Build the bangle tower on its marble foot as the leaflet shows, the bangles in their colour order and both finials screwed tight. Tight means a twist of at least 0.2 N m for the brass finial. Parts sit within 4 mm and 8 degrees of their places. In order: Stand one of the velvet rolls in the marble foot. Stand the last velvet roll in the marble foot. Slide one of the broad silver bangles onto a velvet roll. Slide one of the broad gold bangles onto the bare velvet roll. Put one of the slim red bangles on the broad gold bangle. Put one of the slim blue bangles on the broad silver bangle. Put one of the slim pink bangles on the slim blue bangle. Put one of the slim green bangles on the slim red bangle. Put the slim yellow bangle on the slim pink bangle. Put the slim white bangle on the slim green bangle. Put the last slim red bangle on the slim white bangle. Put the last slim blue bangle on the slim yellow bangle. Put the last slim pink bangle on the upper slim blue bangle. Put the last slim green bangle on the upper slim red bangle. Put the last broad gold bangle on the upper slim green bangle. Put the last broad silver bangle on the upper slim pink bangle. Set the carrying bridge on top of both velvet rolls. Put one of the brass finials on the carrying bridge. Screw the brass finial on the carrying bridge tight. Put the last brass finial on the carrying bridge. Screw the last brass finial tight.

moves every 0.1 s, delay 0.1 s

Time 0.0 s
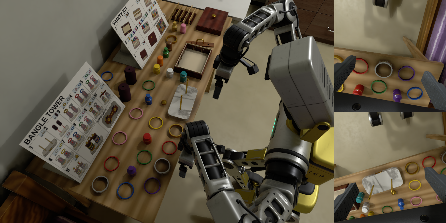C557 R554665391500600500457500410110e605623441 L525697330500600500457500410110e545629262

hold
L499500500
L497499500501500501500
L492498501502499503500
L487496501504498506500
L481493501505498508500e507499493
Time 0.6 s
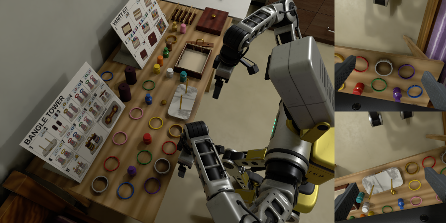C557 R554665391500600500457500410110e605623441 L524697330498600501458500409110e545629261

L476490500506498510500e508499492
L471488499507498512500e509500490
L466485498509498514500e510502487
L462480497510498516500e512503486
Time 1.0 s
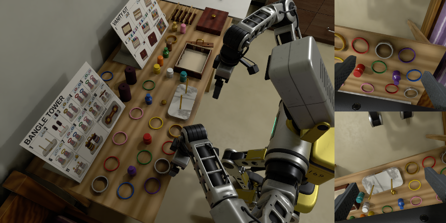C557 R554665391500600500457500410110e605623441 L514693330484598510460502408110e548629258

L458475495511497519500e513504485
L455470492511497521500e513505483
L454465488511498522500e514507482
L454460484511499524500e515509481
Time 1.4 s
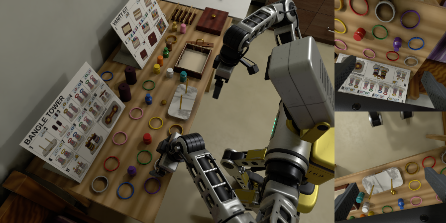C557 R554665391500600500457500410110e605623441 L496683328458588523463506407110e553631251

L455455480510499526500e515511481
L457451476509499528500e514513481
L461448473509499529500e514516481
L466446470507500530500e513518482
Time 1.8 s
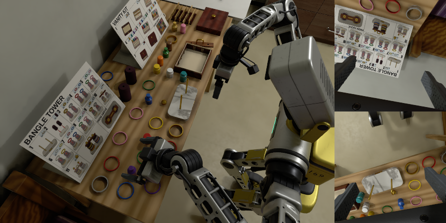C557 R554665391500600500457500410110e605623441 L479666320432566533462506408110e560636243

L471445468505501530500e512520483
L476446467504502531500e509523484
L482448467502502531500e507525485
L489451470500502531500e505525487
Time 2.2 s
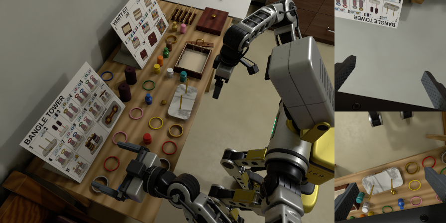C557 R554665391500600500457500410110e605623441 L464641305410522539459495409110e565644236

L495456474498503531500e502527489
L500462479495504531500e498530491
L504468485493505530500e495531493
L508474493491505529500e492529496
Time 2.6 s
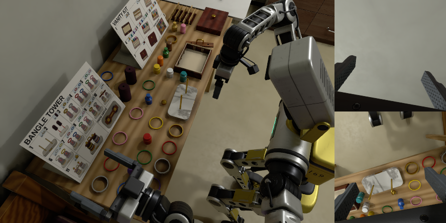C557 R554665391500600500457500410110e605623441 L462621294412482543462473412110e566655231

L511481502488506529500
L513488511485507528500
L514494518483508527500e484522503
L516501526481508526500e482519506
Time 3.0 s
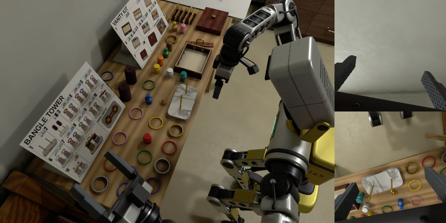C557 R554665391500600500457500410110e605623441 L466613294430458557472443423110e562666231

L517508533479509525500
L517514537477509524500
Re499500500 L516520539476510523500e479507512
L515525540474510522500e480502513
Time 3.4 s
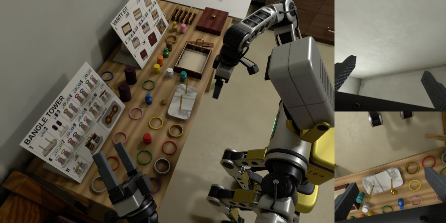C557 R554665391500600500457500410110e605623441 L472615306452456576487418444110e554673234

L517531545469511524500e478498516
Re500499501 L514535541468509522500e480494515
L510536532470508519500e484492514
L507535525469507518500e484489515
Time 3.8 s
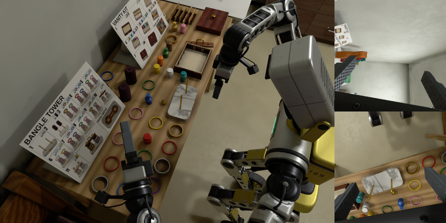C557 R554665391500600500457500410110e605622441 L479626323475479594511402481110e545673239

L502536519469506517500e485485515
L499534512469504515500e487484514
L496531505469503514500e491483512
L493528497469501513500e492481512
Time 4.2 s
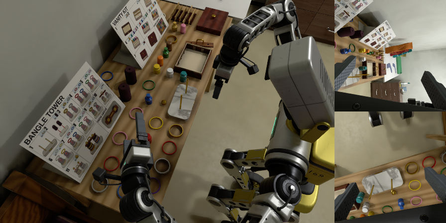C557 R554665391500600500457500410110e605623441 L481641333485519597536410523110e539667245

L490523491470500512500e494482511
L489518486472498511500e496481510
L489513482474497510500e497482509
L488508478475496509500e499482508
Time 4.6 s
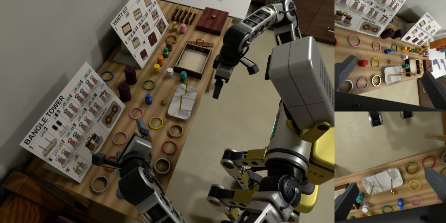C557 R554665391500600500457500410110e605623441 L477653330478560577552441562110e536659250

L489504476477495507500e500481508
L490500475479495506500e502483506
L492497475481494506500e502485505
L493495477484494505500e503486504
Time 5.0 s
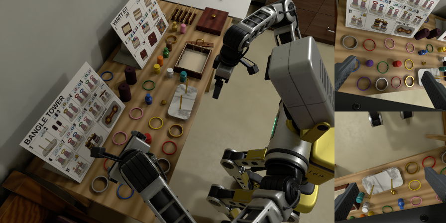C557 R554665391500600500457500410110e605623441 L472655320466579550552471581110e536652253

L495494479486495504500
L496494482488495503500
L497495485491496503500
L498495489493497502500
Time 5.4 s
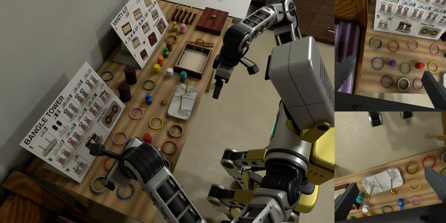C557 R554665391500600500457500410110e605623441 L470653312458585531547491588110e537647255

L499496492495498501500
L500498496
hold
hold
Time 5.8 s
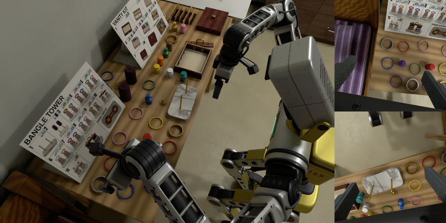C557 R554665391500600500457500410110e605623441 L470651307455587521543500590110e537646255

hold
R500501500 L500501500
R500507500e501506499 L500507500e502505499
R500516500e501515499 L499516500500499500500e502513500
R500523500e500522500 L499523500e501521500
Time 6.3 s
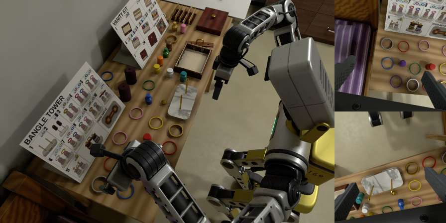C557 R554667391500600500457500410110e605624441 L470654307455587522543500590110e538646255

R500526500e499524501 L500525500e500524498
R500525500e499523502 L500525500e500524498
R500522500e500521501 L500522500e500522499
R500517500e501519499 L500518500e500519501
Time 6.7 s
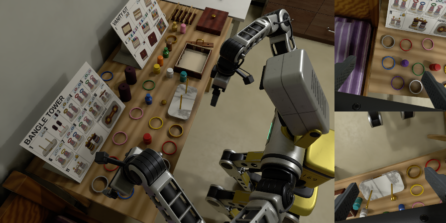C557 R554678391500600500457500410110e604633442 L469664307455587521542500591110e538656255

R500511500e501515498 L500511500e500514502
hold
hold
hold
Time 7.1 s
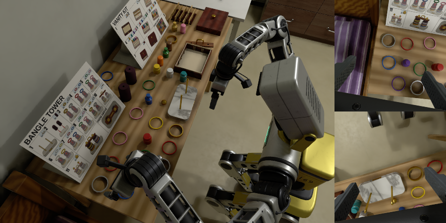C557 R554682391500600500457500410110e605640441 L469668307455587521542500591110e538662255

hold
hold
B500500498
B500500491
B500500482
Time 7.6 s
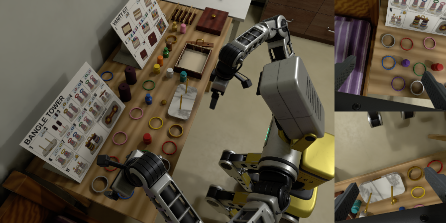C557 R554682391500600500457500410110e605639441 L469668308455587521543500590110e538662255

B500500472
R501500501 L500500501 B500500462
B500500453
L500500502 B500500446
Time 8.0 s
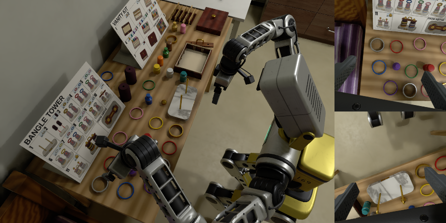C557 R558682397500600500450500413110e613639443 L467668319457587525550500587110e531662262

L500500501500501500500 B500500439
B500500433
B500500427
L501500501 B500500423
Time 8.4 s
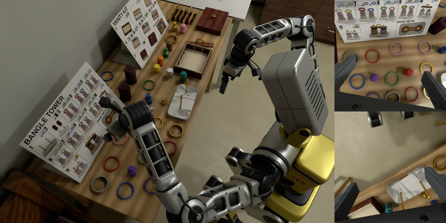C557 R570682409500600500434500425110e630639443 L465668353463587533567500574110e518662281

B500500420
B500500419
B500500418
B500500419
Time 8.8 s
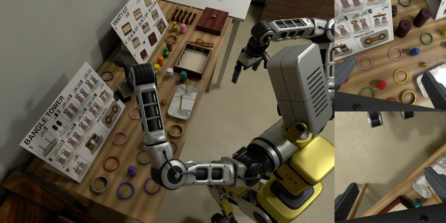C557 R588682421500600500418500443110e654639439 L472668391472587541583500556110e506661308

B500500421
B500500424
B500500428
B500500433
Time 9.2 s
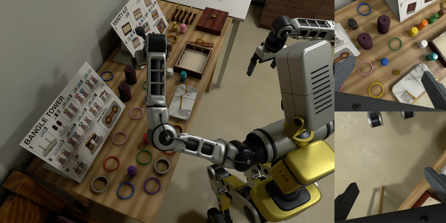C557 R606682427500600500407500464110e675639430 L487668425482587546593500536110e501661337

B500500440
B500500447
L499500499 B500500455
B500500464
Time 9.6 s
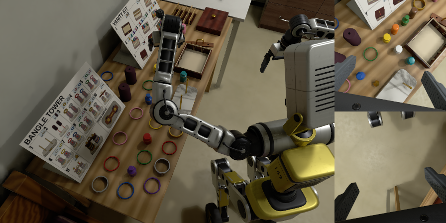C557 R620682429500600500402500479110e690639419 L502668446490587549598500521110e502661360

B500500473
B500500483
R499500500 L499500499 B500500492
B505500498
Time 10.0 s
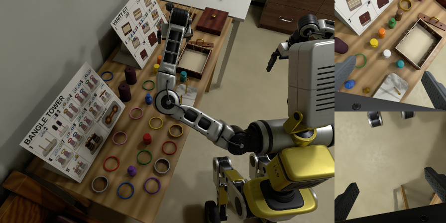C557 R627682429500600500401500487110e696639413 L511668456494587549599500512110e503662370

B514500500
L500501501500499500500 B526500501
L500501502 B537500500
B547500499
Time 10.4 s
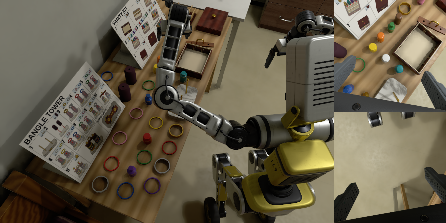C557 R626682436500600500401500488110e696639419 L510668463494587550599500513110e503662375

B555500499
B561500500
B565500500
B567500499
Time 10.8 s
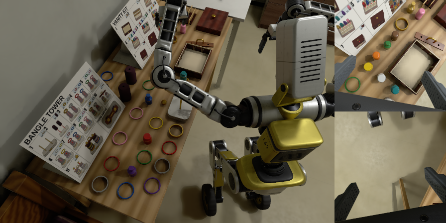C557 R623682461500600500401500488110e693639441 L507668487494587550599500513110e500662398

B567500499
B565500500
B562500500
B556500500
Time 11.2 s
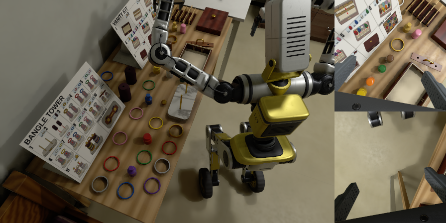C557 R620682489500600500401500488110e690639469 L504668516494587549599500512110e497662427

B549500499
B540500500
B531500500
B520500500
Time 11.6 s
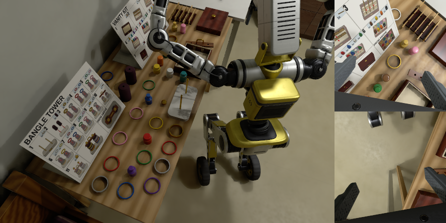C557 R618682509500600500401500488110e687639491 L501668536494587549599500512110e494662448

B509500500
R500499499 B501500503
B499500508
B500500515
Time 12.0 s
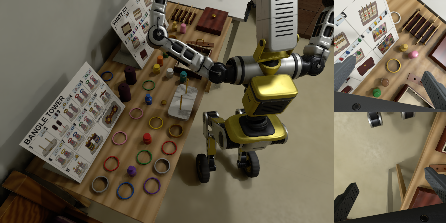C557 R617682512500600500401500487110e686639496 L500668538494587549599500513110e493662453

B501500523
L499500499 B501500530
B501500536
L499500499 B500500541
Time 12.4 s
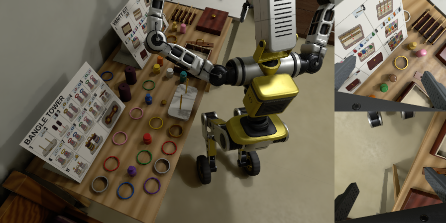C557 R610682512500600500402500480110e682639501 L492668530490587549598500520110e492662445

R499500500 B500500547
B501500553
B501500559
B501500564
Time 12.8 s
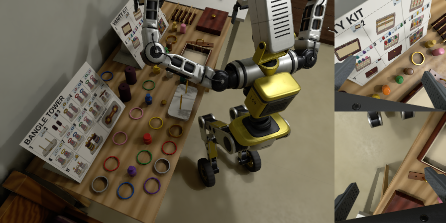C557 R598681511500600500406500466110e671639509 L478668511483587547594500534110e490662428

L500500499 B500500568
B501500572
B501500575
L499500500 B501500578
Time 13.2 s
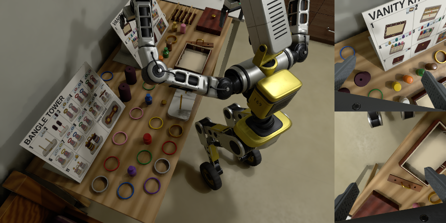C557 R581681506500600500415500447110e653639519 L464668481474587543585500553110e492662403

B500500581
B500500583
B501500585
B501500586
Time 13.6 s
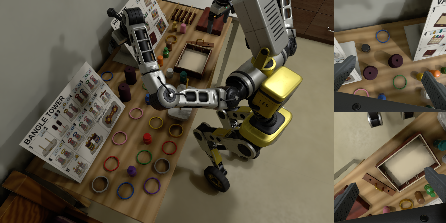C557 R563682495500600500430500428110e630639526 L455668443464587535570500572110e502662375

B501500586
B501500586
B501500585
B501500584
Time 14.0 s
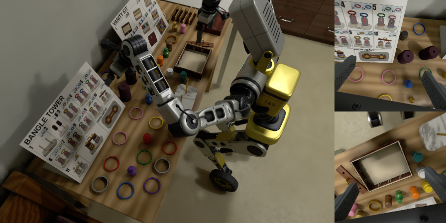C557 R547682480500600500451500413110e604639527 L456668402456587525549500587110e518662348

B501500582
B501500580
B500500577
B500500573
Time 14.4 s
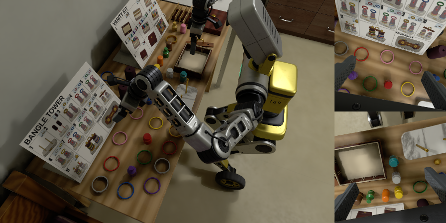C557 R536682462500600500473500404110e580639521 L467668365452587513526500596110e540662327

B501500569
B501500565
B501500561
B500500556
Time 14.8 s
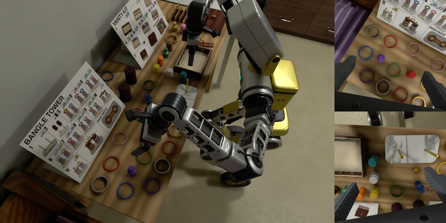C557 R530682446500600500493500400110e561639512 L483668336450587503506500600110e563662314

L500500501 B500500550
B501500544
B501500538
B500500532
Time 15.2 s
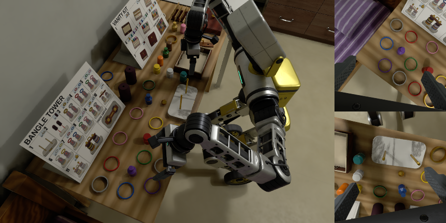C557 R528681434500600500508500400110e548639503 L497668318450587496492500600110e581662308

B500500526
R500500501 B500500519
L499500501 B500500512
R500500501 L499500501
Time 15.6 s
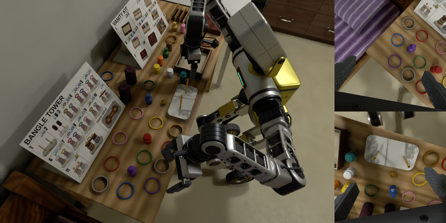C557 R528682428500600500515500401110e542639498 L505668310451587493485500599110e590662306

L499500501
hold
hold
hold
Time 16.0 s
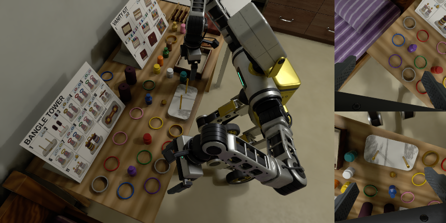C557 R528682428500600500515500401110e542639497 L505668310451587492484500599110e591662306

R490499501500503499460
R480498501500506498460
R473497501500511497460
R471497502501516496500
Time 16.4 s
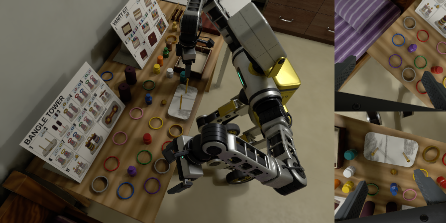C557 R524681428501600500511500401077e541640496 L505668310451587492484500599110e591662306

R470498502500518495500
R470500502499518495500e494504489
R469501502499518495500
R470501502499518495500
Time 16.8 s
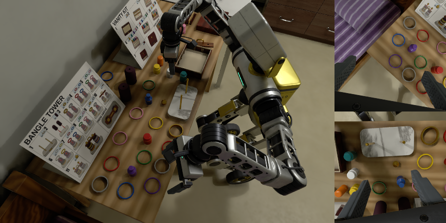C557 R510680428509600498483500402068e538642492 L505668310451587492484500599110e591662306

R470503502499518495500
R470504502498518496500
R470506502498519496500
R470508502498519496500
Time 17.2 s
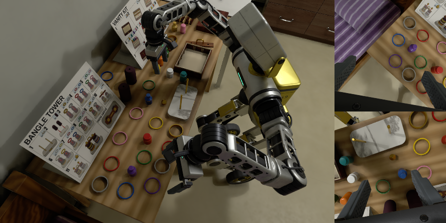C557 R497681429516598492457500410068e534646487 L505668310451587492484500599110e591662306

R471509501497518496500
R472510501497518496500
R472512502497518497500
R472513502496518497500
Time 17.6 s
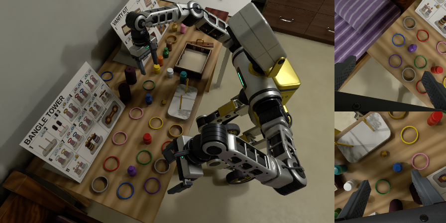C557 R484685430519597484434501425068e529652481 L505668310451587492484500599110e591662306

R473515502496518497500
R475516501496518497500
R475518501496518498500
R476519501496518498500
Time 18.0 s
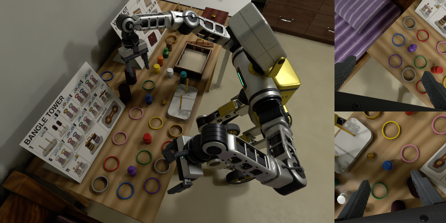C557 R473692430518595473416500445068e526660476 L505668310451587492484500599110e591662306

R477520501495518498500
R478520501495518498500
R478521502495518499500
R479523501495518499500
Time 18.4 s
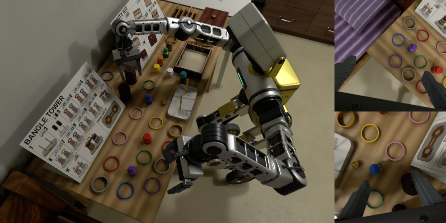C557 R463701431513592462405501470068e523667474 L505668310451587492484500599110e591662306

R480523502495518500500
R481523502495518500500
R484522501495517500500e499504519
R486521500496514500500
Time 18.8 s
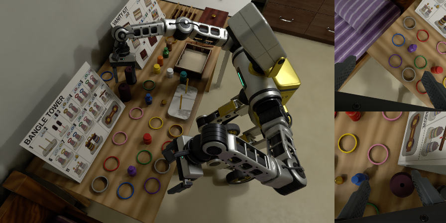C557 R456709431504589455400500493068e521671481 L505668310451587492484500599110e591662306

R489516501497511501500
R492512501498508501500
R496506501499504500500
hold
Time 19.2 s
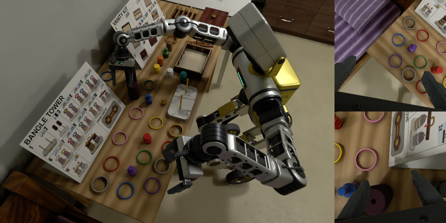C557 R451717431495587450401500511068e521673486 L505668310451587492484500599110e591662306

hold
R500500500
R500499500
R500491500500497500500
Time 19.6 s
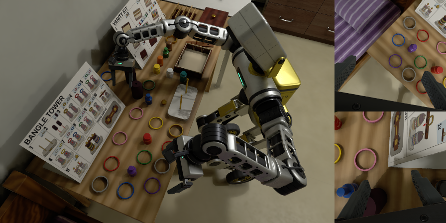C557 R451717431495587450401500511068e521673485 L505668310451587492484500599110e591662306

R503484500500494500500
R515488503500491500500
R527497507500488501500
R531506509500488501500
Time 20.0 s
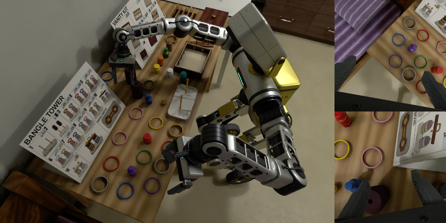C557 R455713432500587450400500501068e521672485 L505668310451587492484500599110e591662306

R528512507500489500500
R522511505500491499500
R515507504500494499500
R508503502
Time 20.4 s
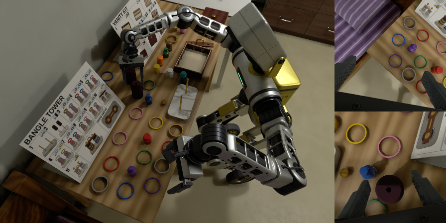C557 R466717435507587451401500486068e524670499 L505668310451587492484500599110e591662306

hold
hold
hold
R500509500
R500518500
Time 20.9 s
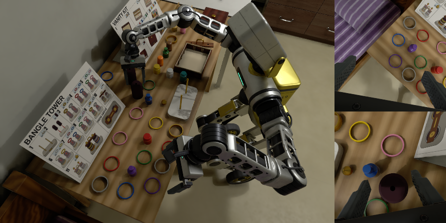C557 R467717435507587451401500485068e524670501 L505668310451587492484500599110e591662306

R500528500
R500531500
R500527500
R500518500
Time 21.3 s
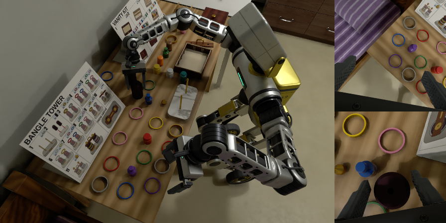C557 R467728435508587451401500485068e523675502 L505668310451587492484500599110e591662306

R500510500e500501500
R500506501
hold
hold
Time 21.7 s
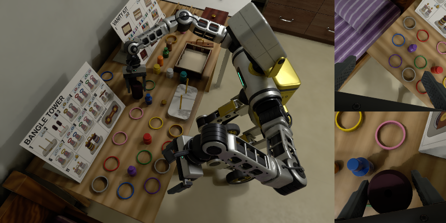C557 R467733435507587451401500485068e523676502 L505668310451587492484500599110e591662306

R500500500499500500484
hold
R500500500500500500500
hold
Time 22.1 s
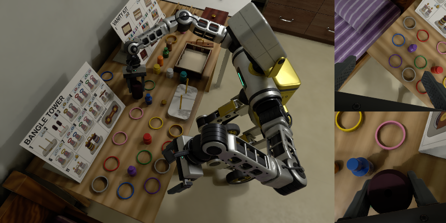C557 R467733436508586450401500485057e523677502 L505668310451587492484500599110e591662306

hold
R500500500500500500495
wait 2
R500487500500497500500
R502472499500493500500
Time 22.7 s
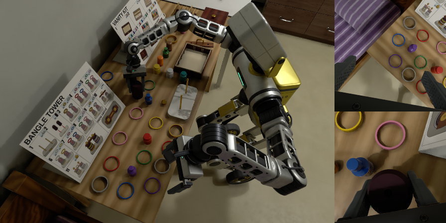C557 R467733436508587451401500484057e523677502 L505668310451587492484500599110e591662306

R510458495500488500500
R520453491500483500500
R531456487500480500500
R540463484500480500500
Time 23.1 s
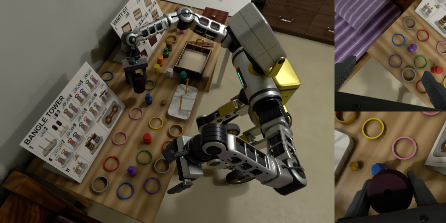C557 R473715433517586453406500465057e523671499 L505668310451587492484500599110e591662306

R546470481500481500500e506480499
R548475480500481499500e507481498
R550478479500480499500
R549480479500480500500
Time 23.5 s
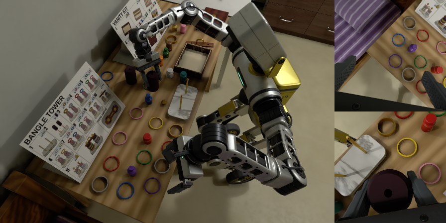C557 R493703425530587460420500440057e526663499 L505668310451587492484500599110e591662306

R545481481500483500500
R538482485500485499500
R528485489500489499500
R519489492500493500500
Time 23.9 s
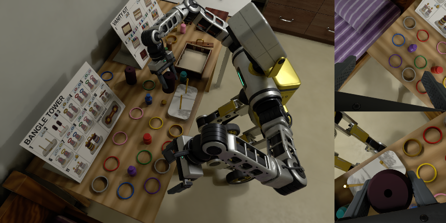C557 R511695418539587469438500422057e528658496 L505668310451587492484500599110e591662306

R509493496500497500500
hold
hold
hold
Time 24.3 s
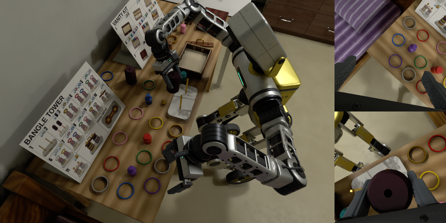C557 R514693417540587471441500419057e528657494 L505668310451587492484500599110e591662306

R507502497e502497501
R515504493e503496502
R523508490e502497503
R526512489499500499500e501499503
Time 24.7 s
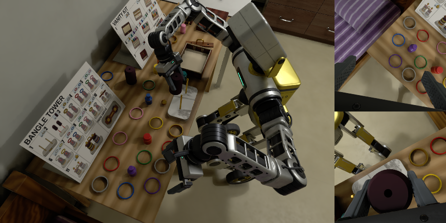C557 R518694415540587471441500419057e529656495 L505668310451587492484500599110e591662306

R518511493
R506508497
R500506500
R500506500
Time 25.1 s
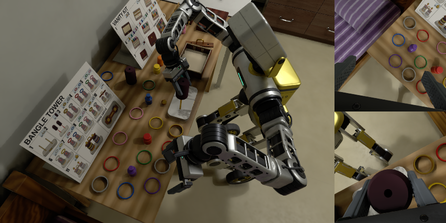C557 R524699412541586470441500420057e529656496 L505668310451587492484500599110e591662306

R500507500
R500508500
R500507500
R500505500
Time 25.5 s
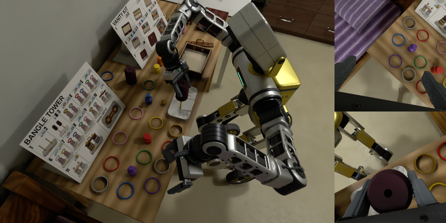C557 R525702412541586470441500420057e528657496 L505668310451587492484500599110e591662306

hold
hold
hold
R500509500
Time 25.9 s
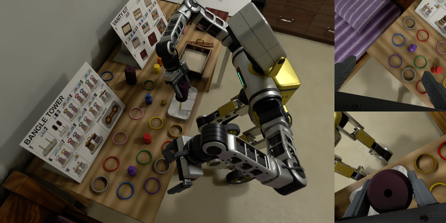C557 R525703412541586470441500420057e528658496 L505668310451587492484500599110e591662306

R500519500
R500528500
R500532500e495511501
R500534500e495511500
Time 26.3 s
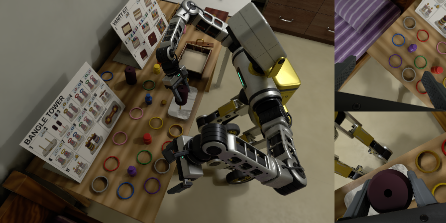C557 R525712412541586470441500419057e527661497 L505668310451587492484500599110e591662306

R499533500
R500527500
R500519500
R500511500
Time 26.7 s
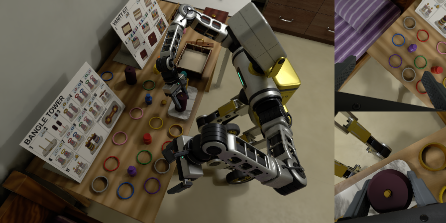C557 R524725412541586470441500419056e524666497 L505668310451587492484500599110e591662306

R500507500500500501512
hold
hold
hold
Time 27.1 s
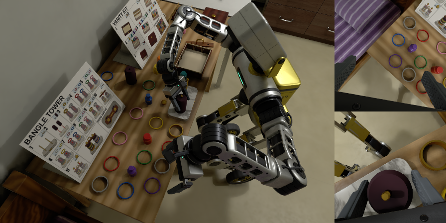C557 R525727412540586470441500419068e524668497 L505668310451587492484500599110e591662306

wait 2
R499487500500502500500 L499510505500500500469
R498473501500505499500 L498521511500499500500
R492461506500511500500e511480510 L497533516500498500500
R484456511501516500500e515477515 L496540520500498500500
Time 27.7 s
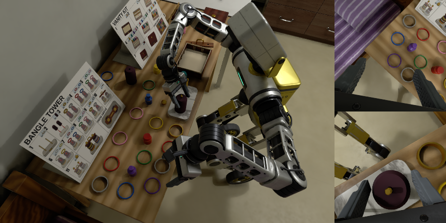C557 R524720413539586468436500423068e525665498 L505674313451587492483500599079e592664305

R474459518500518500500e514483518 L496543521500497500500
R466466524500518500500 L496543522500497500500
R460476529500519500500 L496544522500498500500
R457484530500519500500 L496544521500498500500
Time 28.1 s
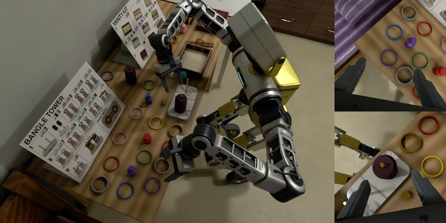C557 R514705420530586460420500440068e531658506 L503690321451587490480500598079e592669302

R454491531500519500500 L496544521501497500500
R454496532501519500500 L496544522501497500500e492505501
R454502532501519500500 L496543522500498500500
R454506532500519500500e500504504 L496542521500498500500
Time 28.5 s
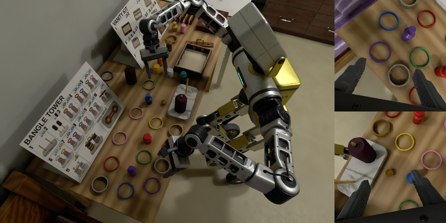C557 R492700434516587453405500468068e533659511 L501712332451587488475500597079e590673302

R454511532500519500500 L497539519500498500500
R455513531501519500500 L497534516500498500500
R456518530501519500500 L498525513
R458522529500519501500 L498517509500499500500
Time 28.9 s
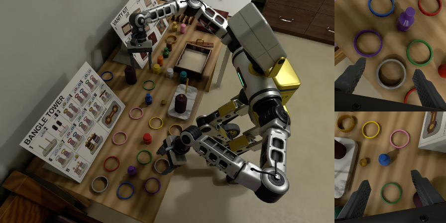C557 R474704446505587450400501492068e532662513 L500726339452587486473500596079e584675303

R464524525500517501500 L499509505
R470523521500515501500
R478520515501510500500
R485515510501506500500
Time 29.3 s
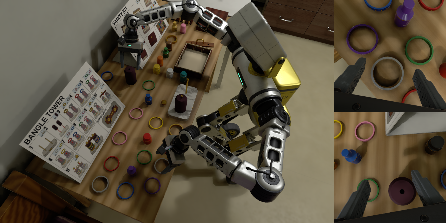C557 R457715458491587451402501519068e529668512 L499731341452587486472500596079e581676304

R493508504500503501500
R498502502
R500499501
hold
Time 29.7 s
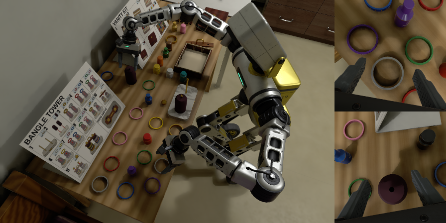C557 R455718459489587451403500523068e528670512 L499731341452587486472500596079e582676304

hold
hold
R502508500
R503517500500501500500
R502527501e499506504
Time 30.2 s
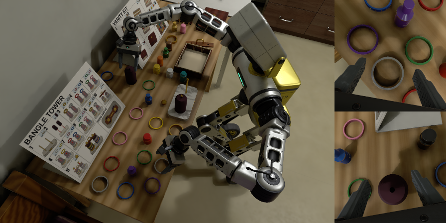C557 R455720459488587451403500523068e528670512 L499731341452587486472500596079e582676304

R500532500
R500527500
R500518500
R500510500
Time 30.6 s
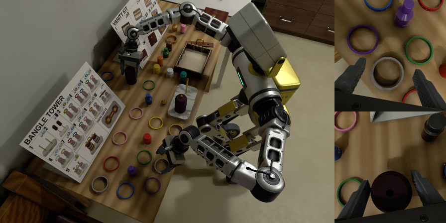C557 R455731459488587451403500524068e528674514 L499731341452587486472500596079e582676304

R500506500
hold
hold
R500500500500500500484
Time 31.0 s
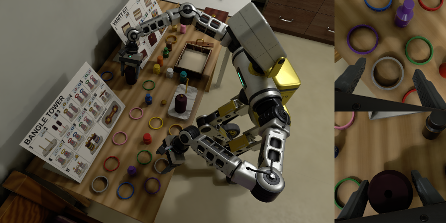C557 R455733459488587451403500524068e528675514 L499731341452587486472500596079e582676304

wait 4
R500500500500500500494
hold
hold
R502488499500497500500
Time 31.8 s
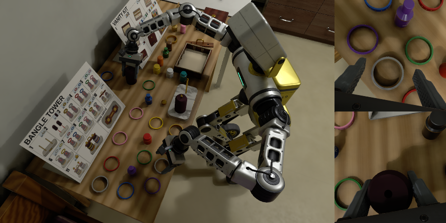C557 R455733459488587451403500524057e528675514 L499731341452587486472500596079e582676304

R506477498500494500500
R519470494500488500500
R532471491500483500500
R539473488500481500500
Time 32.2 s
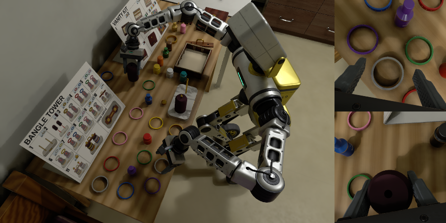C557 R461724458494587451401500511057e529673515 L499731341452587486472500596079e582676304

R542475487500481499500
R543477487500481499500e511487509
R544477487500481500500e511487508
R544478487500481500500e509489506
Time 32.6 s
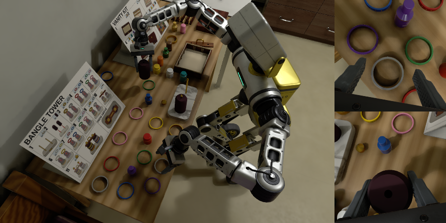C557 R479714453508587451401500483057e534667519 L499731341452587486472500596079e582676304

R544479487500480499500e507491504
R544479487500480499500e506492503
R544479487499481499500e506491502
R544479487499481499500
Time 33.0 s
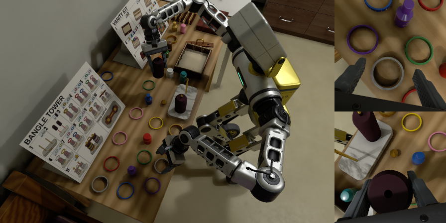C557 R498705448522587456410500456057e537663522 L499731341452587486472500596079e582676304

R543480487500481500500
R539481488500483500500
R533483490500485499500
R526487493500489499500
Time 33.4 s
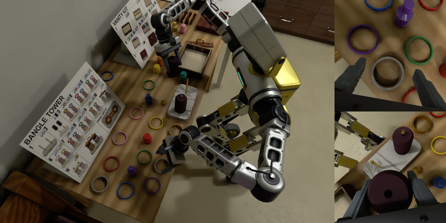C557 R515696443533587462425500434057e539659522 L499731341452587486472500596079e582676304

R518491495500493500500e502493496
R510494497500496500500e502494498
Re501497499
hold
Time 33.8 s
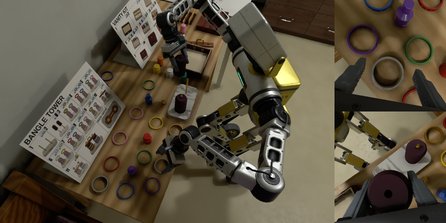C557 R522693441536587466431500427057e540657520 L499730341452587486472500596079e582676304

hold
R507501497
R515504493
R523508490
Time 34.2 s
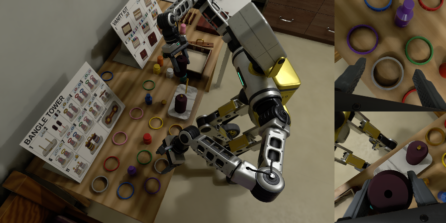C557 R524694440536587466431500427057e540656520 L499731341452587486472500596079e582676304

R526512489499500500500
R518511493
R506507497
R500506500
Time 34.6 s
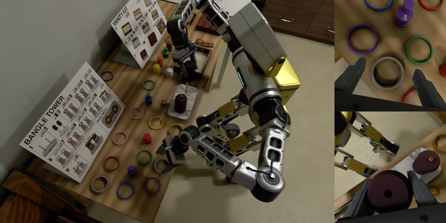C557 R532698437536587465431500427057e540657522 L499731341452587486472500596079e582676304

R500507500
R500508500
R499508500
R499506500
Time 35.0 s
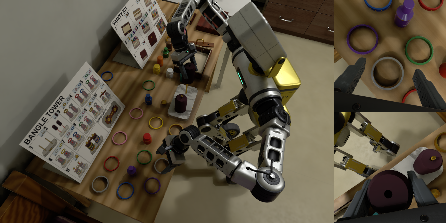C557 R532701437537586466431500427057e540658522 L499731341452587486472500596079e582676304

R500504500
R500503500
hold
hold
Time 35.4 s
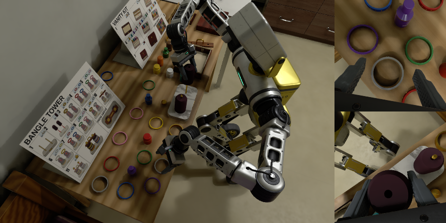C557 R532703437537586465431500427057e540659522 L499731341452587486472500596079e582676304

R500509500e500500500
R500519500e499503501
R500527500e497508502
R499532500e495511501 L500502500
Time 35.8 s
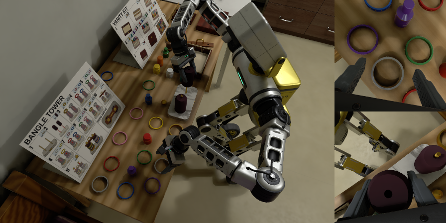C557 R532708437536586465431500427057e539660523 L499731341452587486472500596079e582676304

R499534499e494512501 L500511500
R500533499e494512500 L501521501
R500527500e495510500 L501524501
R500520500e496507499 L500521501
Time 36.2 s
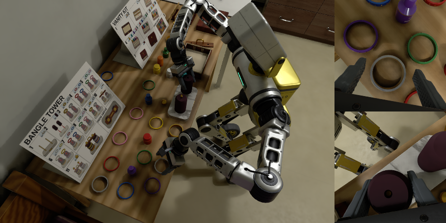C557 R532722437537586465431500427057e537665523 L499736341452587486472500596079e581678304

R499512500 L500514500
R499506500 L500508500
hold
hold
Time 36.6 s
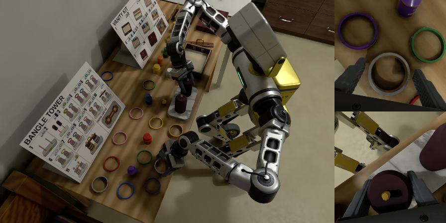C557 R532727437536586465431500427057e536667523 L499742341452587486472500596079e580680304

R500500499500501500511 L500500500500500500484
hold
hold
hold
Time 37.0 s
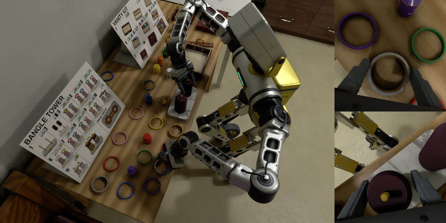C557 R532727436536586465431500428068e536667523 L499742341452587486472500596068e580680304

hold
L500500500500500500494
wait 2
R500488500500502500500 L500487500
R500473500500506500500 L501473502e503489501
R500458501500511500500 L502460507e503483502
R499452503500516500500 L504454514e500480505
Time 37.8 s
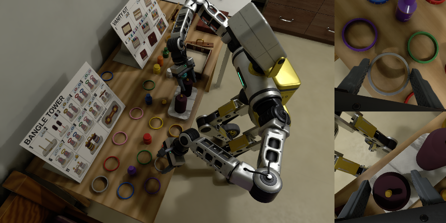C557 R532719436534586463426500432068e538665524 L499734342452587486472500596068e581678304

R496458518500519500500 L507453523
R493469535500519500500 L510457531500500500500
R490481547500519500500e536513536 L511463538
R488488551500519499500e536519534 L512469542
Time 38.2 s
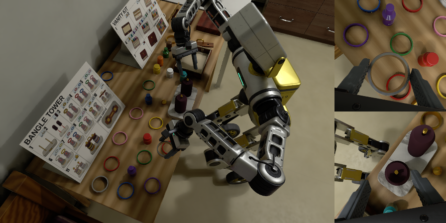C557 R530703447522587455411500455068e548662533 L503715353452586486472500596068e579669307

R488492553500519499500e535525531 L513474546
R487494554500519500500e533528526 L514477548501501500500
R487495554501519500500 L515481549501505500500
R487495554501519500500 L516484550500510500500
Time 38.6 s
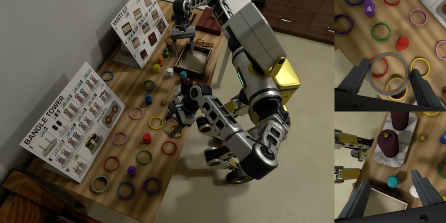C557 R524699469509586450402500482068e563672547 L508704373452587487473500596068e572659316

R487495554501519500500 L516487552500515500500e487482524
R488496554501518500500 L516490553500517500500e488484524
R489496549501517500500 L516492553500518500500e487488525
R490496542501515500500 L516494554500519500500e486490526
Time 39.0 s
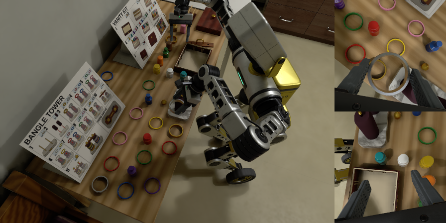C557 R519697492495586449400500509068e574684553 L515699395450586497494500600068e566651327

R492496532501511500500 L516496554501519500500e485492528
R494497523501507500500 L516498554501519500500e485494530
R496498512 L516501554500519500500e484496532
L516504553500519500500e485498533
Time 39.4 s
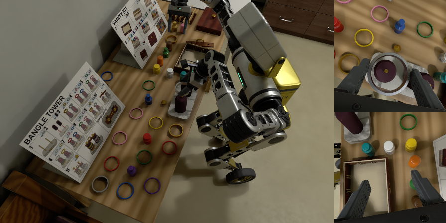C557 R516696504488586451403500524068e577689554 L521698418451586511522500597068e559648339

R500500500500500500500 L515507547501517500500e486500530
L512510539501514500500
L508512528501510500500
L505513517500506500500
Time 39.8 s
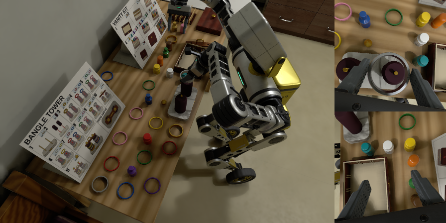C557 R515695504488586451403500524068e577688554 L527701437455586522544500590068e553647352

L502508507500503500500
hold
hold
hold
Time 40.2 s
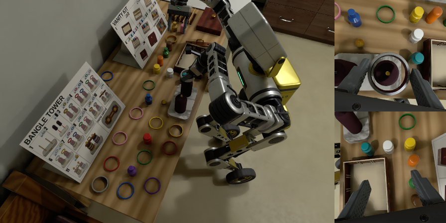C557 R515696504488586451403500524068e577689554 L528704440456586524548500588068e551649355

L501507500
L501514500
L501516500
L501516500
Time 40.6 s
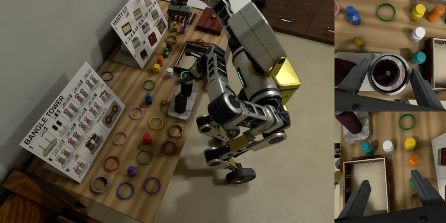C557 R515696504488586451403500524068e577689554 L528708440456587524548500588068e550650356

L501517500500500499500
L500520499
L500525499
L500531500
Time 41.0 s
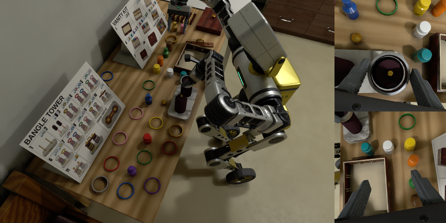C557 R515695504488586451403500524068e577688554 L528716440457587524548500588068e548653356

L500535500
L500534500e493511509
L500528500e495509508
L501521500
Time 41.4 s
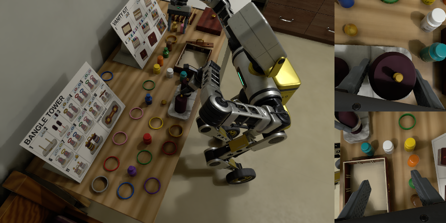C557 R515696504488586451403500524068e577689554 L528729440457587524548500588068e544658359

L501513500
L500507500500500500511
hold
hold
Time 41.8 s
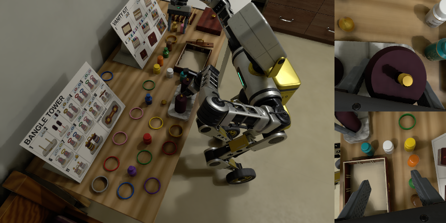C557 R515695504488586451403500524068e577689554 L528736440457587524548500588079e543661361

hold
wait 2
R500500500500500500511 L500488500
L500474500
L500459500
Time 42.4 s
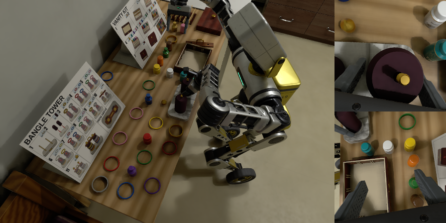C557 R515696504488586451403500524079e577689554 L528732440457587524548499588079e543660360

R500500498 L500451500
R500499488500499500500 L499448499
R500498474500497500500 L495452494
R500498460500493500500 L482471481e510494478
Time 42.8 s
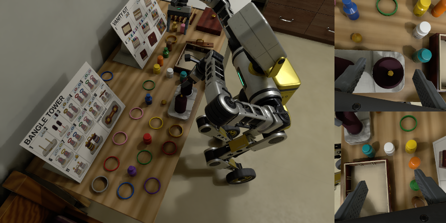C557 R515695501489586451403500523079e577688554 L528712440457587524548500588079e548653356

R500498450500489500500 L470492468499499501500
R500499445500488500500 L464505461500496501500
R500499445500488500500e476467485 L463509459500493500500
R500500446500487500500 L463510459500492500500
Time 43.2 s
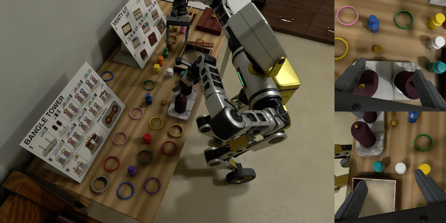C557 R516695479496587450400500508079e569678551 L516708426455587522544500590079e552653345

R500501446499487500500 L463510460500492500500
R500502445499487500500 L464511460500492500500
R500502445499487500500e469474470 L464512460499492500500
R499503445499488500500e469476466 L464512460499492501500
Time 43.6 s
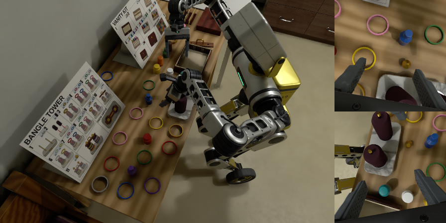C557 R516695456506587451401501488079e557665541 L500713409453587517534500594079e553660334

R499505446499488501500e469480463 L464512461500492501500
R500507446500487501500e469484460 L464512461500492500500
R500508447500487500500e469489457 L464512460500492500500
R499509447499488500500e470494455 L464512461500492501500
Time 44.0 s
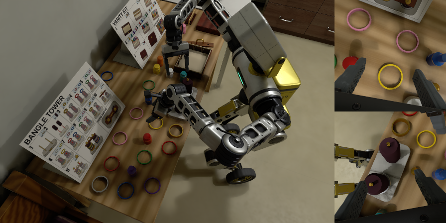C557 R517697436514587453404500472079e544656525 L487717394452587512524500597079e555666328

R499511447499488500500e473497453 L464512461500492501500
R500514448499488500500 L465512461500492500500
R500517449499488500500 L465512460500492500500
R499520451499488501500 L464512461500492501500
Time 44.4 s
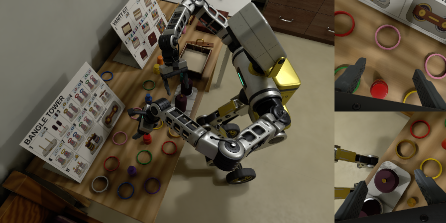C557 R517703411524587456412501453079e532655504 L470723374451587505511500599079e554672326

R499524453500487501500 L464512461500492501500
R500531457500487500500 L464511461500493501500
R500536462500488500500e489522456 L465511462499494501500
R499538472499490501500e492522466 L468510466
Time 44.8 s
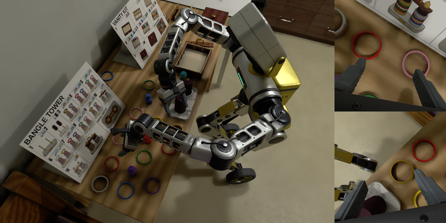C557 R518715391532587462422501437079e524662483 L455728357450587500500500600079e550678329

R499536482499491501500e494522476 L472508471500499500500
R499530491499493500500e496518486 L479505479
R500522497500496500500e497512493 L485503486
R500511500 L492501493
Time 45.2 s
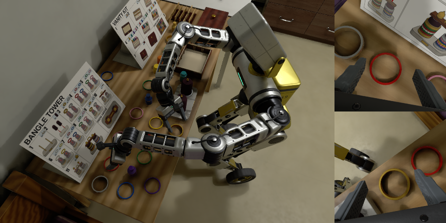C557 R518728384536586465430500428079e522671471 L445732346451587499498500600079e544684337

R500503500
hold
hold
R499511500
R499522500
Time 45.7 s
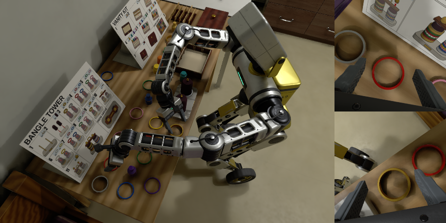C557 R518731384537587466431500428079e522672470 L443732344450587499498500600079e543685339

R500524500
R500520500
R500513500500500501500
R500508500
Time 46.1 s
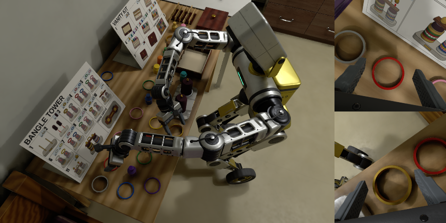C557 R517740384536587466431500428079e520677470 L443732344450587499498500600079e543685339

hold
hold
R500500500500500500484
hold
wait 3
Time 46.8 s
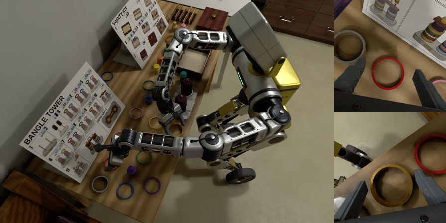C557 R517742384536587466431500428079e520678470 L443732344450587499498500600079e543685339

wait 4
R500500500500500500494
hold
hold
R500489500
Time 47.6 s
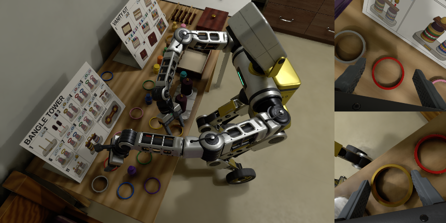C557 R517742384536587466431500428068e520678470 L443732344450587499498500600079e543685339

R500477501
R500464503
R501457507500498500500
R503454512500493500500e506478507
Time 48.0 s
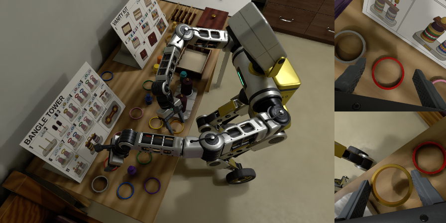C557 R518731385536587466431500427068e521674471 L443732344450587499498500600079e543685339

R504456517500488500500e506481507
R505459522500486499500e505484509
R505462528500485499500
R507468534500485500500
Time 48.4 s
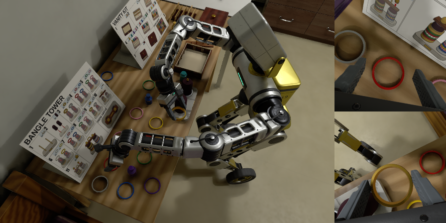C557 R519712393541587472444500417068e523665475 L443732344450587499498500600079e543685339

R508474537500486500500
R508483537500488500500
R507492535500491500500
R505501525500495499500
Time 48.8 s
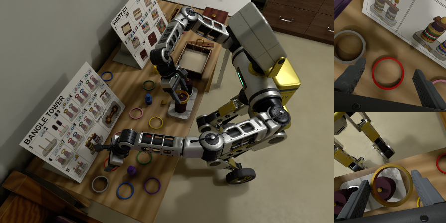C557 R522703409545587480461499408068e525661485 L443732344450587499498500600079e543685339

R503507515501498499500
R501507506
hold
hold
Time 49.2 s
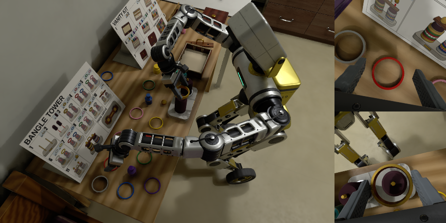C557 R523704414547587482464500407068e525663491 L443732344450587499498500600079e543685339

hold
R501506500e501499501
R501513499
R500515499
R499515500
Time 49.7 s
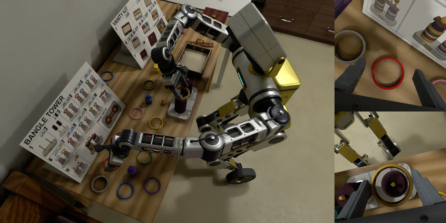C557 R523707414547587482464500407068e525663491 L443732344450587499498500600079e543685339

R500517500
R500520500
R500526500500500501500
R500532500 L500502500
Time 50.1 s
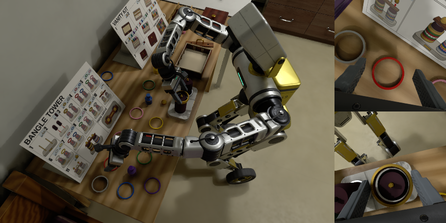C557 R523715414547587482464500407068e523667491 L443732344450587499498500600079e543685339

R500535500e496512500 L500512501
R500533500 L500522502500499500500
R500528500 L501525502
R500522500 L500521501
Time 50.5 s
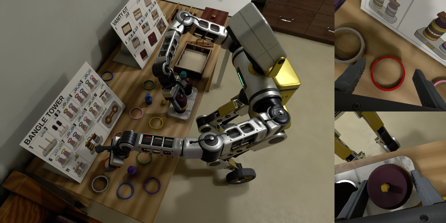C557 R523729414546587482464500407068e522672492 L443737344450587499497500600079e543687339

R500513500 L500514500
R500506500 L500508500
R500502500
hold
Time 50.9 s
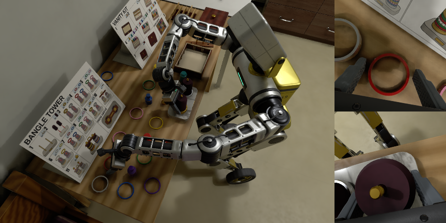C557 R523735414546587482464500407068e521675491 L443743344450587498497500600079e542690339

hold
R500500500500500500511 L500500500500500500484
hold
hold
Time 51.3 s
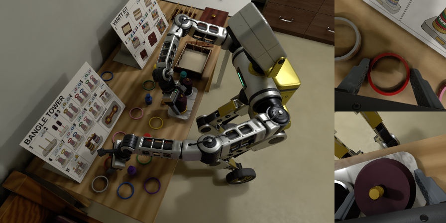C557 R523735414546587482464500407079e521675491 L443743345450587498497500600068e542690339

L500500500
L500500500500500500494
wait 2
R500488500500502500500 L503489502500502500500
R500475500500505499500 L507477506500505500500
R500467500499511499500 L519471517500511500500
R500465500499516498500e509480515 L531474528500516500500
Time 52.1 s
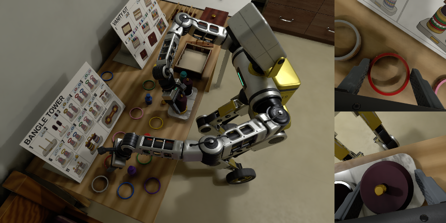C557 R523730414546587480461500408079e521673492 L445739346450586500500500600068e544687337

R500464500499519498500 L538476533500519500500
R500465500499519498500 L539478535501519500500e520483476
R498466501499519499500 L539480536501519499500
R496467503499519499500 L540481536500520499500
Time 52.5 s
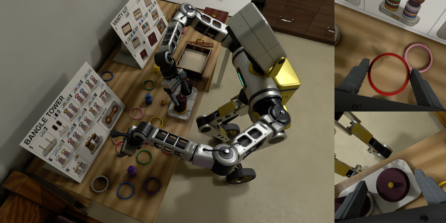C557 R523715414541585468439500421079e525665499 L459728359451586512525501597068e553680325

R486476508499519498500 L541481536500520499500
R476488513498519498500 L540482537500520499500
R470495517498519499500 L540483537500519499500
R469498517499519499500e508499517 L541483537501519500500
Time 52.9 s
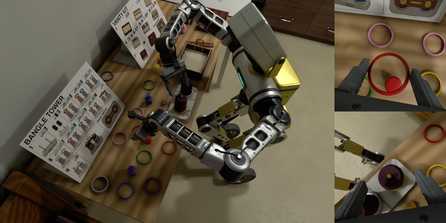C557 R517705417532584456419500442079e530661507 L476720374457587525552501586068e559676319

R469499517499519499500e508499515 L541483536501520500500
R469501517498519499500e507501514 L540484536500520499500
R470502518498519500500 L540485538500519499500
R470502518498519500500 L541486538500519499500
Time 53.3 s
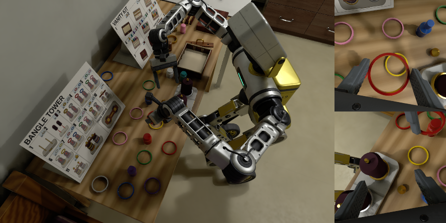C557 R506705423521583448407501463079e533662514 L491714388464586536571501570068e561673318

R470503517499519500500 L541486537500520500500
R469504517499519500500 L540487536500519500500e495492508
R469504517498519500500 L537491533500517500500e494491510
R469505517498519500500 L532494529500515499500e494493509
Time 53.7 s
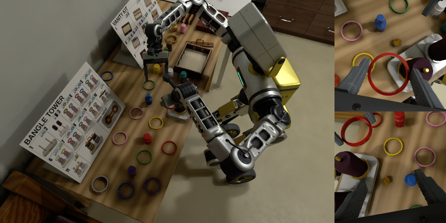C557 R491706431504581441400501494079e535663519 L510707406477587544590501544068e560670321

R470505517498519501500 L524498522501511499500
R470505517499519501500 L516502514501507500500
R470505517499519501500 L508503507500503500500
R470506516498519501500
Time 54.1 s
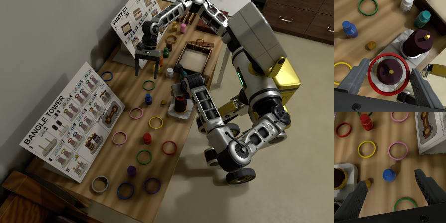C557 R478708439487579440403500523079e537664522 L521706416485586548596501529068e557669324

R470507517498519501500
R470508517499519501500
R470508517499519501500e499495495
R471508516498519501500
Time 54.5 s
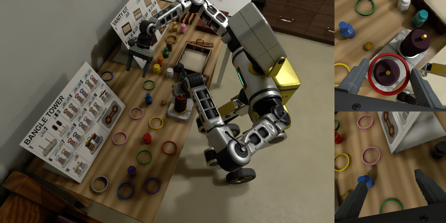C557 R465711446469578445413500549079e537664522 L521707417486587548596500528068e557668324

R471509517499519502500e496501496
R471510516499519502500e493507496 L500500500
R471510516499519502500e492507494
R471511516499519501500e492506492
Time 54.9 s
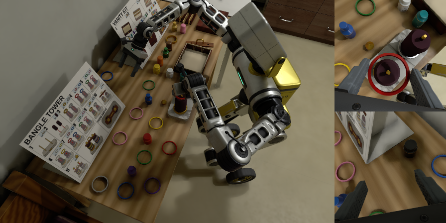C557 R452715453454576454430500571079e535664520 L521707417485587548596501528068e557668324

R471512517499519502500e491506490
R471512516499519502500e490508489
R472513516499519502500e488511488
R472514515499520502500e489512487
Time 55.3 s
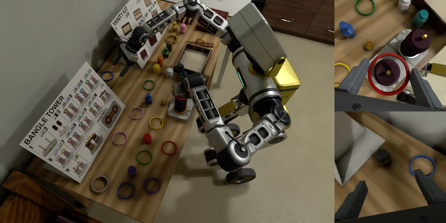C557 R439720459441574468452500588079e531667516 L521707416486587548596500528068e557669324

R473515516500520502500e488512484
R474515515500519502500e487512481
R476515513500517502500e488512480
R479514512500515502500e489513481
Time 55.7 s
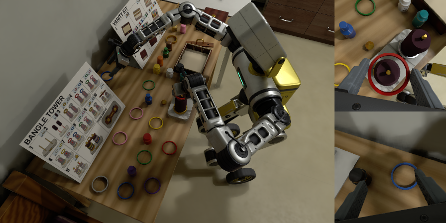C557 R428726466432572485479500598079e526673509 L521707416485587548596501528068e557668324

R483513510500511501500
R486511508500508501500
R492506505
hold
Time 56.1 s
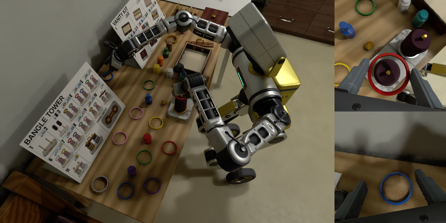C557 R420731470430571496495501600079e522678502 L521707416485587548596500528068e557669324

hold
R500500500
L500501500
L500506500
L500512500501500500500
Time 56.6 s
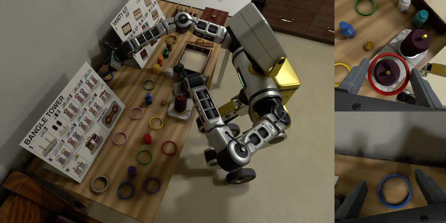C557 R419732470429571498497500600079e522679501 L521707416485587548596500528068e557669324

L500515501
L501516501
L500518500
R500502500 L500523499
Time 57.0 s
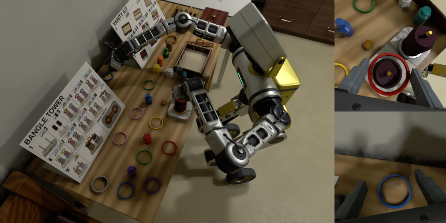C557 R419732470429571498497500600079e522679501 L521712417486586548596500528068e556671324

R501511500 L500532500
R502521500500501500500 L500537501
R501524500 L500534500
R500521500 L500526500e498509500
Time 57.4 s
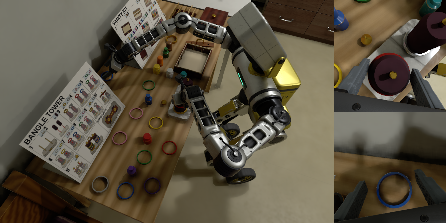C557 R420737470429571498498500600079e522680501 L521725417486586548596500528068e555677323

R500514500 L500517500e499504500
R501508500e499508502 L500509500
R500502500e501505503
Re501503502
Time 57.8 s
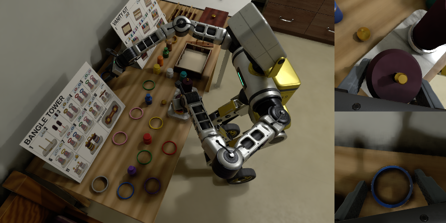C557 R420743470429571498498500600079e521684501 L521733417485586549596500528068e554680323

hold
R500500500501500500484 L500500500500500499511
hold
R500500500500500500500 L500500500500500500500
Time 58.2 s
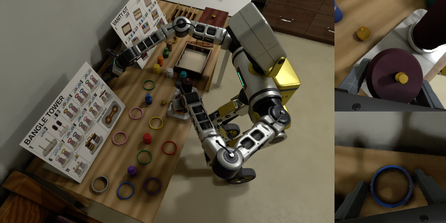C557 R420743470429571499498500600079e521685501 L521733417486586549596500528068e554680323

L500500500
hold
R500499500500500500495
hold
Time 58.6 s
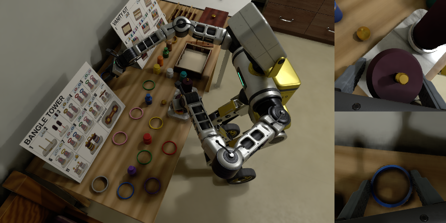C557 R420743470429571499498500600067e521685501 L521734417486586549596500528079e554680323

hold
hold
R500488500500498500500 L500487500500498500500
R501474500500496500500 L500473500500496500500
R503458499500491500500 L501458500500491500500
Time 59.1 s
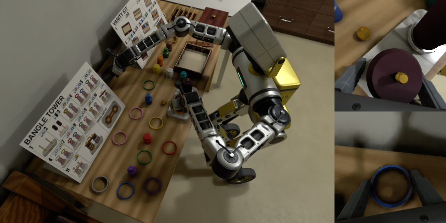C557 R420742470429571498497500600067e521684502 L521732417486586548596500529079e555679323

R507451498500485500500 L499451500500486500500
R512447497499482500500 L494449497500484500500
R517449495499481500500 L486455493500483500500e508472505
R524452492500481500500 L471472484500483500500
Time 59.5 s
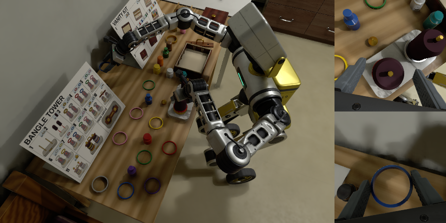C557 R422725470430571487482500598067e525677510 L521715416478586546590500543079e557669324

R530454490500481500500 L457490476499483500500
R535459488500481499500 L450502472500483500500
R540465487500481499500 L449506472500483500500
R545471486500481500500 L450509473500482500500
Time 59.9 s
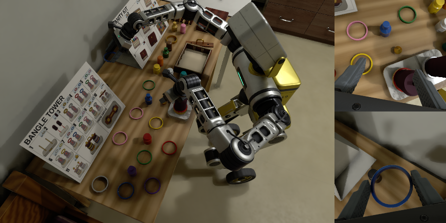C557 R435702466438570466452500588067e532671519 L504705407467586538574500567079e558666324

R548476485500481500500 L451513473499482500500
R550482484500480499500e518497519 L451516473499483501500e491504509
R552486484500480499500 L452518473500483501500
R553491484500481499500 L453520474500483501500
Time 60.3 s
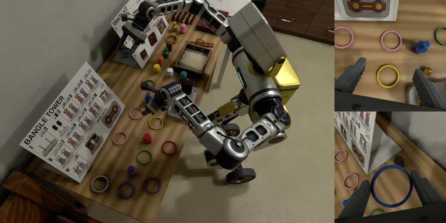C557 R455691460449570450430500571067e540670529 L483710395459587527555500584079e555668327

R553495483500481499500 L453523475499483500500
R553499483500481499500 L455526476499483500500
R554503483500481499500 L457529477500483501500
R554507483500481499500 L463529480500484501500
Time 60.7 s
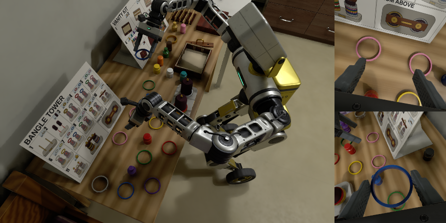C557 R478688454465570438413499549067e546672536 L464719384454587516532500595079e548673333

R553510483500481499500e510505509 L469527484500487501500
R552513483500480499500e509505508 L477522488499491501500
R552516483500480499500 L485517492499494501500
R551520484501481499500 L493509496
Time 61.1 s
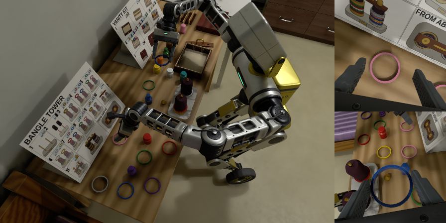C557 R498690448481570431403499526067e551674540 L451729377451587507514500599079e543679341

R549523484500482499500
R543524486500483499500
R536522489500485499500 L500501501
R527518492500489500500
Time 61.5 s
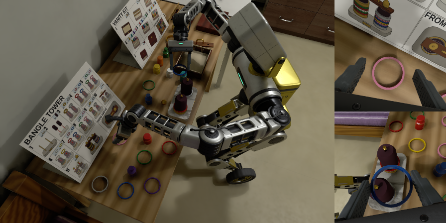C557 R521700441503571429400500495067e552678542 L449732375450587505511500599079e542681343

R518514494500494500500
R509508497
hold
hold
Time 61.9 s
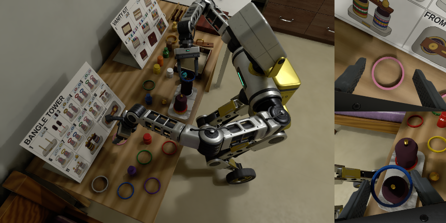C557 R530706438511571430401500485067e551680542 L449733375450587505511501599079e542681343

hold
R499507500
R499513499501499500500e499499499
R499516499
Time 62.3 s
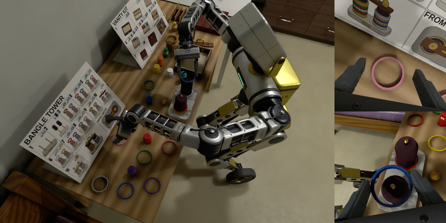C557 R530708438511571430401500485067e551680542 L449733375450587505511501599079e542681343

R499515499
R500519500
R500523501 L500502500
R500532501 L500511501501500500500
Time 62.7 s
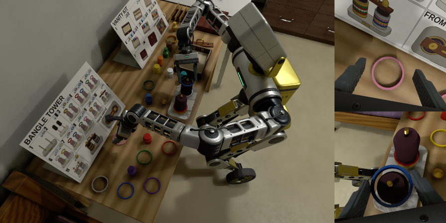C557 R530716438511571431401500484067e551682542 L449733375450587505511500599079e542681343

R500538500 L500521502
R500535500 L501525501
R500526500 L500521501
R500516500 L500514500
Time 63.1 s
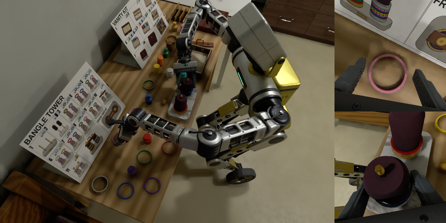C557 R530730438511571431401500484067e551687543 L449741376450587506511500599079e541684342

R500508500 L500507500
R500503500
hold
L500500500
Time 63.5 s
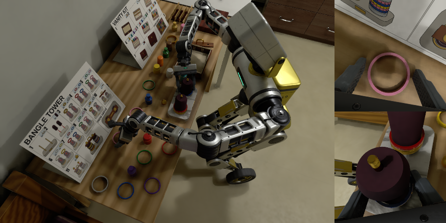C557 R530733438511571431401500484067e550688543 L449744376450586506511500599079e541686342

R500500500500500500512 L500500500500500499484
hold
L500500500500500500500
L500500500
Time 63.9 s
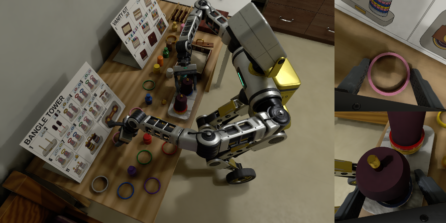C557 R530733438511571431401500484079e550688543 L449744376451587506511500599068e541686343

L500500500500500500494
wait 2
R500488500 L501487501
R500474500 L503474503
R500460500e502485500 L513464511
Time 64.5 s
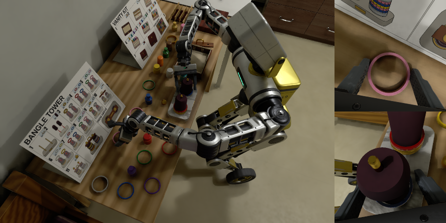C557 R530733438511571431401500484079e551688543 L449744376451587506511500599068e541686343

R499453500e501482499 L524463519e509469492
R496451501e500483497 L533465525e511469490
R489457504 L537471529e510474493
R473477509 L539477531
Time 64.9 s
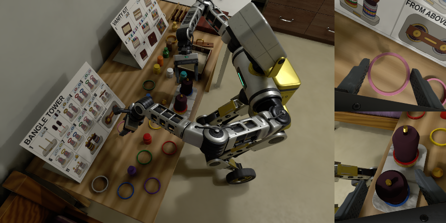C557 R529713438511571431401500484079e551681542 L458727383450586506511500599068e545674339

R458497514501500500500 L540479532
R452511517504500500500 L541481533
R452516517507500501500 L542483534500502500500
R452520516508501501500 L542484534500506500500
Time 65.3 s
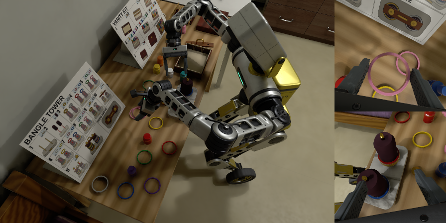C557 R513709443511573433401500484079e547680539 L475717397450587506511500599068e548665338

R453523516508501501500 L543485534499509499500
R454527516509500502500e482499482 L543486535500510499500e505484508
R457529515509500502500 L543488535500510499500e504484510
R464530513508501502500 L543489535500510499500
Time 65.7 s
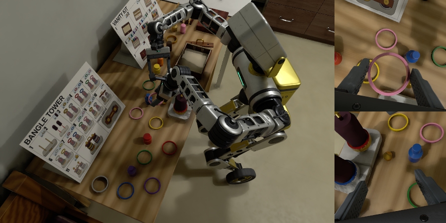C557 R493718450510580441401501484079e539680532 L493711412451587510522500598068e551658341

R472531510507501501500 L544490535500510500500
R482526506505500501500 L544491536500510500500
R491520503503500501500 L543493535500510499500
R497511502 L540496532500510499500
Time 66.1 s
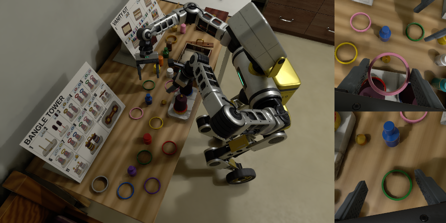C557 R481730454509586449401501484079e533682526 L511706427453587517536501593068e551652347

R499504501 L535498527501508500500
L525502520501506500500e501493514
L516505513500504500500
L508504506
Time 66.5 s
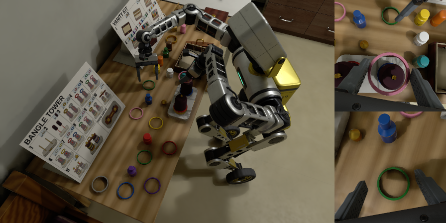C557 R480733454508586450401501485079e533683525 L526706439456587523546500589068e551649355

hold
L500500500
hold
L499501500
L500507500
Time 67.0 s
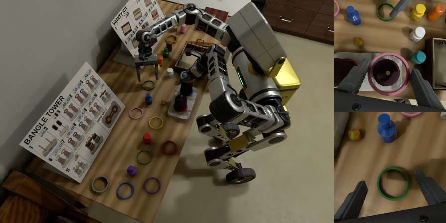C557 R480733454508586450401500485079e533683525 L528707440456587524548500588068e551648356

L500513500
L500516500
L500516500
L500518500
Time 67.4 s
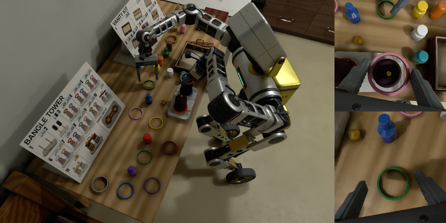C557 R480733454508586450401500485079e533683525 L528711440456587523548501588068e550650357

R500502499 L500521500
R500512499501500501500 L501528500
R501522499 L501534500
R501525500 L500531500
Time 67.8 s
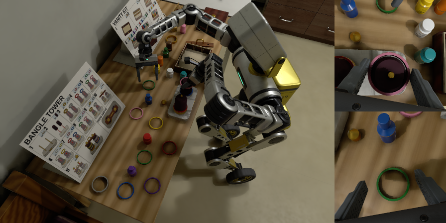C557 R480733454508586450401500485079e533684525 L528719440456587523548500588068e547653358

R500521500 L500524500501500499500
R500514500 L500515500e497505503
R500508500 L500508500500500500500
hold
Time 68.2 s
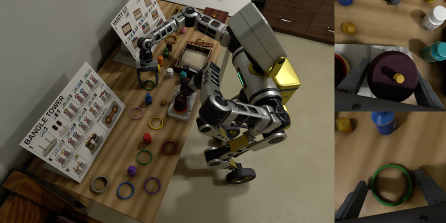C557 R480743454507587451401500485079e533688525 L528731441457587524548499588068e544658360

hold
hold
R500500500500500500484 L500500500500500500511
hold
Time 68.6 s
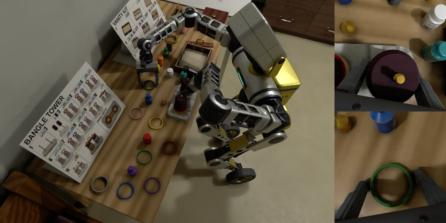C557 R480744454507587451401500485079e533688525 L528732441456587524548500588068e544658361

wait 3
R500500500500500500494
hold
hold
R501487499500497500500 L500487500
R502473498500494500500 L500472500
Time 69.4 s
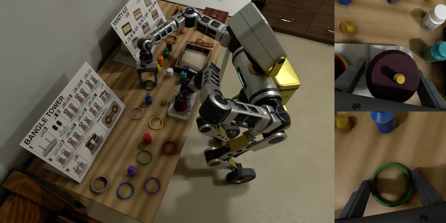C557 R480744454507587451401500485068e533688525 L528732441456587524548500588079e544658361

R508462491500488500500 L500458499
R516458484500483500500e494480488 L500451498
R523459477500481500500e493481486 L501451489
R528462473500481500500e493484485 L503459477
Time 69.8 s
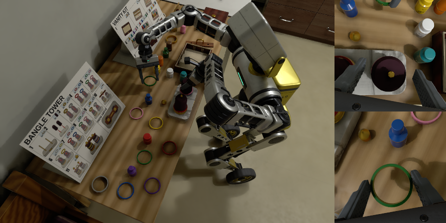C557 R484730450515587453405500469068e531682523 L528716440456587524548500588079e549652357

R531468469500481499500e492486482 L504473462
R533472468500480499500 L505485450
R535475466500480500500 L506492445
R535478465500481500500 L507495444e530513446
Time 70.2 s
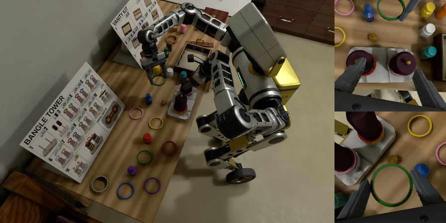C557 R497715438528587459418500443068e528676515 L530703425456587524548500588079e557650340

R536481464500481500500 L507496444e535516448
R536483465500481499500 L506496444
R533488468500483499500 L506496444
R529493472500486499500 L506497444
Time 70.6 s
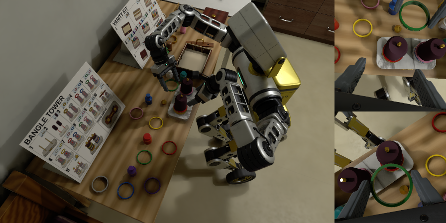C557 R513707423538587469437500422068e525671503 L533701401456587524548499588079e572657317

R522500479500490500500 L506497444
R514504486499493500500 L507497444499500500500
R507504493499496500500 L507497444
R502502498 L506498444
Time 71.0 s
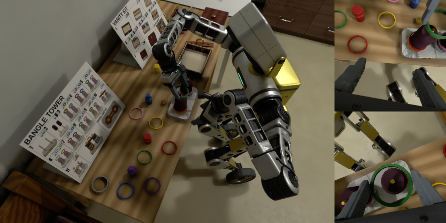C557 R523706414543587476451500413068e523670495 L536699378456586525548500588079e591671302

L506498443
L506497443
L506496443
L506497444
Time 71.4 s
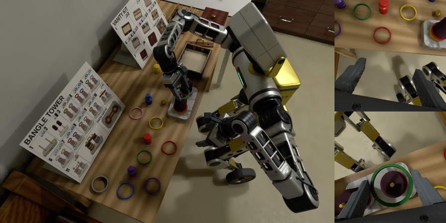C557 R523707414543587476452500412068e522670494 L540698354456586525548500588079e611684297

L505497450
L504497457
L503497467
L502498476
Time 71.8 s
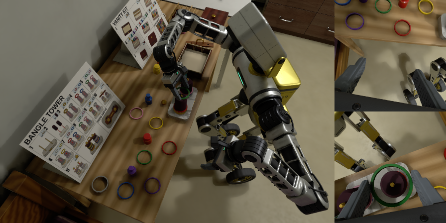C557 R523707414543587476452500412068e522670494 L543696333456586525548500588079e621691298

L501499488
hold
hold
hold
hold
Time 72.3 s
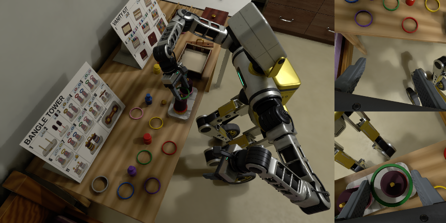C557 R523707414543587476452500412068e522670494 L543696326456587524548500588079e623692298

R500507500
R500514501e499503501
R500517501
R500516501
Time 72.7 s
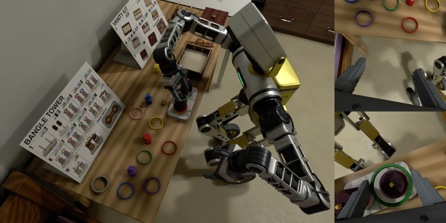C557 R523710414543587476452500412068e522671495 L543696326456587524548500588079e623692298

R500518500
R500521500
R500529500 L500500499
R500534500
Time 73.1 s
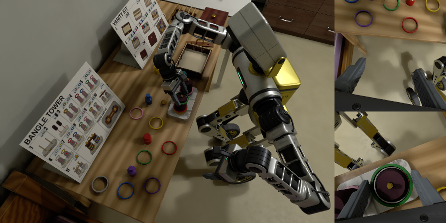C557 R523717414543587476452500412068e521675495 L543696326456587524548500588079e623692298

R500531500
R500524500
R500515500
R500508500500500500511e500500500
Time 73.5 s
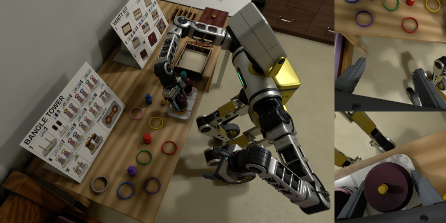C557 R523731414544587476452500412068e520681496 L543696326456587524548500588079e623692298

hold
hold
R499500500
hold
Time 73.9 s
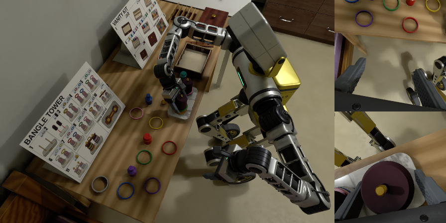C557 R523732414544587476452500412079e520681496 L543696326456587524548500588079e623692298

R500500500
hold
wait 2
R500487500500502500500 L494504509
R500472500500505500500 L486509519500499500500
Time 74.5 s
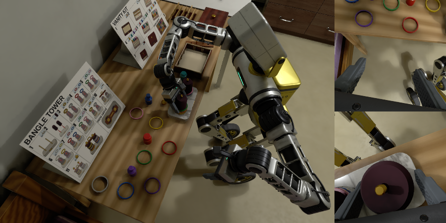C557 R523732414544587476452500412079e520681496 L543696326456587524548500588079e623692298

R500458500500511500500 L479515529
R499450502500516499500 L474518535500498500500
R499450511500519499500e513474521 L472520538
R499458522500519500500e518477531 L472520539500498501500e470485501
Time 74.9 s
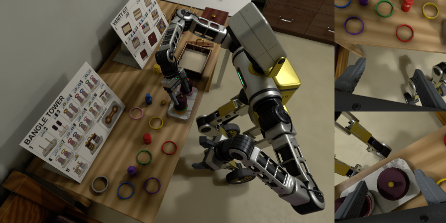C557 R523713415539587468437500423079e523674499 L533702339456587523546500589079e616688297

R498472537500519500500e522488542 L472520540500497501500
R497484548500518500500e526498550 L472518539
R496491554500518500500e531504552 L472520539501498500500
R497493555500518500500e534508549 L472520539501498500500
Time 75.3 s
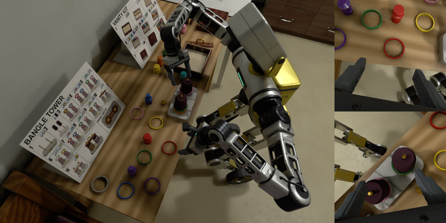C557 R522702432528587459418500443079e532668517 L521711356455587521543500590079e601681298

R497494556500519499500e537511545 L472520539500498500500
R496495556500519499500e539513541 L471519539500498501500
R496496556501518500500e539515535 L471520538500497501500
R497496555501518500500e539516530 L471520538
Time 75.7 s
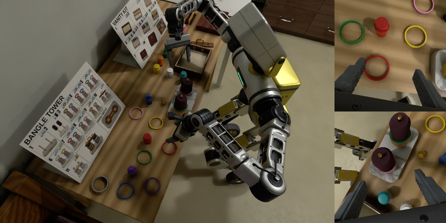C557 R520700455516586452405500469079e547673537 L509719372454587520541500591079e582676304

R497496555501519500500 L472519539500498500500
R497495556500519500500 L472519538500498500500
R496495556500518500500 L474518534500498501500
R496495555501518500500 L478515530501498501500
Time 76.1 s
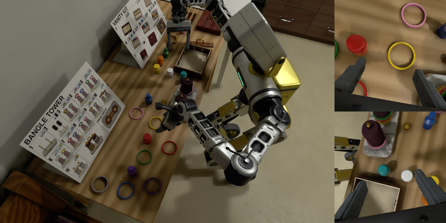C557 R518698479502586449400500496079e564681549 L497728388454587519538500593079e563675316

R497496551501517499500 L483511523
R497496544500515500500 L488508516500499500500
R497496533501510500500 L493504508
R498497523501506500500
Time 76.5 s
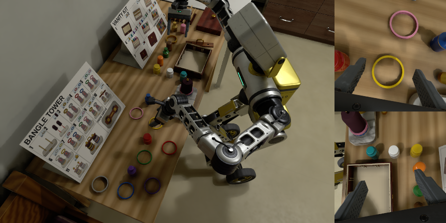C557 R516696500490586450402500520079e575688554 L490732397454587518536500593079e553677325

R499498511
R500499504500501500500
R500500500
hold
L500502500
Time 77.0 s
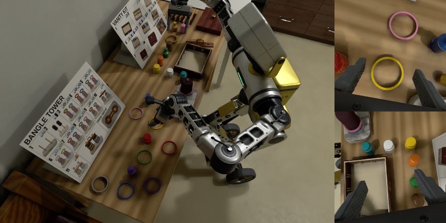C557 R516695504488587451403500524079e577689554 L490732397454587518536500593079e553677326

L501511500
L502522500500500501500
L501525500
L500521500
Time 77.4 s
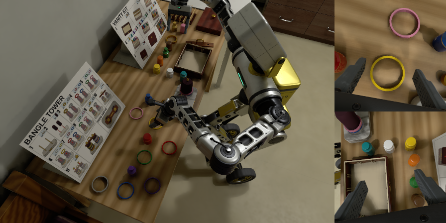C557 R516695504488587451403500524079e577689554 L490737397453586518536500593079e552679326

L500514500
L500508500
hold
hold
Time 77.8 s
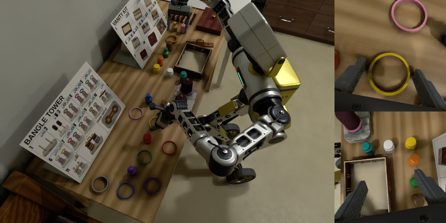C557 R516695504488587451403500524079e577689554 L490744397453586518536500593079e552683326

L500500500500500500484
hold
hold
hold
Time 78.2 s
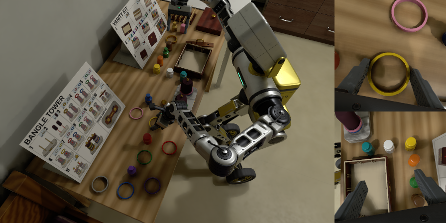C557 R516695504488587451403500524079e577689554 L490744397453586518536500593068e552683326

L500500500500500500494
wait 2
R498503512500502500500 L500488500
R496507525500505500500 L501474501e503484500
R495511540500511500500 L503459503500501500500
R495513549500516500500 L505451506500502500500
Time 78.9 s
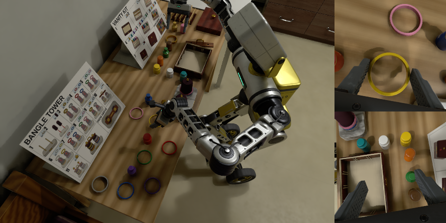C557 R515697511486587452404500529079e579690554 L491737397453586518536500593068e552680325

R497512553500518500500 L509449511500503499500
R499511554501519500500e515513500 L514451516500503499500
R500511555501519500500 L519456522500502500500
R499510554500519500500 L523461527500502500500
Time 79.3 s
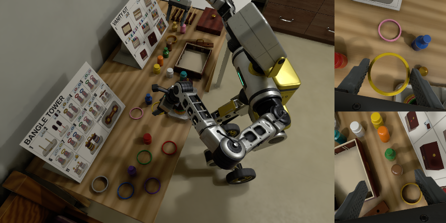C557 R513702534474587458415500553079e586695555 L495715403454586520540500592068e554670327

R500510554500519500500 L527467531500502500500e499475518
R499509554501519500500 L530472533500503500500
R499510555501519500500 L533479536500503500500
R499510554501519500500e499501500 L534486539
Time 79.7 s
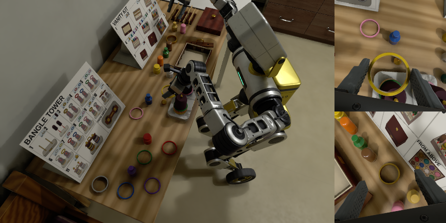C557 R513707557463587466433501574079e590697556 L507702416454586522543500590068e553660334

R498511554501519501500e498501500 L535493540500502500500
R496511554501519501500e493498500 L535499539500503500500
R495512553501519500500 L531508535
R492513553501520500500 L525514529501502499500
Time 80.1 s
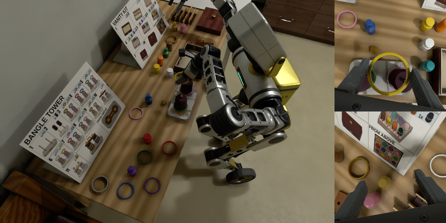C557 R512711580455586478456500590079e589697556 L522700433455586523546500589068e551653347

R489517552501520500500 L516517518
R485519548501519500500 L508516509500502500500
R478522542501518500500 L503510504500501500500
R471525534501518500500
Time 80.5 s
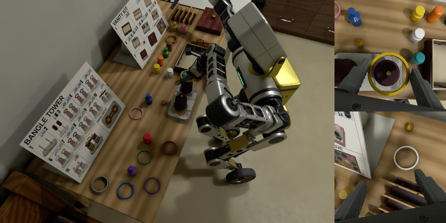C557 R507719601451587491483501599079e582692555 L528706440456586524548500588068e549652355

R468526522501517500500
R467524510501516501500
R472519501501512501500
R479513497501507501500
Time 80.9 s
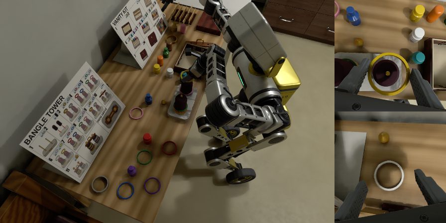C557 R494730609450587503507500600079e566688551 L528706441456586524548500588068e548652355

R488506496
R495502498500501500500
hold
hold
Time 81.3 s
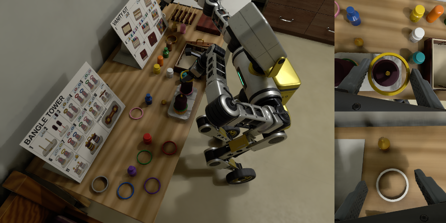C557 R490732608450587506511500599079e564688550 L528706441456586524548500588068e548652355

L500507499
L501514499500500501500
L501517499
L500516500
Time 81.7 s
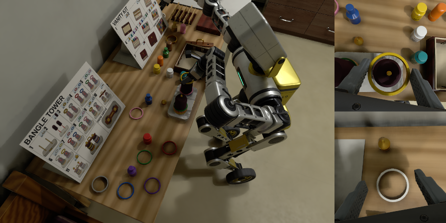C557 R490732608450587506511500599079e564688550 L528709440455586524547500588068e548653355

L500517500
R500502500 L500519500e497505503
R500511498 L500525500e496507504
R501521497500499500500 L500530500e493511505
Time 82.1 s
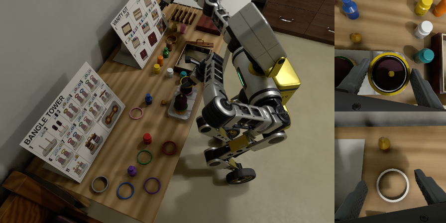C557 R490733608450587506511500599079e564689550 L528718440455586524547500588068e546656356

R501524499 L500528500e493512505
R500521500 L500521500
R500514500 L500513500
R500507500 L501507500
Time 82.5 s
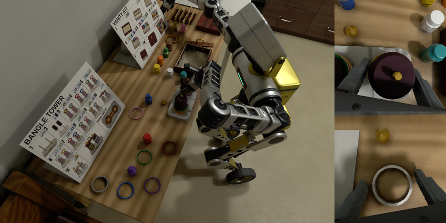C557 R490743607450587505510500599079e565692551 L528729440455586524547500588068e544660358

R500503500 L501503500
hold
hold
R500500500500500500484 L500500500500500500511
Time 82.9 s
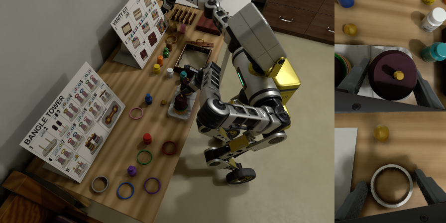C557 R490744607450587505510500599079e565692551 L528730440455586524548500588068e543661359

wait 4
R500500500500500500494
hold
hold
R503488500500499500500 L500487500
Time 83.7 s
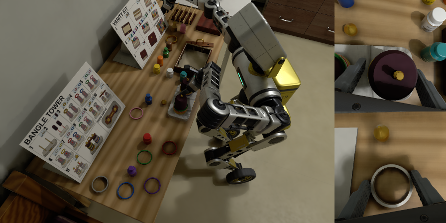C557 R490744607450587505510500599068e565692551 L528730440455586524548500588079e543661359

R508475500500497500500 L500472500
R518463497500492500500 L500458500500501500500
R525459491500486500500 L499450498500502500500
R527461480500482500500 L497448490500502500500
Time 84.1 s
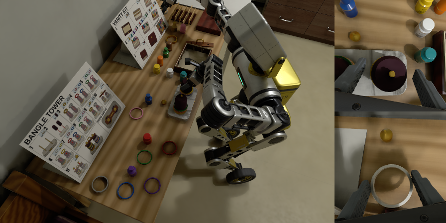C557 R495732607450587501502500600068e570690552 L528717440455586525548500587079e546657357

R525465469500480500500 L494454480500502500500e516487474
R522469460500480500500 L489469466500502500500e516496463
R519473454499480499500 L486482454500502500500
R515477450499480499500 L484495447500502499500
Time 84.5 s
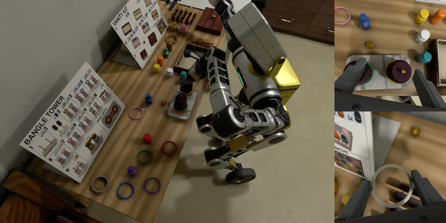C557 R506718593451586488474499597068e583693555 L525700429456586526551500586079e552652345

R512481448499480499500e512509500 L484502446
R511484448499480500500e509510500 L484508447499502500500
R510485446499479500500 L484513448499502500500
R509487445499479499500 L485518449
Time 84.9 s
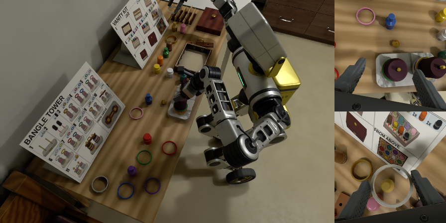C557 R511709572457587475448499585068e590697556 L518701406457586527554500584079e561661325

R508489444499479499500 L485521450500502500500
R507490444499480500500 L486526453
R506491444499480500500 L486530455499502500500
R506492444499479499500 L487533458
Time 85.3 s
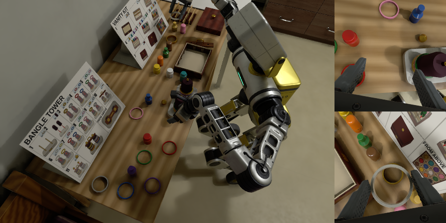C557 R515705552465587465428499569068e592698556 L513709388458586529556500583079e572673310

R505493443499479499500e489497500 L488536460500501500500e523521484
R504494443499480499500 L491536466500502500500e520516488
R504495443499480499500 L492533473
R504496443499479499500 L494526481
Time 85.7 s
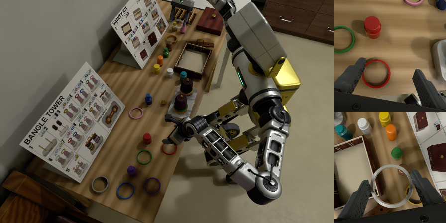C557 R517701525479587456409499542068e588696556 L508726369459586530558500581079e581682303

R504496443499479500500 L497519487
R503496443499480500500 L498510494500500500500
R503497443499480500500
R503498443499480499500
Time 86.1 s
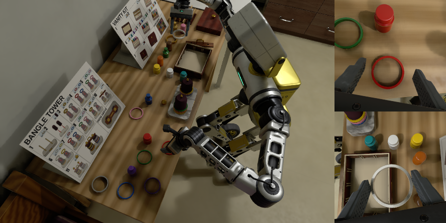C557 R519700502493587451401499514068e580691555 L507733365459586530559500581079e584686302

R503498444499480499500
R502499444500481500500
R502500444500481500500e462477482
R501500444499480500500
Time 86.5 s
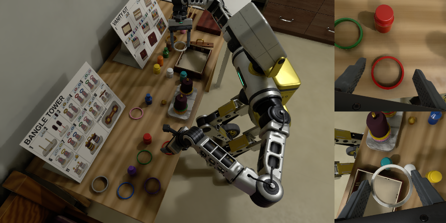C557 R521699478508587452401500484068e566683550 L507733365459587530559500581079e584686302

R501500444499480500500
R501501444499481499500
R501502444499481500500
R500503445499481500500e460484458
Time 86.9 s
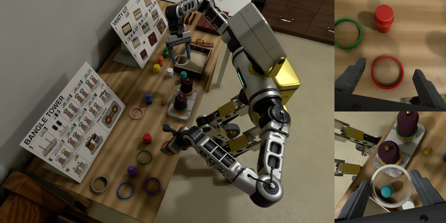C557 R522699457520587455409501460068e548674539 L507733365459586529559500581079e584686302

R500504445500481500500e463486454
R500506445500481500500e465490449
R500507446499481500500e469494446
R500508452499483500500
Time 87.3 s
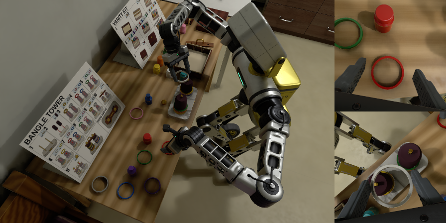C557 R522701430534587464426501432068e532669518 L507733365459587529559500581079e584686302

R500510459500486500500
R499512471500490500500
R499512482499495501500
R499507492
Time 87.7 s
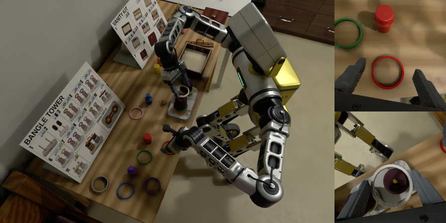C557 R523706414541587471441501420068e524669499 L507733365459586530559500581079e584686302

R500502498500500500500
hold
hold
R501506501
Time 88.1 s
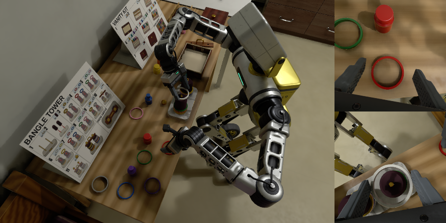C557 R523707413540587471441500419068e523670497 L507733365459586530559500581079e584686302

R502512502
R501515501
R500514500
R500516500
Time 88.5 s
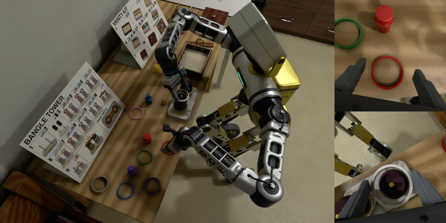C557 R523712414540587471441501420068e523672498 L507733365459586530559500581079e584686302

R500519500 L500502500
R500525500 L501511500
R500530500 L501521501500501500500
R500528500e498511501 L500524501
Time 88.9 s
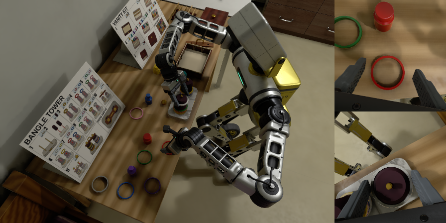C557 R523721414540587471441501419068e522676499 L507736365459586530559500581079e584686302

R500521500e499506501 L500520500
R500513501 L500513500
R500507500 L500508500
R500503500
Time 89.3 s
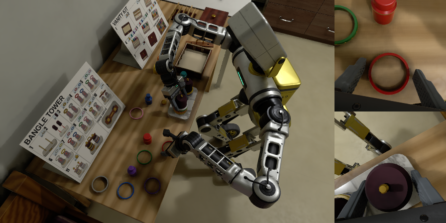C557 R523729414541587471441501420068e521680499 L507743365460586530559500581079e584689302

hold
R500500500500500500511 L500500500499500500484
hold
L500500500500500500500
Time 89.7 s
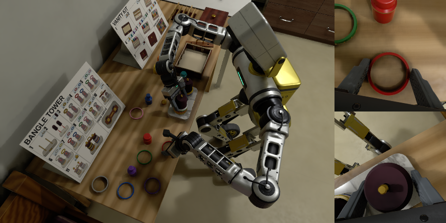C557 R523730414540587471441500420079e521680499 L507744365460587529559500581067e583689302

hold
L500500499500500500495
hold
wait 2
R500487500500502500500 L500488501500502500500
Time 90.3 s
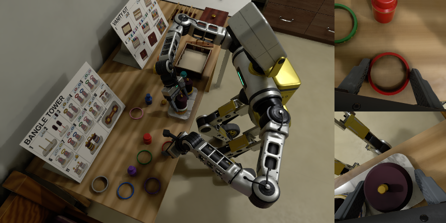C557 R523730414541587471441501420079e521680499 L507744365460587529559500581067e583689302

R500473501500505500500 L501475502500505500500
R501458501500510501500 L503464509500510500500
R500451502500516500500 L505459518500514500500
R499454513499519500500e516475524 L508459527500516500500
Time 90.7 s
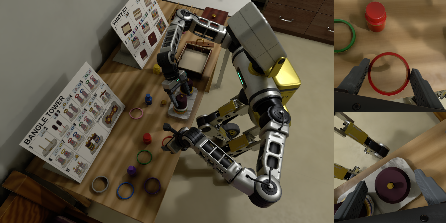C557 R523717414536587467432500426079e523675501 L508732368463587534567500574067e583687302

R498463527499519500500 L510463534500517500500e483483510
R498476541500518500500 L511468538500517500500e480481513
R497486549500518499500 L511471541500517500500e477485515
R496492553500519499500 L512475543500516499500e475488517
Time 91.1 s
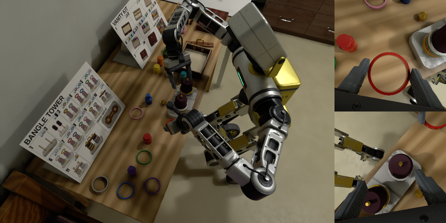C557 R522703427525587457414499448079e531667515 L512717382472587541583501555067e576680306

R496494554500519500500 L513477544501516499500e475486520
R497495555500518500500 L513479545501517500500
R497495555500518500500 L513482545500516500500
R496495555501518500500 L512488542500515500500
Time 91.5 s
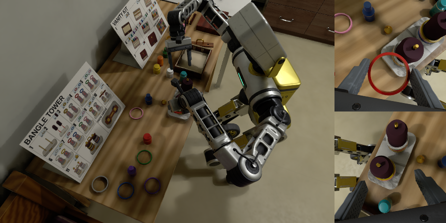C557 R520700450513586451403500474079e546671535 L517707401484587547594500533067e565674314

R496496555501519500500 L511493537501513500500
R496496555501519500500 L508500527501509500500
R496496555500519500500 L505505517500505500500
R496496555500519500500 L502504508500503500500
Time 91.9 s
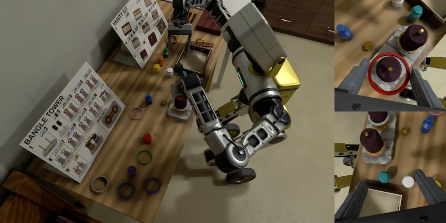C557 R518698474498586449400499502079e562680548 L521706415492587549599500517067e556672324

R496496555501518499500
R496496550501517499500
R496496543501515500500
R497496533501510500500
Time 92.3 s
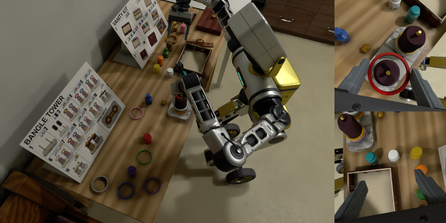C557 R517697494487586451403500526079e575688554 L521706417493587549599500515067e555672325

R498497523500506500500
R499499511500503500500
hold
R500500500
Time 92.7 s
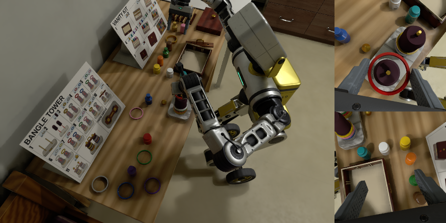C557 R516696504481586453407500536079e579690555 L521706417493587549599500515067e555672325

hold
L500502500
L500508500
L501514500
L501516500
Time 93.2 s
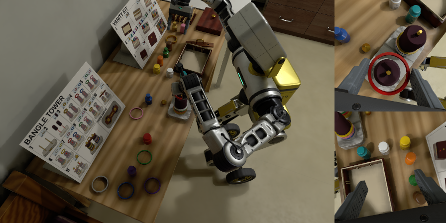C557 R516696504482586453407500536079e579690555 L521708417493587549599500515067e555673325

L500516500
L500516500
L500517500
L500522500
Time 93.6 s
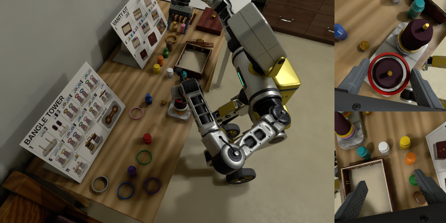C557 R516696504482586453407500536079e579690555 L521714417493587549599500515067e554676324

L499527500e500508497
L500525500e500509497
L500518500500500501500e500507498
L500511500
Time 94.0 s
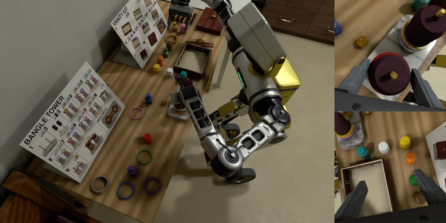C557 R516696504482586453407500536079e579690555 L521725417493587549599500515067e554680323

L500506500500500500512
hold
hold
hold
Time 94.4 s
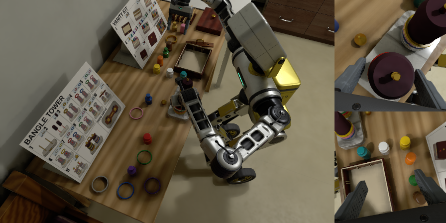C557 R516696504482586453407500536079e579690555 L521728417492587549599500515079e554681323

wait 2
R494504489 L500487500
R487509477 L500473500
R481513465 L499458499
R478515458 L498452497
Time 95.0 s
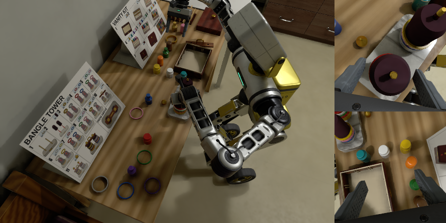C557 R514697501482586453407500536079e577689554 L521724417492587549599500515079e554679323

R476516454e472483490 L490462484
R475516453e469481487 L481478468500499500500
R474515452 L474492456500496500500
R475516452 L471501452500492500500
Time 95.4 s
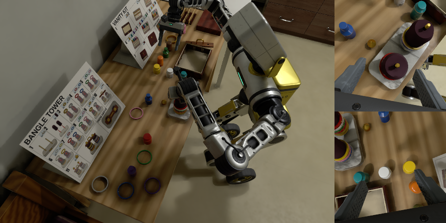C557 R503704481482587453407500536079e565682550 L517707410492587549599500516079e557674321

R475516453 L470505452500488500500e517506482
R474515453500499500500 L470507451500485500500e517504484
R474515453500496500500 L470507451500484500500
R474516452500494501500 L470508451500483500500
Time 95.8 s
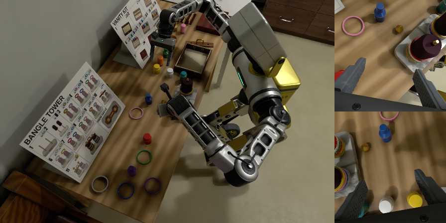C557 R493711460483587453406500535079e549676540 L505708389484586548595500532079e565677314

R474515453499494501500 L470509452499483500500
R475515453499494501500 L471510452500483500500
R475516453500493500500 L470510451500484500500
R474517453500493500500e471504454 L470511451500484500500
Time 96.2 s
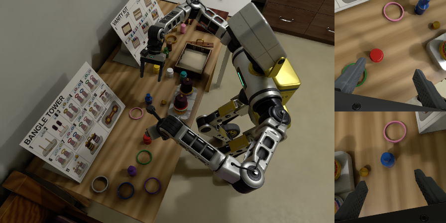C557 R483718440487587452404500527079e534675524 L493712368473586542584500554079e569680310

R474518454500494501500e474504451 L470512452499483500500
R475518455500494501500 L471513452499483501500
R478518459500494501500 L471514452499483501500
R481518466500495500500 L471515452500484500500
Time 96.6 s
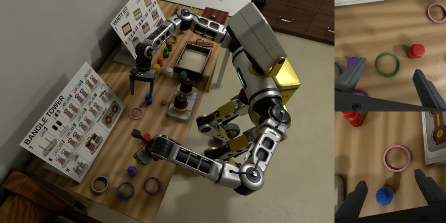C557 R473725420492587451401500517079e523678503 L480716347464587535569500573079e569682310

R486516476500497501500 L471516454500484500500
R491513485499498501500 L472519455500485500500
R495507493 L475520461499491501500
L480520468
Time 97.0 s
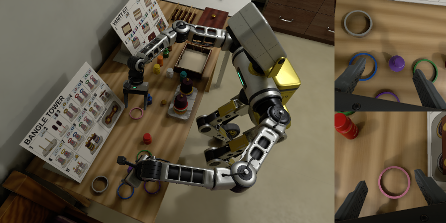C557 R467732409495587451401500511079e519683489 L468724326457587526550499587079e564685313

L487518479
L492515489500500500500
L496510496
hold
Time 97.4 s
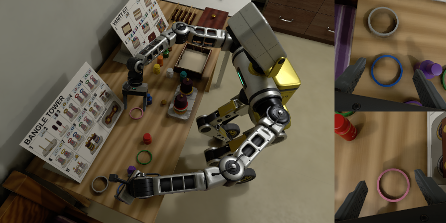C557 R467733408495587450401500511079e519684488 L462732316456587524548500588079e557689319

hold
hold
L499510502
L499521503
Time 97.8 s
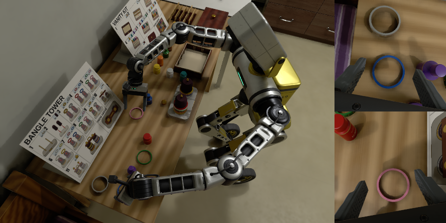C557 R467733408494587450401500511079e519684488 L462733316456587524548500588079e556689319

R500501500 L499525503
L500520501
L500513500
L500508500
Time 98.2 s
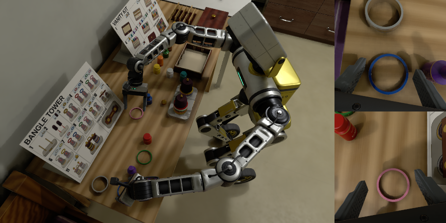C557 R467733408494587450401500511079e519684488 L462742317456587524548500588079e556693319

hold
hold
L500500500500500500484
hold
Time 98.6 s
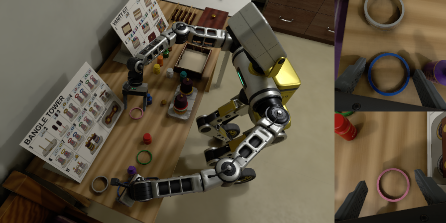C557 R467733408494587450401500511079e519684488 L462743317456587524548500588079e556694319

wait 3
L500500500500500500494
hold
hold
L500487500
L500473500
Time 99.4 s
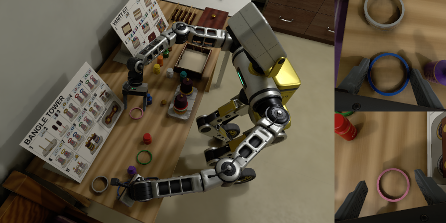C557 R467733408494587450401500511079e519684488 L462743317456587524548500588068e556694319

L501458501
L503452505
L510455518e513477490
L518464532e521479483
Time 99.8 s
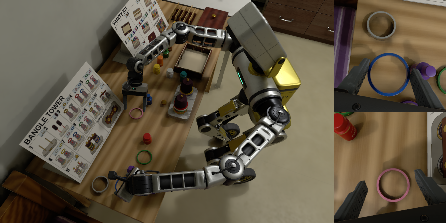C557 R467733408495587450401500511079e519684488 L462728317456587524548500588068e557687319

L523474540
L525480544
L526484546
L526485547
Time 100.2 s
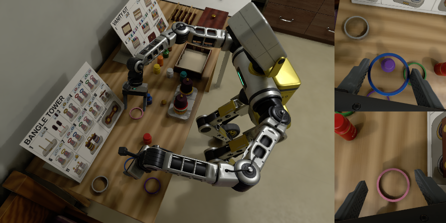C557 R467733408495587450401500511079e519684488 L472714336456587523547501588068e566680312

L526488548
L527490548
L527491548500503500500
L527491548500505500500
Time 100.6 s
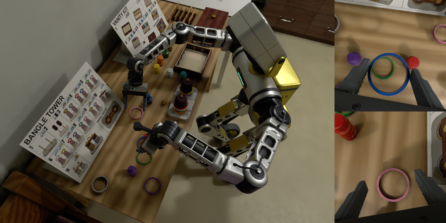C557 R467733408495587450401500511079e519684488 L483709356456587523548501588068e570677310

L527492549501509500500e497490505
L527494550501513499500
L528494549500515499500
L528495549500515500500
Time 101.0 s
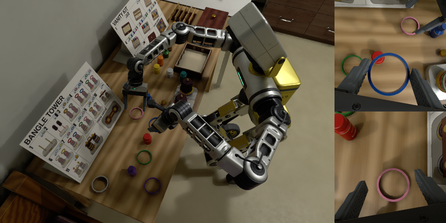C557 R467733408495587450401500511079e519684488 L495706377460587530560500580068e569673312

L528495549500514500500
L527496550501515500500
L528497550501515500500
L528498549500515500500e484490520
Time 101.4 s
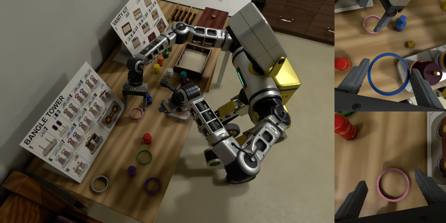C557 R467733408494587450401500511079e519684488 L506704399467586538576500565068e563670317

L528498549500514500500e483488524
L527498550500514499500
L528499550500515499500
L527501548501515500500
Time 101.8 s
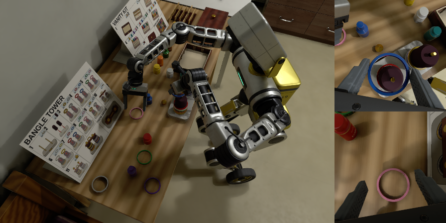C557 R467733408494587450401500511079e519684488 L518704420476587543588500547068e556666327

L525503543501513500500
L521504537501511500500
L515506528500508500500
L510507518500504500500
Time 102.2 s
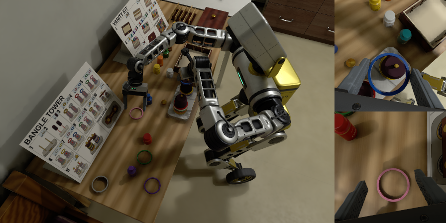C557 R467733408494587450401500511079e519684488 L528705438485587548595500530068e548665339

L505505509
hold
L500500500500501500500
hold
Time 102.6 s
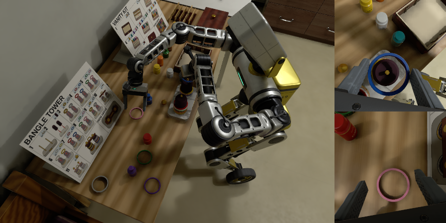C557 R467733408494587450401500511079e519684488 L529707441486587548596500528068e546665344

hold
L499506500
L498512500501500500500
L499515501
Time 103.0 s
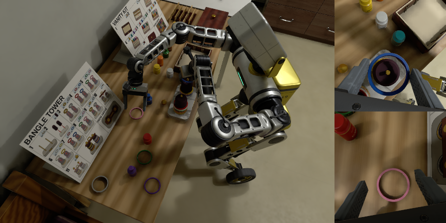C557 R467733408494587450401500511079e519684488 L529708441486587548596500528068e546665344

L500515500e499503499
L500516500
R500502500 L499517500
R500511500 L500522500
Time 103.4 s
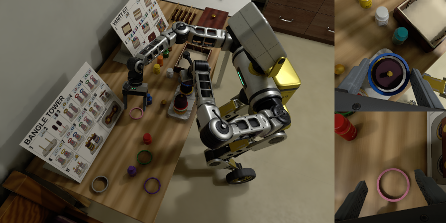C557 R467733408494587450401500511079e519684488 L529714441486586549596500528068e545668343

R501521501501499500500 L501526500
R501524501 L500525500
R501520500500500500500 L500519500
R500513500 L500511500
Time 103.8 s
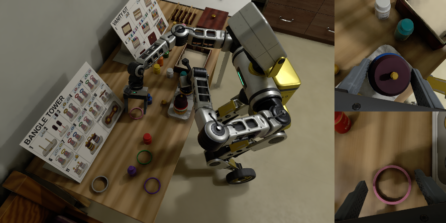C557 R467741408495587451401500510079e519687488 L529725441486586549596500528068e543672343

R500508501 L500506500
R500503500
hold
hold
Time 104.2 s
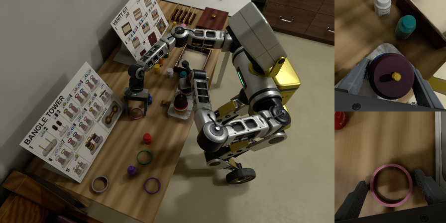C557 R467744408495587451401500510079e518689488 L529728442486586549596500528068e543674343

R500500500500500500484 L500500500500500500511
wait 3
R500500500500500500494
hold
hold
L500487500
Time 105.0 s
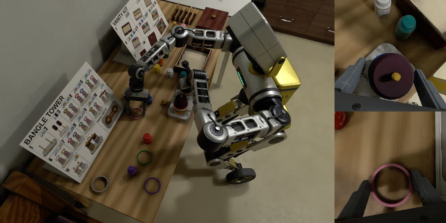C557 R467744408495587451401500510068e518689488 L529728442486586549596500528079e543674343

L499474498
L494463490
R500498500 L489458481
R500488500500498500500 L484461471
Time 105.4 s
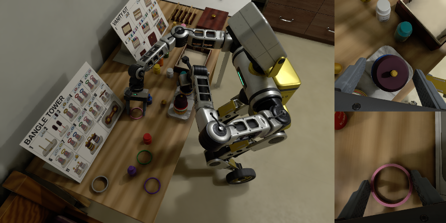C557 R467744408495587451401500510068e518689488 L528718440486586548596500528079e545670341

R503475501500496500500 L480469464
R511465505500492500500 L477478458
R521460509500488499500 L475485455
R530461514500486499500 L474492454e517507474
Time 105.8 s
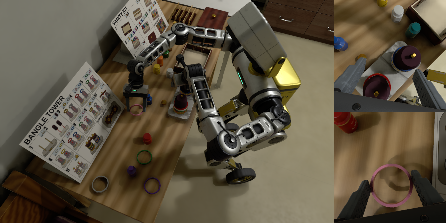C557 R469735409498587450400500504068e519685490 L520704425486586549596500528079e551669331

R537466516500485500500 L474497453499500500500
R541471519500485500500 L474501453496503500500
R544474519500485499500e511486528 L473506453493506499500
R545477520500485499500 L473510453490509498500
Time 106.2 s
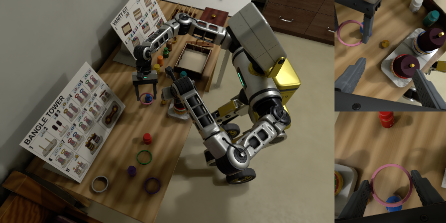C557 R483720416508587451401499483068e522679501 L509702405487587547597500526079e557673322

R546479521500485499500 L474513452488511498500
R546481521500485499500 L474517454487512498500
R547483521500485499500 L474521455487512499500
R548485521500485499500 L475525456487512500500
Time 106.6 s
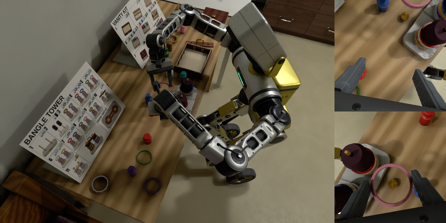C557 R500712424517587453406499465068e527675513 L500706387495593537599500513079e556675323

R548488521500485499500e515495522 L476528456486513501500
R544492520501487499500e514497520 L476531459486513501500
R538495517500489499500e511500515 L477534462486512502500
R528501512500492499500 L480534467488511502500
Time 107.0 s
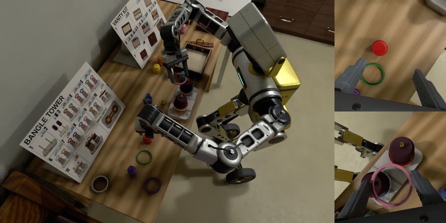C557 R520706433526587458416499446068e533673522 L490717367501598519600500494079e552678326

R519505508500494499500 L484531473490509502500
R509505504 L488525480492507502500
R503502501500499500500 L492518487495504502500
L496509494
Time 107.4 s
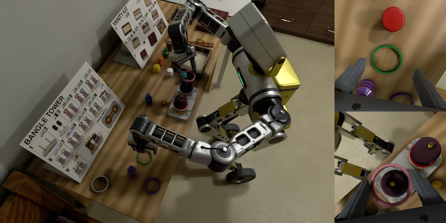C557 R531706438532587461422500437068e536675526 L482731353501600502598500479079e549682329

L499503498499501501500
hold
hold
R499507500
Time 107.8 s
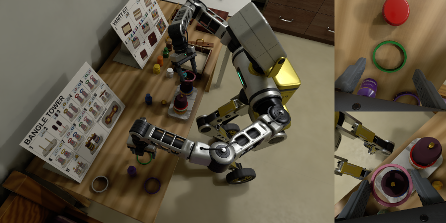C557 R531706438531587461422500437068e536675526 L481734352500600500597500477079e549683328

R499513499
R499516500
R500515500
R500515500
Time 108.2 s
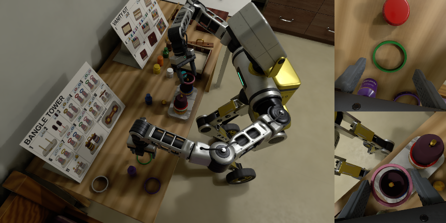C557 R530710438531587461422500437068e535677527 L481734352500600500597500477079e549683328

R500515500 L500501501
R500519500 L499511502
R500523500 L498521503
R500521500 L499524502
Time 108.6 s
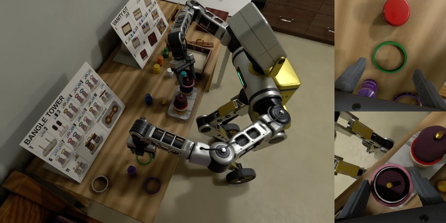C557 R530718438531587461422500437068e535680527 L481735352499600500597501477079e549683329

R500516500 L500520501
R500510500 L501514500
R500505500 L500508500
R500502500
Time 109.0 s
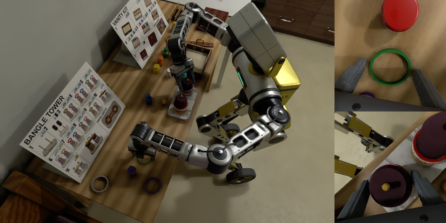C557 R530725438532587461422500437068e535683528 L480744353500600500597500477079e549687329

hold
hold
R500500500500500500511 L500500500500500500484
hold
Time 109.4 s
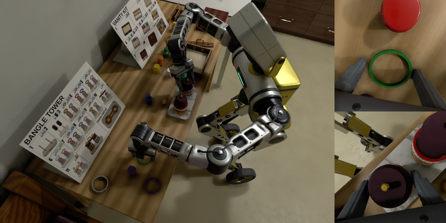C557 R530726438531587461422500437068e535683528 L481745353500600500597500477079e549688329

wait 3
L500500500500500500495
hold
hold
R500488500500501500500e502491501 L500487501500497500500
R500474500500504500500 L502473503500494500500
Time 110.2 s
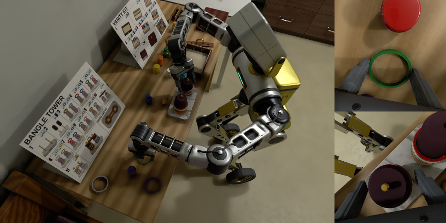C557 R531725438531587461422500437079e535683528 L481744353500600500597500477068e549688329

R500460500500509500500 L508462512500488500500
R499456503500514500500 L514459521500483499500e503476501
R496467520500517500500 L520460530500482499500
R494484538500517500500 L525465536500481500500
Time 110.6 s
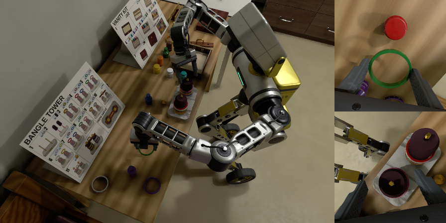C557 R530711438526587458415500447079e538677529 L483731357500600500600500493068e550680329

R492498548500517500500 L527471540500481500500
R492504550500517500500 L528475541500481499500
R491507551500517500500 L528478542500481499500
R491509552501517500500 L529480543500481499500
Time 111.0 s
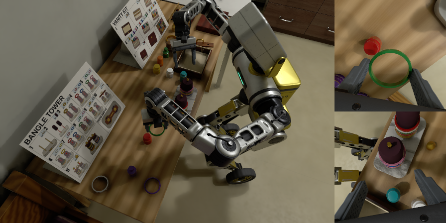C557 R527707457514587452404500471079e553681543 L494717374500600500598500521068e551673330

R491509551501516500500 L529482544501481500500
R492510551500516500500 L530484544501480500500
R491510551500517500500 L530486545500480500500
R491511551501518500500 L530488545500481500500e497481523
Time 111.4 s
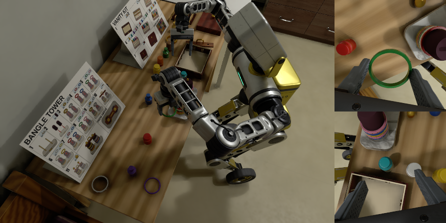C557 R522712482500586450400500499079e571688553 L508709395500600500586500551068e549666336

R491511551501517500500 L527493541500483499500
R491512551500517500500e529511502 L524497534500485499500
R491512551500517500500e527512501 L517501526501489500500
R491512550501518500500e522510500 L511504517501493500500
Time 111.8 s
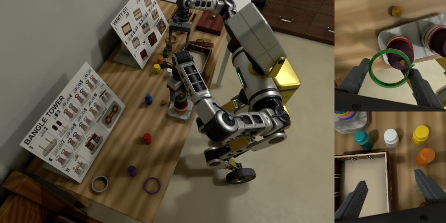C557 R518717503488586451403500524079e586693556 L519706412500600499572500570068e548660345

R491513550501518500500 L505504508
R491514551500517500500 L502503502
R491515551500517500500
R491516550501517500500
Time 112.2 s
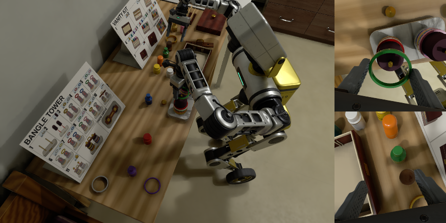C557 R514722525476586456412500548079e595696556 L521708415500600500569500572068e547659348

R492516545501516500500e507504499
R494516538501514500500
R495514527500510500500
R497512517500506500500
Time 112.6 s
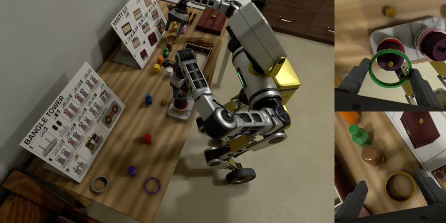C557 R510729543467587463425500566079e598697555 L521708415500600500569500572068e547659348

R498506508
R500502502
hold
hold
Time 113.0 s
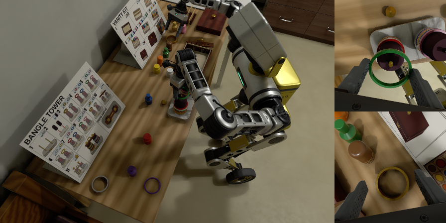C557 R510732546466587464427500569079e599697555 L521708415500600500569500572068e547659348

L501506500
L501513501
L501516500
L501515500
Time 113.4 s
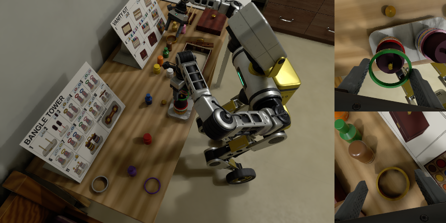C557 R510732546466587464428500569079e599697555 L521711415500600500569500572068e547660347

L500515500
R500502500 L500515500
R500512499 L500519500
R500522499 L500523500
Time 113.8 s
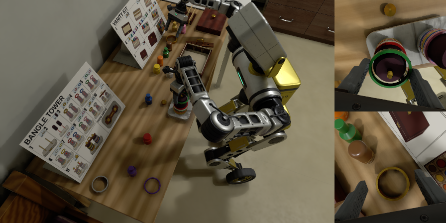C557 R510732546465587464427500569079e599697555 L522718415500600500569500572068e545663347

R501524499 L500521500
R501521500 L500516500
R500514500 L500510500
R500508500 L500506500
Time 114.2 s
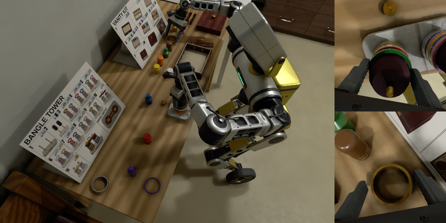C557 R510742546466587464427500569079e600697555 L522726415500600500569500572068e544667346

hold
R500501500
R500500500500501500484 L500500500499500500512
hold
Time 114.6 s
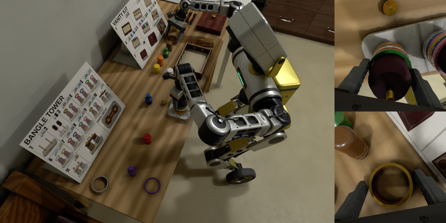C557 R510743546466587464427500569079e600697555 L522727415500600500569500572068e544668346

R500500500
hold
hold
R500500500500499500494
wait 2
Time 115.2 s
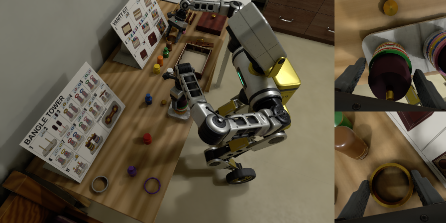C557 R510743546465587464428500569068e600697555 L522727415500600499569500572080e544667347

R500487500 L500487500501499501500
R500472499e499502500 L500473500502497502500
R500457497e497503500 L500459499503493503500
R500450493 L498454497504490505500
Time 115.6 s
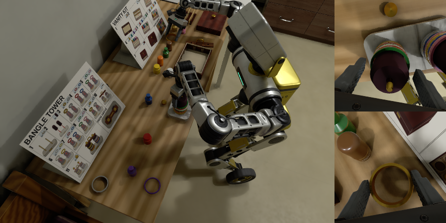C557 R510738546466587464428500569068e600697555 L521721415499600500568500574080e545665346

R502454478 L487464485505488506500
R503464462500500500500 L474480472505487507500
R503473451 L465494464505487507500
R503479448 L464502461505487507500
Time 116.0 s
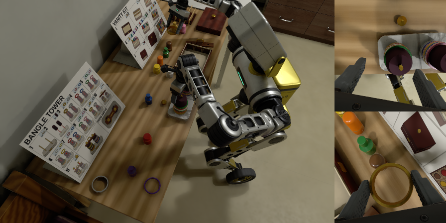C557 R511719537465587464428499569068e598696555 L516707409490599506554500584080e550660339

R503484446e488498501 L463507460504487508500e512509475
R503486445e483498501 L462508460504487508500e512508478
R504488445 L462509460503487508500
R504489444 L463510460503487508500
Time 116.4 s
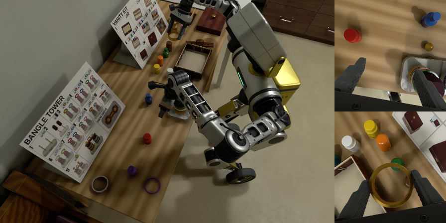C557 R512712517465587465428499569068e593695556 L503708394479597509539500592080e556663329

R504491443500495500500 L463510460502487509500
R504492443500489500500 L463510460502487509500
R503492443499486500500 L462511460501487509500
R504493443499485500500 L462511460501487509500
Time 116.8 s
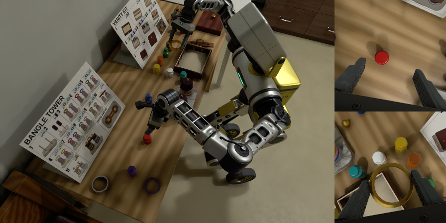C557 R515708493467587463425499566068e580690555 L487712376466594508521500598080e558669323

R504494443499484500500 L463512460501486509500
R504495442500484500500e455480481 L463512460500486510500
R503495442500484500500 L462513460500487510500
R503495443500485500500 L463513461499487509500
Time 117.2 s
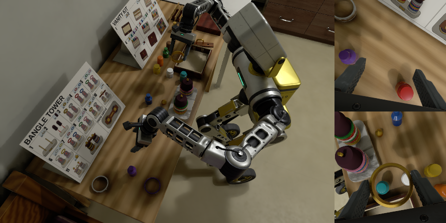C557 R517705465478587456410499544068e561683548 L469718357451587500499500600080e558674321

R504497443499485500500 L463513461499487509500
R504498444499485500500 L462514462499487509500
R504499443499484500500e462486460 L463515461498487509500e485511515
R503501444499485500500 L463515463497487509500
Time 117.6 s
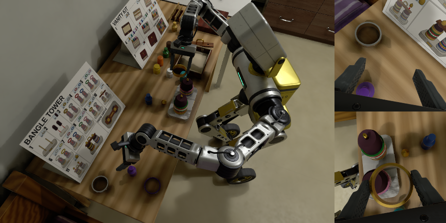C557 R519703441488587452403500523068e542676534 L453723339442580488479499598080e554679323

R503502450499486500500 L467513466497488509500
R502504457500488500500 L471513471498490507500
R501505468500492501500 L478509478498493505500
R501507479499496501500 L485507487499496503500
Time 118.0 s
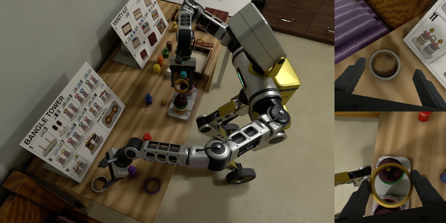C557 R521704421498587451400500504068e529673516 L441729325437574476464500593080e547686332

R501504491499498500500 L492503494499498502500
hold
hold
R500500500
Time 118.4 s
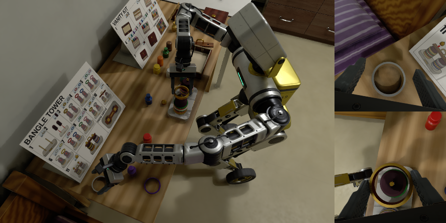C557 R521706413501587450400500498068e527673511 L436731320435571471459500591080e543689338

hold
hold
R500506500
R500512500
R501514500
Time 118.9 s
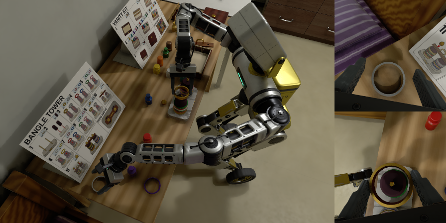C557 R521707413501587450400500498068e527673511 L436731320435571471459500591080e543689338

R501514500 L500502501
R500517500 L500511503
R500521500501500500500 L499521505
R500522500 L499524503
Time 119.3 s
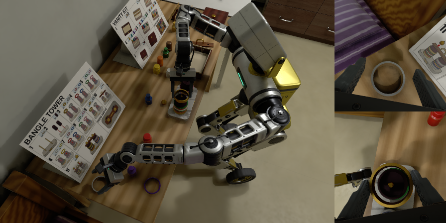C557 R521714413501587450400500498068e526677512 L436733320435571471459500591080e543689338

R500521500e499507502 L500521501
R500514501e500504502 L500514500
R500508501e500503501 L500508500
R500503500e500501501
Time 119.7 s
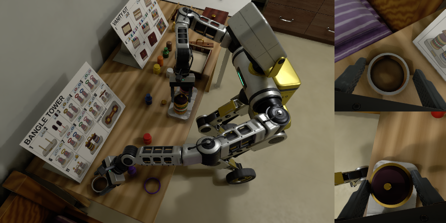C557 R521722413501587451400500498068e526680512 L435742321435571471459500591080e542694339

hold
L500500500
R500500500500500500511 L500501500500500500484
hold
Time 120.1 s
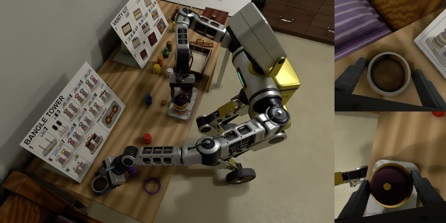C557 R521723413501587451400500498068e526680512 L435742321435571471459500591080e542694339

L500500500
hold
hold
L500500500500500500494
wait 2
R500488502500502500500 L501488502
R500476506500505500500 L503476505
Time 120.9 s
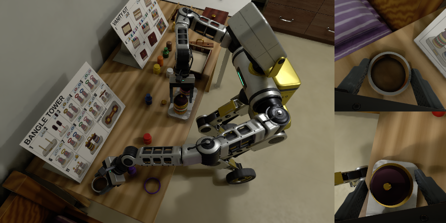C557 R521723413501587451400500498079e526680512 L435743321435571471459500591068e542694339

R499469521500510500500 L510467516
R498470536500514500500 L517467529
R498474546499516500500 L521467536500503500500
R498479550500517500500 L523470539501505500500
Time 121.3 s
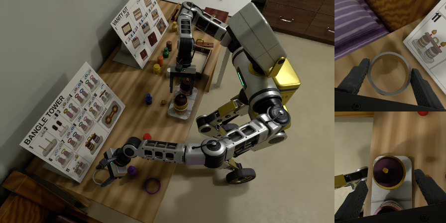C557 R521712421494587451401500511079e531675519 L439731328435570471459500591068e546685333

R498482551500517500500e536499539 L524473540501507499500
R498484552500517499500e538501536 L523473540500508499500
R498485553500517499500 L523473540500508500500
R498487553501516500500 L524474541500507500500
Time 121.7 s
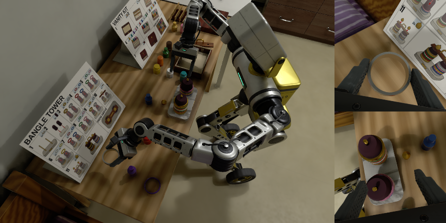C557 R520703443482587453407500536079e546675537 L449719345433571477468500595068e551676327

R498488553501516500500 L524474541500507500500e506482500
R497488554500517500500 L523474541500507499500e506480503
R497489555500517500500 L521476537500506499500
R497491555501517500500 L518479532500504500500
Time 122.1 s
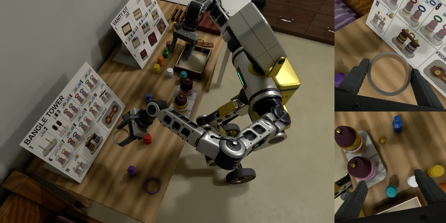C557 R518698466471586459418500558079e562680548 L459708362431570484478500598068e554669327

R497493555501517500500 L513484523501502500500
R497494554501517500500 L509489516
R497496550500516500500 L504494509
R498499543500514500500 L501498503
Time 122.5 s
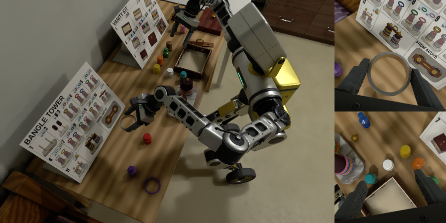C557 R517695486463586466433500574079e575687554 L464701372430571487482500598068e555664329

R498503532501510499500
R499505520501506499500
R499504510
hold
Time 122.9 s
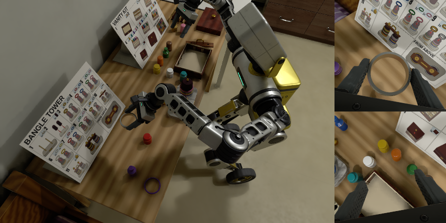C557 R516695503458587474448500585079e583691555 L465700373430571487482500598068e555664330

hold
hold
B499500503
B497500513
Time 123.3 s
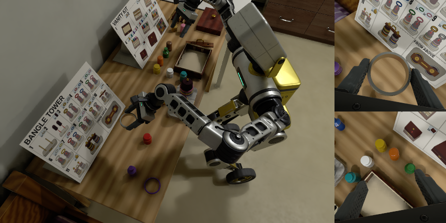C557 R516695504458587474448500585079e583691555 L465700373430571487482500598068e555664330

B494500526
R500500499 L501499499 B491500540
B488499552
R500500499 L501499499 B485499562
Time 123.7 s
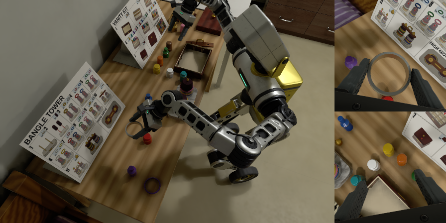C557 R513695498460587471442500582079e577691553 L471700363432571483475500597068e564664326

L501500499 B484499569
R500499499 B483499574
B483499576
R500500500 B483499575
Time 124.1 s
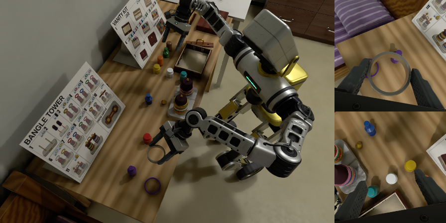C557 R507695474467587463425500566079e559691545 L498700334437571468454499589068e592664320

B484499570
B485499563
B487499554
R500500501 B490499544
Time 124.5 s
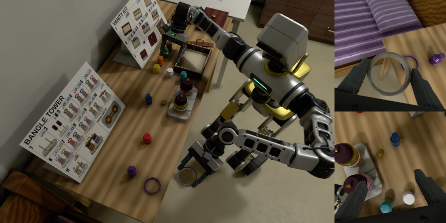C557 R506695454475587457413500550079e542691533 L525700315445571456437499577068e622664319

L499500501 B493500531
B496500516
R500500501 L498500501 B495500504
B485500499
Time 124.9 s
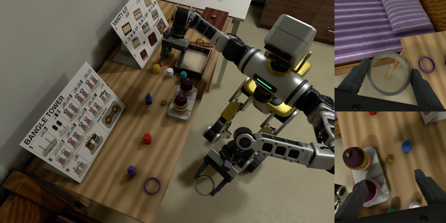C557 R508695446479587455410500543079e536691526 L537700309449571451431499572068e636664322

L500499501 B470500499
B455500499
B447500499
B445500499
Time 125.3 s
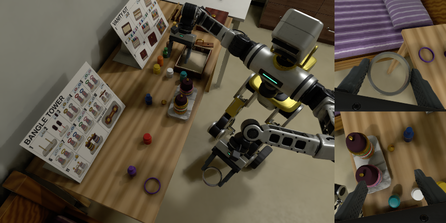C557 R518695456479587455410500543079e544691534 L547700319449571452431500572068e643664329

B450500499
B460500499
B475500499
R499501499500500500500 B491500498
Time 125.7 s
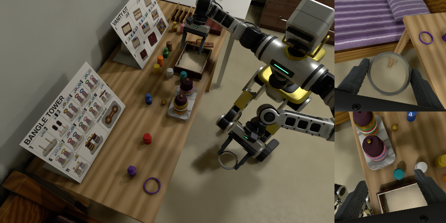C557 R533695470478587455410500544079e561691548 L561700333448571452431500573068e659664344

B501500491
B503500478
R499500501 L499500501 B501500464
R500499502 B499500451
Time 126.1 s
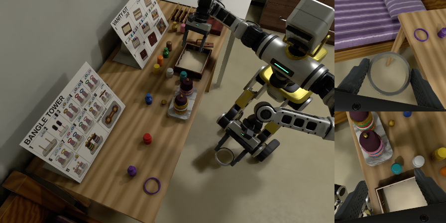C557 R534696474477587456411500546079e565691553 L558700336447571453434499575068e657664345

R500500502 B499500440
L500500501 B500500432
L499500501500501500500 B500500428
B500500425
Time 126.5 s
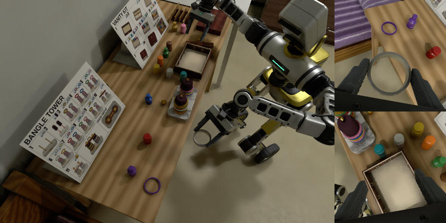C557 R539695498469587461422500563079e582692567 L535700358439571465449500586068e637664347

B499500425
B499500428
L501499500 B500500435
B500500444
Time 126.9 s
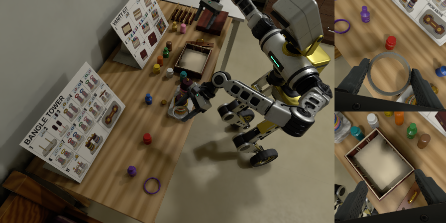C557 R550695523461587469438500578079e608692581 L516700387433571479470500595068e613664354

B500500454
B500500466
R500500499 L500500499 B500500481
L500500498
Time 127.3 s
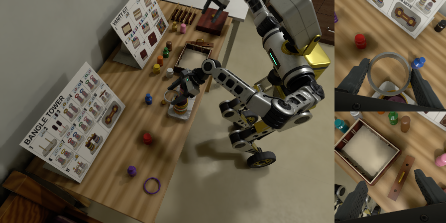C557 R558695535458587473447500585079e626692586 L509700404431571487482500598068e599664361

R499500499 L501500498
R499500499
hold
hold
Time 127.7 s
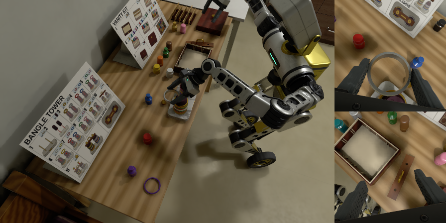C557 R559695536457587474448500586079e627691587 L508700405430571488483499598068e598664361

R499508501501503498466 L506501510500503500500
R497517502503506495500 L513503521500506500500
R495524504504510492500 L520505533500510500500
R495528505504514490500 L524506540500514500500
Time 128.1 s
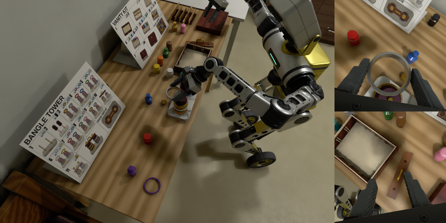C557 R558700536460589479453500588045e626691587 L512701411430571492488500599068e598664361

R495530505504515489500 L527507544500516500500
R496530504504515488500 L527506544500516500500
R496531503504515488500 L524506540500514500500e497497507
R497531503503515488500 L520505535500512500500
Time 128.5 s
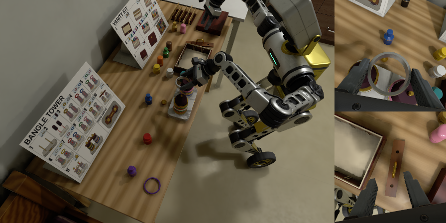C557 R556713538473596492474501597045e622690586 L523704430430571508511500599068e597664362

R498530503502515488500 L516504526500509500500
R498530502501515488500 L511503518500506500500
R498527501501514489500 L506502509500504500500
R499524501500512490500 L501500503
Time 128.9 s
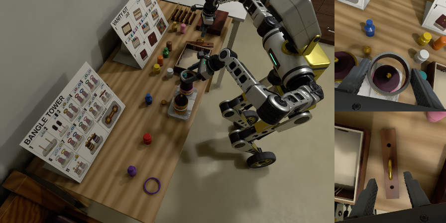C557 R555726539490599499496500600045e615689584 L529705440431571516523500597068e596663365

R499519501500509492500
R499513500500506495500
R500507500 L500500500
hold
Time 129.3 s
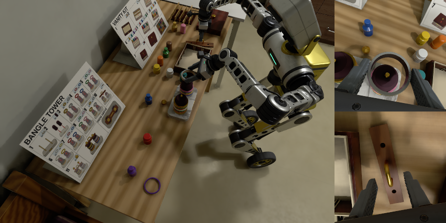C557 R554733539500600500508500600045e611690583 L529705440431571517524500597068e596663365

R500500500500500500500
hold
L500501500
L500507500500500499500
L499513500
L498515499
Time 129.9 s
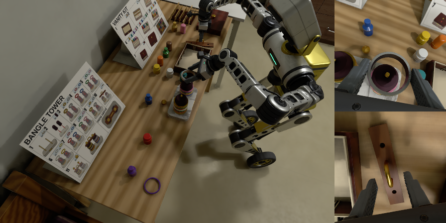C557 R554734539500600500509500600045e611690583 L529707440432571517524500597068e595664365

R500502500 L500515500
R500511499 L500518500
R499521498 L500521500
R499524498 L500522500e496507502
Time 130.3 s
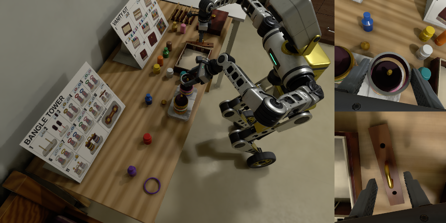C557 R554735539500600500509500600045e611690583 L528713440432571517524500597068e594667365

R500521499 L501520500
R500514500 L501515500
R500508500 L500509500
hold
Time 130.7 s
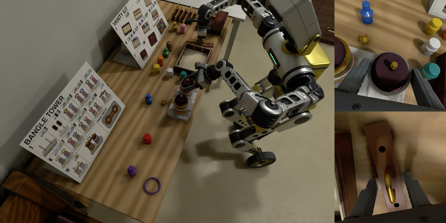C557 R554744539500600500509500600045e611691583 L528722440432571517524500597068e592671365

hold
R500500500499500500482 L500500500500500500511
hold
hold
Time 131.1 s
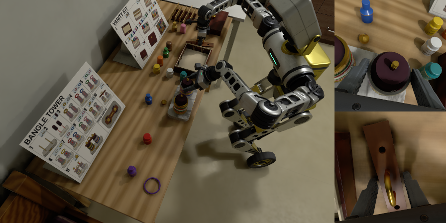C557 R554745539500600500509500600033e611691583 L528723440432571517524500597079e592671365

hold
R500500500500501500492
hold
hold
R500487500500497500500 L500487499500501500500
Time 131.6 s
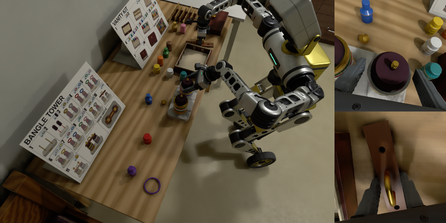C557 R554745539500600499509501600033e611691583 L528723440432571517524500597079e592671365

R500472499501494500500 L502473497500503500500
R500459495501489500500 L508462488500507500500
R500455487500485500500e487489494 L515460479500511500500
R501463470500483499500e477487490 L521464469500513500500
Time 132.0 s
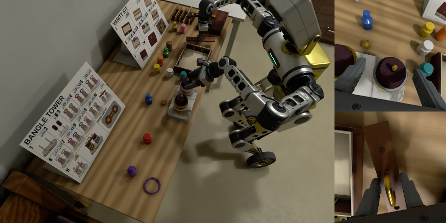C557 R554735538500600500501500600033e610690583 L530713438433571520529500596079e596668361

R501477454500483499500e468487485 L525472463500513500500
R502488446501483500500 L527480459500512500500
R502491444500483500500 L529484457500512500500
R502493443499483500500 L531488456500513499500e549517466
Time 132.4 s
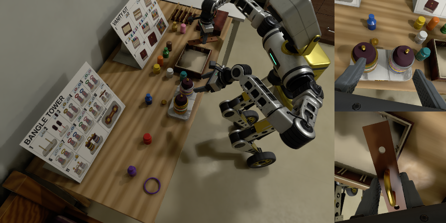C557 R555723518500600501472499596033e598685576 L542699421438571534548500588079e613668345

R502494443499483500500 L531491455500513499500e549519472
R502494443500483500500 L530493455500513500500e548523477
R501494444500483500500 L531495455499512500500e547523482
R501495449500485500500 L531497454499509499500
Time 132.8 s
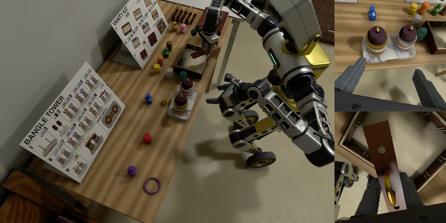C557 R557720493500600501449499586033e581680562 L555695402445570545563500577079e634677332

R502495457499487500500 L531498454500506499500
R501496467499491500500 L531500453
R500497477499494500500 L532500453
R500498489 L532501454
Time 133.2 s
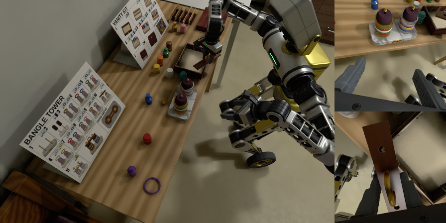C557 R557718477500600501435500576033e571677547 L569694383448570549569500572079e654686329

R500499497 L531502454
L528503458
L525504464e522515505
Re501497500 L518503472e513512504
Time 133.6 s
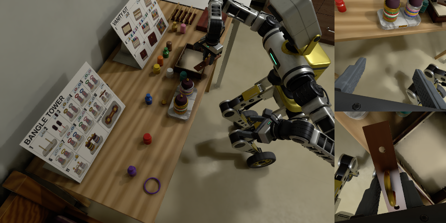C557 R557718475500600500434500575033e570676544 L582695365448570549569500572079e669694330

L513502480
L506502490
L502502497
hold
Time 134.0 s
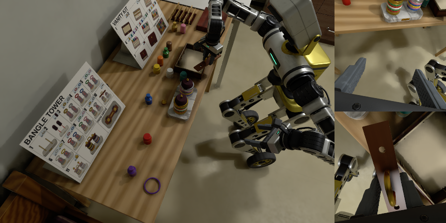C557 R557718475500600500434500575033e570675545 L587695358449571549569500572079e674698332

hold
B504500500
B516500500
B532500500
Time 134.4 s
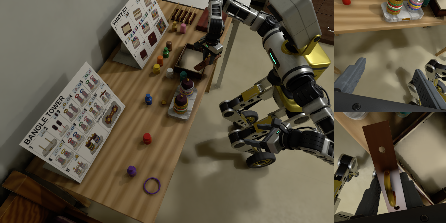C557 R556718475500600500434500575033e570676545 L586695358449571549569500572079e673698332

B545500500
B553500500
B554500499
B549500499
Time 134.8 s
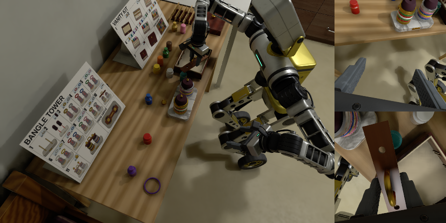C557 R537718472500600500434500575033e553676542 L566695355449571549569500573079e657698329

B537500500
B521500500
R502499500
hold
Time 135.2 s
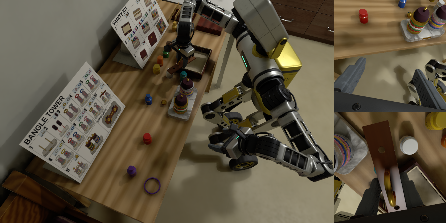C557 R523718470501600500434500575033e537676539 L552695353449571549569500572079e640697326

hold
hold
hold
hold
R500489499500497500500
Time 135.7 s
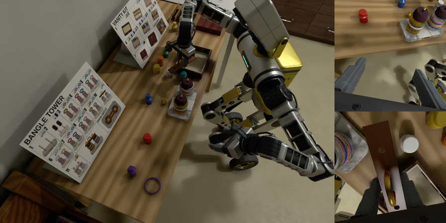C557 R524718470500600500434500575033e537676540 L553695353449571549569500572079e640697326

R499479495500494500500
R497477481500490500500
R495482466500486500500
R494488457500484500500
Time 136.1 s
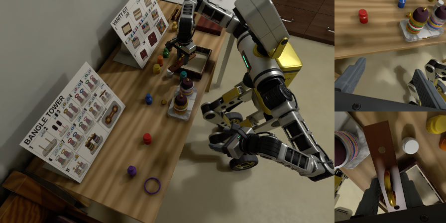C557 R523711467500600500428500569033e536673536 L553695353449571549569500572079e640697326

R494492454500484501500e492487456
R493495454500484501500e496484456
R493496455500484501500e498488456
R494496458499485500500
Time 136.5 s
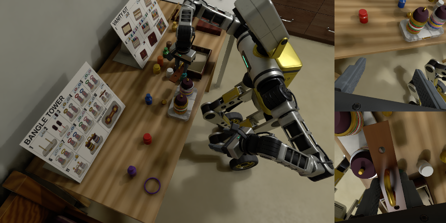C557 R521708450500600501415500553033e533667517 L553695353449571549569500572079e640697326

R495497464499487500500
R496497473499491500500
R497498482500494501500
R498498491
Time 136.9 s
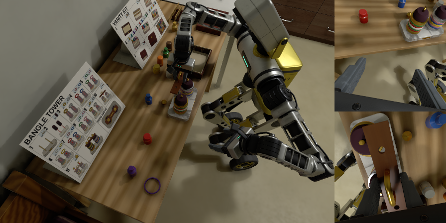C557 R519706432501600501406500533033e533666501 L553695353449571549569500572079e640697326

R499499497
hold
hold
R505502498499500500500
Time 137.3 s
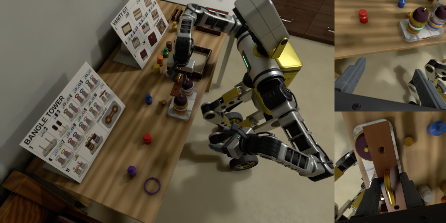C557 R519706430500600501405499531033e533666498 L553695353449571549569500572079e640697326

R511504496
R515507495
R517510494
R511509495499500499500
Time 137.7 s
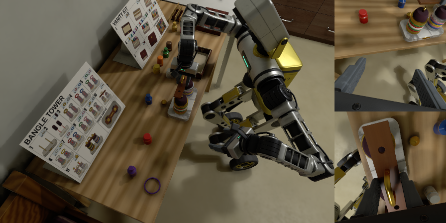C557 R524708428499600500405500531033e533666498 L553695353449571549569500572079e640697326

R504506498
R500507500
R500509500
R500508500
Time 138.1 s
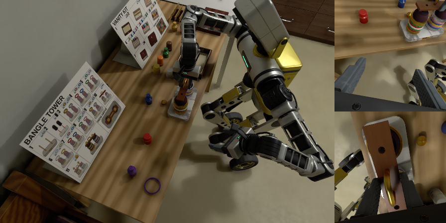C557 R526711427500600499405501531033e532668498 L553695353449571549569500572079e640697326

R499505501
R499502500
R500500499
R501500499
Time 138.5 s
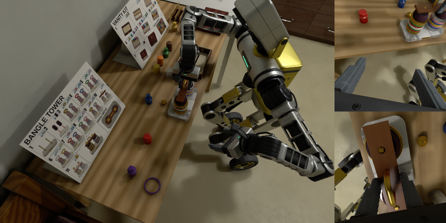C557 R525713427500600499405501531033e532669499 L553695353449571549569500572079e640697326

hold
R501500500
R501500501
hold
R500501501
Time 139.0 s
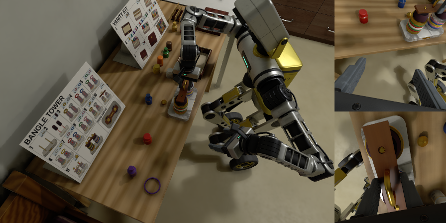C557 R526713427500600499405500531033e532669499 L553695353449571549569500572079e640697326

hold
R499501500
hold
R500501499
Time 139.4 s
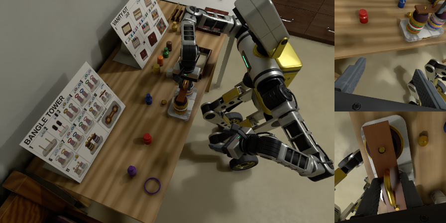C557 R526714427500600499405501531033e532669499 L553695353449571549569500572079e640697326

hold
hold
R500502500
R500503500500500501500
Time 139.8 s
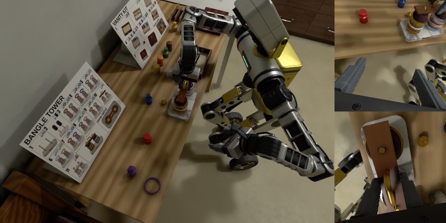C557 R526714427500600499405501531033e532669499 L553695353449571549569500572079e640697326

R500503500
hold
hold
R500501500500500500512
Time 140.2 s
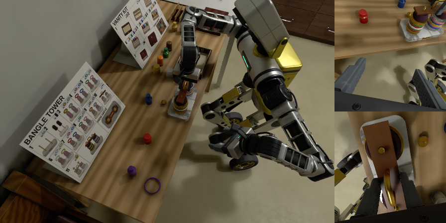C557 R526715427499600499405500531033e532670499 L553695353449571549569500572079e640697326

hold
hold
hold
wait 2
R500487500 L493499510499499499460
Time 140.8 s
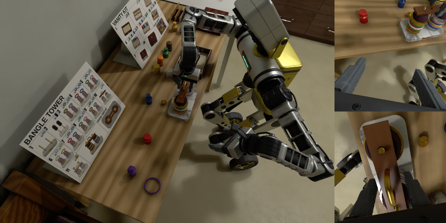C557 R526715427499600499405500531045e532670499 L553695353449571549569500572079e640697326

R502474501500500500493 L485498522498496498460
R511467504 L478498533496492495460
R522470509 L474498539494489493488
R532478520 L471499543493488492500
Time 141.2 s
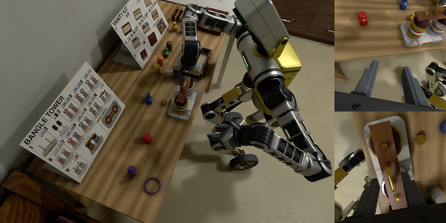C557 R527706428500600499405500531038e533665499 L547695361449574543564499576039e634693325

R538487530 L471501543493487491500
R536492540500500499500 L471502543494486491500e442466507
R530493546 L471503543495486491500e440464515
R522495551 L471505543495487490500e440466522
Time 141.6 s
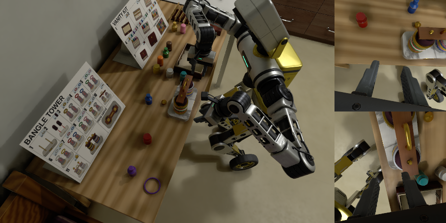C557 R542699440499600499405500531038e535661510 L534695379454585526549500587038e611680325

R516496554 L471508543496487490500e441469529
R510497555499502499500 L471510542496487490500
R507498555498504500500 L472512542497487490500
R503499555496507501500e526514560 L472516542497487490500
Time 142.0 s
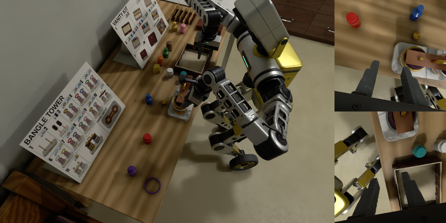C557 R549697462499600498405500532038e538663532 L522698397463592512531500595038e585667336

R500500555495510502500e534516561 L473520540497486489500
R498500556494512503500 L475525538498486489500
R496500555494512503500 L476530536499487489500
R494501554494512503500 L479536531500487489500
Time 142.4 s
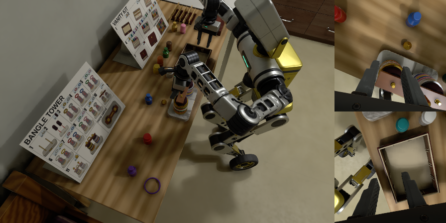C557 R549697486495599490410500544038e551670558 L510707414478597502511500599038e565662356

R491502554494512504500 L482541526500487490500
R490502554495512504500 L488542518500488491500
R489502554495512504500 L493539511501490492500
R487503554495512505500 L496532505501492494500
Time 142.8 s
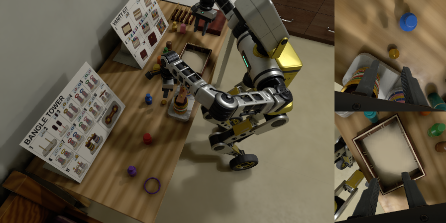C557 R545698509488598482420501559038e573682576 L502723425493600499492501600038e553669371

R486504553495512506500 L498522502501495496500
R484504553495512506500 L499511501
R482505553495513506500e537513503
R480506553496513506500e528513501 Le501497500
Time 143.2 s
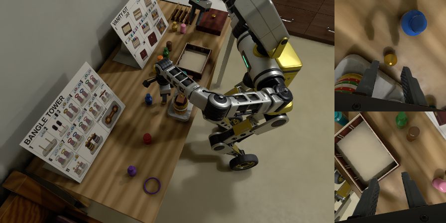C557 R539699532477595477431501573038e595691582 L501733427500600500484500599038e550675374

R479506552496513506500
R478506551496512507500
R476508551496512507500
R474509551497513507500
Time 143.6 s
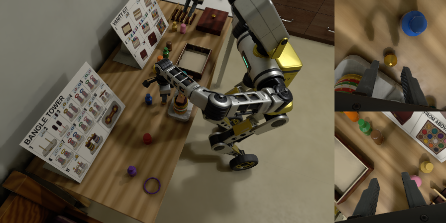C557 R530702554464590476446501584038e606695582 L501733427500600500484500599038e551674374

R472510550497513507500e502504499
R470510549498513508500
R468511548498513508500
R466513546498513508500
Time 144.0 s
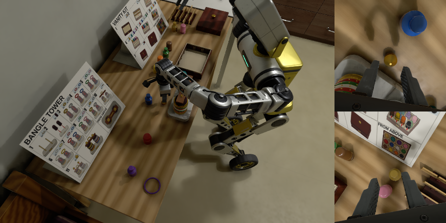C557 R518706575451585479462501593038e607696582 L501733427500600500485500599038e550674374

R464514544498513509500 L500500500
R462516541499513509500
R459517538499514508500
R456519534500513508500
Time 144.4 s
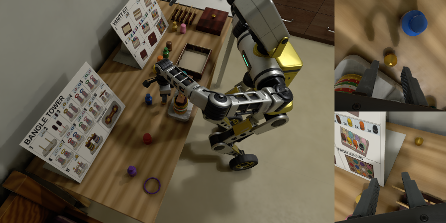C557 R504712595439578487480501598038e603694582 L501733427500600500485500599038e550674374

R454521530500512508500
R453523524500508506500
R452524518
R455524510
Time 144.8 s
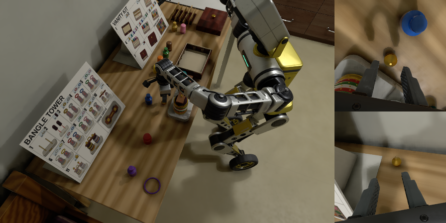C557 R488720607431572496495501600038e590691581 L501733427500600500485500599038e551674374

R460522503
R469517498
R477512496
R487506497
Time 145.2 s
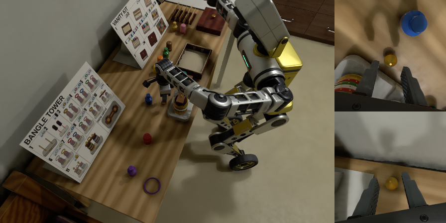C557 R470731611430571497496501600038e571690575 L501733427500600500484500599038e551674374

hold
hold
hold
L501512501
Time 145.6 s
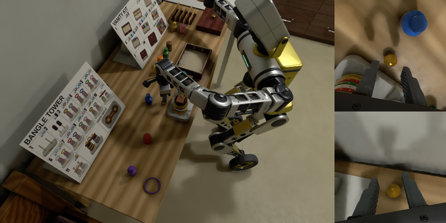C557 R467732610430571497497500600038e567691573 L501733427500600500484500599038e550674374

L501522501
L501525500
L500521500
L500514500
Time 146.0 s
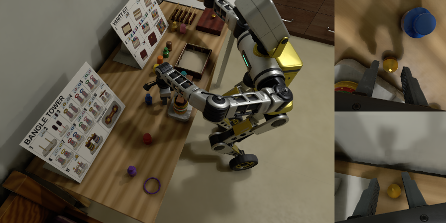C557 R467732610430571497497500600038e567691573 L501740427500600500484500599038e550677374

L500508500
hold
hold
L500500500500500500484
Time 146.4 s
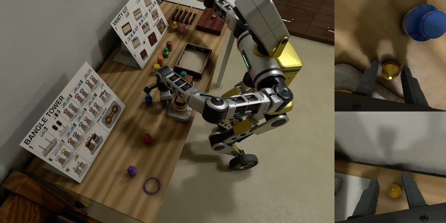C557 R467732610430571497497500600038e567691573 L501744427500600500485500599038e549679374

hold
hold
hold
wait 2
L500489500500496500500
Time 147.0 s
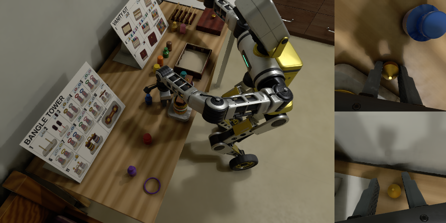C557 R467732610430571497497500600038e567691573 L501744427500600500485500599026e549679374

L500476500500492500500
L500464500500487500500
L501458500500483499500
L505456498500481499500
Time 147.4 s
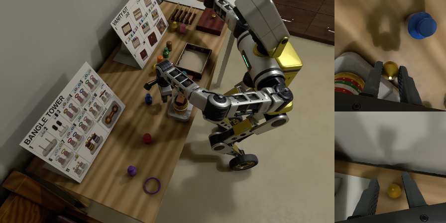C557 R467732610430571497497500600038e567691573 L501736427500600500474500596026e550675374

L511457495500480500500
L519461491500480500500
L525465489500481500500
L525471489499483499500
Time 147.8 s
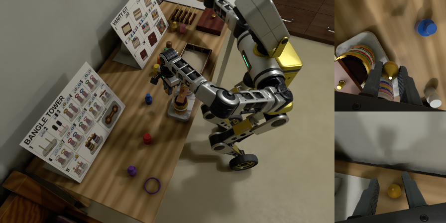C557 R467732610430571497497500600038e567691573 L507716424500600500444500583026e554665371

L523476490499485499500
L517481492500489500500
L512486494500493500500
L506492498
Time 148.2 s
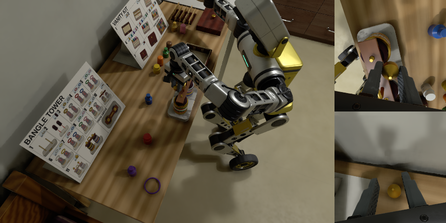C557 R467732610430571497497500600038e567691573 L516706421500600500429500570026e560659365

L502497500500499499500
hold
hold
L503502495500500501500
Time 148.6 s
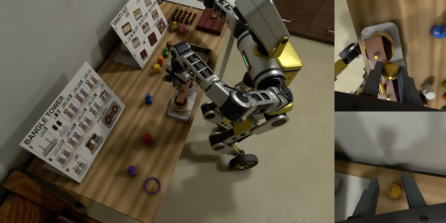C557 R467732610430571497497500600038e567691573 L517705420501600500427501569026e561658364

L507504491
L510509487
L510513487
L507511491
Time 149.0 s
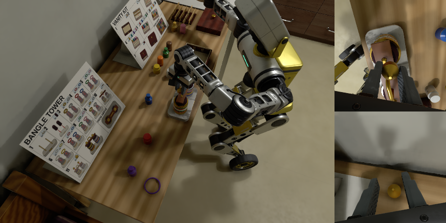C557 R467732610430571497497500600038e567691573 L520707417500600500427500569026e564659360

L503506496
L500504500
L499504500
L500505500500500501500
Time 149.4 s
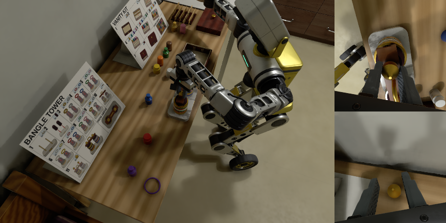C557 R467732610430571497497500600038e567691573 L521710415500600500427500569026e565660357

L500505500
L500503500
hold
hold
L499502500500521500500
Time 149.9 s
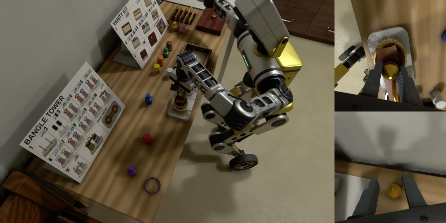C557 R467732610430571497497500600038e567691573 L522712415499600500427499569026e565661357

L499502500499543500500
L499502499499552500500e498508500
L499502499500553499500
L499502499500553499500
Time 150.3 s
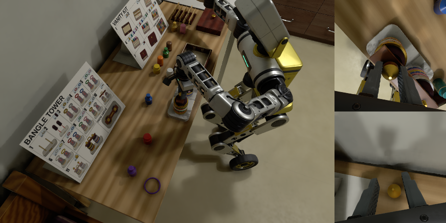C557 R467732610430571497497500600038e567691573 L521712415499600500478500597026e564663357

L499502499499553500500
L500502499499553500500
L500502499499553500500e498506499
L500502499500552500500
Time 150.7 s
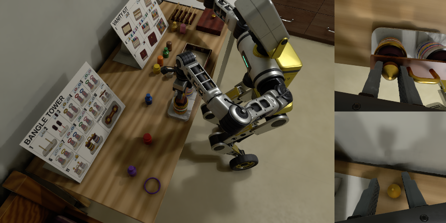C557 R467732610430571497497500600038e567691573 L521712415499600500552501585026e562667356

L500502499500553500500
L499502499499553500500
L499502499499553499500
L499502499499553500500
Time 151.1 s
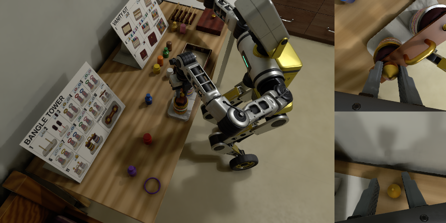C557 R467732610430571497497500600038e567691573 L522712415499600500597501525026e562670356

L499502499499553500500e499505499
L499502499499553500500
L499502499499553500500
L499502499500553500500
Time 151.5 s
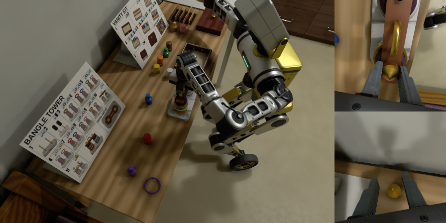C557 R467732610430571497497500600038e567692573 L522712415499600499587501450026e561672356

L499502499500552499500e499503500
L499502499499552499500e502495499
L499502499499553500500
L499502499499553500500
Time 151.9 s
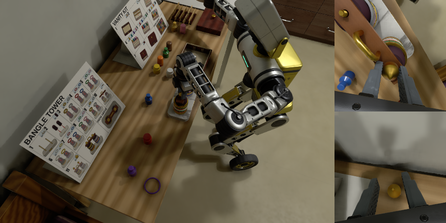C557 R467732610430571497497500600038e567691573 L522712415499600500537500407026e560673356

L499502499499553500500
L499502499499553500500e499504500
L499502499499550500500
L499502499499532500500
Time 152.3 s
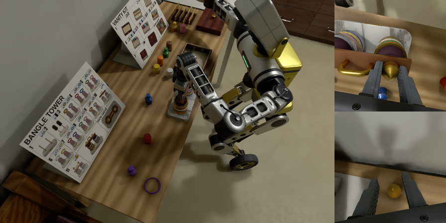C557 R467732610430571497497500600038e567691573 L522712415499600500462499408026e560675356

hold
hold
hold
L500500500500500500500
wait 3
L500500500500500500510
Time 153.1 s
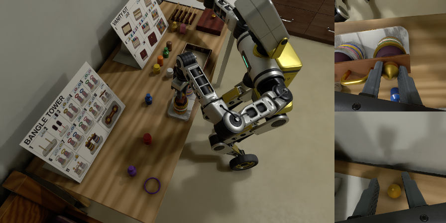C557 R467732610430571497497500600038e567691573 L522712415499600500438499422026e560676356

L500500500500500500504
hold
hold
L500500500500492500500
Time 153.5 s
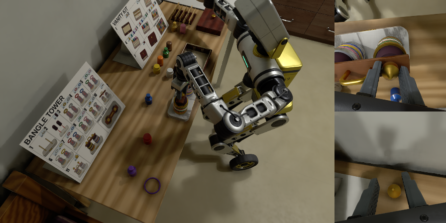C557 R467732610430571497497500600038e567691573 L522712415499600500438499422030e560676356

L500501500500472500500
L500501500500454500500
L499500500500447500500
L499499500501446500500
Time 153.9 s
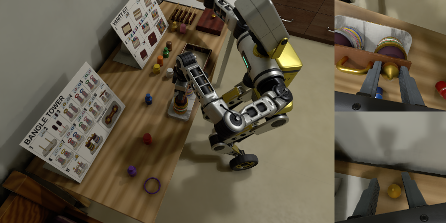C557 R467732610430571497497500600038e567691573 L522712415499600499480499402030e560675356

L500500500501446501500e503492499
L501500500500446500500
L500499500500446500500
L500499500501446500500
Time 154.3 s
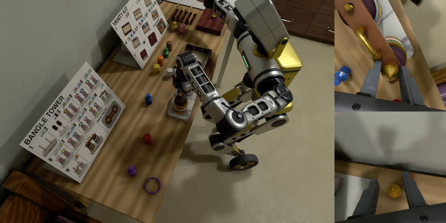C557 R467732610430571497497500600038e567691573 L522712415499600499556500417030e561672356

L500499500501447501500e504491499
L500500500500447500500
L500500500500446500500
L500500500501446500500
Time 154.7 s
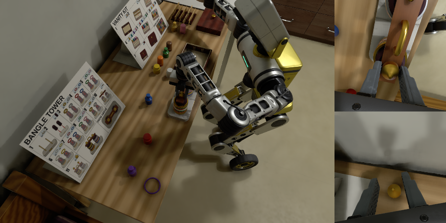C557 R467732610430571497497500600038e567691573 L522712415499600499596500472030e562669356

L500500500501446501500e504491500
L500500500500446501500
L500500500500446500500
L500500500501446500500
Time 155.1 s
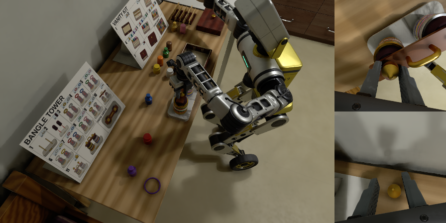C557 R467732610430571497497500600038e567691573 L522712415499600499587501549030e563665356

L500500500501446500500e504490501
L500500500500447500500
L500499500500447500500
L500500500500446501500
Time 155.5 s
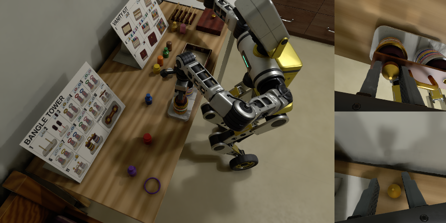C557 R467732610430571497497500600038e567691573 L521712415499600499517501599030e564662357

L500500500500446501500
L500500501501446500500e505488504
L500500500501446500500
L500500500500446500500
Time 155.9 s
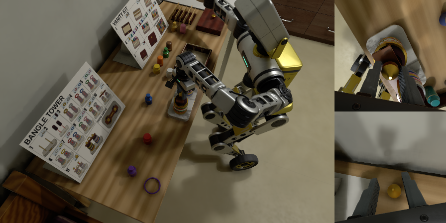C557 R467732610430571497497500600038e567691573 L522712415499600500449500586030e566658358

L500500500500447500500
L500499500501447500500
L500500500501446500500
L500500500500454500500
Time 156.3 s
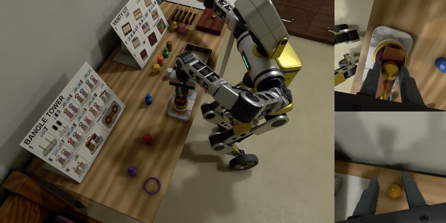C557 R467732610430571497497500600038e567691573 L522712415499600500403499525030e568653360

L500500500500475500500
L500500500500492500500
hold
L500500500500500500492
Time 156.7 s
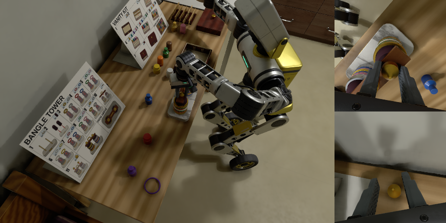C557 R467732610430571497497500600038e567691573 L522712415499600500402499482030e569651361

hold
hold
hold
L500500500500509500495
L500500500500529500500e498504498
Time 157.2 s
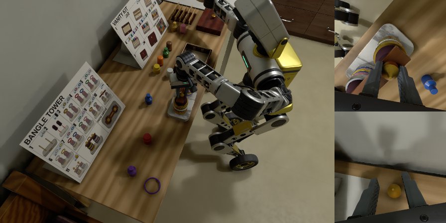C557 R467732610430571497497500600038e567691573 L522712415499600500402499482026e569651361

L500500500500547500500
L500500500499554500500
L500500500499554500500
L500500500500554500500
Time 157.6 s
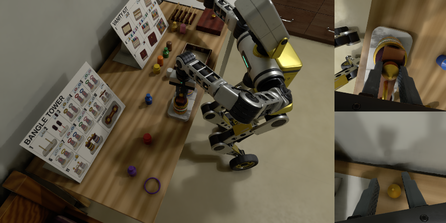C557 R467732610430571497497500600038e567691573 L522712415499600499408500539026e568654359

L500500500500555500500
L500500500499555500500e497508498
L500500500499555500500
L500500500499554499500
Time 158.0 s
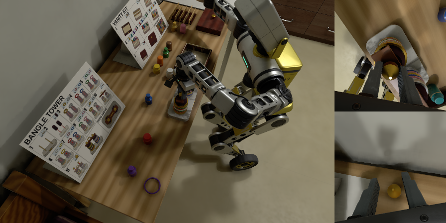C557 R467732610430571497497500600038e567692573 L522712415499600500465500594026e566659358

L500500500500554499500
L500500500500555500500
L500500500500555500500e497506499
L500500500499554500500
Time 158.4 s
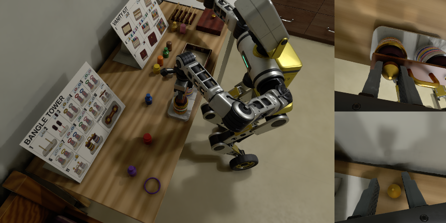C557 R467732610430571497497500600038e567692573 L522712415499600500543501590026e564663357

L500500500499554500500
L500500500500555500500
L500500500500555500500
L500500500499555500500
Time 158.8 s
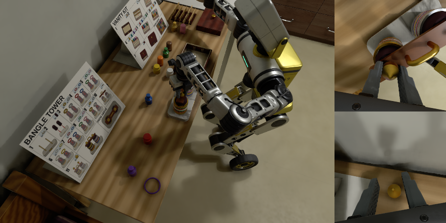C557 R467732610430571497497500600038e567691573 L522712415499600500595501532026e563667356

L500500500499555500500e498505500
L500500500499554500500
L500500500500554499500
L500500500500555499500
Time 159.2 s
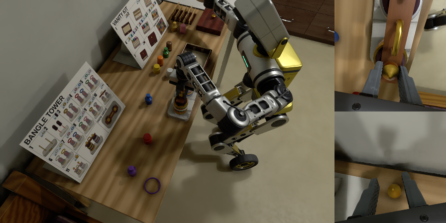C557 R467732610430571497497500600038e567691573 L522712415499600499589501454026e562670356

L500500500499555500500
L500500500499555500500
L500500500499554500500e499504500
L500500500500554499500
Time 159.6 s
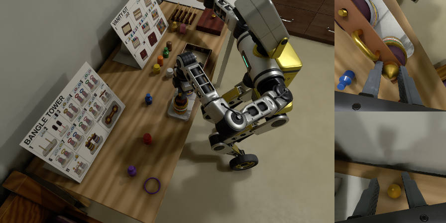C557 R467732610430571497497500600038e567691573 L522712415499600499528500404026e560674356

L500500500499555499500
L500500500499555500500
L500500500500546500500
L500500500500526500500
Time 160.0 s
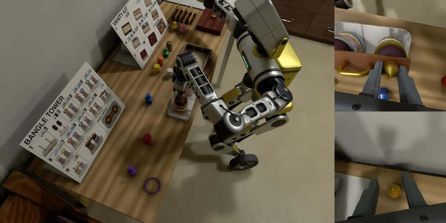C557 R467732610430571497497500600038e567692573 L522712415499600500450499413026e559676356

hold
hold
L500500500500500500510
L500500500500500500504
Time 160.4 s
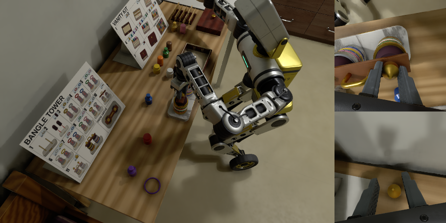C557 R467732610430571497497500600038e567692573 L522712415499600500432499427026e559677356

L500500500500498500500
L500500500500482500500e502494499
L500500500500461500500e504488499
L500500500500448500500e506482499
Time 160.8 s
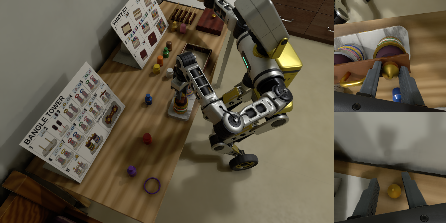C557 R467732610430571497497500600038e567691573 L522712415499600500439499420030e559676356

L500500500500445500500
L500499500500445501500
L500500500501446501500
L500500500501446500500e504490500
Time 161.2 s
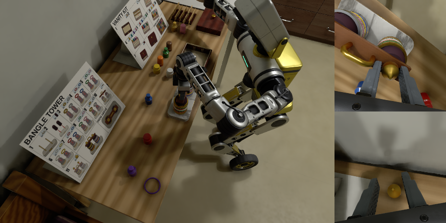C557 R467732610430571497497500600038e567691573 L522712415499600499513499401030e561670356

L500500499501445500500
L500499500500445500500
L500500500500446500500
L500500500501446500500
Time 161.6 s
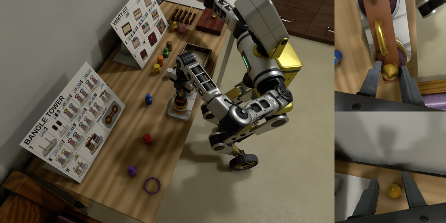C557 R467732610430571497497500600038e567691573 L522712415499600499581500441030e563667356

L500500500501446501500
L500500500500445501500e504490501
L500500500500445500500
L500500500501446500500
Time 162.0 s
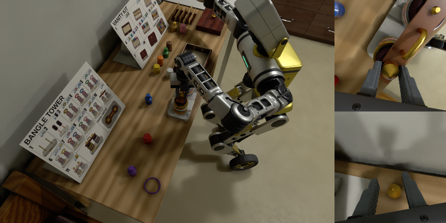C557 R467732610430571497497500600038e567691573 L522712415499600500600501507030e564664356

L500500500501446500500e504489503
L500500500500445500500
L500500500500445500500
L500500500500446501500
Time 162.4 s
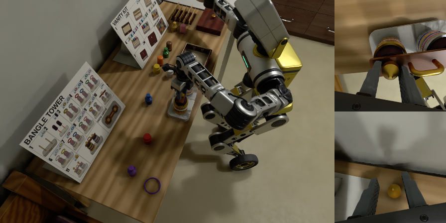C557 R467732610430571497497500600038e567691573 L522712415499600499556501583030e565659357

L500499500500446501500
L500500501501445500500
L500500500501445500500
L500500500500446500500
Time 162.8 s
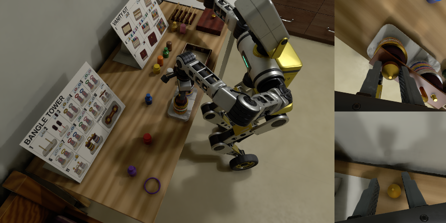C557 R467732610430571497497500600038e567691573 L522712415499600500479500598030e567656359

L500500500500446500500
L500500500500445500500
L500500500501445500500
L500500500501446501500
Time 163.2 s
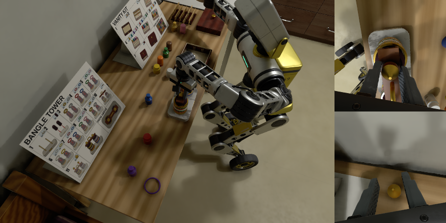C557 R467732610430571497497500600038e567691573 L522712415500600499415500553030e569652360

L500500500500447500500e507486508
L500499500500463500500
L500499500500485500500
hold
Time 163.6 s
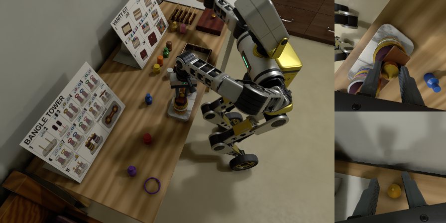C557 R467732610430571497497500600038e567692573 L522712415499600500401499485030e571647363

L500500500500500500492
hold
hold
hold
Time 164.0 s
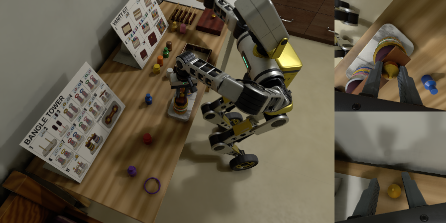C557 R467732610430571497497500600038e567692573 L522712415499600500402499482026e571647363

L500500500500502500495
L500500500500519500500
L500500500500540500500
L500500500499551500500
L500500500499554500500
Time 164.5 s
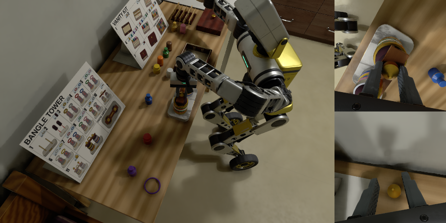C557 R467732610430571497497500600038e567692573 L522712415499600500401499511026e570649362

L500500500500554500500
L500500500500554500500
L500500500499555500500e495509497
L500500500499555499500
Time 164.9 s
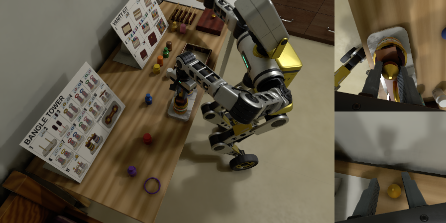C557 R467732610430571497497500600038e567692573 L522712415499600500438500579026e568655359

L500500500500554499500
L500501500500554500500
L500501500500555500500e497508498
L500501500499555500500
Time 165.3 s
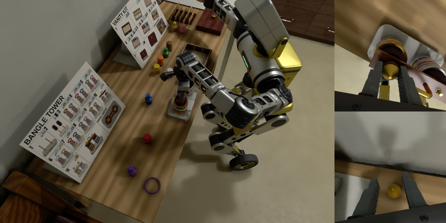C557 R467732610430571497497500600038e567691573 L522712415499600500504500600026e566659358

L500501500499555500500
L500501500500554500500
L500501500500554499500
L500501500499555500500
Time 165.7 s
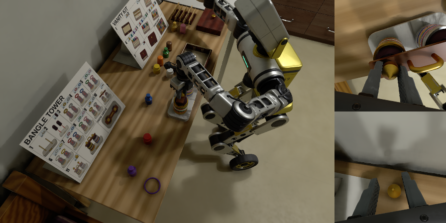C557 R467732610430571497497500600038e567692573 L522712415499600500581501559026e564663357

L500500500499555500500e497506500
L500500500500555500500
L500501500500554500500
L500501500499554500500
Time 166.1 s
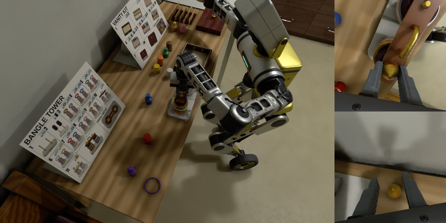C557 R467732610430571497497500600038e567691573 L522712415499600500598501482026e563667356

L500501500499555500500
L500501500499555499500e498505500
L500501500499555499500
L500501500499555499500
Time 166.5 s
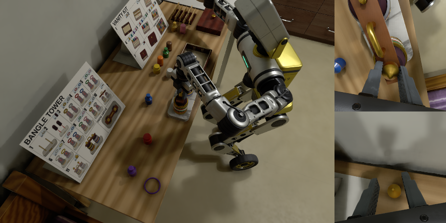C557 R467732610430571497497500600038e567691573 L522712415499600500555500417026e561670356

L500500500500554500500
L500500500500554500500
L500500500499555500500e498504501
L500500500499553500500
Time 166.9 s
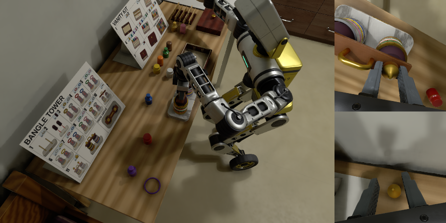C557 R467732610430571497497500600038e567691573 L522712415499600500478500402026e560673356

L500500500499537500500
hold
L500500500500503500500
hold
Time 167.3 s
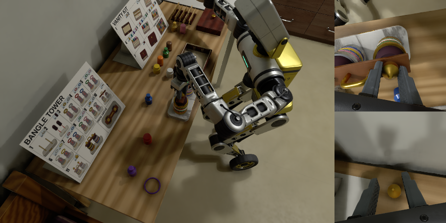C557 R467732610430571497497500600038e567691573 L522712415499600500432499427026e560675356

L500500500500500500510
L500500500500500500504
hold
hold
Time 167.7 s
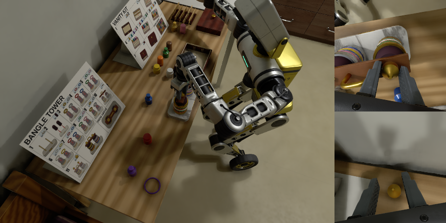C557 R467732610430571497497500600038e567691573 L522712415499600500432499427030e560675356

L500500500500498500500
L500500500500482500500
L500500500500461500500
L500500500500449500500
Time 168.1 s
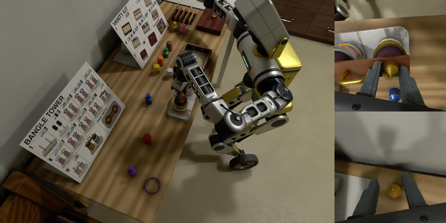C557 R467732610430571497497500600038e567691573 L522712415499600499439499420030e560674356

L500500500501446500500e503491500
L500500500501445500500
L500500500501445500500
L500500500500445500500
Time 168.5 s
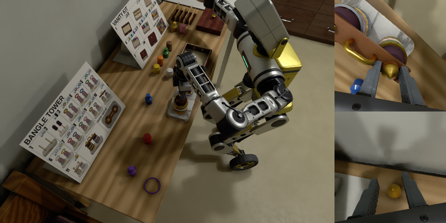C557 R467732610430571497497500600038e567692573 L522712415499600500523500403030e561671356

L500500500500445501500
L500500500500446501500e504491499
L500500500501446500500
L500500500501445500500
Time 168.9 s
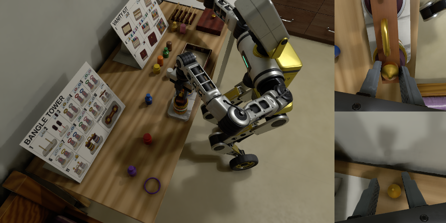C557 R467732610430571497497500600038e567691573 L522712415499600499586500449030e562669356

L500500500501445500500
L500500500500445500500e504490501
L500500500500446500500
L500500500500446501500
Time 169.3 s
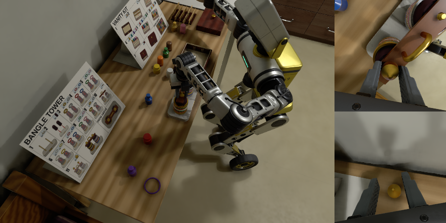C557 R467732610430571497497500600038e567691573 L522712415500600499596501527030e563665356

L500500500501445501500
L500500500501445500500e504489502
L500500500500446500500
L500499500500446500500
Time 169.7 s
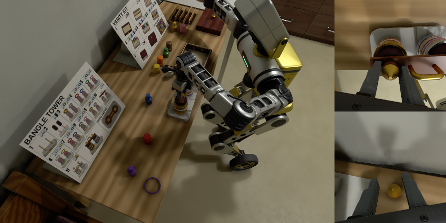C557 R467732610430571497497500600038e567691573 L522712415499600500547501588030e565661357

L500500500500445500500
L500500500501445500500
L500500500500446501500e506488504
L500500500500446500500
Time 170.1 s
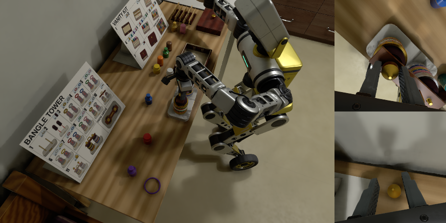C557 R467732610430571497497500600038e567691573 L522712415499600500479500598030e566657358

L500500501500446500500
L500500500501445500500
L500500500501445501500
L500500500500446500500e506485507
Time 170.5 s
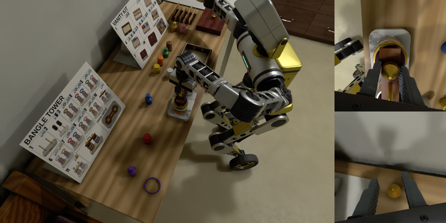C557 R467732610430571497497500600038e567692573 L522712415499600500415500553030e568653360

L500500500500447500500
L500499500500463500500
L500500500500485500500
hold
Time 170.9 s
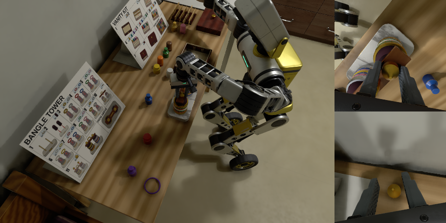C557 R467732610430571497497500600038e567691573 L522712415499600499402499483030e571647363

L500500500500500500492
hold
hold
hold
L500500500500502500495
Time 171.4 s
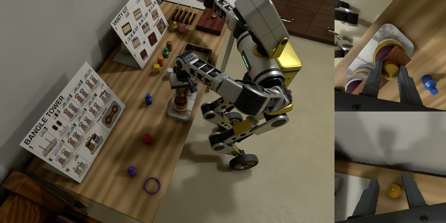C557 R467732610430571497497500600038e567691573 L522712415499600499402499482026e571647363

L500500500500518500500
L500500500500539500500
L500500500500552500500
L500500500500554500500
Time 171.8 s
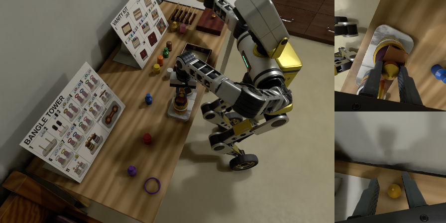C557 R467732610430571497497500600038e567691573 L522712415499600500402499520026e570649362

L500500500499554500500
L500500500499555500500e496509497
L500500500499555500500
L500500500500555499500
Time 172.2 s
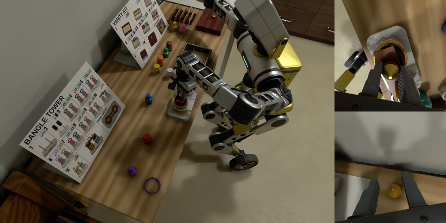C557 R467732610430571497497500600038e567691573 L522712415499600499446500584026e568654359

L500500500500555499500
L500500500499554500500
L500500500499554500500
L500500500500555500500e497507498
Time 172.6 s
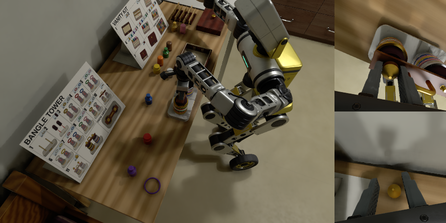C557 R467732610430571497497500600038e567691573 L522712415499600499514501599026e565660357

L500500500500555500500
L500500500500554500500
L500500500499554500500
L500500500499555500500
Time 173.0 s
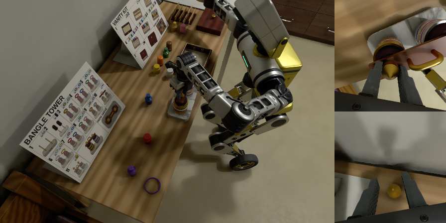C557 R467732610430571497497500600038e567691573 L522712415499600500586501550026e564663356

L500500500499555500500e497507500
L500500500500555499500
L500500500500554499500
L500500500500554500500
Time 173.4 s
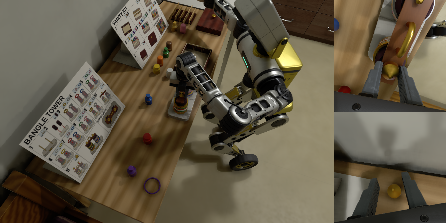C557 R467732610430571497497500600038e567691573 L522712415499600500596501472026e563667356

L500500500499555500500e498505500
L500500500499555500500
L500500500499555500500
L500500500499554499500
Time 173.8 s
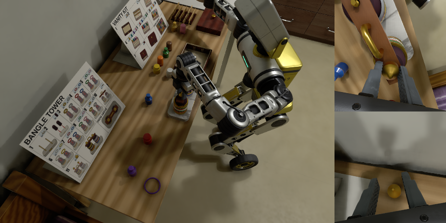C557 R467732610430571497497500600038e567691573 L521712415499600500547500412026e561670356

L500500500499554499500
L500500500499555500500e498504501
L500500500500555500500
L500500500500553500500
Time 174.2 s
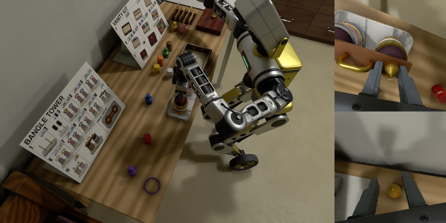C557 R467732610430571497497500600038e567691573 L521712415499600500468499405026e560673356

L500500500499536500500
L500500500499515500500
hold
L500500500500501500500
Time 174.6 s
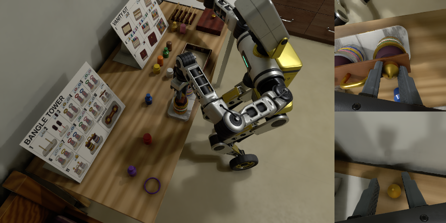C557 R467732610430571497497500600038e567691573 L521713415499600500432499427026e560675356

hold
hold
L500500500500500500510
L500500500500500500504
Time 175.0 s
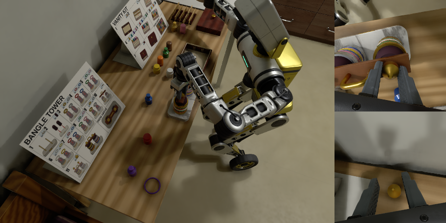C557 R467732610430571497497500600038e567691573 L521713415499600500432499427031e560675356

hold
hold
L500500500500498500500
L500500500500481500500
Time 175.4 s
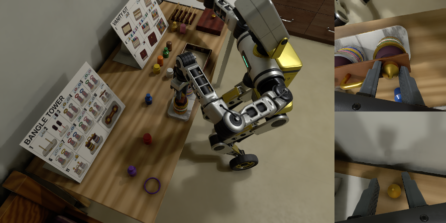C557 R467732610430571497497500600038e567691573 L522713415499600500432499427030e560675356

L500500500500460500500
L500500500500448500500e503492499
L500500500501445500500
L500500500501445501500
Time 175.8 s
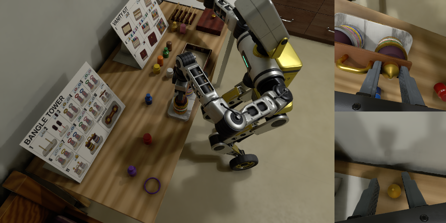C557 R467732610430571497497500600038e567691573 L521713415499600499484499401030e560673356

L500500499500445501500
L500500500500445500500e503491500
L500500500501445500500
L500500500501445500500
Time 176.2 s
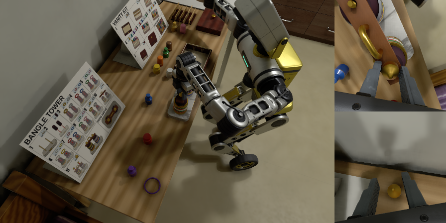C557 R467732610430571497497500600038e567691573 L521713415499600499552500415030e561670356

L500500500501445500500
L500500500500445500500e504491500
L500500500500445500500
L500499500500445501500
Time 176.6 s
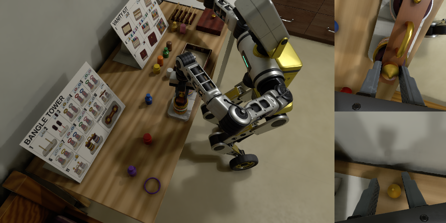C557 R467732610430571497497500600038e567691573 L522713415500600499599500489030e562667356

L500500500501445501500
L500500500501445500500e504490501
L500500500501445500500
L500499500500445500500
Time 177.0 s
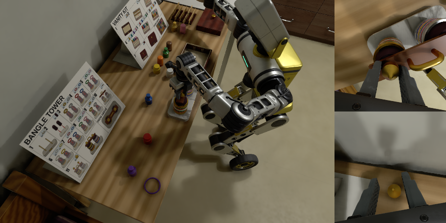C557 R467732610430571497497500600038e567691573 L521713415499600500576501565030e564664356

L500500500500445500500
L500500500500445500500
L500500500500445501500e505488503
L500500500500445501500
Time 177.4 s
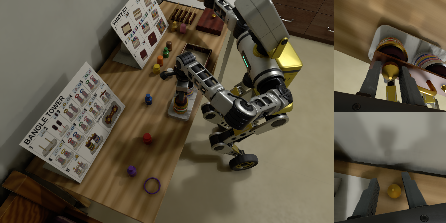C557 R467732610430571497497500600038e567691573 L521713415499600499505501600030e565660357

L501500501501445500500
L500500500501445500500
L500500500500446500500e506487505
L500500500500463500500
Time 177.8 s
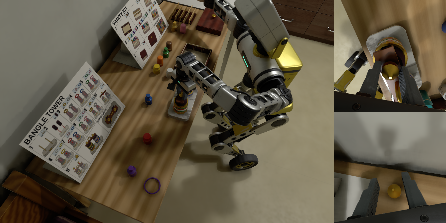C557 R467732610430571497497500600038e567691573 L522713415499600500431500573030e567655359

L500500500500484500500
L500500500
L500500500500500500482
hold
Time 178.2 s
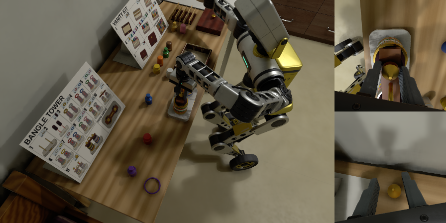C557 R467732610430571497497500600038e567691573 L522713415499600499416500554030e568653360

hold
hold
L500500500500502500500
L500500500500519500500
L500500500500540500500
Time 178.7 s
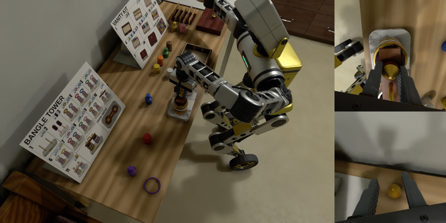C557 R467732610430571497497500600038e567691573 L522713415499600499418500558026e568653360

L500500500500552500500
L500500500500555500500
L500500500499555500500e496509497
L500500500499555500500
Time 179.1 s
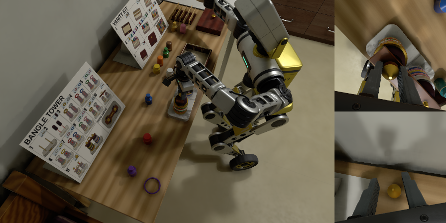C557 R467732610430571497497500600038e567691573 L522713415499600500480500598026e566658358

L500500500499555500500
L500500500499555500500
L500500500499555500500e497507499
L500500500499555500500
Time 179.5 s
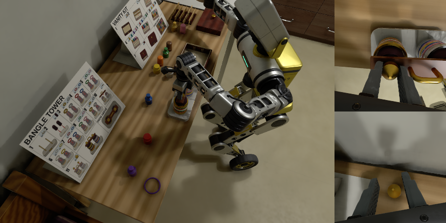C557 R467732610430571497497500600038e567691573 L522713415499600500557501582026e565662357

L500500500499555500500
L500500500499555500500
L500500500499555500500
L500500500500555500500e498506499
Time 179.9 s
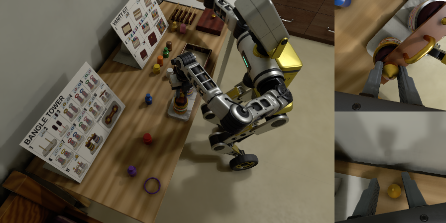C557 R467732610430571497497500600038e567691573 L522713415499600499597501525026e563666356

L500500500500555499500
L500500500499555499500
L500500500499555500500
L500500500499555500500
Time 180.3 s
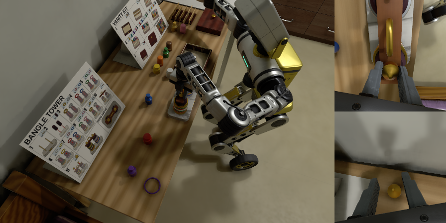C557 R467732610430571497497500600038e567691573 L522713415499600499579500439026e562669356

L500500500499555499500e498506500
L500500500499555499500
L500500500499556500500
L500500500500556500500
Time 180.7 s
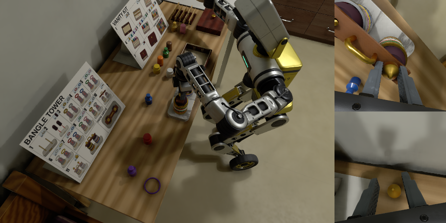C557 R467732610430571497497500600038e567691573 L521713415499600499511500401026e561672356

L500500500499556499500e498504501
L500501500499554500500
L500501500499538500500
L501501499499517500500
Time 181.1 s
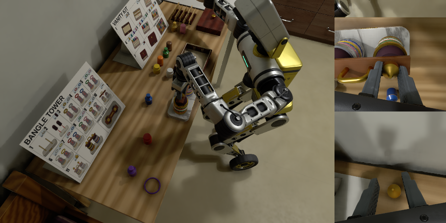C557 R467732610430571497497500600038e567691573 L521713415499600500438499421027e560675356

hold
L500500500500501500500
hold
L500500500500500500510
L500500500500500499504
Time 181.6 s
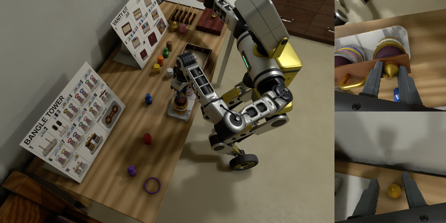C557 R467732610430571497497500600038e567691573 L522713415499600499432499426026e560675356

L500500500501500499500
hold
hold
hold
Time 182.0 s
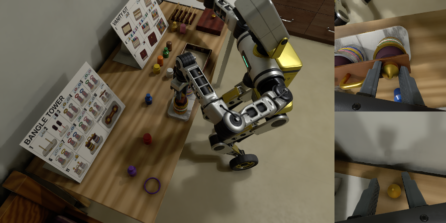C557 R467732610430571497497500600038e567691573 L522713415500600500433500426030e560675356

hold
R503511500500501500500
R506521500
R505524500500501501500
R502520500
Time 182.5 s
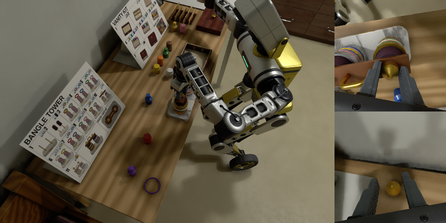C557 R468737610430571498498500600038e569693574 L522713415500600500432500426030e560675356

R500514500
R500507500
R500503500
hold
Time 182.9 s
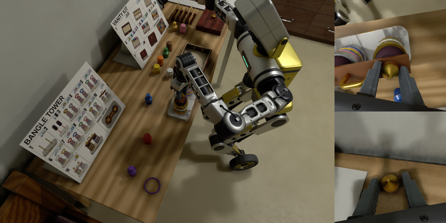C557 R468743610429570498498500600038e569695574 L522713415500600500432500426030e560675356

hold
R500500499501500500484
hold
hold
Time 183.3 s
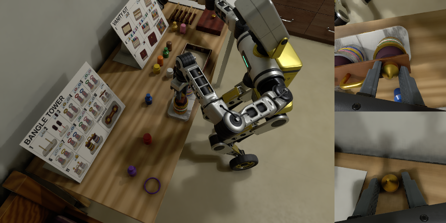C557 R468743610429570499498500600027e569695574 L522713415500600500433500426030e560675356

hold
hold
R500500501500500500495
hold
hold
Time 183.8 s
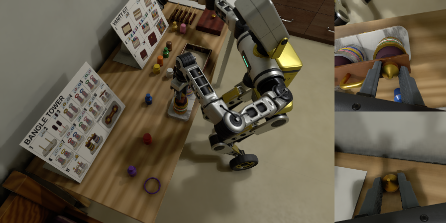C557 R469743610429570499498499600026e569695574 L522713415500600500432500426030e560675356

hold
R505490500500499500500 L501489497501498501500
R513480501500497500500 L503478492502495503500
R529473501499494500500 L511476478504490506500
R542473497499490500500 L518482463506486507500
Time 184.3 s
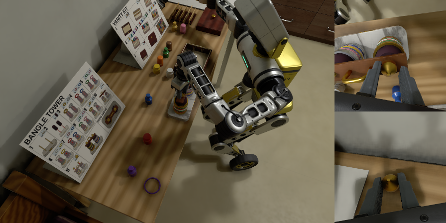C557 R470741610429570498497499600026e572693576 L522710414499600501434500425030e561674354

R549472489500487500500 L522486454507483508500
R548474480500485500500 L523489453506483509500e550505458
R542476470499485500500 L523492454505484510500
R537478461499485500500 L522493454504484510500
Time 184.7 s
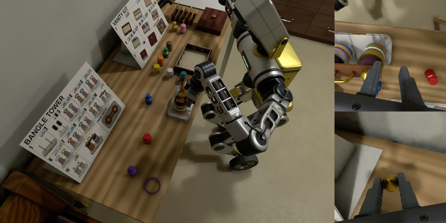C557 R490728606431571486479499598026e592692582 L531702396484598508454500411030e579675337

R531480453499485500500 L522494452503484509500
R527482448499485500500 L523494452503484509500
R522485445499485499500 L523494453502483510500
R518487444500485499500 L522494454501484510500
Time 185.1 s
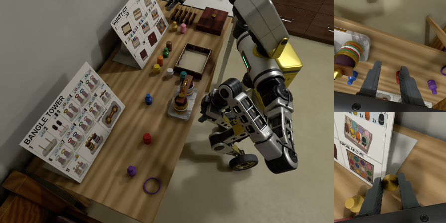C557 R504719588435570471459500591026e608692582 L541699376467594508476500403030e603681326

R514489442500485500500e507507499 L519494458501485509500e530509497
R512490441499485500500e503508500 L517494463501487508500e542514499
R509491441499485500500e498503500 L515497468500489507500e540510501
R510491440499485500500e494501500 L512497476500493505500e528506502
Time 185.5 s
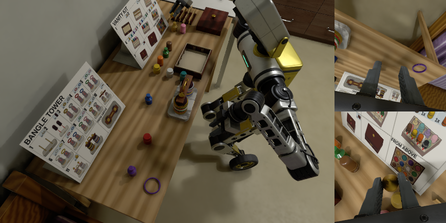C557 R511714564443570458441500581026e612694582 L549696359454589501498500400030e623688323

R507492441499485500500 L504497490500497502500e510502501
R506493441499485500500 Le502501500
R506493441500485500500
R505494442500485500500
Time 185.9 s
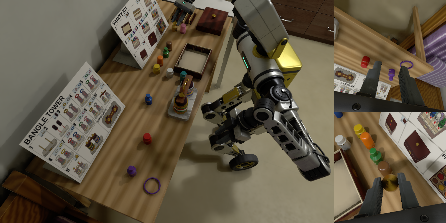C557 R515711539453570447425500566026e608694582 L553695353450587498504500400030e631689324

R504494442499486500500
R504494442499486500500
R505494442500486500500
R505495442500486500500
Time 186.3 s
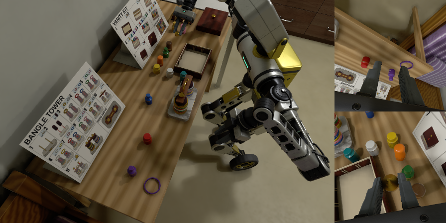C557 R517709517464570439414500551026e596692582 L552695353450587498504500400030e631689324

R505495442499486500500e457493491
R505495443499486500500e455489488 Le499501500
R505495443500486500500e453490484
R506494443500486501500e452492479
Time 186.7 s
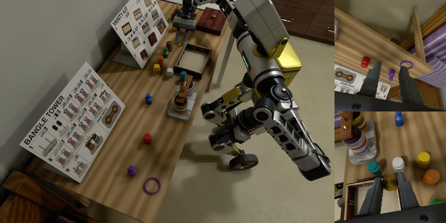C557 R520707489480570432404501529026e578689578 L553695353450587498504500400030e631689324

R508495443499486500500e452492475 Le499500500
R509494445499487500500e456491471
R509494450500488500500e461490470
R510494457500490500500
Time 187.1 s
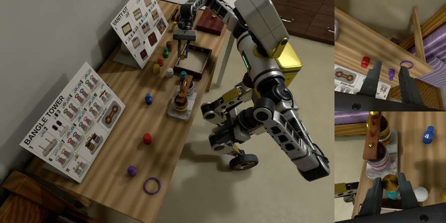C557 R524704465494570429400501509026e557685566 L552695353450587498504500400030e631689324

R509495468499493501500
R506496478499496501500
R503498489
hold
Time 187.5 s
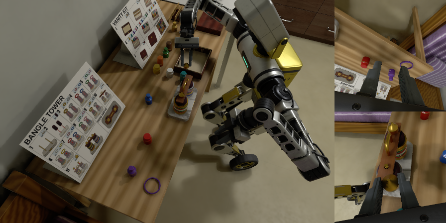C557 R527702450501570429400500498026e547682556 L552695353450587498504500400030e631689324

hold
hold
R501502492
R503505484
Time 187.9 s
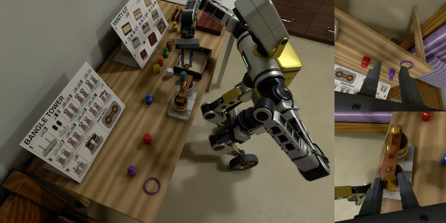C557 R528702449502570429400500498026e546682556 L552695353450587498504500400030e631689324

R504511476501500500500
R504515473
R502512481
R501507494
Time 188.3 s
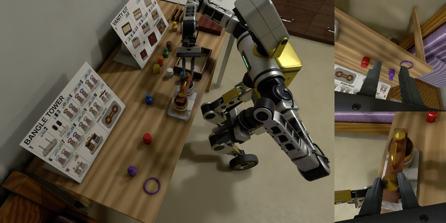C557 R530707439502571429400500497026e541681549 L552695353450587498504500400030e631689324

R500504500
R500505501
R500505500
R500505500
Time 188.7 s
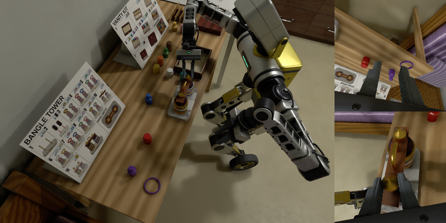C557 R530709438502571429400500498026e540682548 L552695353450587498504500400030e631689324

hold
hold
R500502501501500499510
R500502501501500499505
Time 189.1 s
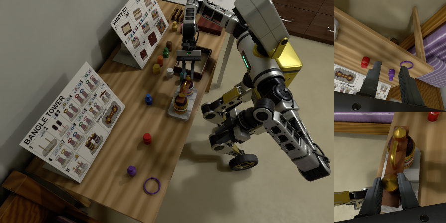C557 R529710438502570429400500498026e540683548 L553695353450587498504500400030e631689324

hold
hold
R500500500501500501500
R500500500506500501500
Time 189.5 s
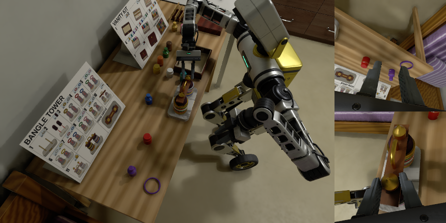C557 R529711439502571430400501498031e540683548 L552695353450587498504500400030e631689324

R501500500513500500500
R500500500517500500500
R500501501519500500500
R500501501520500500500
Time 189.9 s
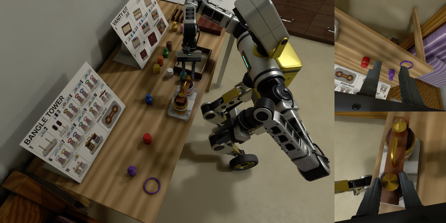C557 R530711439502583444400500497031e538677542 L552695353450587498504500400030e631689324

R500500501520500500500e494475469
R500500501519500500500
R500501501519500500500
R500502501520500500500
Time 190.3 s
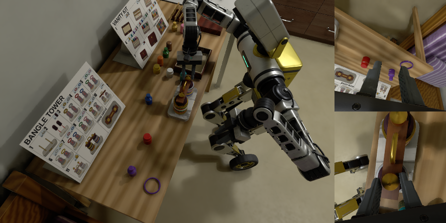C557 R530711439501596471400501497031e535667529 L553695353450587498504500400030e631689324

R500501501520500501500
R500500501517500501500
R500500501512500500500
R500500500507500500500
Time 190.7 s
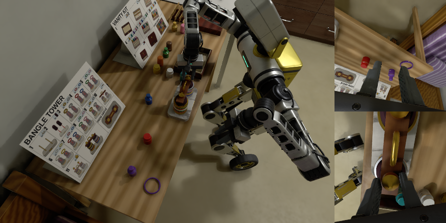C557 R530711440500600497400500498031e535661514 L553695353450587498504500400030e631689324

hold
R500500500
hold
hold
hold
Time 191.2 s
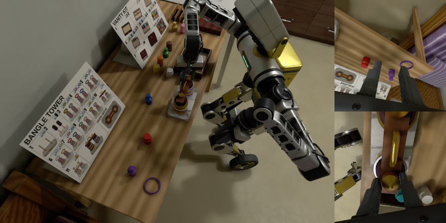C557 R530711440500600501400500498031e535660511 L552695353450587498504500400030e631689324

R500500500500496500500
R500500500500478500500
R500500500500458499500
R499501500500448499500e496510500
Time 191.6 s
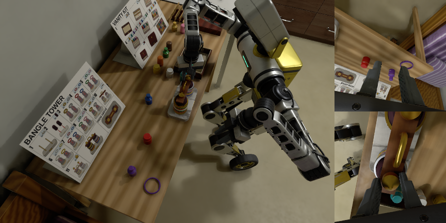C557 R530711440500600501403500476031e535661511 L553695353450587498504500400030e631689324

R499500500499446500500
R500500499499446500500
R500500500500446500500
R500500500500446500500
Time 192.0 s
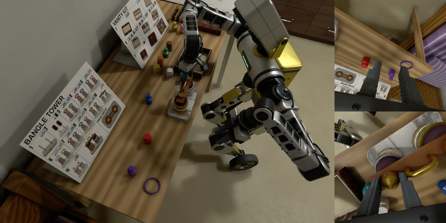C557 R529711440500600500449500414031e533666511 L553695353450587498504500400030e631689324

R500500500500446499500e498506499
R500500500500446499500
R500500500500446500500
R500500500500446500500
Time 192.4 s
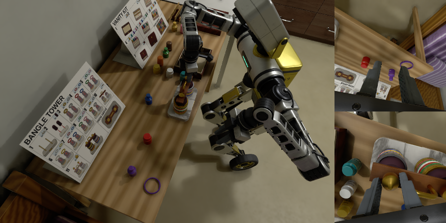C557 R529711440501600500526500403031e531669510 L552695353450587498504500400030e631689324

R500500500500447500500e501497500
R500500500500447500500
R500500500500450500500
R500501500500468499500
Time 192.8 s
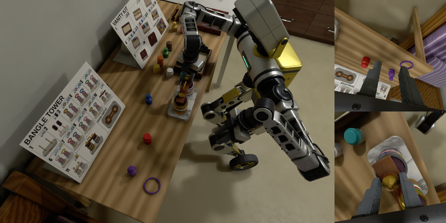C557 R529711440500600501587500450031e531670510 L553695353450587498504500400030e631689324

R499500500500488500500
hold
R500500500500500500491
hold
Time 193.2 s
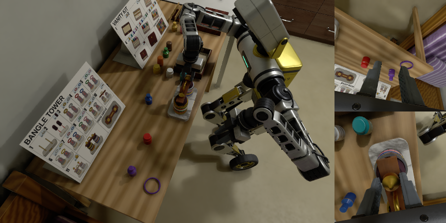C557 R529711440500600501595500468031e531672510 L552695353450587498504500400030e631689324

hold
hold
R499500500500504500500
R499501500500523500495
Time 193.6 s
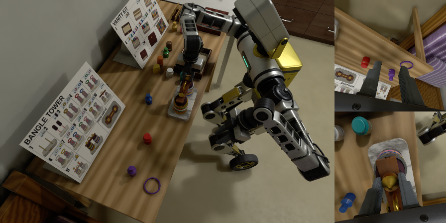C557 R529711440501600501595500467027e531672510 L553695353450587498504500400030e631689324

R500501500500543500500e503490503
R499502500500553501500
R499502500501555501500
R499501500501555500500
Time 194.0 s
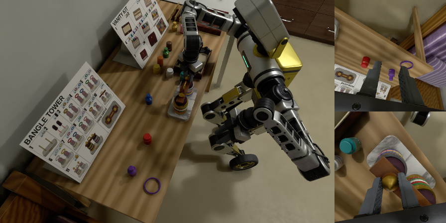C557 R529711439500600500558500419027e532669510 L553695353450587498504500400030e631689324

R499501500500554500500
R499501500500554501500
R499501500501555501500e505487501
R499501500501555501500
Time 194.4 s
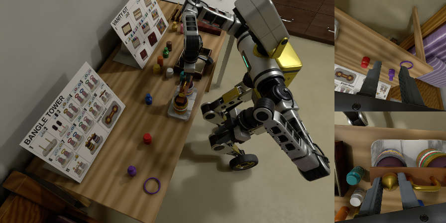C557 R529711439501600500482501402027e533666511 L553695353450587498504500400030e631689324

R500501500500555501500
R500501500500555501500
R500501500500554500500e506487500
R500501500501554500500
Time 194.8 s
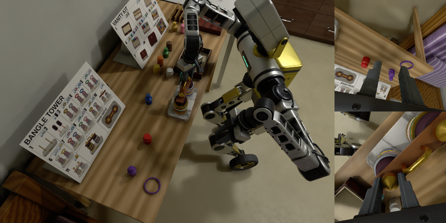C557 R529712439500600500416500445027e535661511 L552695353450587498504500400030e631689324

R500501500501555500500
R500501500501555500500
R500501500500554501500e508486499
R500501500500554501500
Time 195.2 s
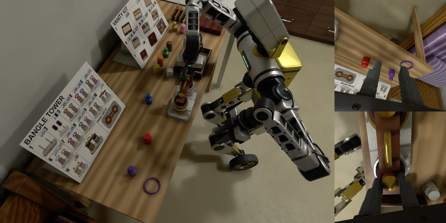C557 R529712439501600501403501522027e537655511 L553695353450587498504500400030e631689324

R500501500501555500500
R500501500501555500500e510485496
R500501500501555501500
R500501500501554501500
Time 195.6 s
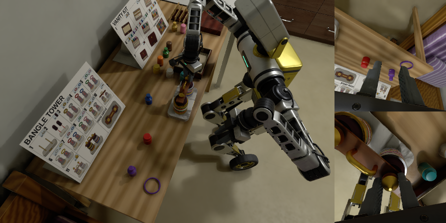C557 R529712439501600500449500586027e541649510 L553695353450587498504500400030e631689324

R500501500500554501500
R500501500500554500500
R500501500501555500500e514484492
R500501500501555500500
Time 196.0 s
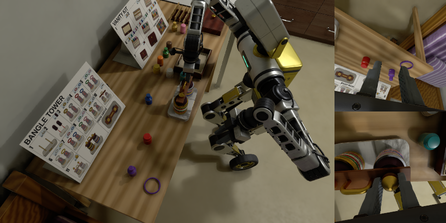C557 R529712439500600500516500599027e546643508 L553695353450587498504500400030e631689324

R500501500501554501500
R500501500501554500500
R500501500500551500500
R500501500500532500500
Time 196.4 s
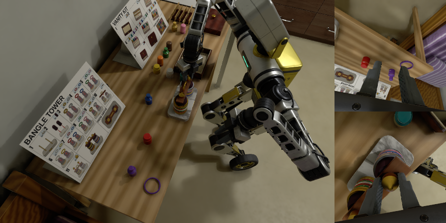C557 R529712440501600500588499548027e552637505 L553695353450587498504500400030e631689324

R500501500500512500500
hold
hold
R500501500501499500510
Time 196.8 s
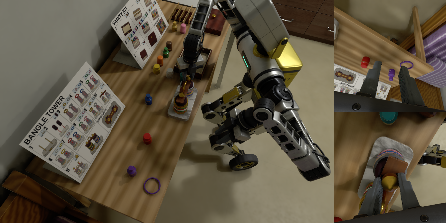C557 R529712439501600500595499530026e555635503 L553695353450587498504500400030e631689324

R500501500501499500504
hold
hold
R499499500499496500500
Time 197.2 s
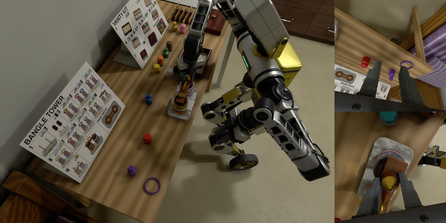C557 R529712440501600501595499531030e555635503 L552695353450587498504500400030e631689324

R500499500499477500500
R500500500500457500500
R500500500500447500500e487512508
R500500500500445500500
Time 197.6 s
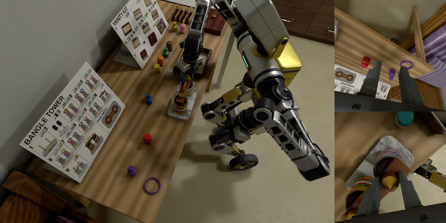C557 R529712439500600501574499567030e552637505 L552695353450587498504500400030e631689324

R500499500500445500500
R500500500500445499500
R500500500500445499500
R500500500499445500500
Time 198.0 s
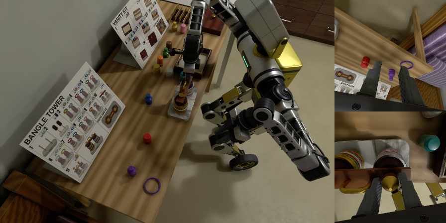C557 R529712439500600501512499599030e546643508 L552695353450587498504500400030e631689324

R500500500499444500500e490513505
R500500500500444500500
R500500500500445500500
R500500500500445499500
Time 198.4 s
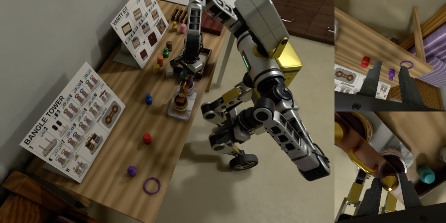C557 R529712439500600501428500569030e541650510 L552695353450587498504500400030e631689324

R500500500500445499500
R500500500500445500500e494511501
R500500500499445500500
R500500500500445499500
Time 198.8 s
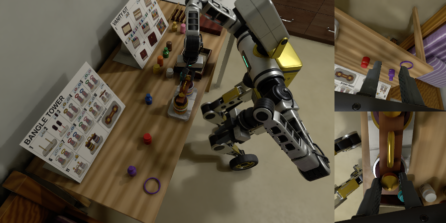C557 R529712440500600501400500506030e537656511 L552695353450587498504500400030e631689324

R500500500500444499500
R500500500500444500500
R500500500500445500500e496509500
R500501500500445500500
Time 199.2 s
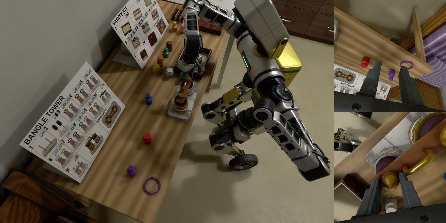C557 R529712440500600501435501424030e534662511 L552695353450587498504500400030e631689324

R500500500500445499500
R500500500500445499500
R500500500500445499500
R500501500500444500500e497508499
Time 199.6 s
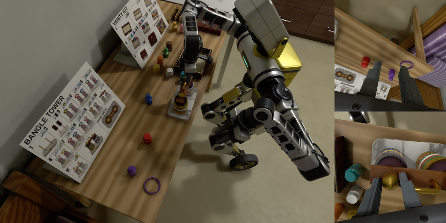C557 R529712440501600501511501401030e532666511 L552695353450587498504500400030e631689324

R500500500499444500500
R500500500500448500500
R500500500500468500500
R500500499500488500500
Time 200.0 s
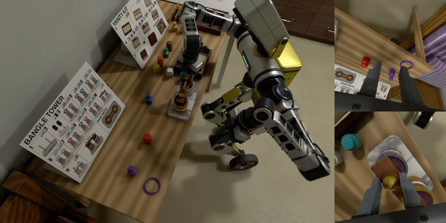C557 R529712440500600501577500436030e531670510 L552695353450587498504500400030e631689324

R500500500
R500500500500500500492
hold
hold
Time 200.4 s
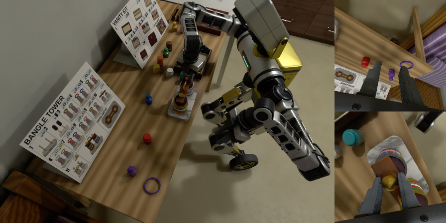C557 R529712439500600500579500439026e531671510 L553695353450587498504500400030e631689324

hold
R500500500500504500495
R500500500500523500500
R500500500500543500500
R500500500500552500500e504489502
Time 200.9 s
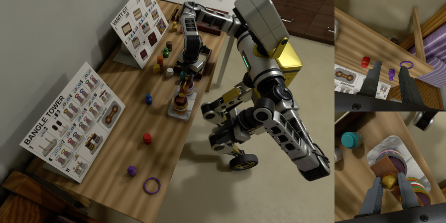C557 R529712439500600500570500429026e531670510 L552695353450587498504500400030e631689324

R500500500501554500500
R500500500501555500500
R500500500500555501500
R500500500500554501500e505487502
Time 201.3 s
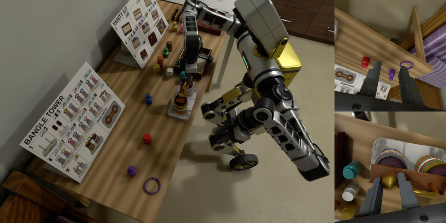C557 R529712439501600501499501400026e533666511 L552695353450587498504500400030e631689324

R500500500500554500500
R500500500500555500500
R500500500501555500500
R500500500501555500500
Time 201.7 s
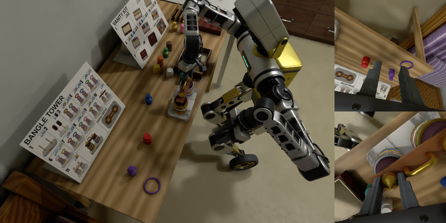C557 R529712440501600500427501431026e534661511 L552695353450587498504500400030e631689324

R500500500500554500500e507486499
R500500500500554501500
R500500500501555501500
R500500500501555500500
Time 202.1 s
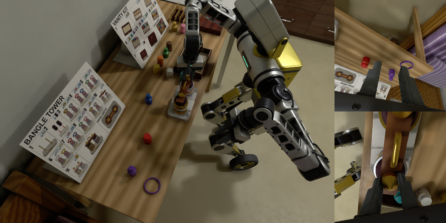C557 R529712440501600500400501504026e537656511 L553695353450587498504500400030e631689324

R499500500500554500500
R499500500500554501500e510484497
R499500500501555501500
R499500500501555501500
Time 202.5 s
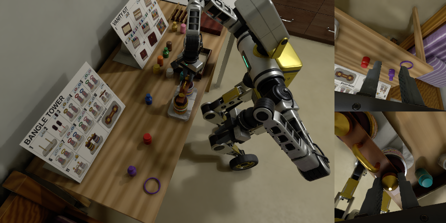C557 R530712440501600500434500575026e541650510 L553695353450587498504500400030e631689324

R499500500501555501500
R499500500500555501500
R499500500500554501500e514483493
R499500500501554500500
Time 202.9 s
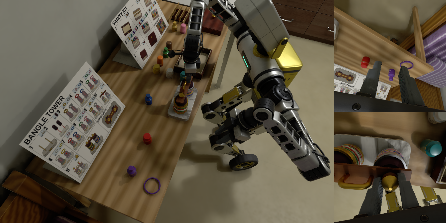C557 R530712439501600500499500600026e545644509 L553695353450587498504500400030e631689324

R499500500501555500500
R499500500501555501500
R500500500501554501500
R500500500500554500500
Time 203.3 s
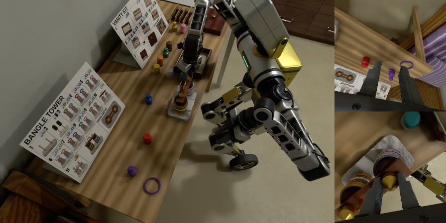C557 R529712439501600500578499562026e551638505 L553695353450587498504500400030e631689324

R500500500500551500500
R499500500501532500500
R499500500501512500500
hold
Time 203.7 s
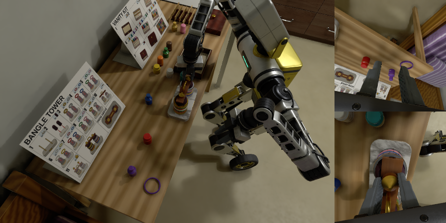C557 R529712439501600501600499500026e557633501 L553695353450587498504500400030e631689324

hold
R500500500500499501510
R500500500500499501505
R500500500500496500500
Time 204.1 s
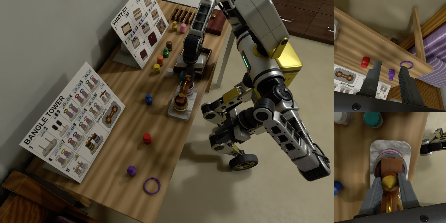C557 R529712439501600501600499498027e557633501 L553695353450587498504500400030e631689324

R500500500500478499500
R500500500500458499500
R500500501499448500500
R500500500499446500500e486512510
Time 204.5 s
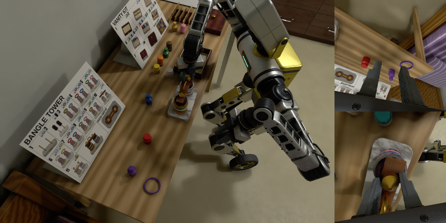C557 R529712439501600501598499520031e554635503 L553695353450587498504500400030e631689324

R500500500500446500500
R500500500500446500500
R500500500500446500500
R500501500500446499500
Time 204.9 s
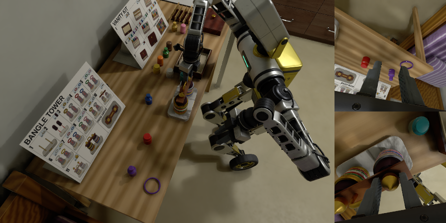C557 R529712440500600501546499589031e548641507 L552695353450587498504500400030e631689324

R500501500500446499500
R500500500500446500500e490513505
R500500500499446500500
R500500500500446500500
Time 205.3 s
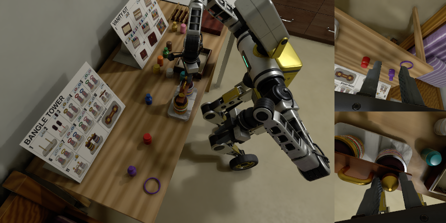C557 R529712440500600501468499595031e542648509 L552695353450587498504500400030e631689324

R500501500500446500500
R500500500500446499500e493512502
R500500500500446499500
R500500500499446500500
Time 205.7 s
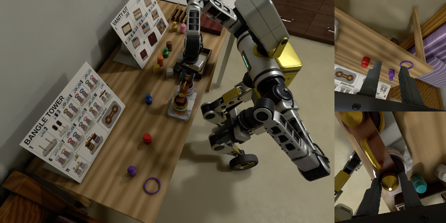C557 R529712440500600501410500543031e538654511 L553695353450587498504500400030e631689324

R500500500499446500500
R500500500500446499500
R500500500500446499500e495510499
R500500500500446500500
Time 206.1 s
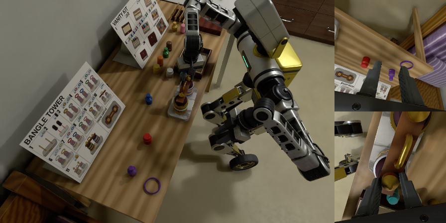C557 R529712440501600500406501465031e535660511 L552695353450587498504500400030e631689324

R500500500500446500500
R500501500500446500500
R500500500500446500500
R500500500500446500500e497509499
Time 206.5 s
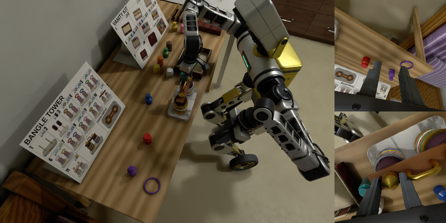C557 R529712440500600501459501409031e533664511 L552695353450587498504500400030e631689324

R500500500500446499500
R500500500500446499500
R500500500500446500500
R500501500500449500500e498505498
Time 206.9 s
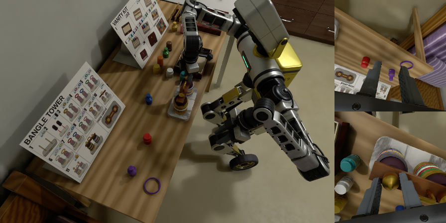C557 R529712440501600500537500407031e532669511 L552695353450587498504500400030e631690324

R500500499500468500500
R500500500500488500500
R500500500
R500500500500500500491
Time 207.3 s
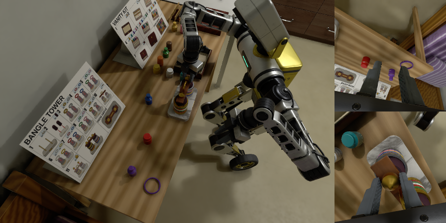C557 R529712440500600501576500436031e531670510 L552695353450587498504500400030e631689324

hold
hold
hold
R500500500500504500495
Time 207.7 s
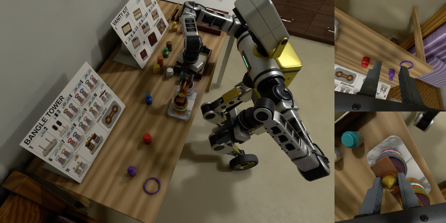C557 R529712439500600501577500436026e531670510 L552695353450587498504500400030e631689324

R500500500500523500500
R500500500500543500500
R500500500500553500500
R500500500500554500500
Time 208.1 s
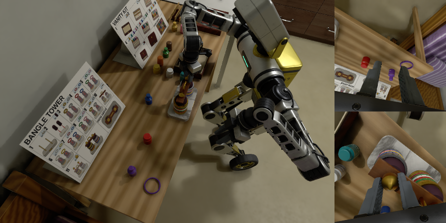C557 R529712439501600500543500410026e531669510 L552695353450587498504500400030e631689324

R500500500501554500500
R500500500501555500500e505487502
R500500500501555501500
R500500500500554501500
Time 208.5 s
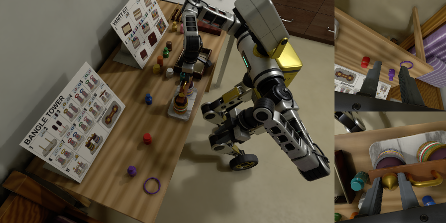C557 R529712440501600500465501406026e533665511 L552695353450587498504500400030e631689324

R500500500500554501500
R500500500500555500500
R500500500501555500500e506487500
R500500500501555500500
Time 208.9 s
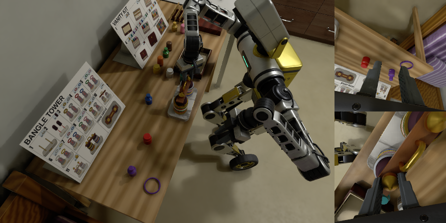C557 R529712440501600500408501460026e535661511 L552695353450587498504500400030e631689324

R500500500501554501500
R500500500500554501500
R500500500500555501500e509485499
R500500500500555500500
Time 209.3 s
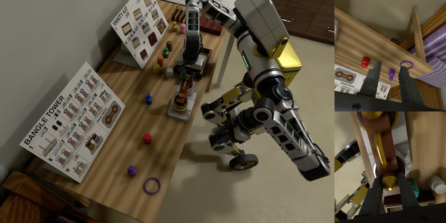C557 R529712440501600500408500538026e537655511 L552695353450587498504500400030e631689324

R499500500501555500500
R499500500501554500500
R499500500500554501500e511484496
R499500500500555501500
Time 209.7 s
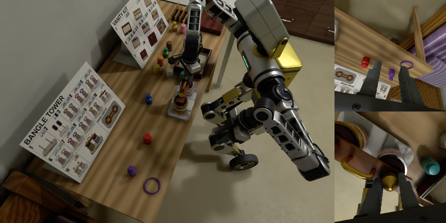C557 R529712439501600500464500593026e541650510 L553695353450587498504500400030e631689324

R500500500501555501500
R500500500501554501500
R500500500501554501500
R500500500501555500500
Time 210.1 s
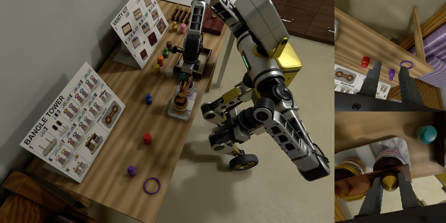C557 R529712439500600500542500591026e546643508 L552695353450587498504500400030e631689324

R500500500501555500500e516484490
R500500500501554500500
R500500500500554500500
R500500500500551500500
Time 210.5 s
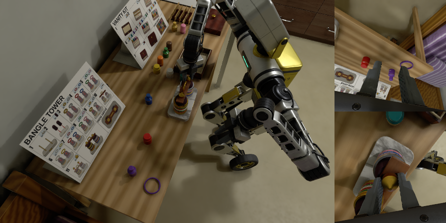C557 R529712440500600501595499532026e553636504 L553695353450587498504500400030e631689324

R500500500501532500500
R500500500501512500500
hold
hold
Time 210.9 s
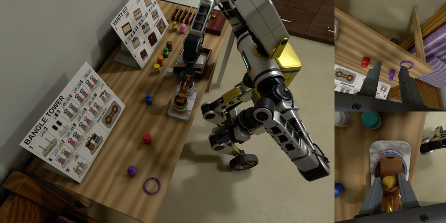C557 R529712440501600501600499494026e557633501 L552695353450587498504500400030e631689324

R499500500500500500510
R499500500500500500504
R500500500500496500500
R501500500500477500500
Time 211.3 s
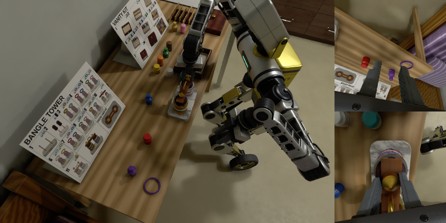C557 R529712440501600501600499494030e557633501 L552695353450587498504500400030e631689324

R501500500499457500500
R499500501499447500500
R499500501500446500500
R500500500500446500500
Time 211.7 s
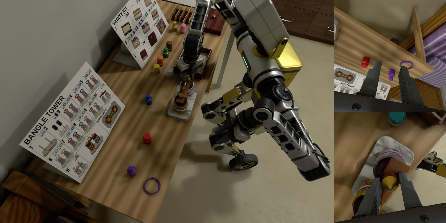C557 R529712440500600500585500553030e552637505 L552695353450587498504500400030e631689324

R500500499500446500500e488513506
R500500500500445500500
R500500500500445500500
R500500500500446499500
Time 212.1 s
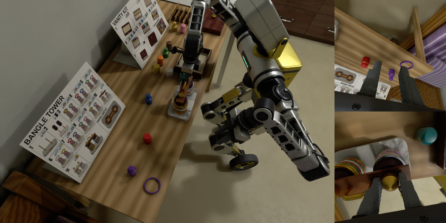C557 R529712440500600501520499598030e546643508 L553695353450587498504500400030e631689324

R500501500500446499500
R500500500500446500500e491513504
R500500500499445500500
R500500500500445499500
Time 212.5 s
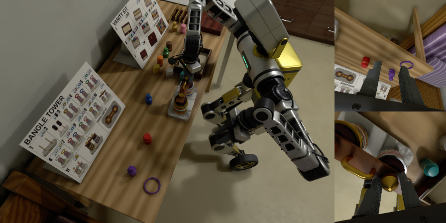C557 R529712440500600501444499583030e541650510 L552695353450587498504500400030e631690324

R500501500500446499500
R500500500499446500500e493511502
R500500500499445500500
R500500500500445500500
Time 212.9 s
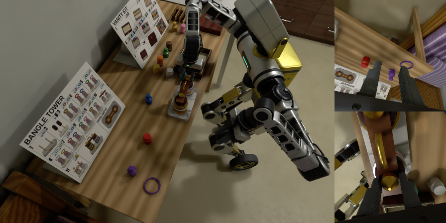C557 R529712440500600500401500517030e537656511 L552695353450587498504500400030e631689324

R500501500500446500500
R500500500500446499500
R500500500500445499500e496509499
R500500500500445500500
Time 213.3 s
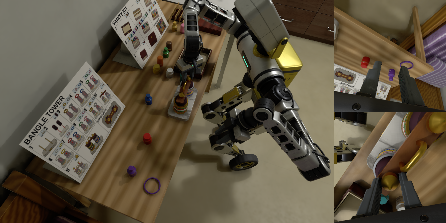C557 R529712440501600501420501440030e534661511 L552695353450587498504500400030e631689324

R500500500500445500500
R500500500500446500500
R500500499500446499500
R501500500500445499500
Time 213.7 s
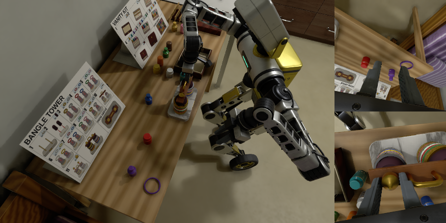C557 R529712440500600501488501401030e533666511 L552695353450587498504500400030e631689324

R500501500500445500500e497508499
R500500500499446500500
R500500500500449500500
R500500500500468500500
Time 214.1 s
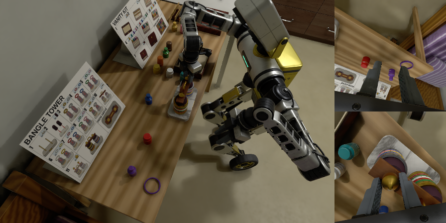C557 R529712440500600500563500422030e531670510 L552695353450587498504500400030e631689324

R500500500500488500500
hold
R500500500500500500492
hold
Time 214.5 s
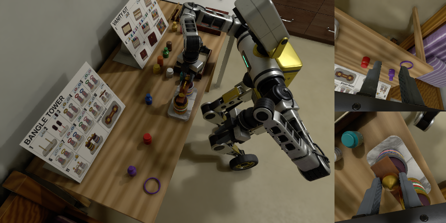C557 R529712440500600500577500436028e531672510 L552695353450587498504500400030e631689324

hold
hold
R500500500500504500495
R500500500500523500500
R500500500501543500500
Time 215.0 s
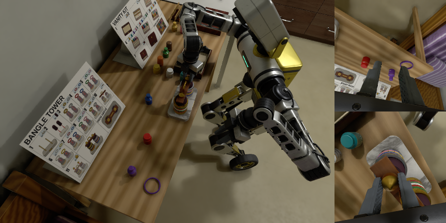C557 R529712439500600500573500431026e531671510 L552695353450587498504500400030e631689324

R500500500501552500500e504488501
R500500500500554500500
R500500500500555501500
R500500500500555501500
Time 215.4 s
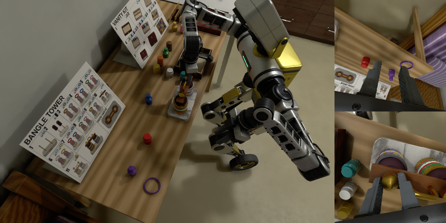C557 R529712439501600500505500400026e532668511 L553695353450587498504500400030e631689324

R500500500500554500500
R500500500500554500500e505487501
R500500500501555500500
R500500500501555500500
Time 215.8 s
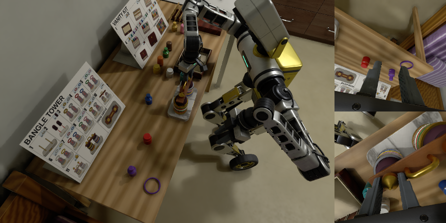C557 R529712439501600500432500427026e534663511 L552695353450587498504500400030e631689324

R500500500501554500500
R500500500500554501500
R500500500500555501500e508485500
R500500500500555500500
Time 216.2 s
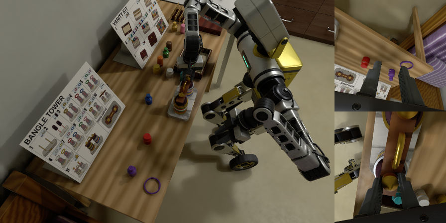C557 R529712439500600500400500499026e536659511 L552695353450587498504500400030e631689324

R500500500501555500500
R500500500501554500500
R500500500501554501500
R500500500500555501500e510484497
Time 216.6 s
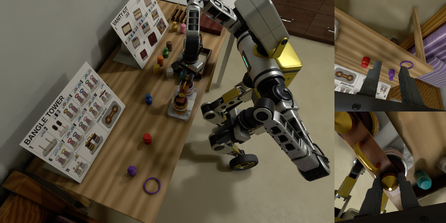C557 R529712439501600500430500571026e539653511 L552695353450587498504500400030e631689324

R500500500500555501500
R500500500501554500500
R500500500501554500500
R500500500501555500500e513484493
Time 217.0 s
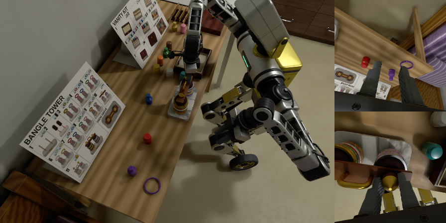C557 R529712439501600500503500600026e543647509 L552695353450587498504500400030e631689324

R500500500501555501500
R500500500501554501500
R500500500501554500500
R500500500500555500500
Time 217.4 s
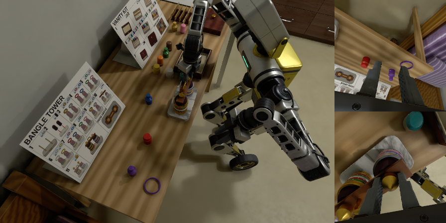C557 R529712439500600501574499567026e549640507 L553695353450587498504500400030e631689324

R500500500500555500500
R500500500501551500500
R500500500501532500500
hold
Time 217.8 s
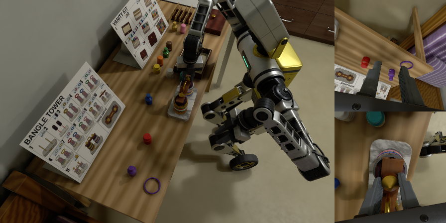C557 R529712439501600501600499498026e555635503 L553695353450587498504500400030e631689324

R500500500500502500500
hold
hold
R500500500500500500510
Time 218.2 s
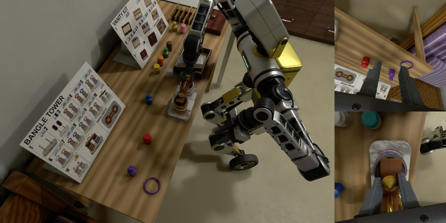C557 R529712439501600501600499494026e556634502 L552695353450587498504500400030e631689324

R500500500500500500504
R500500500500496500500
R500500500500478500500
R500500500500460500500
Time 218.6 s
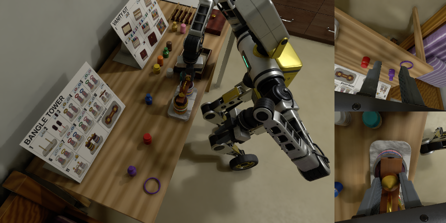C557 R529712439501600501600499500030e556634502 L553695353450587498504500400030e631689324

R499500500499451500500e487511509
R500500500499449500500
R500500500500449500500
R500500501500449500500
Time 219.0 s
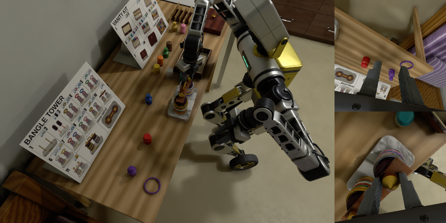C557 R529712439500600500576500566030e550638506 L552695353450587498504500400030e631689324

R500500500500449499500
R500500500500449499500
R500500500500449500500
R500500500499449500500
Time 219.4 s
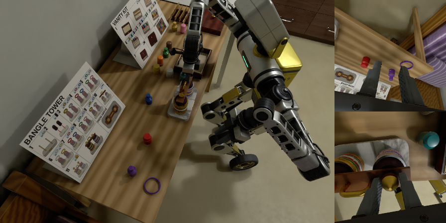C557 R529712440501600501510499599030e544645509 L552695353450587498504500400030e631689324

R500501500500449500500e492512503
R500501500500449500500
R500500499500449500500
R500500500500449499500
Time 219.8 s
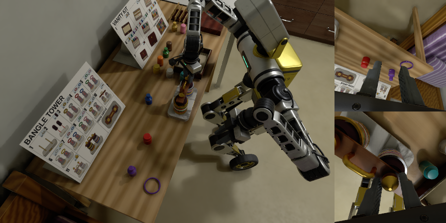C557 R529712440500600501447499585030e540651510 L552695353450587498504500400030e631689324

R500500500500449499500
R500500500499449500500e494510502
R500500500499449500500
R500500500500449500500
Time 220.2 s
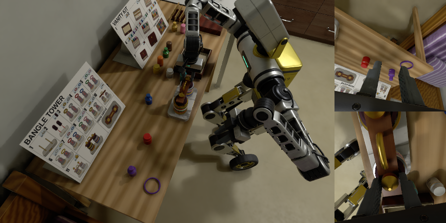C557 R529712439500600500401500516030e537656511 L552695353450587498504500400030e631689324

R500501500500449499500
R500500500500449499500
R500500500500449500500e496509500
R500500500500452500500
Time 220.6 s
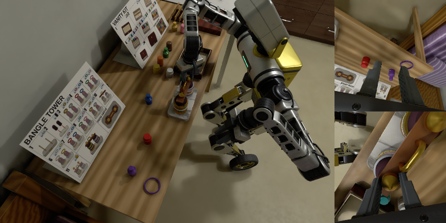C557 R529712440501600500412501452030e534662511 L552695353450587498504500400030e631689324

R500500500500470500500
R500500500500489500500
R500500500
R500500500500500500482
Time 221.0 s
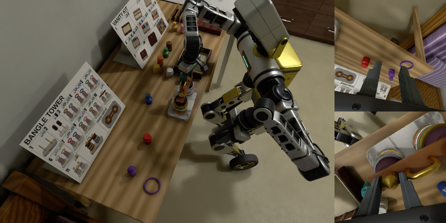C557 R529712440500600501443501418030e533664511 L552695353450587498504500400030e631689324

hold
hold
hold
R500500500500504500500
R500500500500521500500
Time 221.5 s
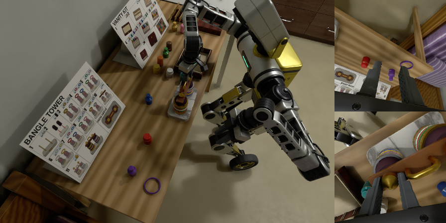C557 R529712440500600501443501418026e533664511 L552695353450587498504500400030e631689324

R500500500500540500500
R500500500500549500500e505488500
R500500500500551500500
R500500500501551500500
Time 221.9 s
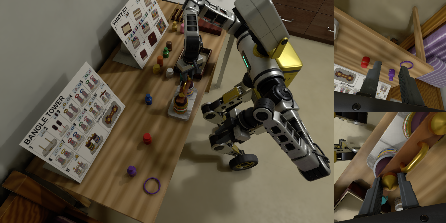C557 R529712440501600500416501446026e535661511 L552695353450587498504500400030e631689324

R500500500501551501500
R500500500500551501500e507487499
R500500500500551501500
R499500500500551501500
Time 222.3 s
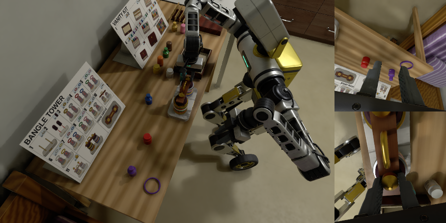C557 R530712440501600500404500528026e537656511 L552695353450587498504500400030e631689324

R499500500501551500500
R499500500501551500500e509485496
R499500500501551501500
R499500500501551501500
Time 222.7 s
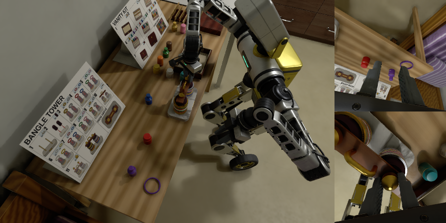C557 R530712440501600500449500586026e540651510 L553695353450587498504500400030e631689324

R499500500501551501500
R499500500501551501500
R499500500501551501500e513484493
R499500500501551500500
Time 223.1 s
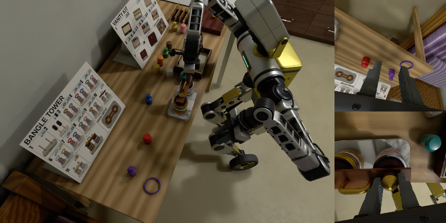C557 R530713439501600500521500598026e544645509 L553695353450587498504500400030e631689324

R499500500501551500500
R500500500501551500500
R500500500500551501500
R500500499500552501500
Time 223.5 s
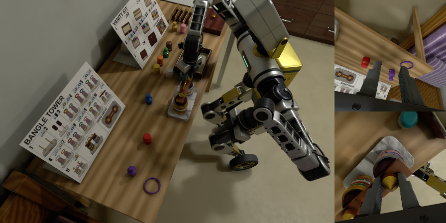C557 R529713440501600501576499565026e550639506 L552695353450587498504500400030e631689324

R500500499500549500500
R500500499500531500500
R500500500500512500500
hold
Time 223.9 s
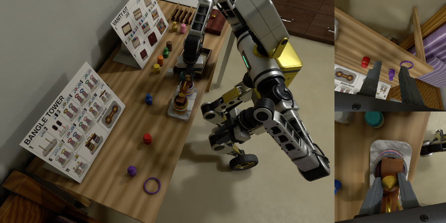C557 R529713440500600501600500501026e555634502 L553695353450587498504500400030e631689324

hold
R500500501500500500510
R500500500500499500505
R500500500
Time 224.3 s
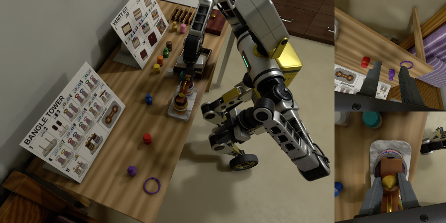C557 R529713440500600501600500496036e555634502 L552695353450587498504500400030e631689324

R500500500500500500500
hold
hold
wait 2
R500489500500497500500
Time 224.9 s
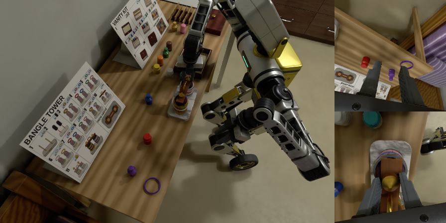C557 R529713440500600501600500496031e555634503 L552695353450587498504500400030e631689324

R500477502500494500540
R502467512500490500540
R504464523500487500540
R506468534500485500514
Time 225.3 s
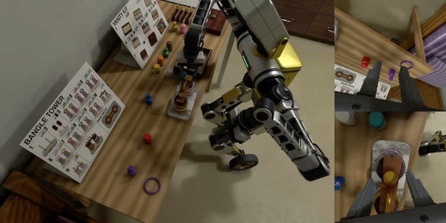C557 R530704442500600501600500505066e557633506 L552695353450587498504500400030e631689324

R508476541500486500500e515495542
R508483546500490500500
R509486546500494500500e512506546
R508489543e507512544
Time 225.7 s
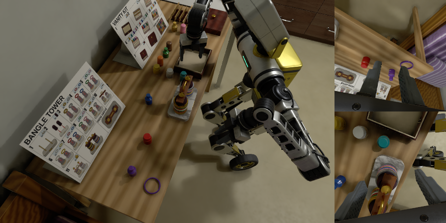C557 R532693458500600500597500524080e562631524 L553695353450587498504500400030e631689324

R506491537e507512536
R505492528e504511526
R504494519e500511518
R502497510e498507509
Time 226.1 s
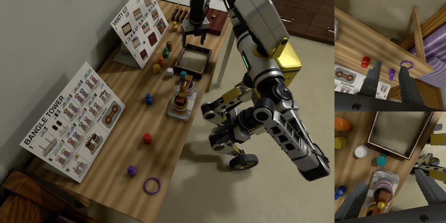C557 R535689474499600500597501526080e565636540 L553695353450587498504500400030e631689324

R500499503
hold
hold
R499493497500496500462
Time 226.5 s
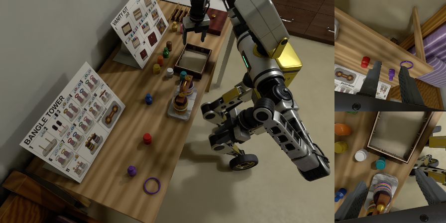C557 R535688477500600500597500526080e565638542 L552695353450587498504500400030e631689324

R499486493500492500500
R499482491500487500500
R498482491500484500500
R498482490500482500500
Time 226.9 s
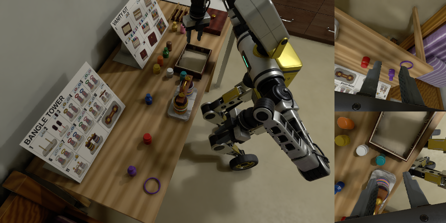C557 R535684475500600500594500534042e564637540 L552695353450587498504500400030e631689324

R498482489500482500500
R498483488500482500500
R498484487500482500500
R497485486500481500500
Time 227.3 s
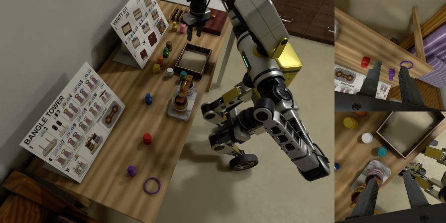C557 R534675470500600500580500560042e561636535 L552695353450587498504500400030e631689324

R497487485500481499500
R497491483500482500500
R497494481500482500500
R496499480500482500500
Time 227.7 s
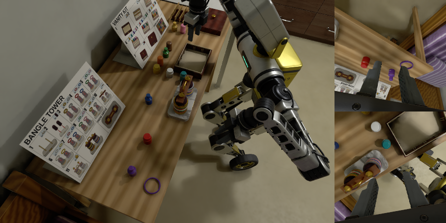C557 R533670464501600500563500578042e558635528 L552695353450587498504500400030e631689324

R496504480500482500500
R497509482500482500500
R497512484500482500500
R497514486499482500500
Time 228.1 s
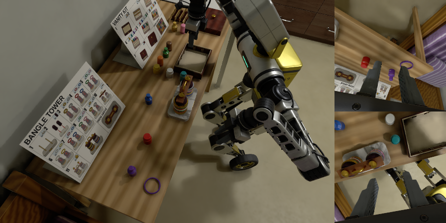C557 R532671455501600501537499593042e554636520 L552695353450587498504500400030e631689324

R498516487499482500500e493505493
R498517488500481500500
R498518489500481500500
R498518490500482500500
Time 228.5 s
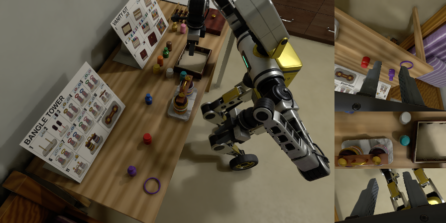C557 R531677449501600500510500599042e550639516 L553695353450587498504500400030e631689324

R499518491500482500500
R499519491500482500500
R498520492499482500500
R498519493499482500500
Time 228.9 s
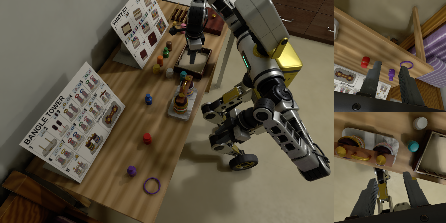C557 R530685445501600501483499599042e546643514 L553695353450587498504500400030e631689324

R499519493500482500500
R499520493500482500500
R499520494500482500500
R499518495500483500500
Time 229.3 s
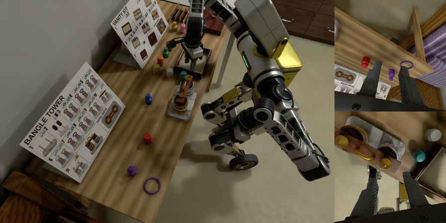C557 R530694442501600500457500590042e542648512 L553695353450587498504500400030e631689324

R499516495500486500500
R500513496499490500500
R500512497499493500500
R500518499500496500500
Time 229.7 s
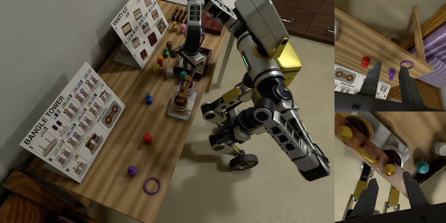C557 R530701440501600500439500579042e539652511 L552695353450587498504500400030e631689324

R499527500
R500526500
R500519500
R500509500
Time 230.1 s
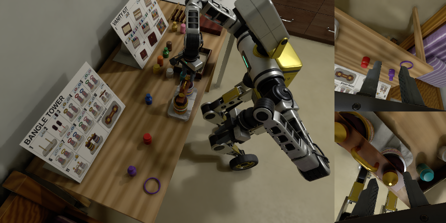C557 R529710439501600500436500577042e537656511 L552695353450587498504500400030e631689324

hold
hold
hold
R500500500500500500470
hold
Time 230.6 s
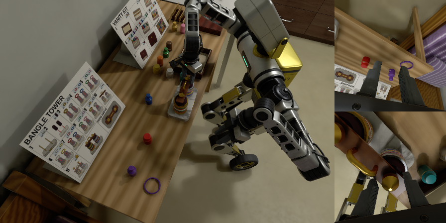C557 R529713439501600500436500577042e536657511 L552695353450587498504500400030e631689324

hold
hold
R500500500500512500500e503494500
R500500500500533500500
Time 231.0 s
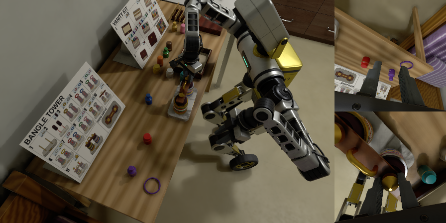C557 R529713439501600500436500577026e536657511 L552695353450587498504500400030e631689324

R500500500500548501500
R500500500500554501500
R500500500500555500500
R500500500500554500500
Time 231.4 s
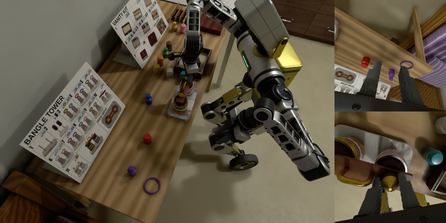C557 R529713439500600500481500598027e539653511 L552695353450587498504500400030e631689324

R500500500500554500500e511484495
R500500500500555500500
R500500500500555500500
R500500500500554500500
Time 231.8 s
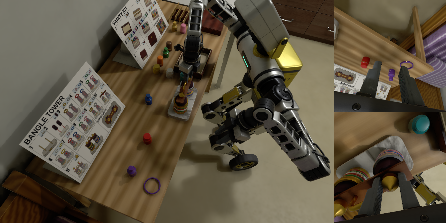C557 R529713439500600500565500576027e543646509 L553695353450587498504500400030e631689324

R500500500500543500500
R500500500500522500500
hold
hold
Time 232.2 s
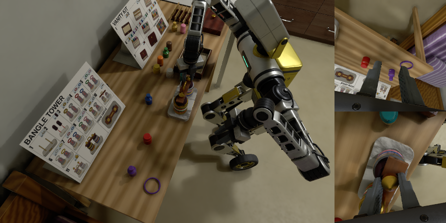C557 R529713439500600500596500529027e547642508 L552695353450587498504500400030e631689324

R500500500500501499510
R500500500500501499504
hold
hold
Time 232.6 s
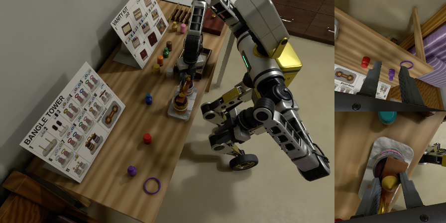C557 R529713439501600500596500528033e547642508 L552695353450587498504500400030e631689324

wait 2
R500488501
R501476503500500500540
R502466511500500501540
R504463522500499501540
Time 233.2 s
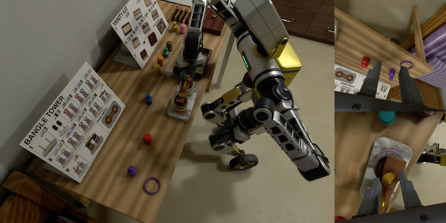C557 R530710440501600500596499527030e548641509 L552695353450587498504500400030e631689324

R506468534500497500540
R507476542501494500540
R508483546501489500529
R509486546500485500500
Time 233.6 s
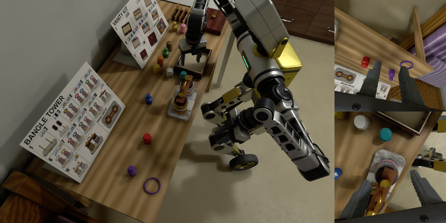C557 R532695453500600500595500532070e553637522 L552695353450587498504500400030e631689324

R508488543500486500500e514506539
R506490537501488500500e513506532
R505492528501490500500e510506523
R503494519501494500500
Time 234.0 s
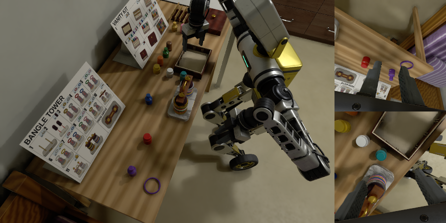C557 R535689471499600500587501550080e559640539 L553695353450587498504500400030e631689324

R502497510501497499500
hold
R500500500500500500500
hold
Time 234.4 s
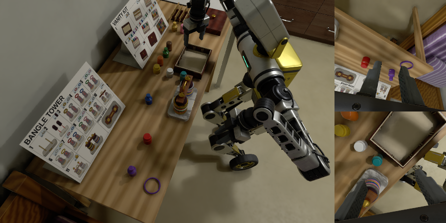C557 R536688477500600500583500555080e561641543 L552695353450587498504500400030e631689324

hold
hold
hold
hold
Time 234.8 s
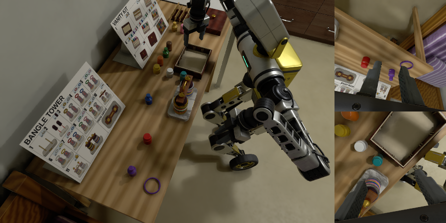C557 R536687477500600500584500555080e561641544 L552695353450587498504500400030e631689324

hold
hold
hold
hold
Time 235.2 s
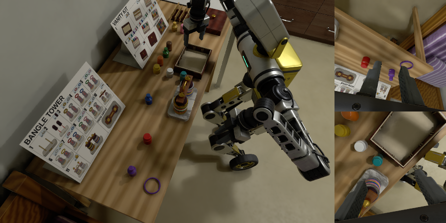C557 R536688476500600500584500555080e561641543 L552695353450587498504500400030e631689324

done
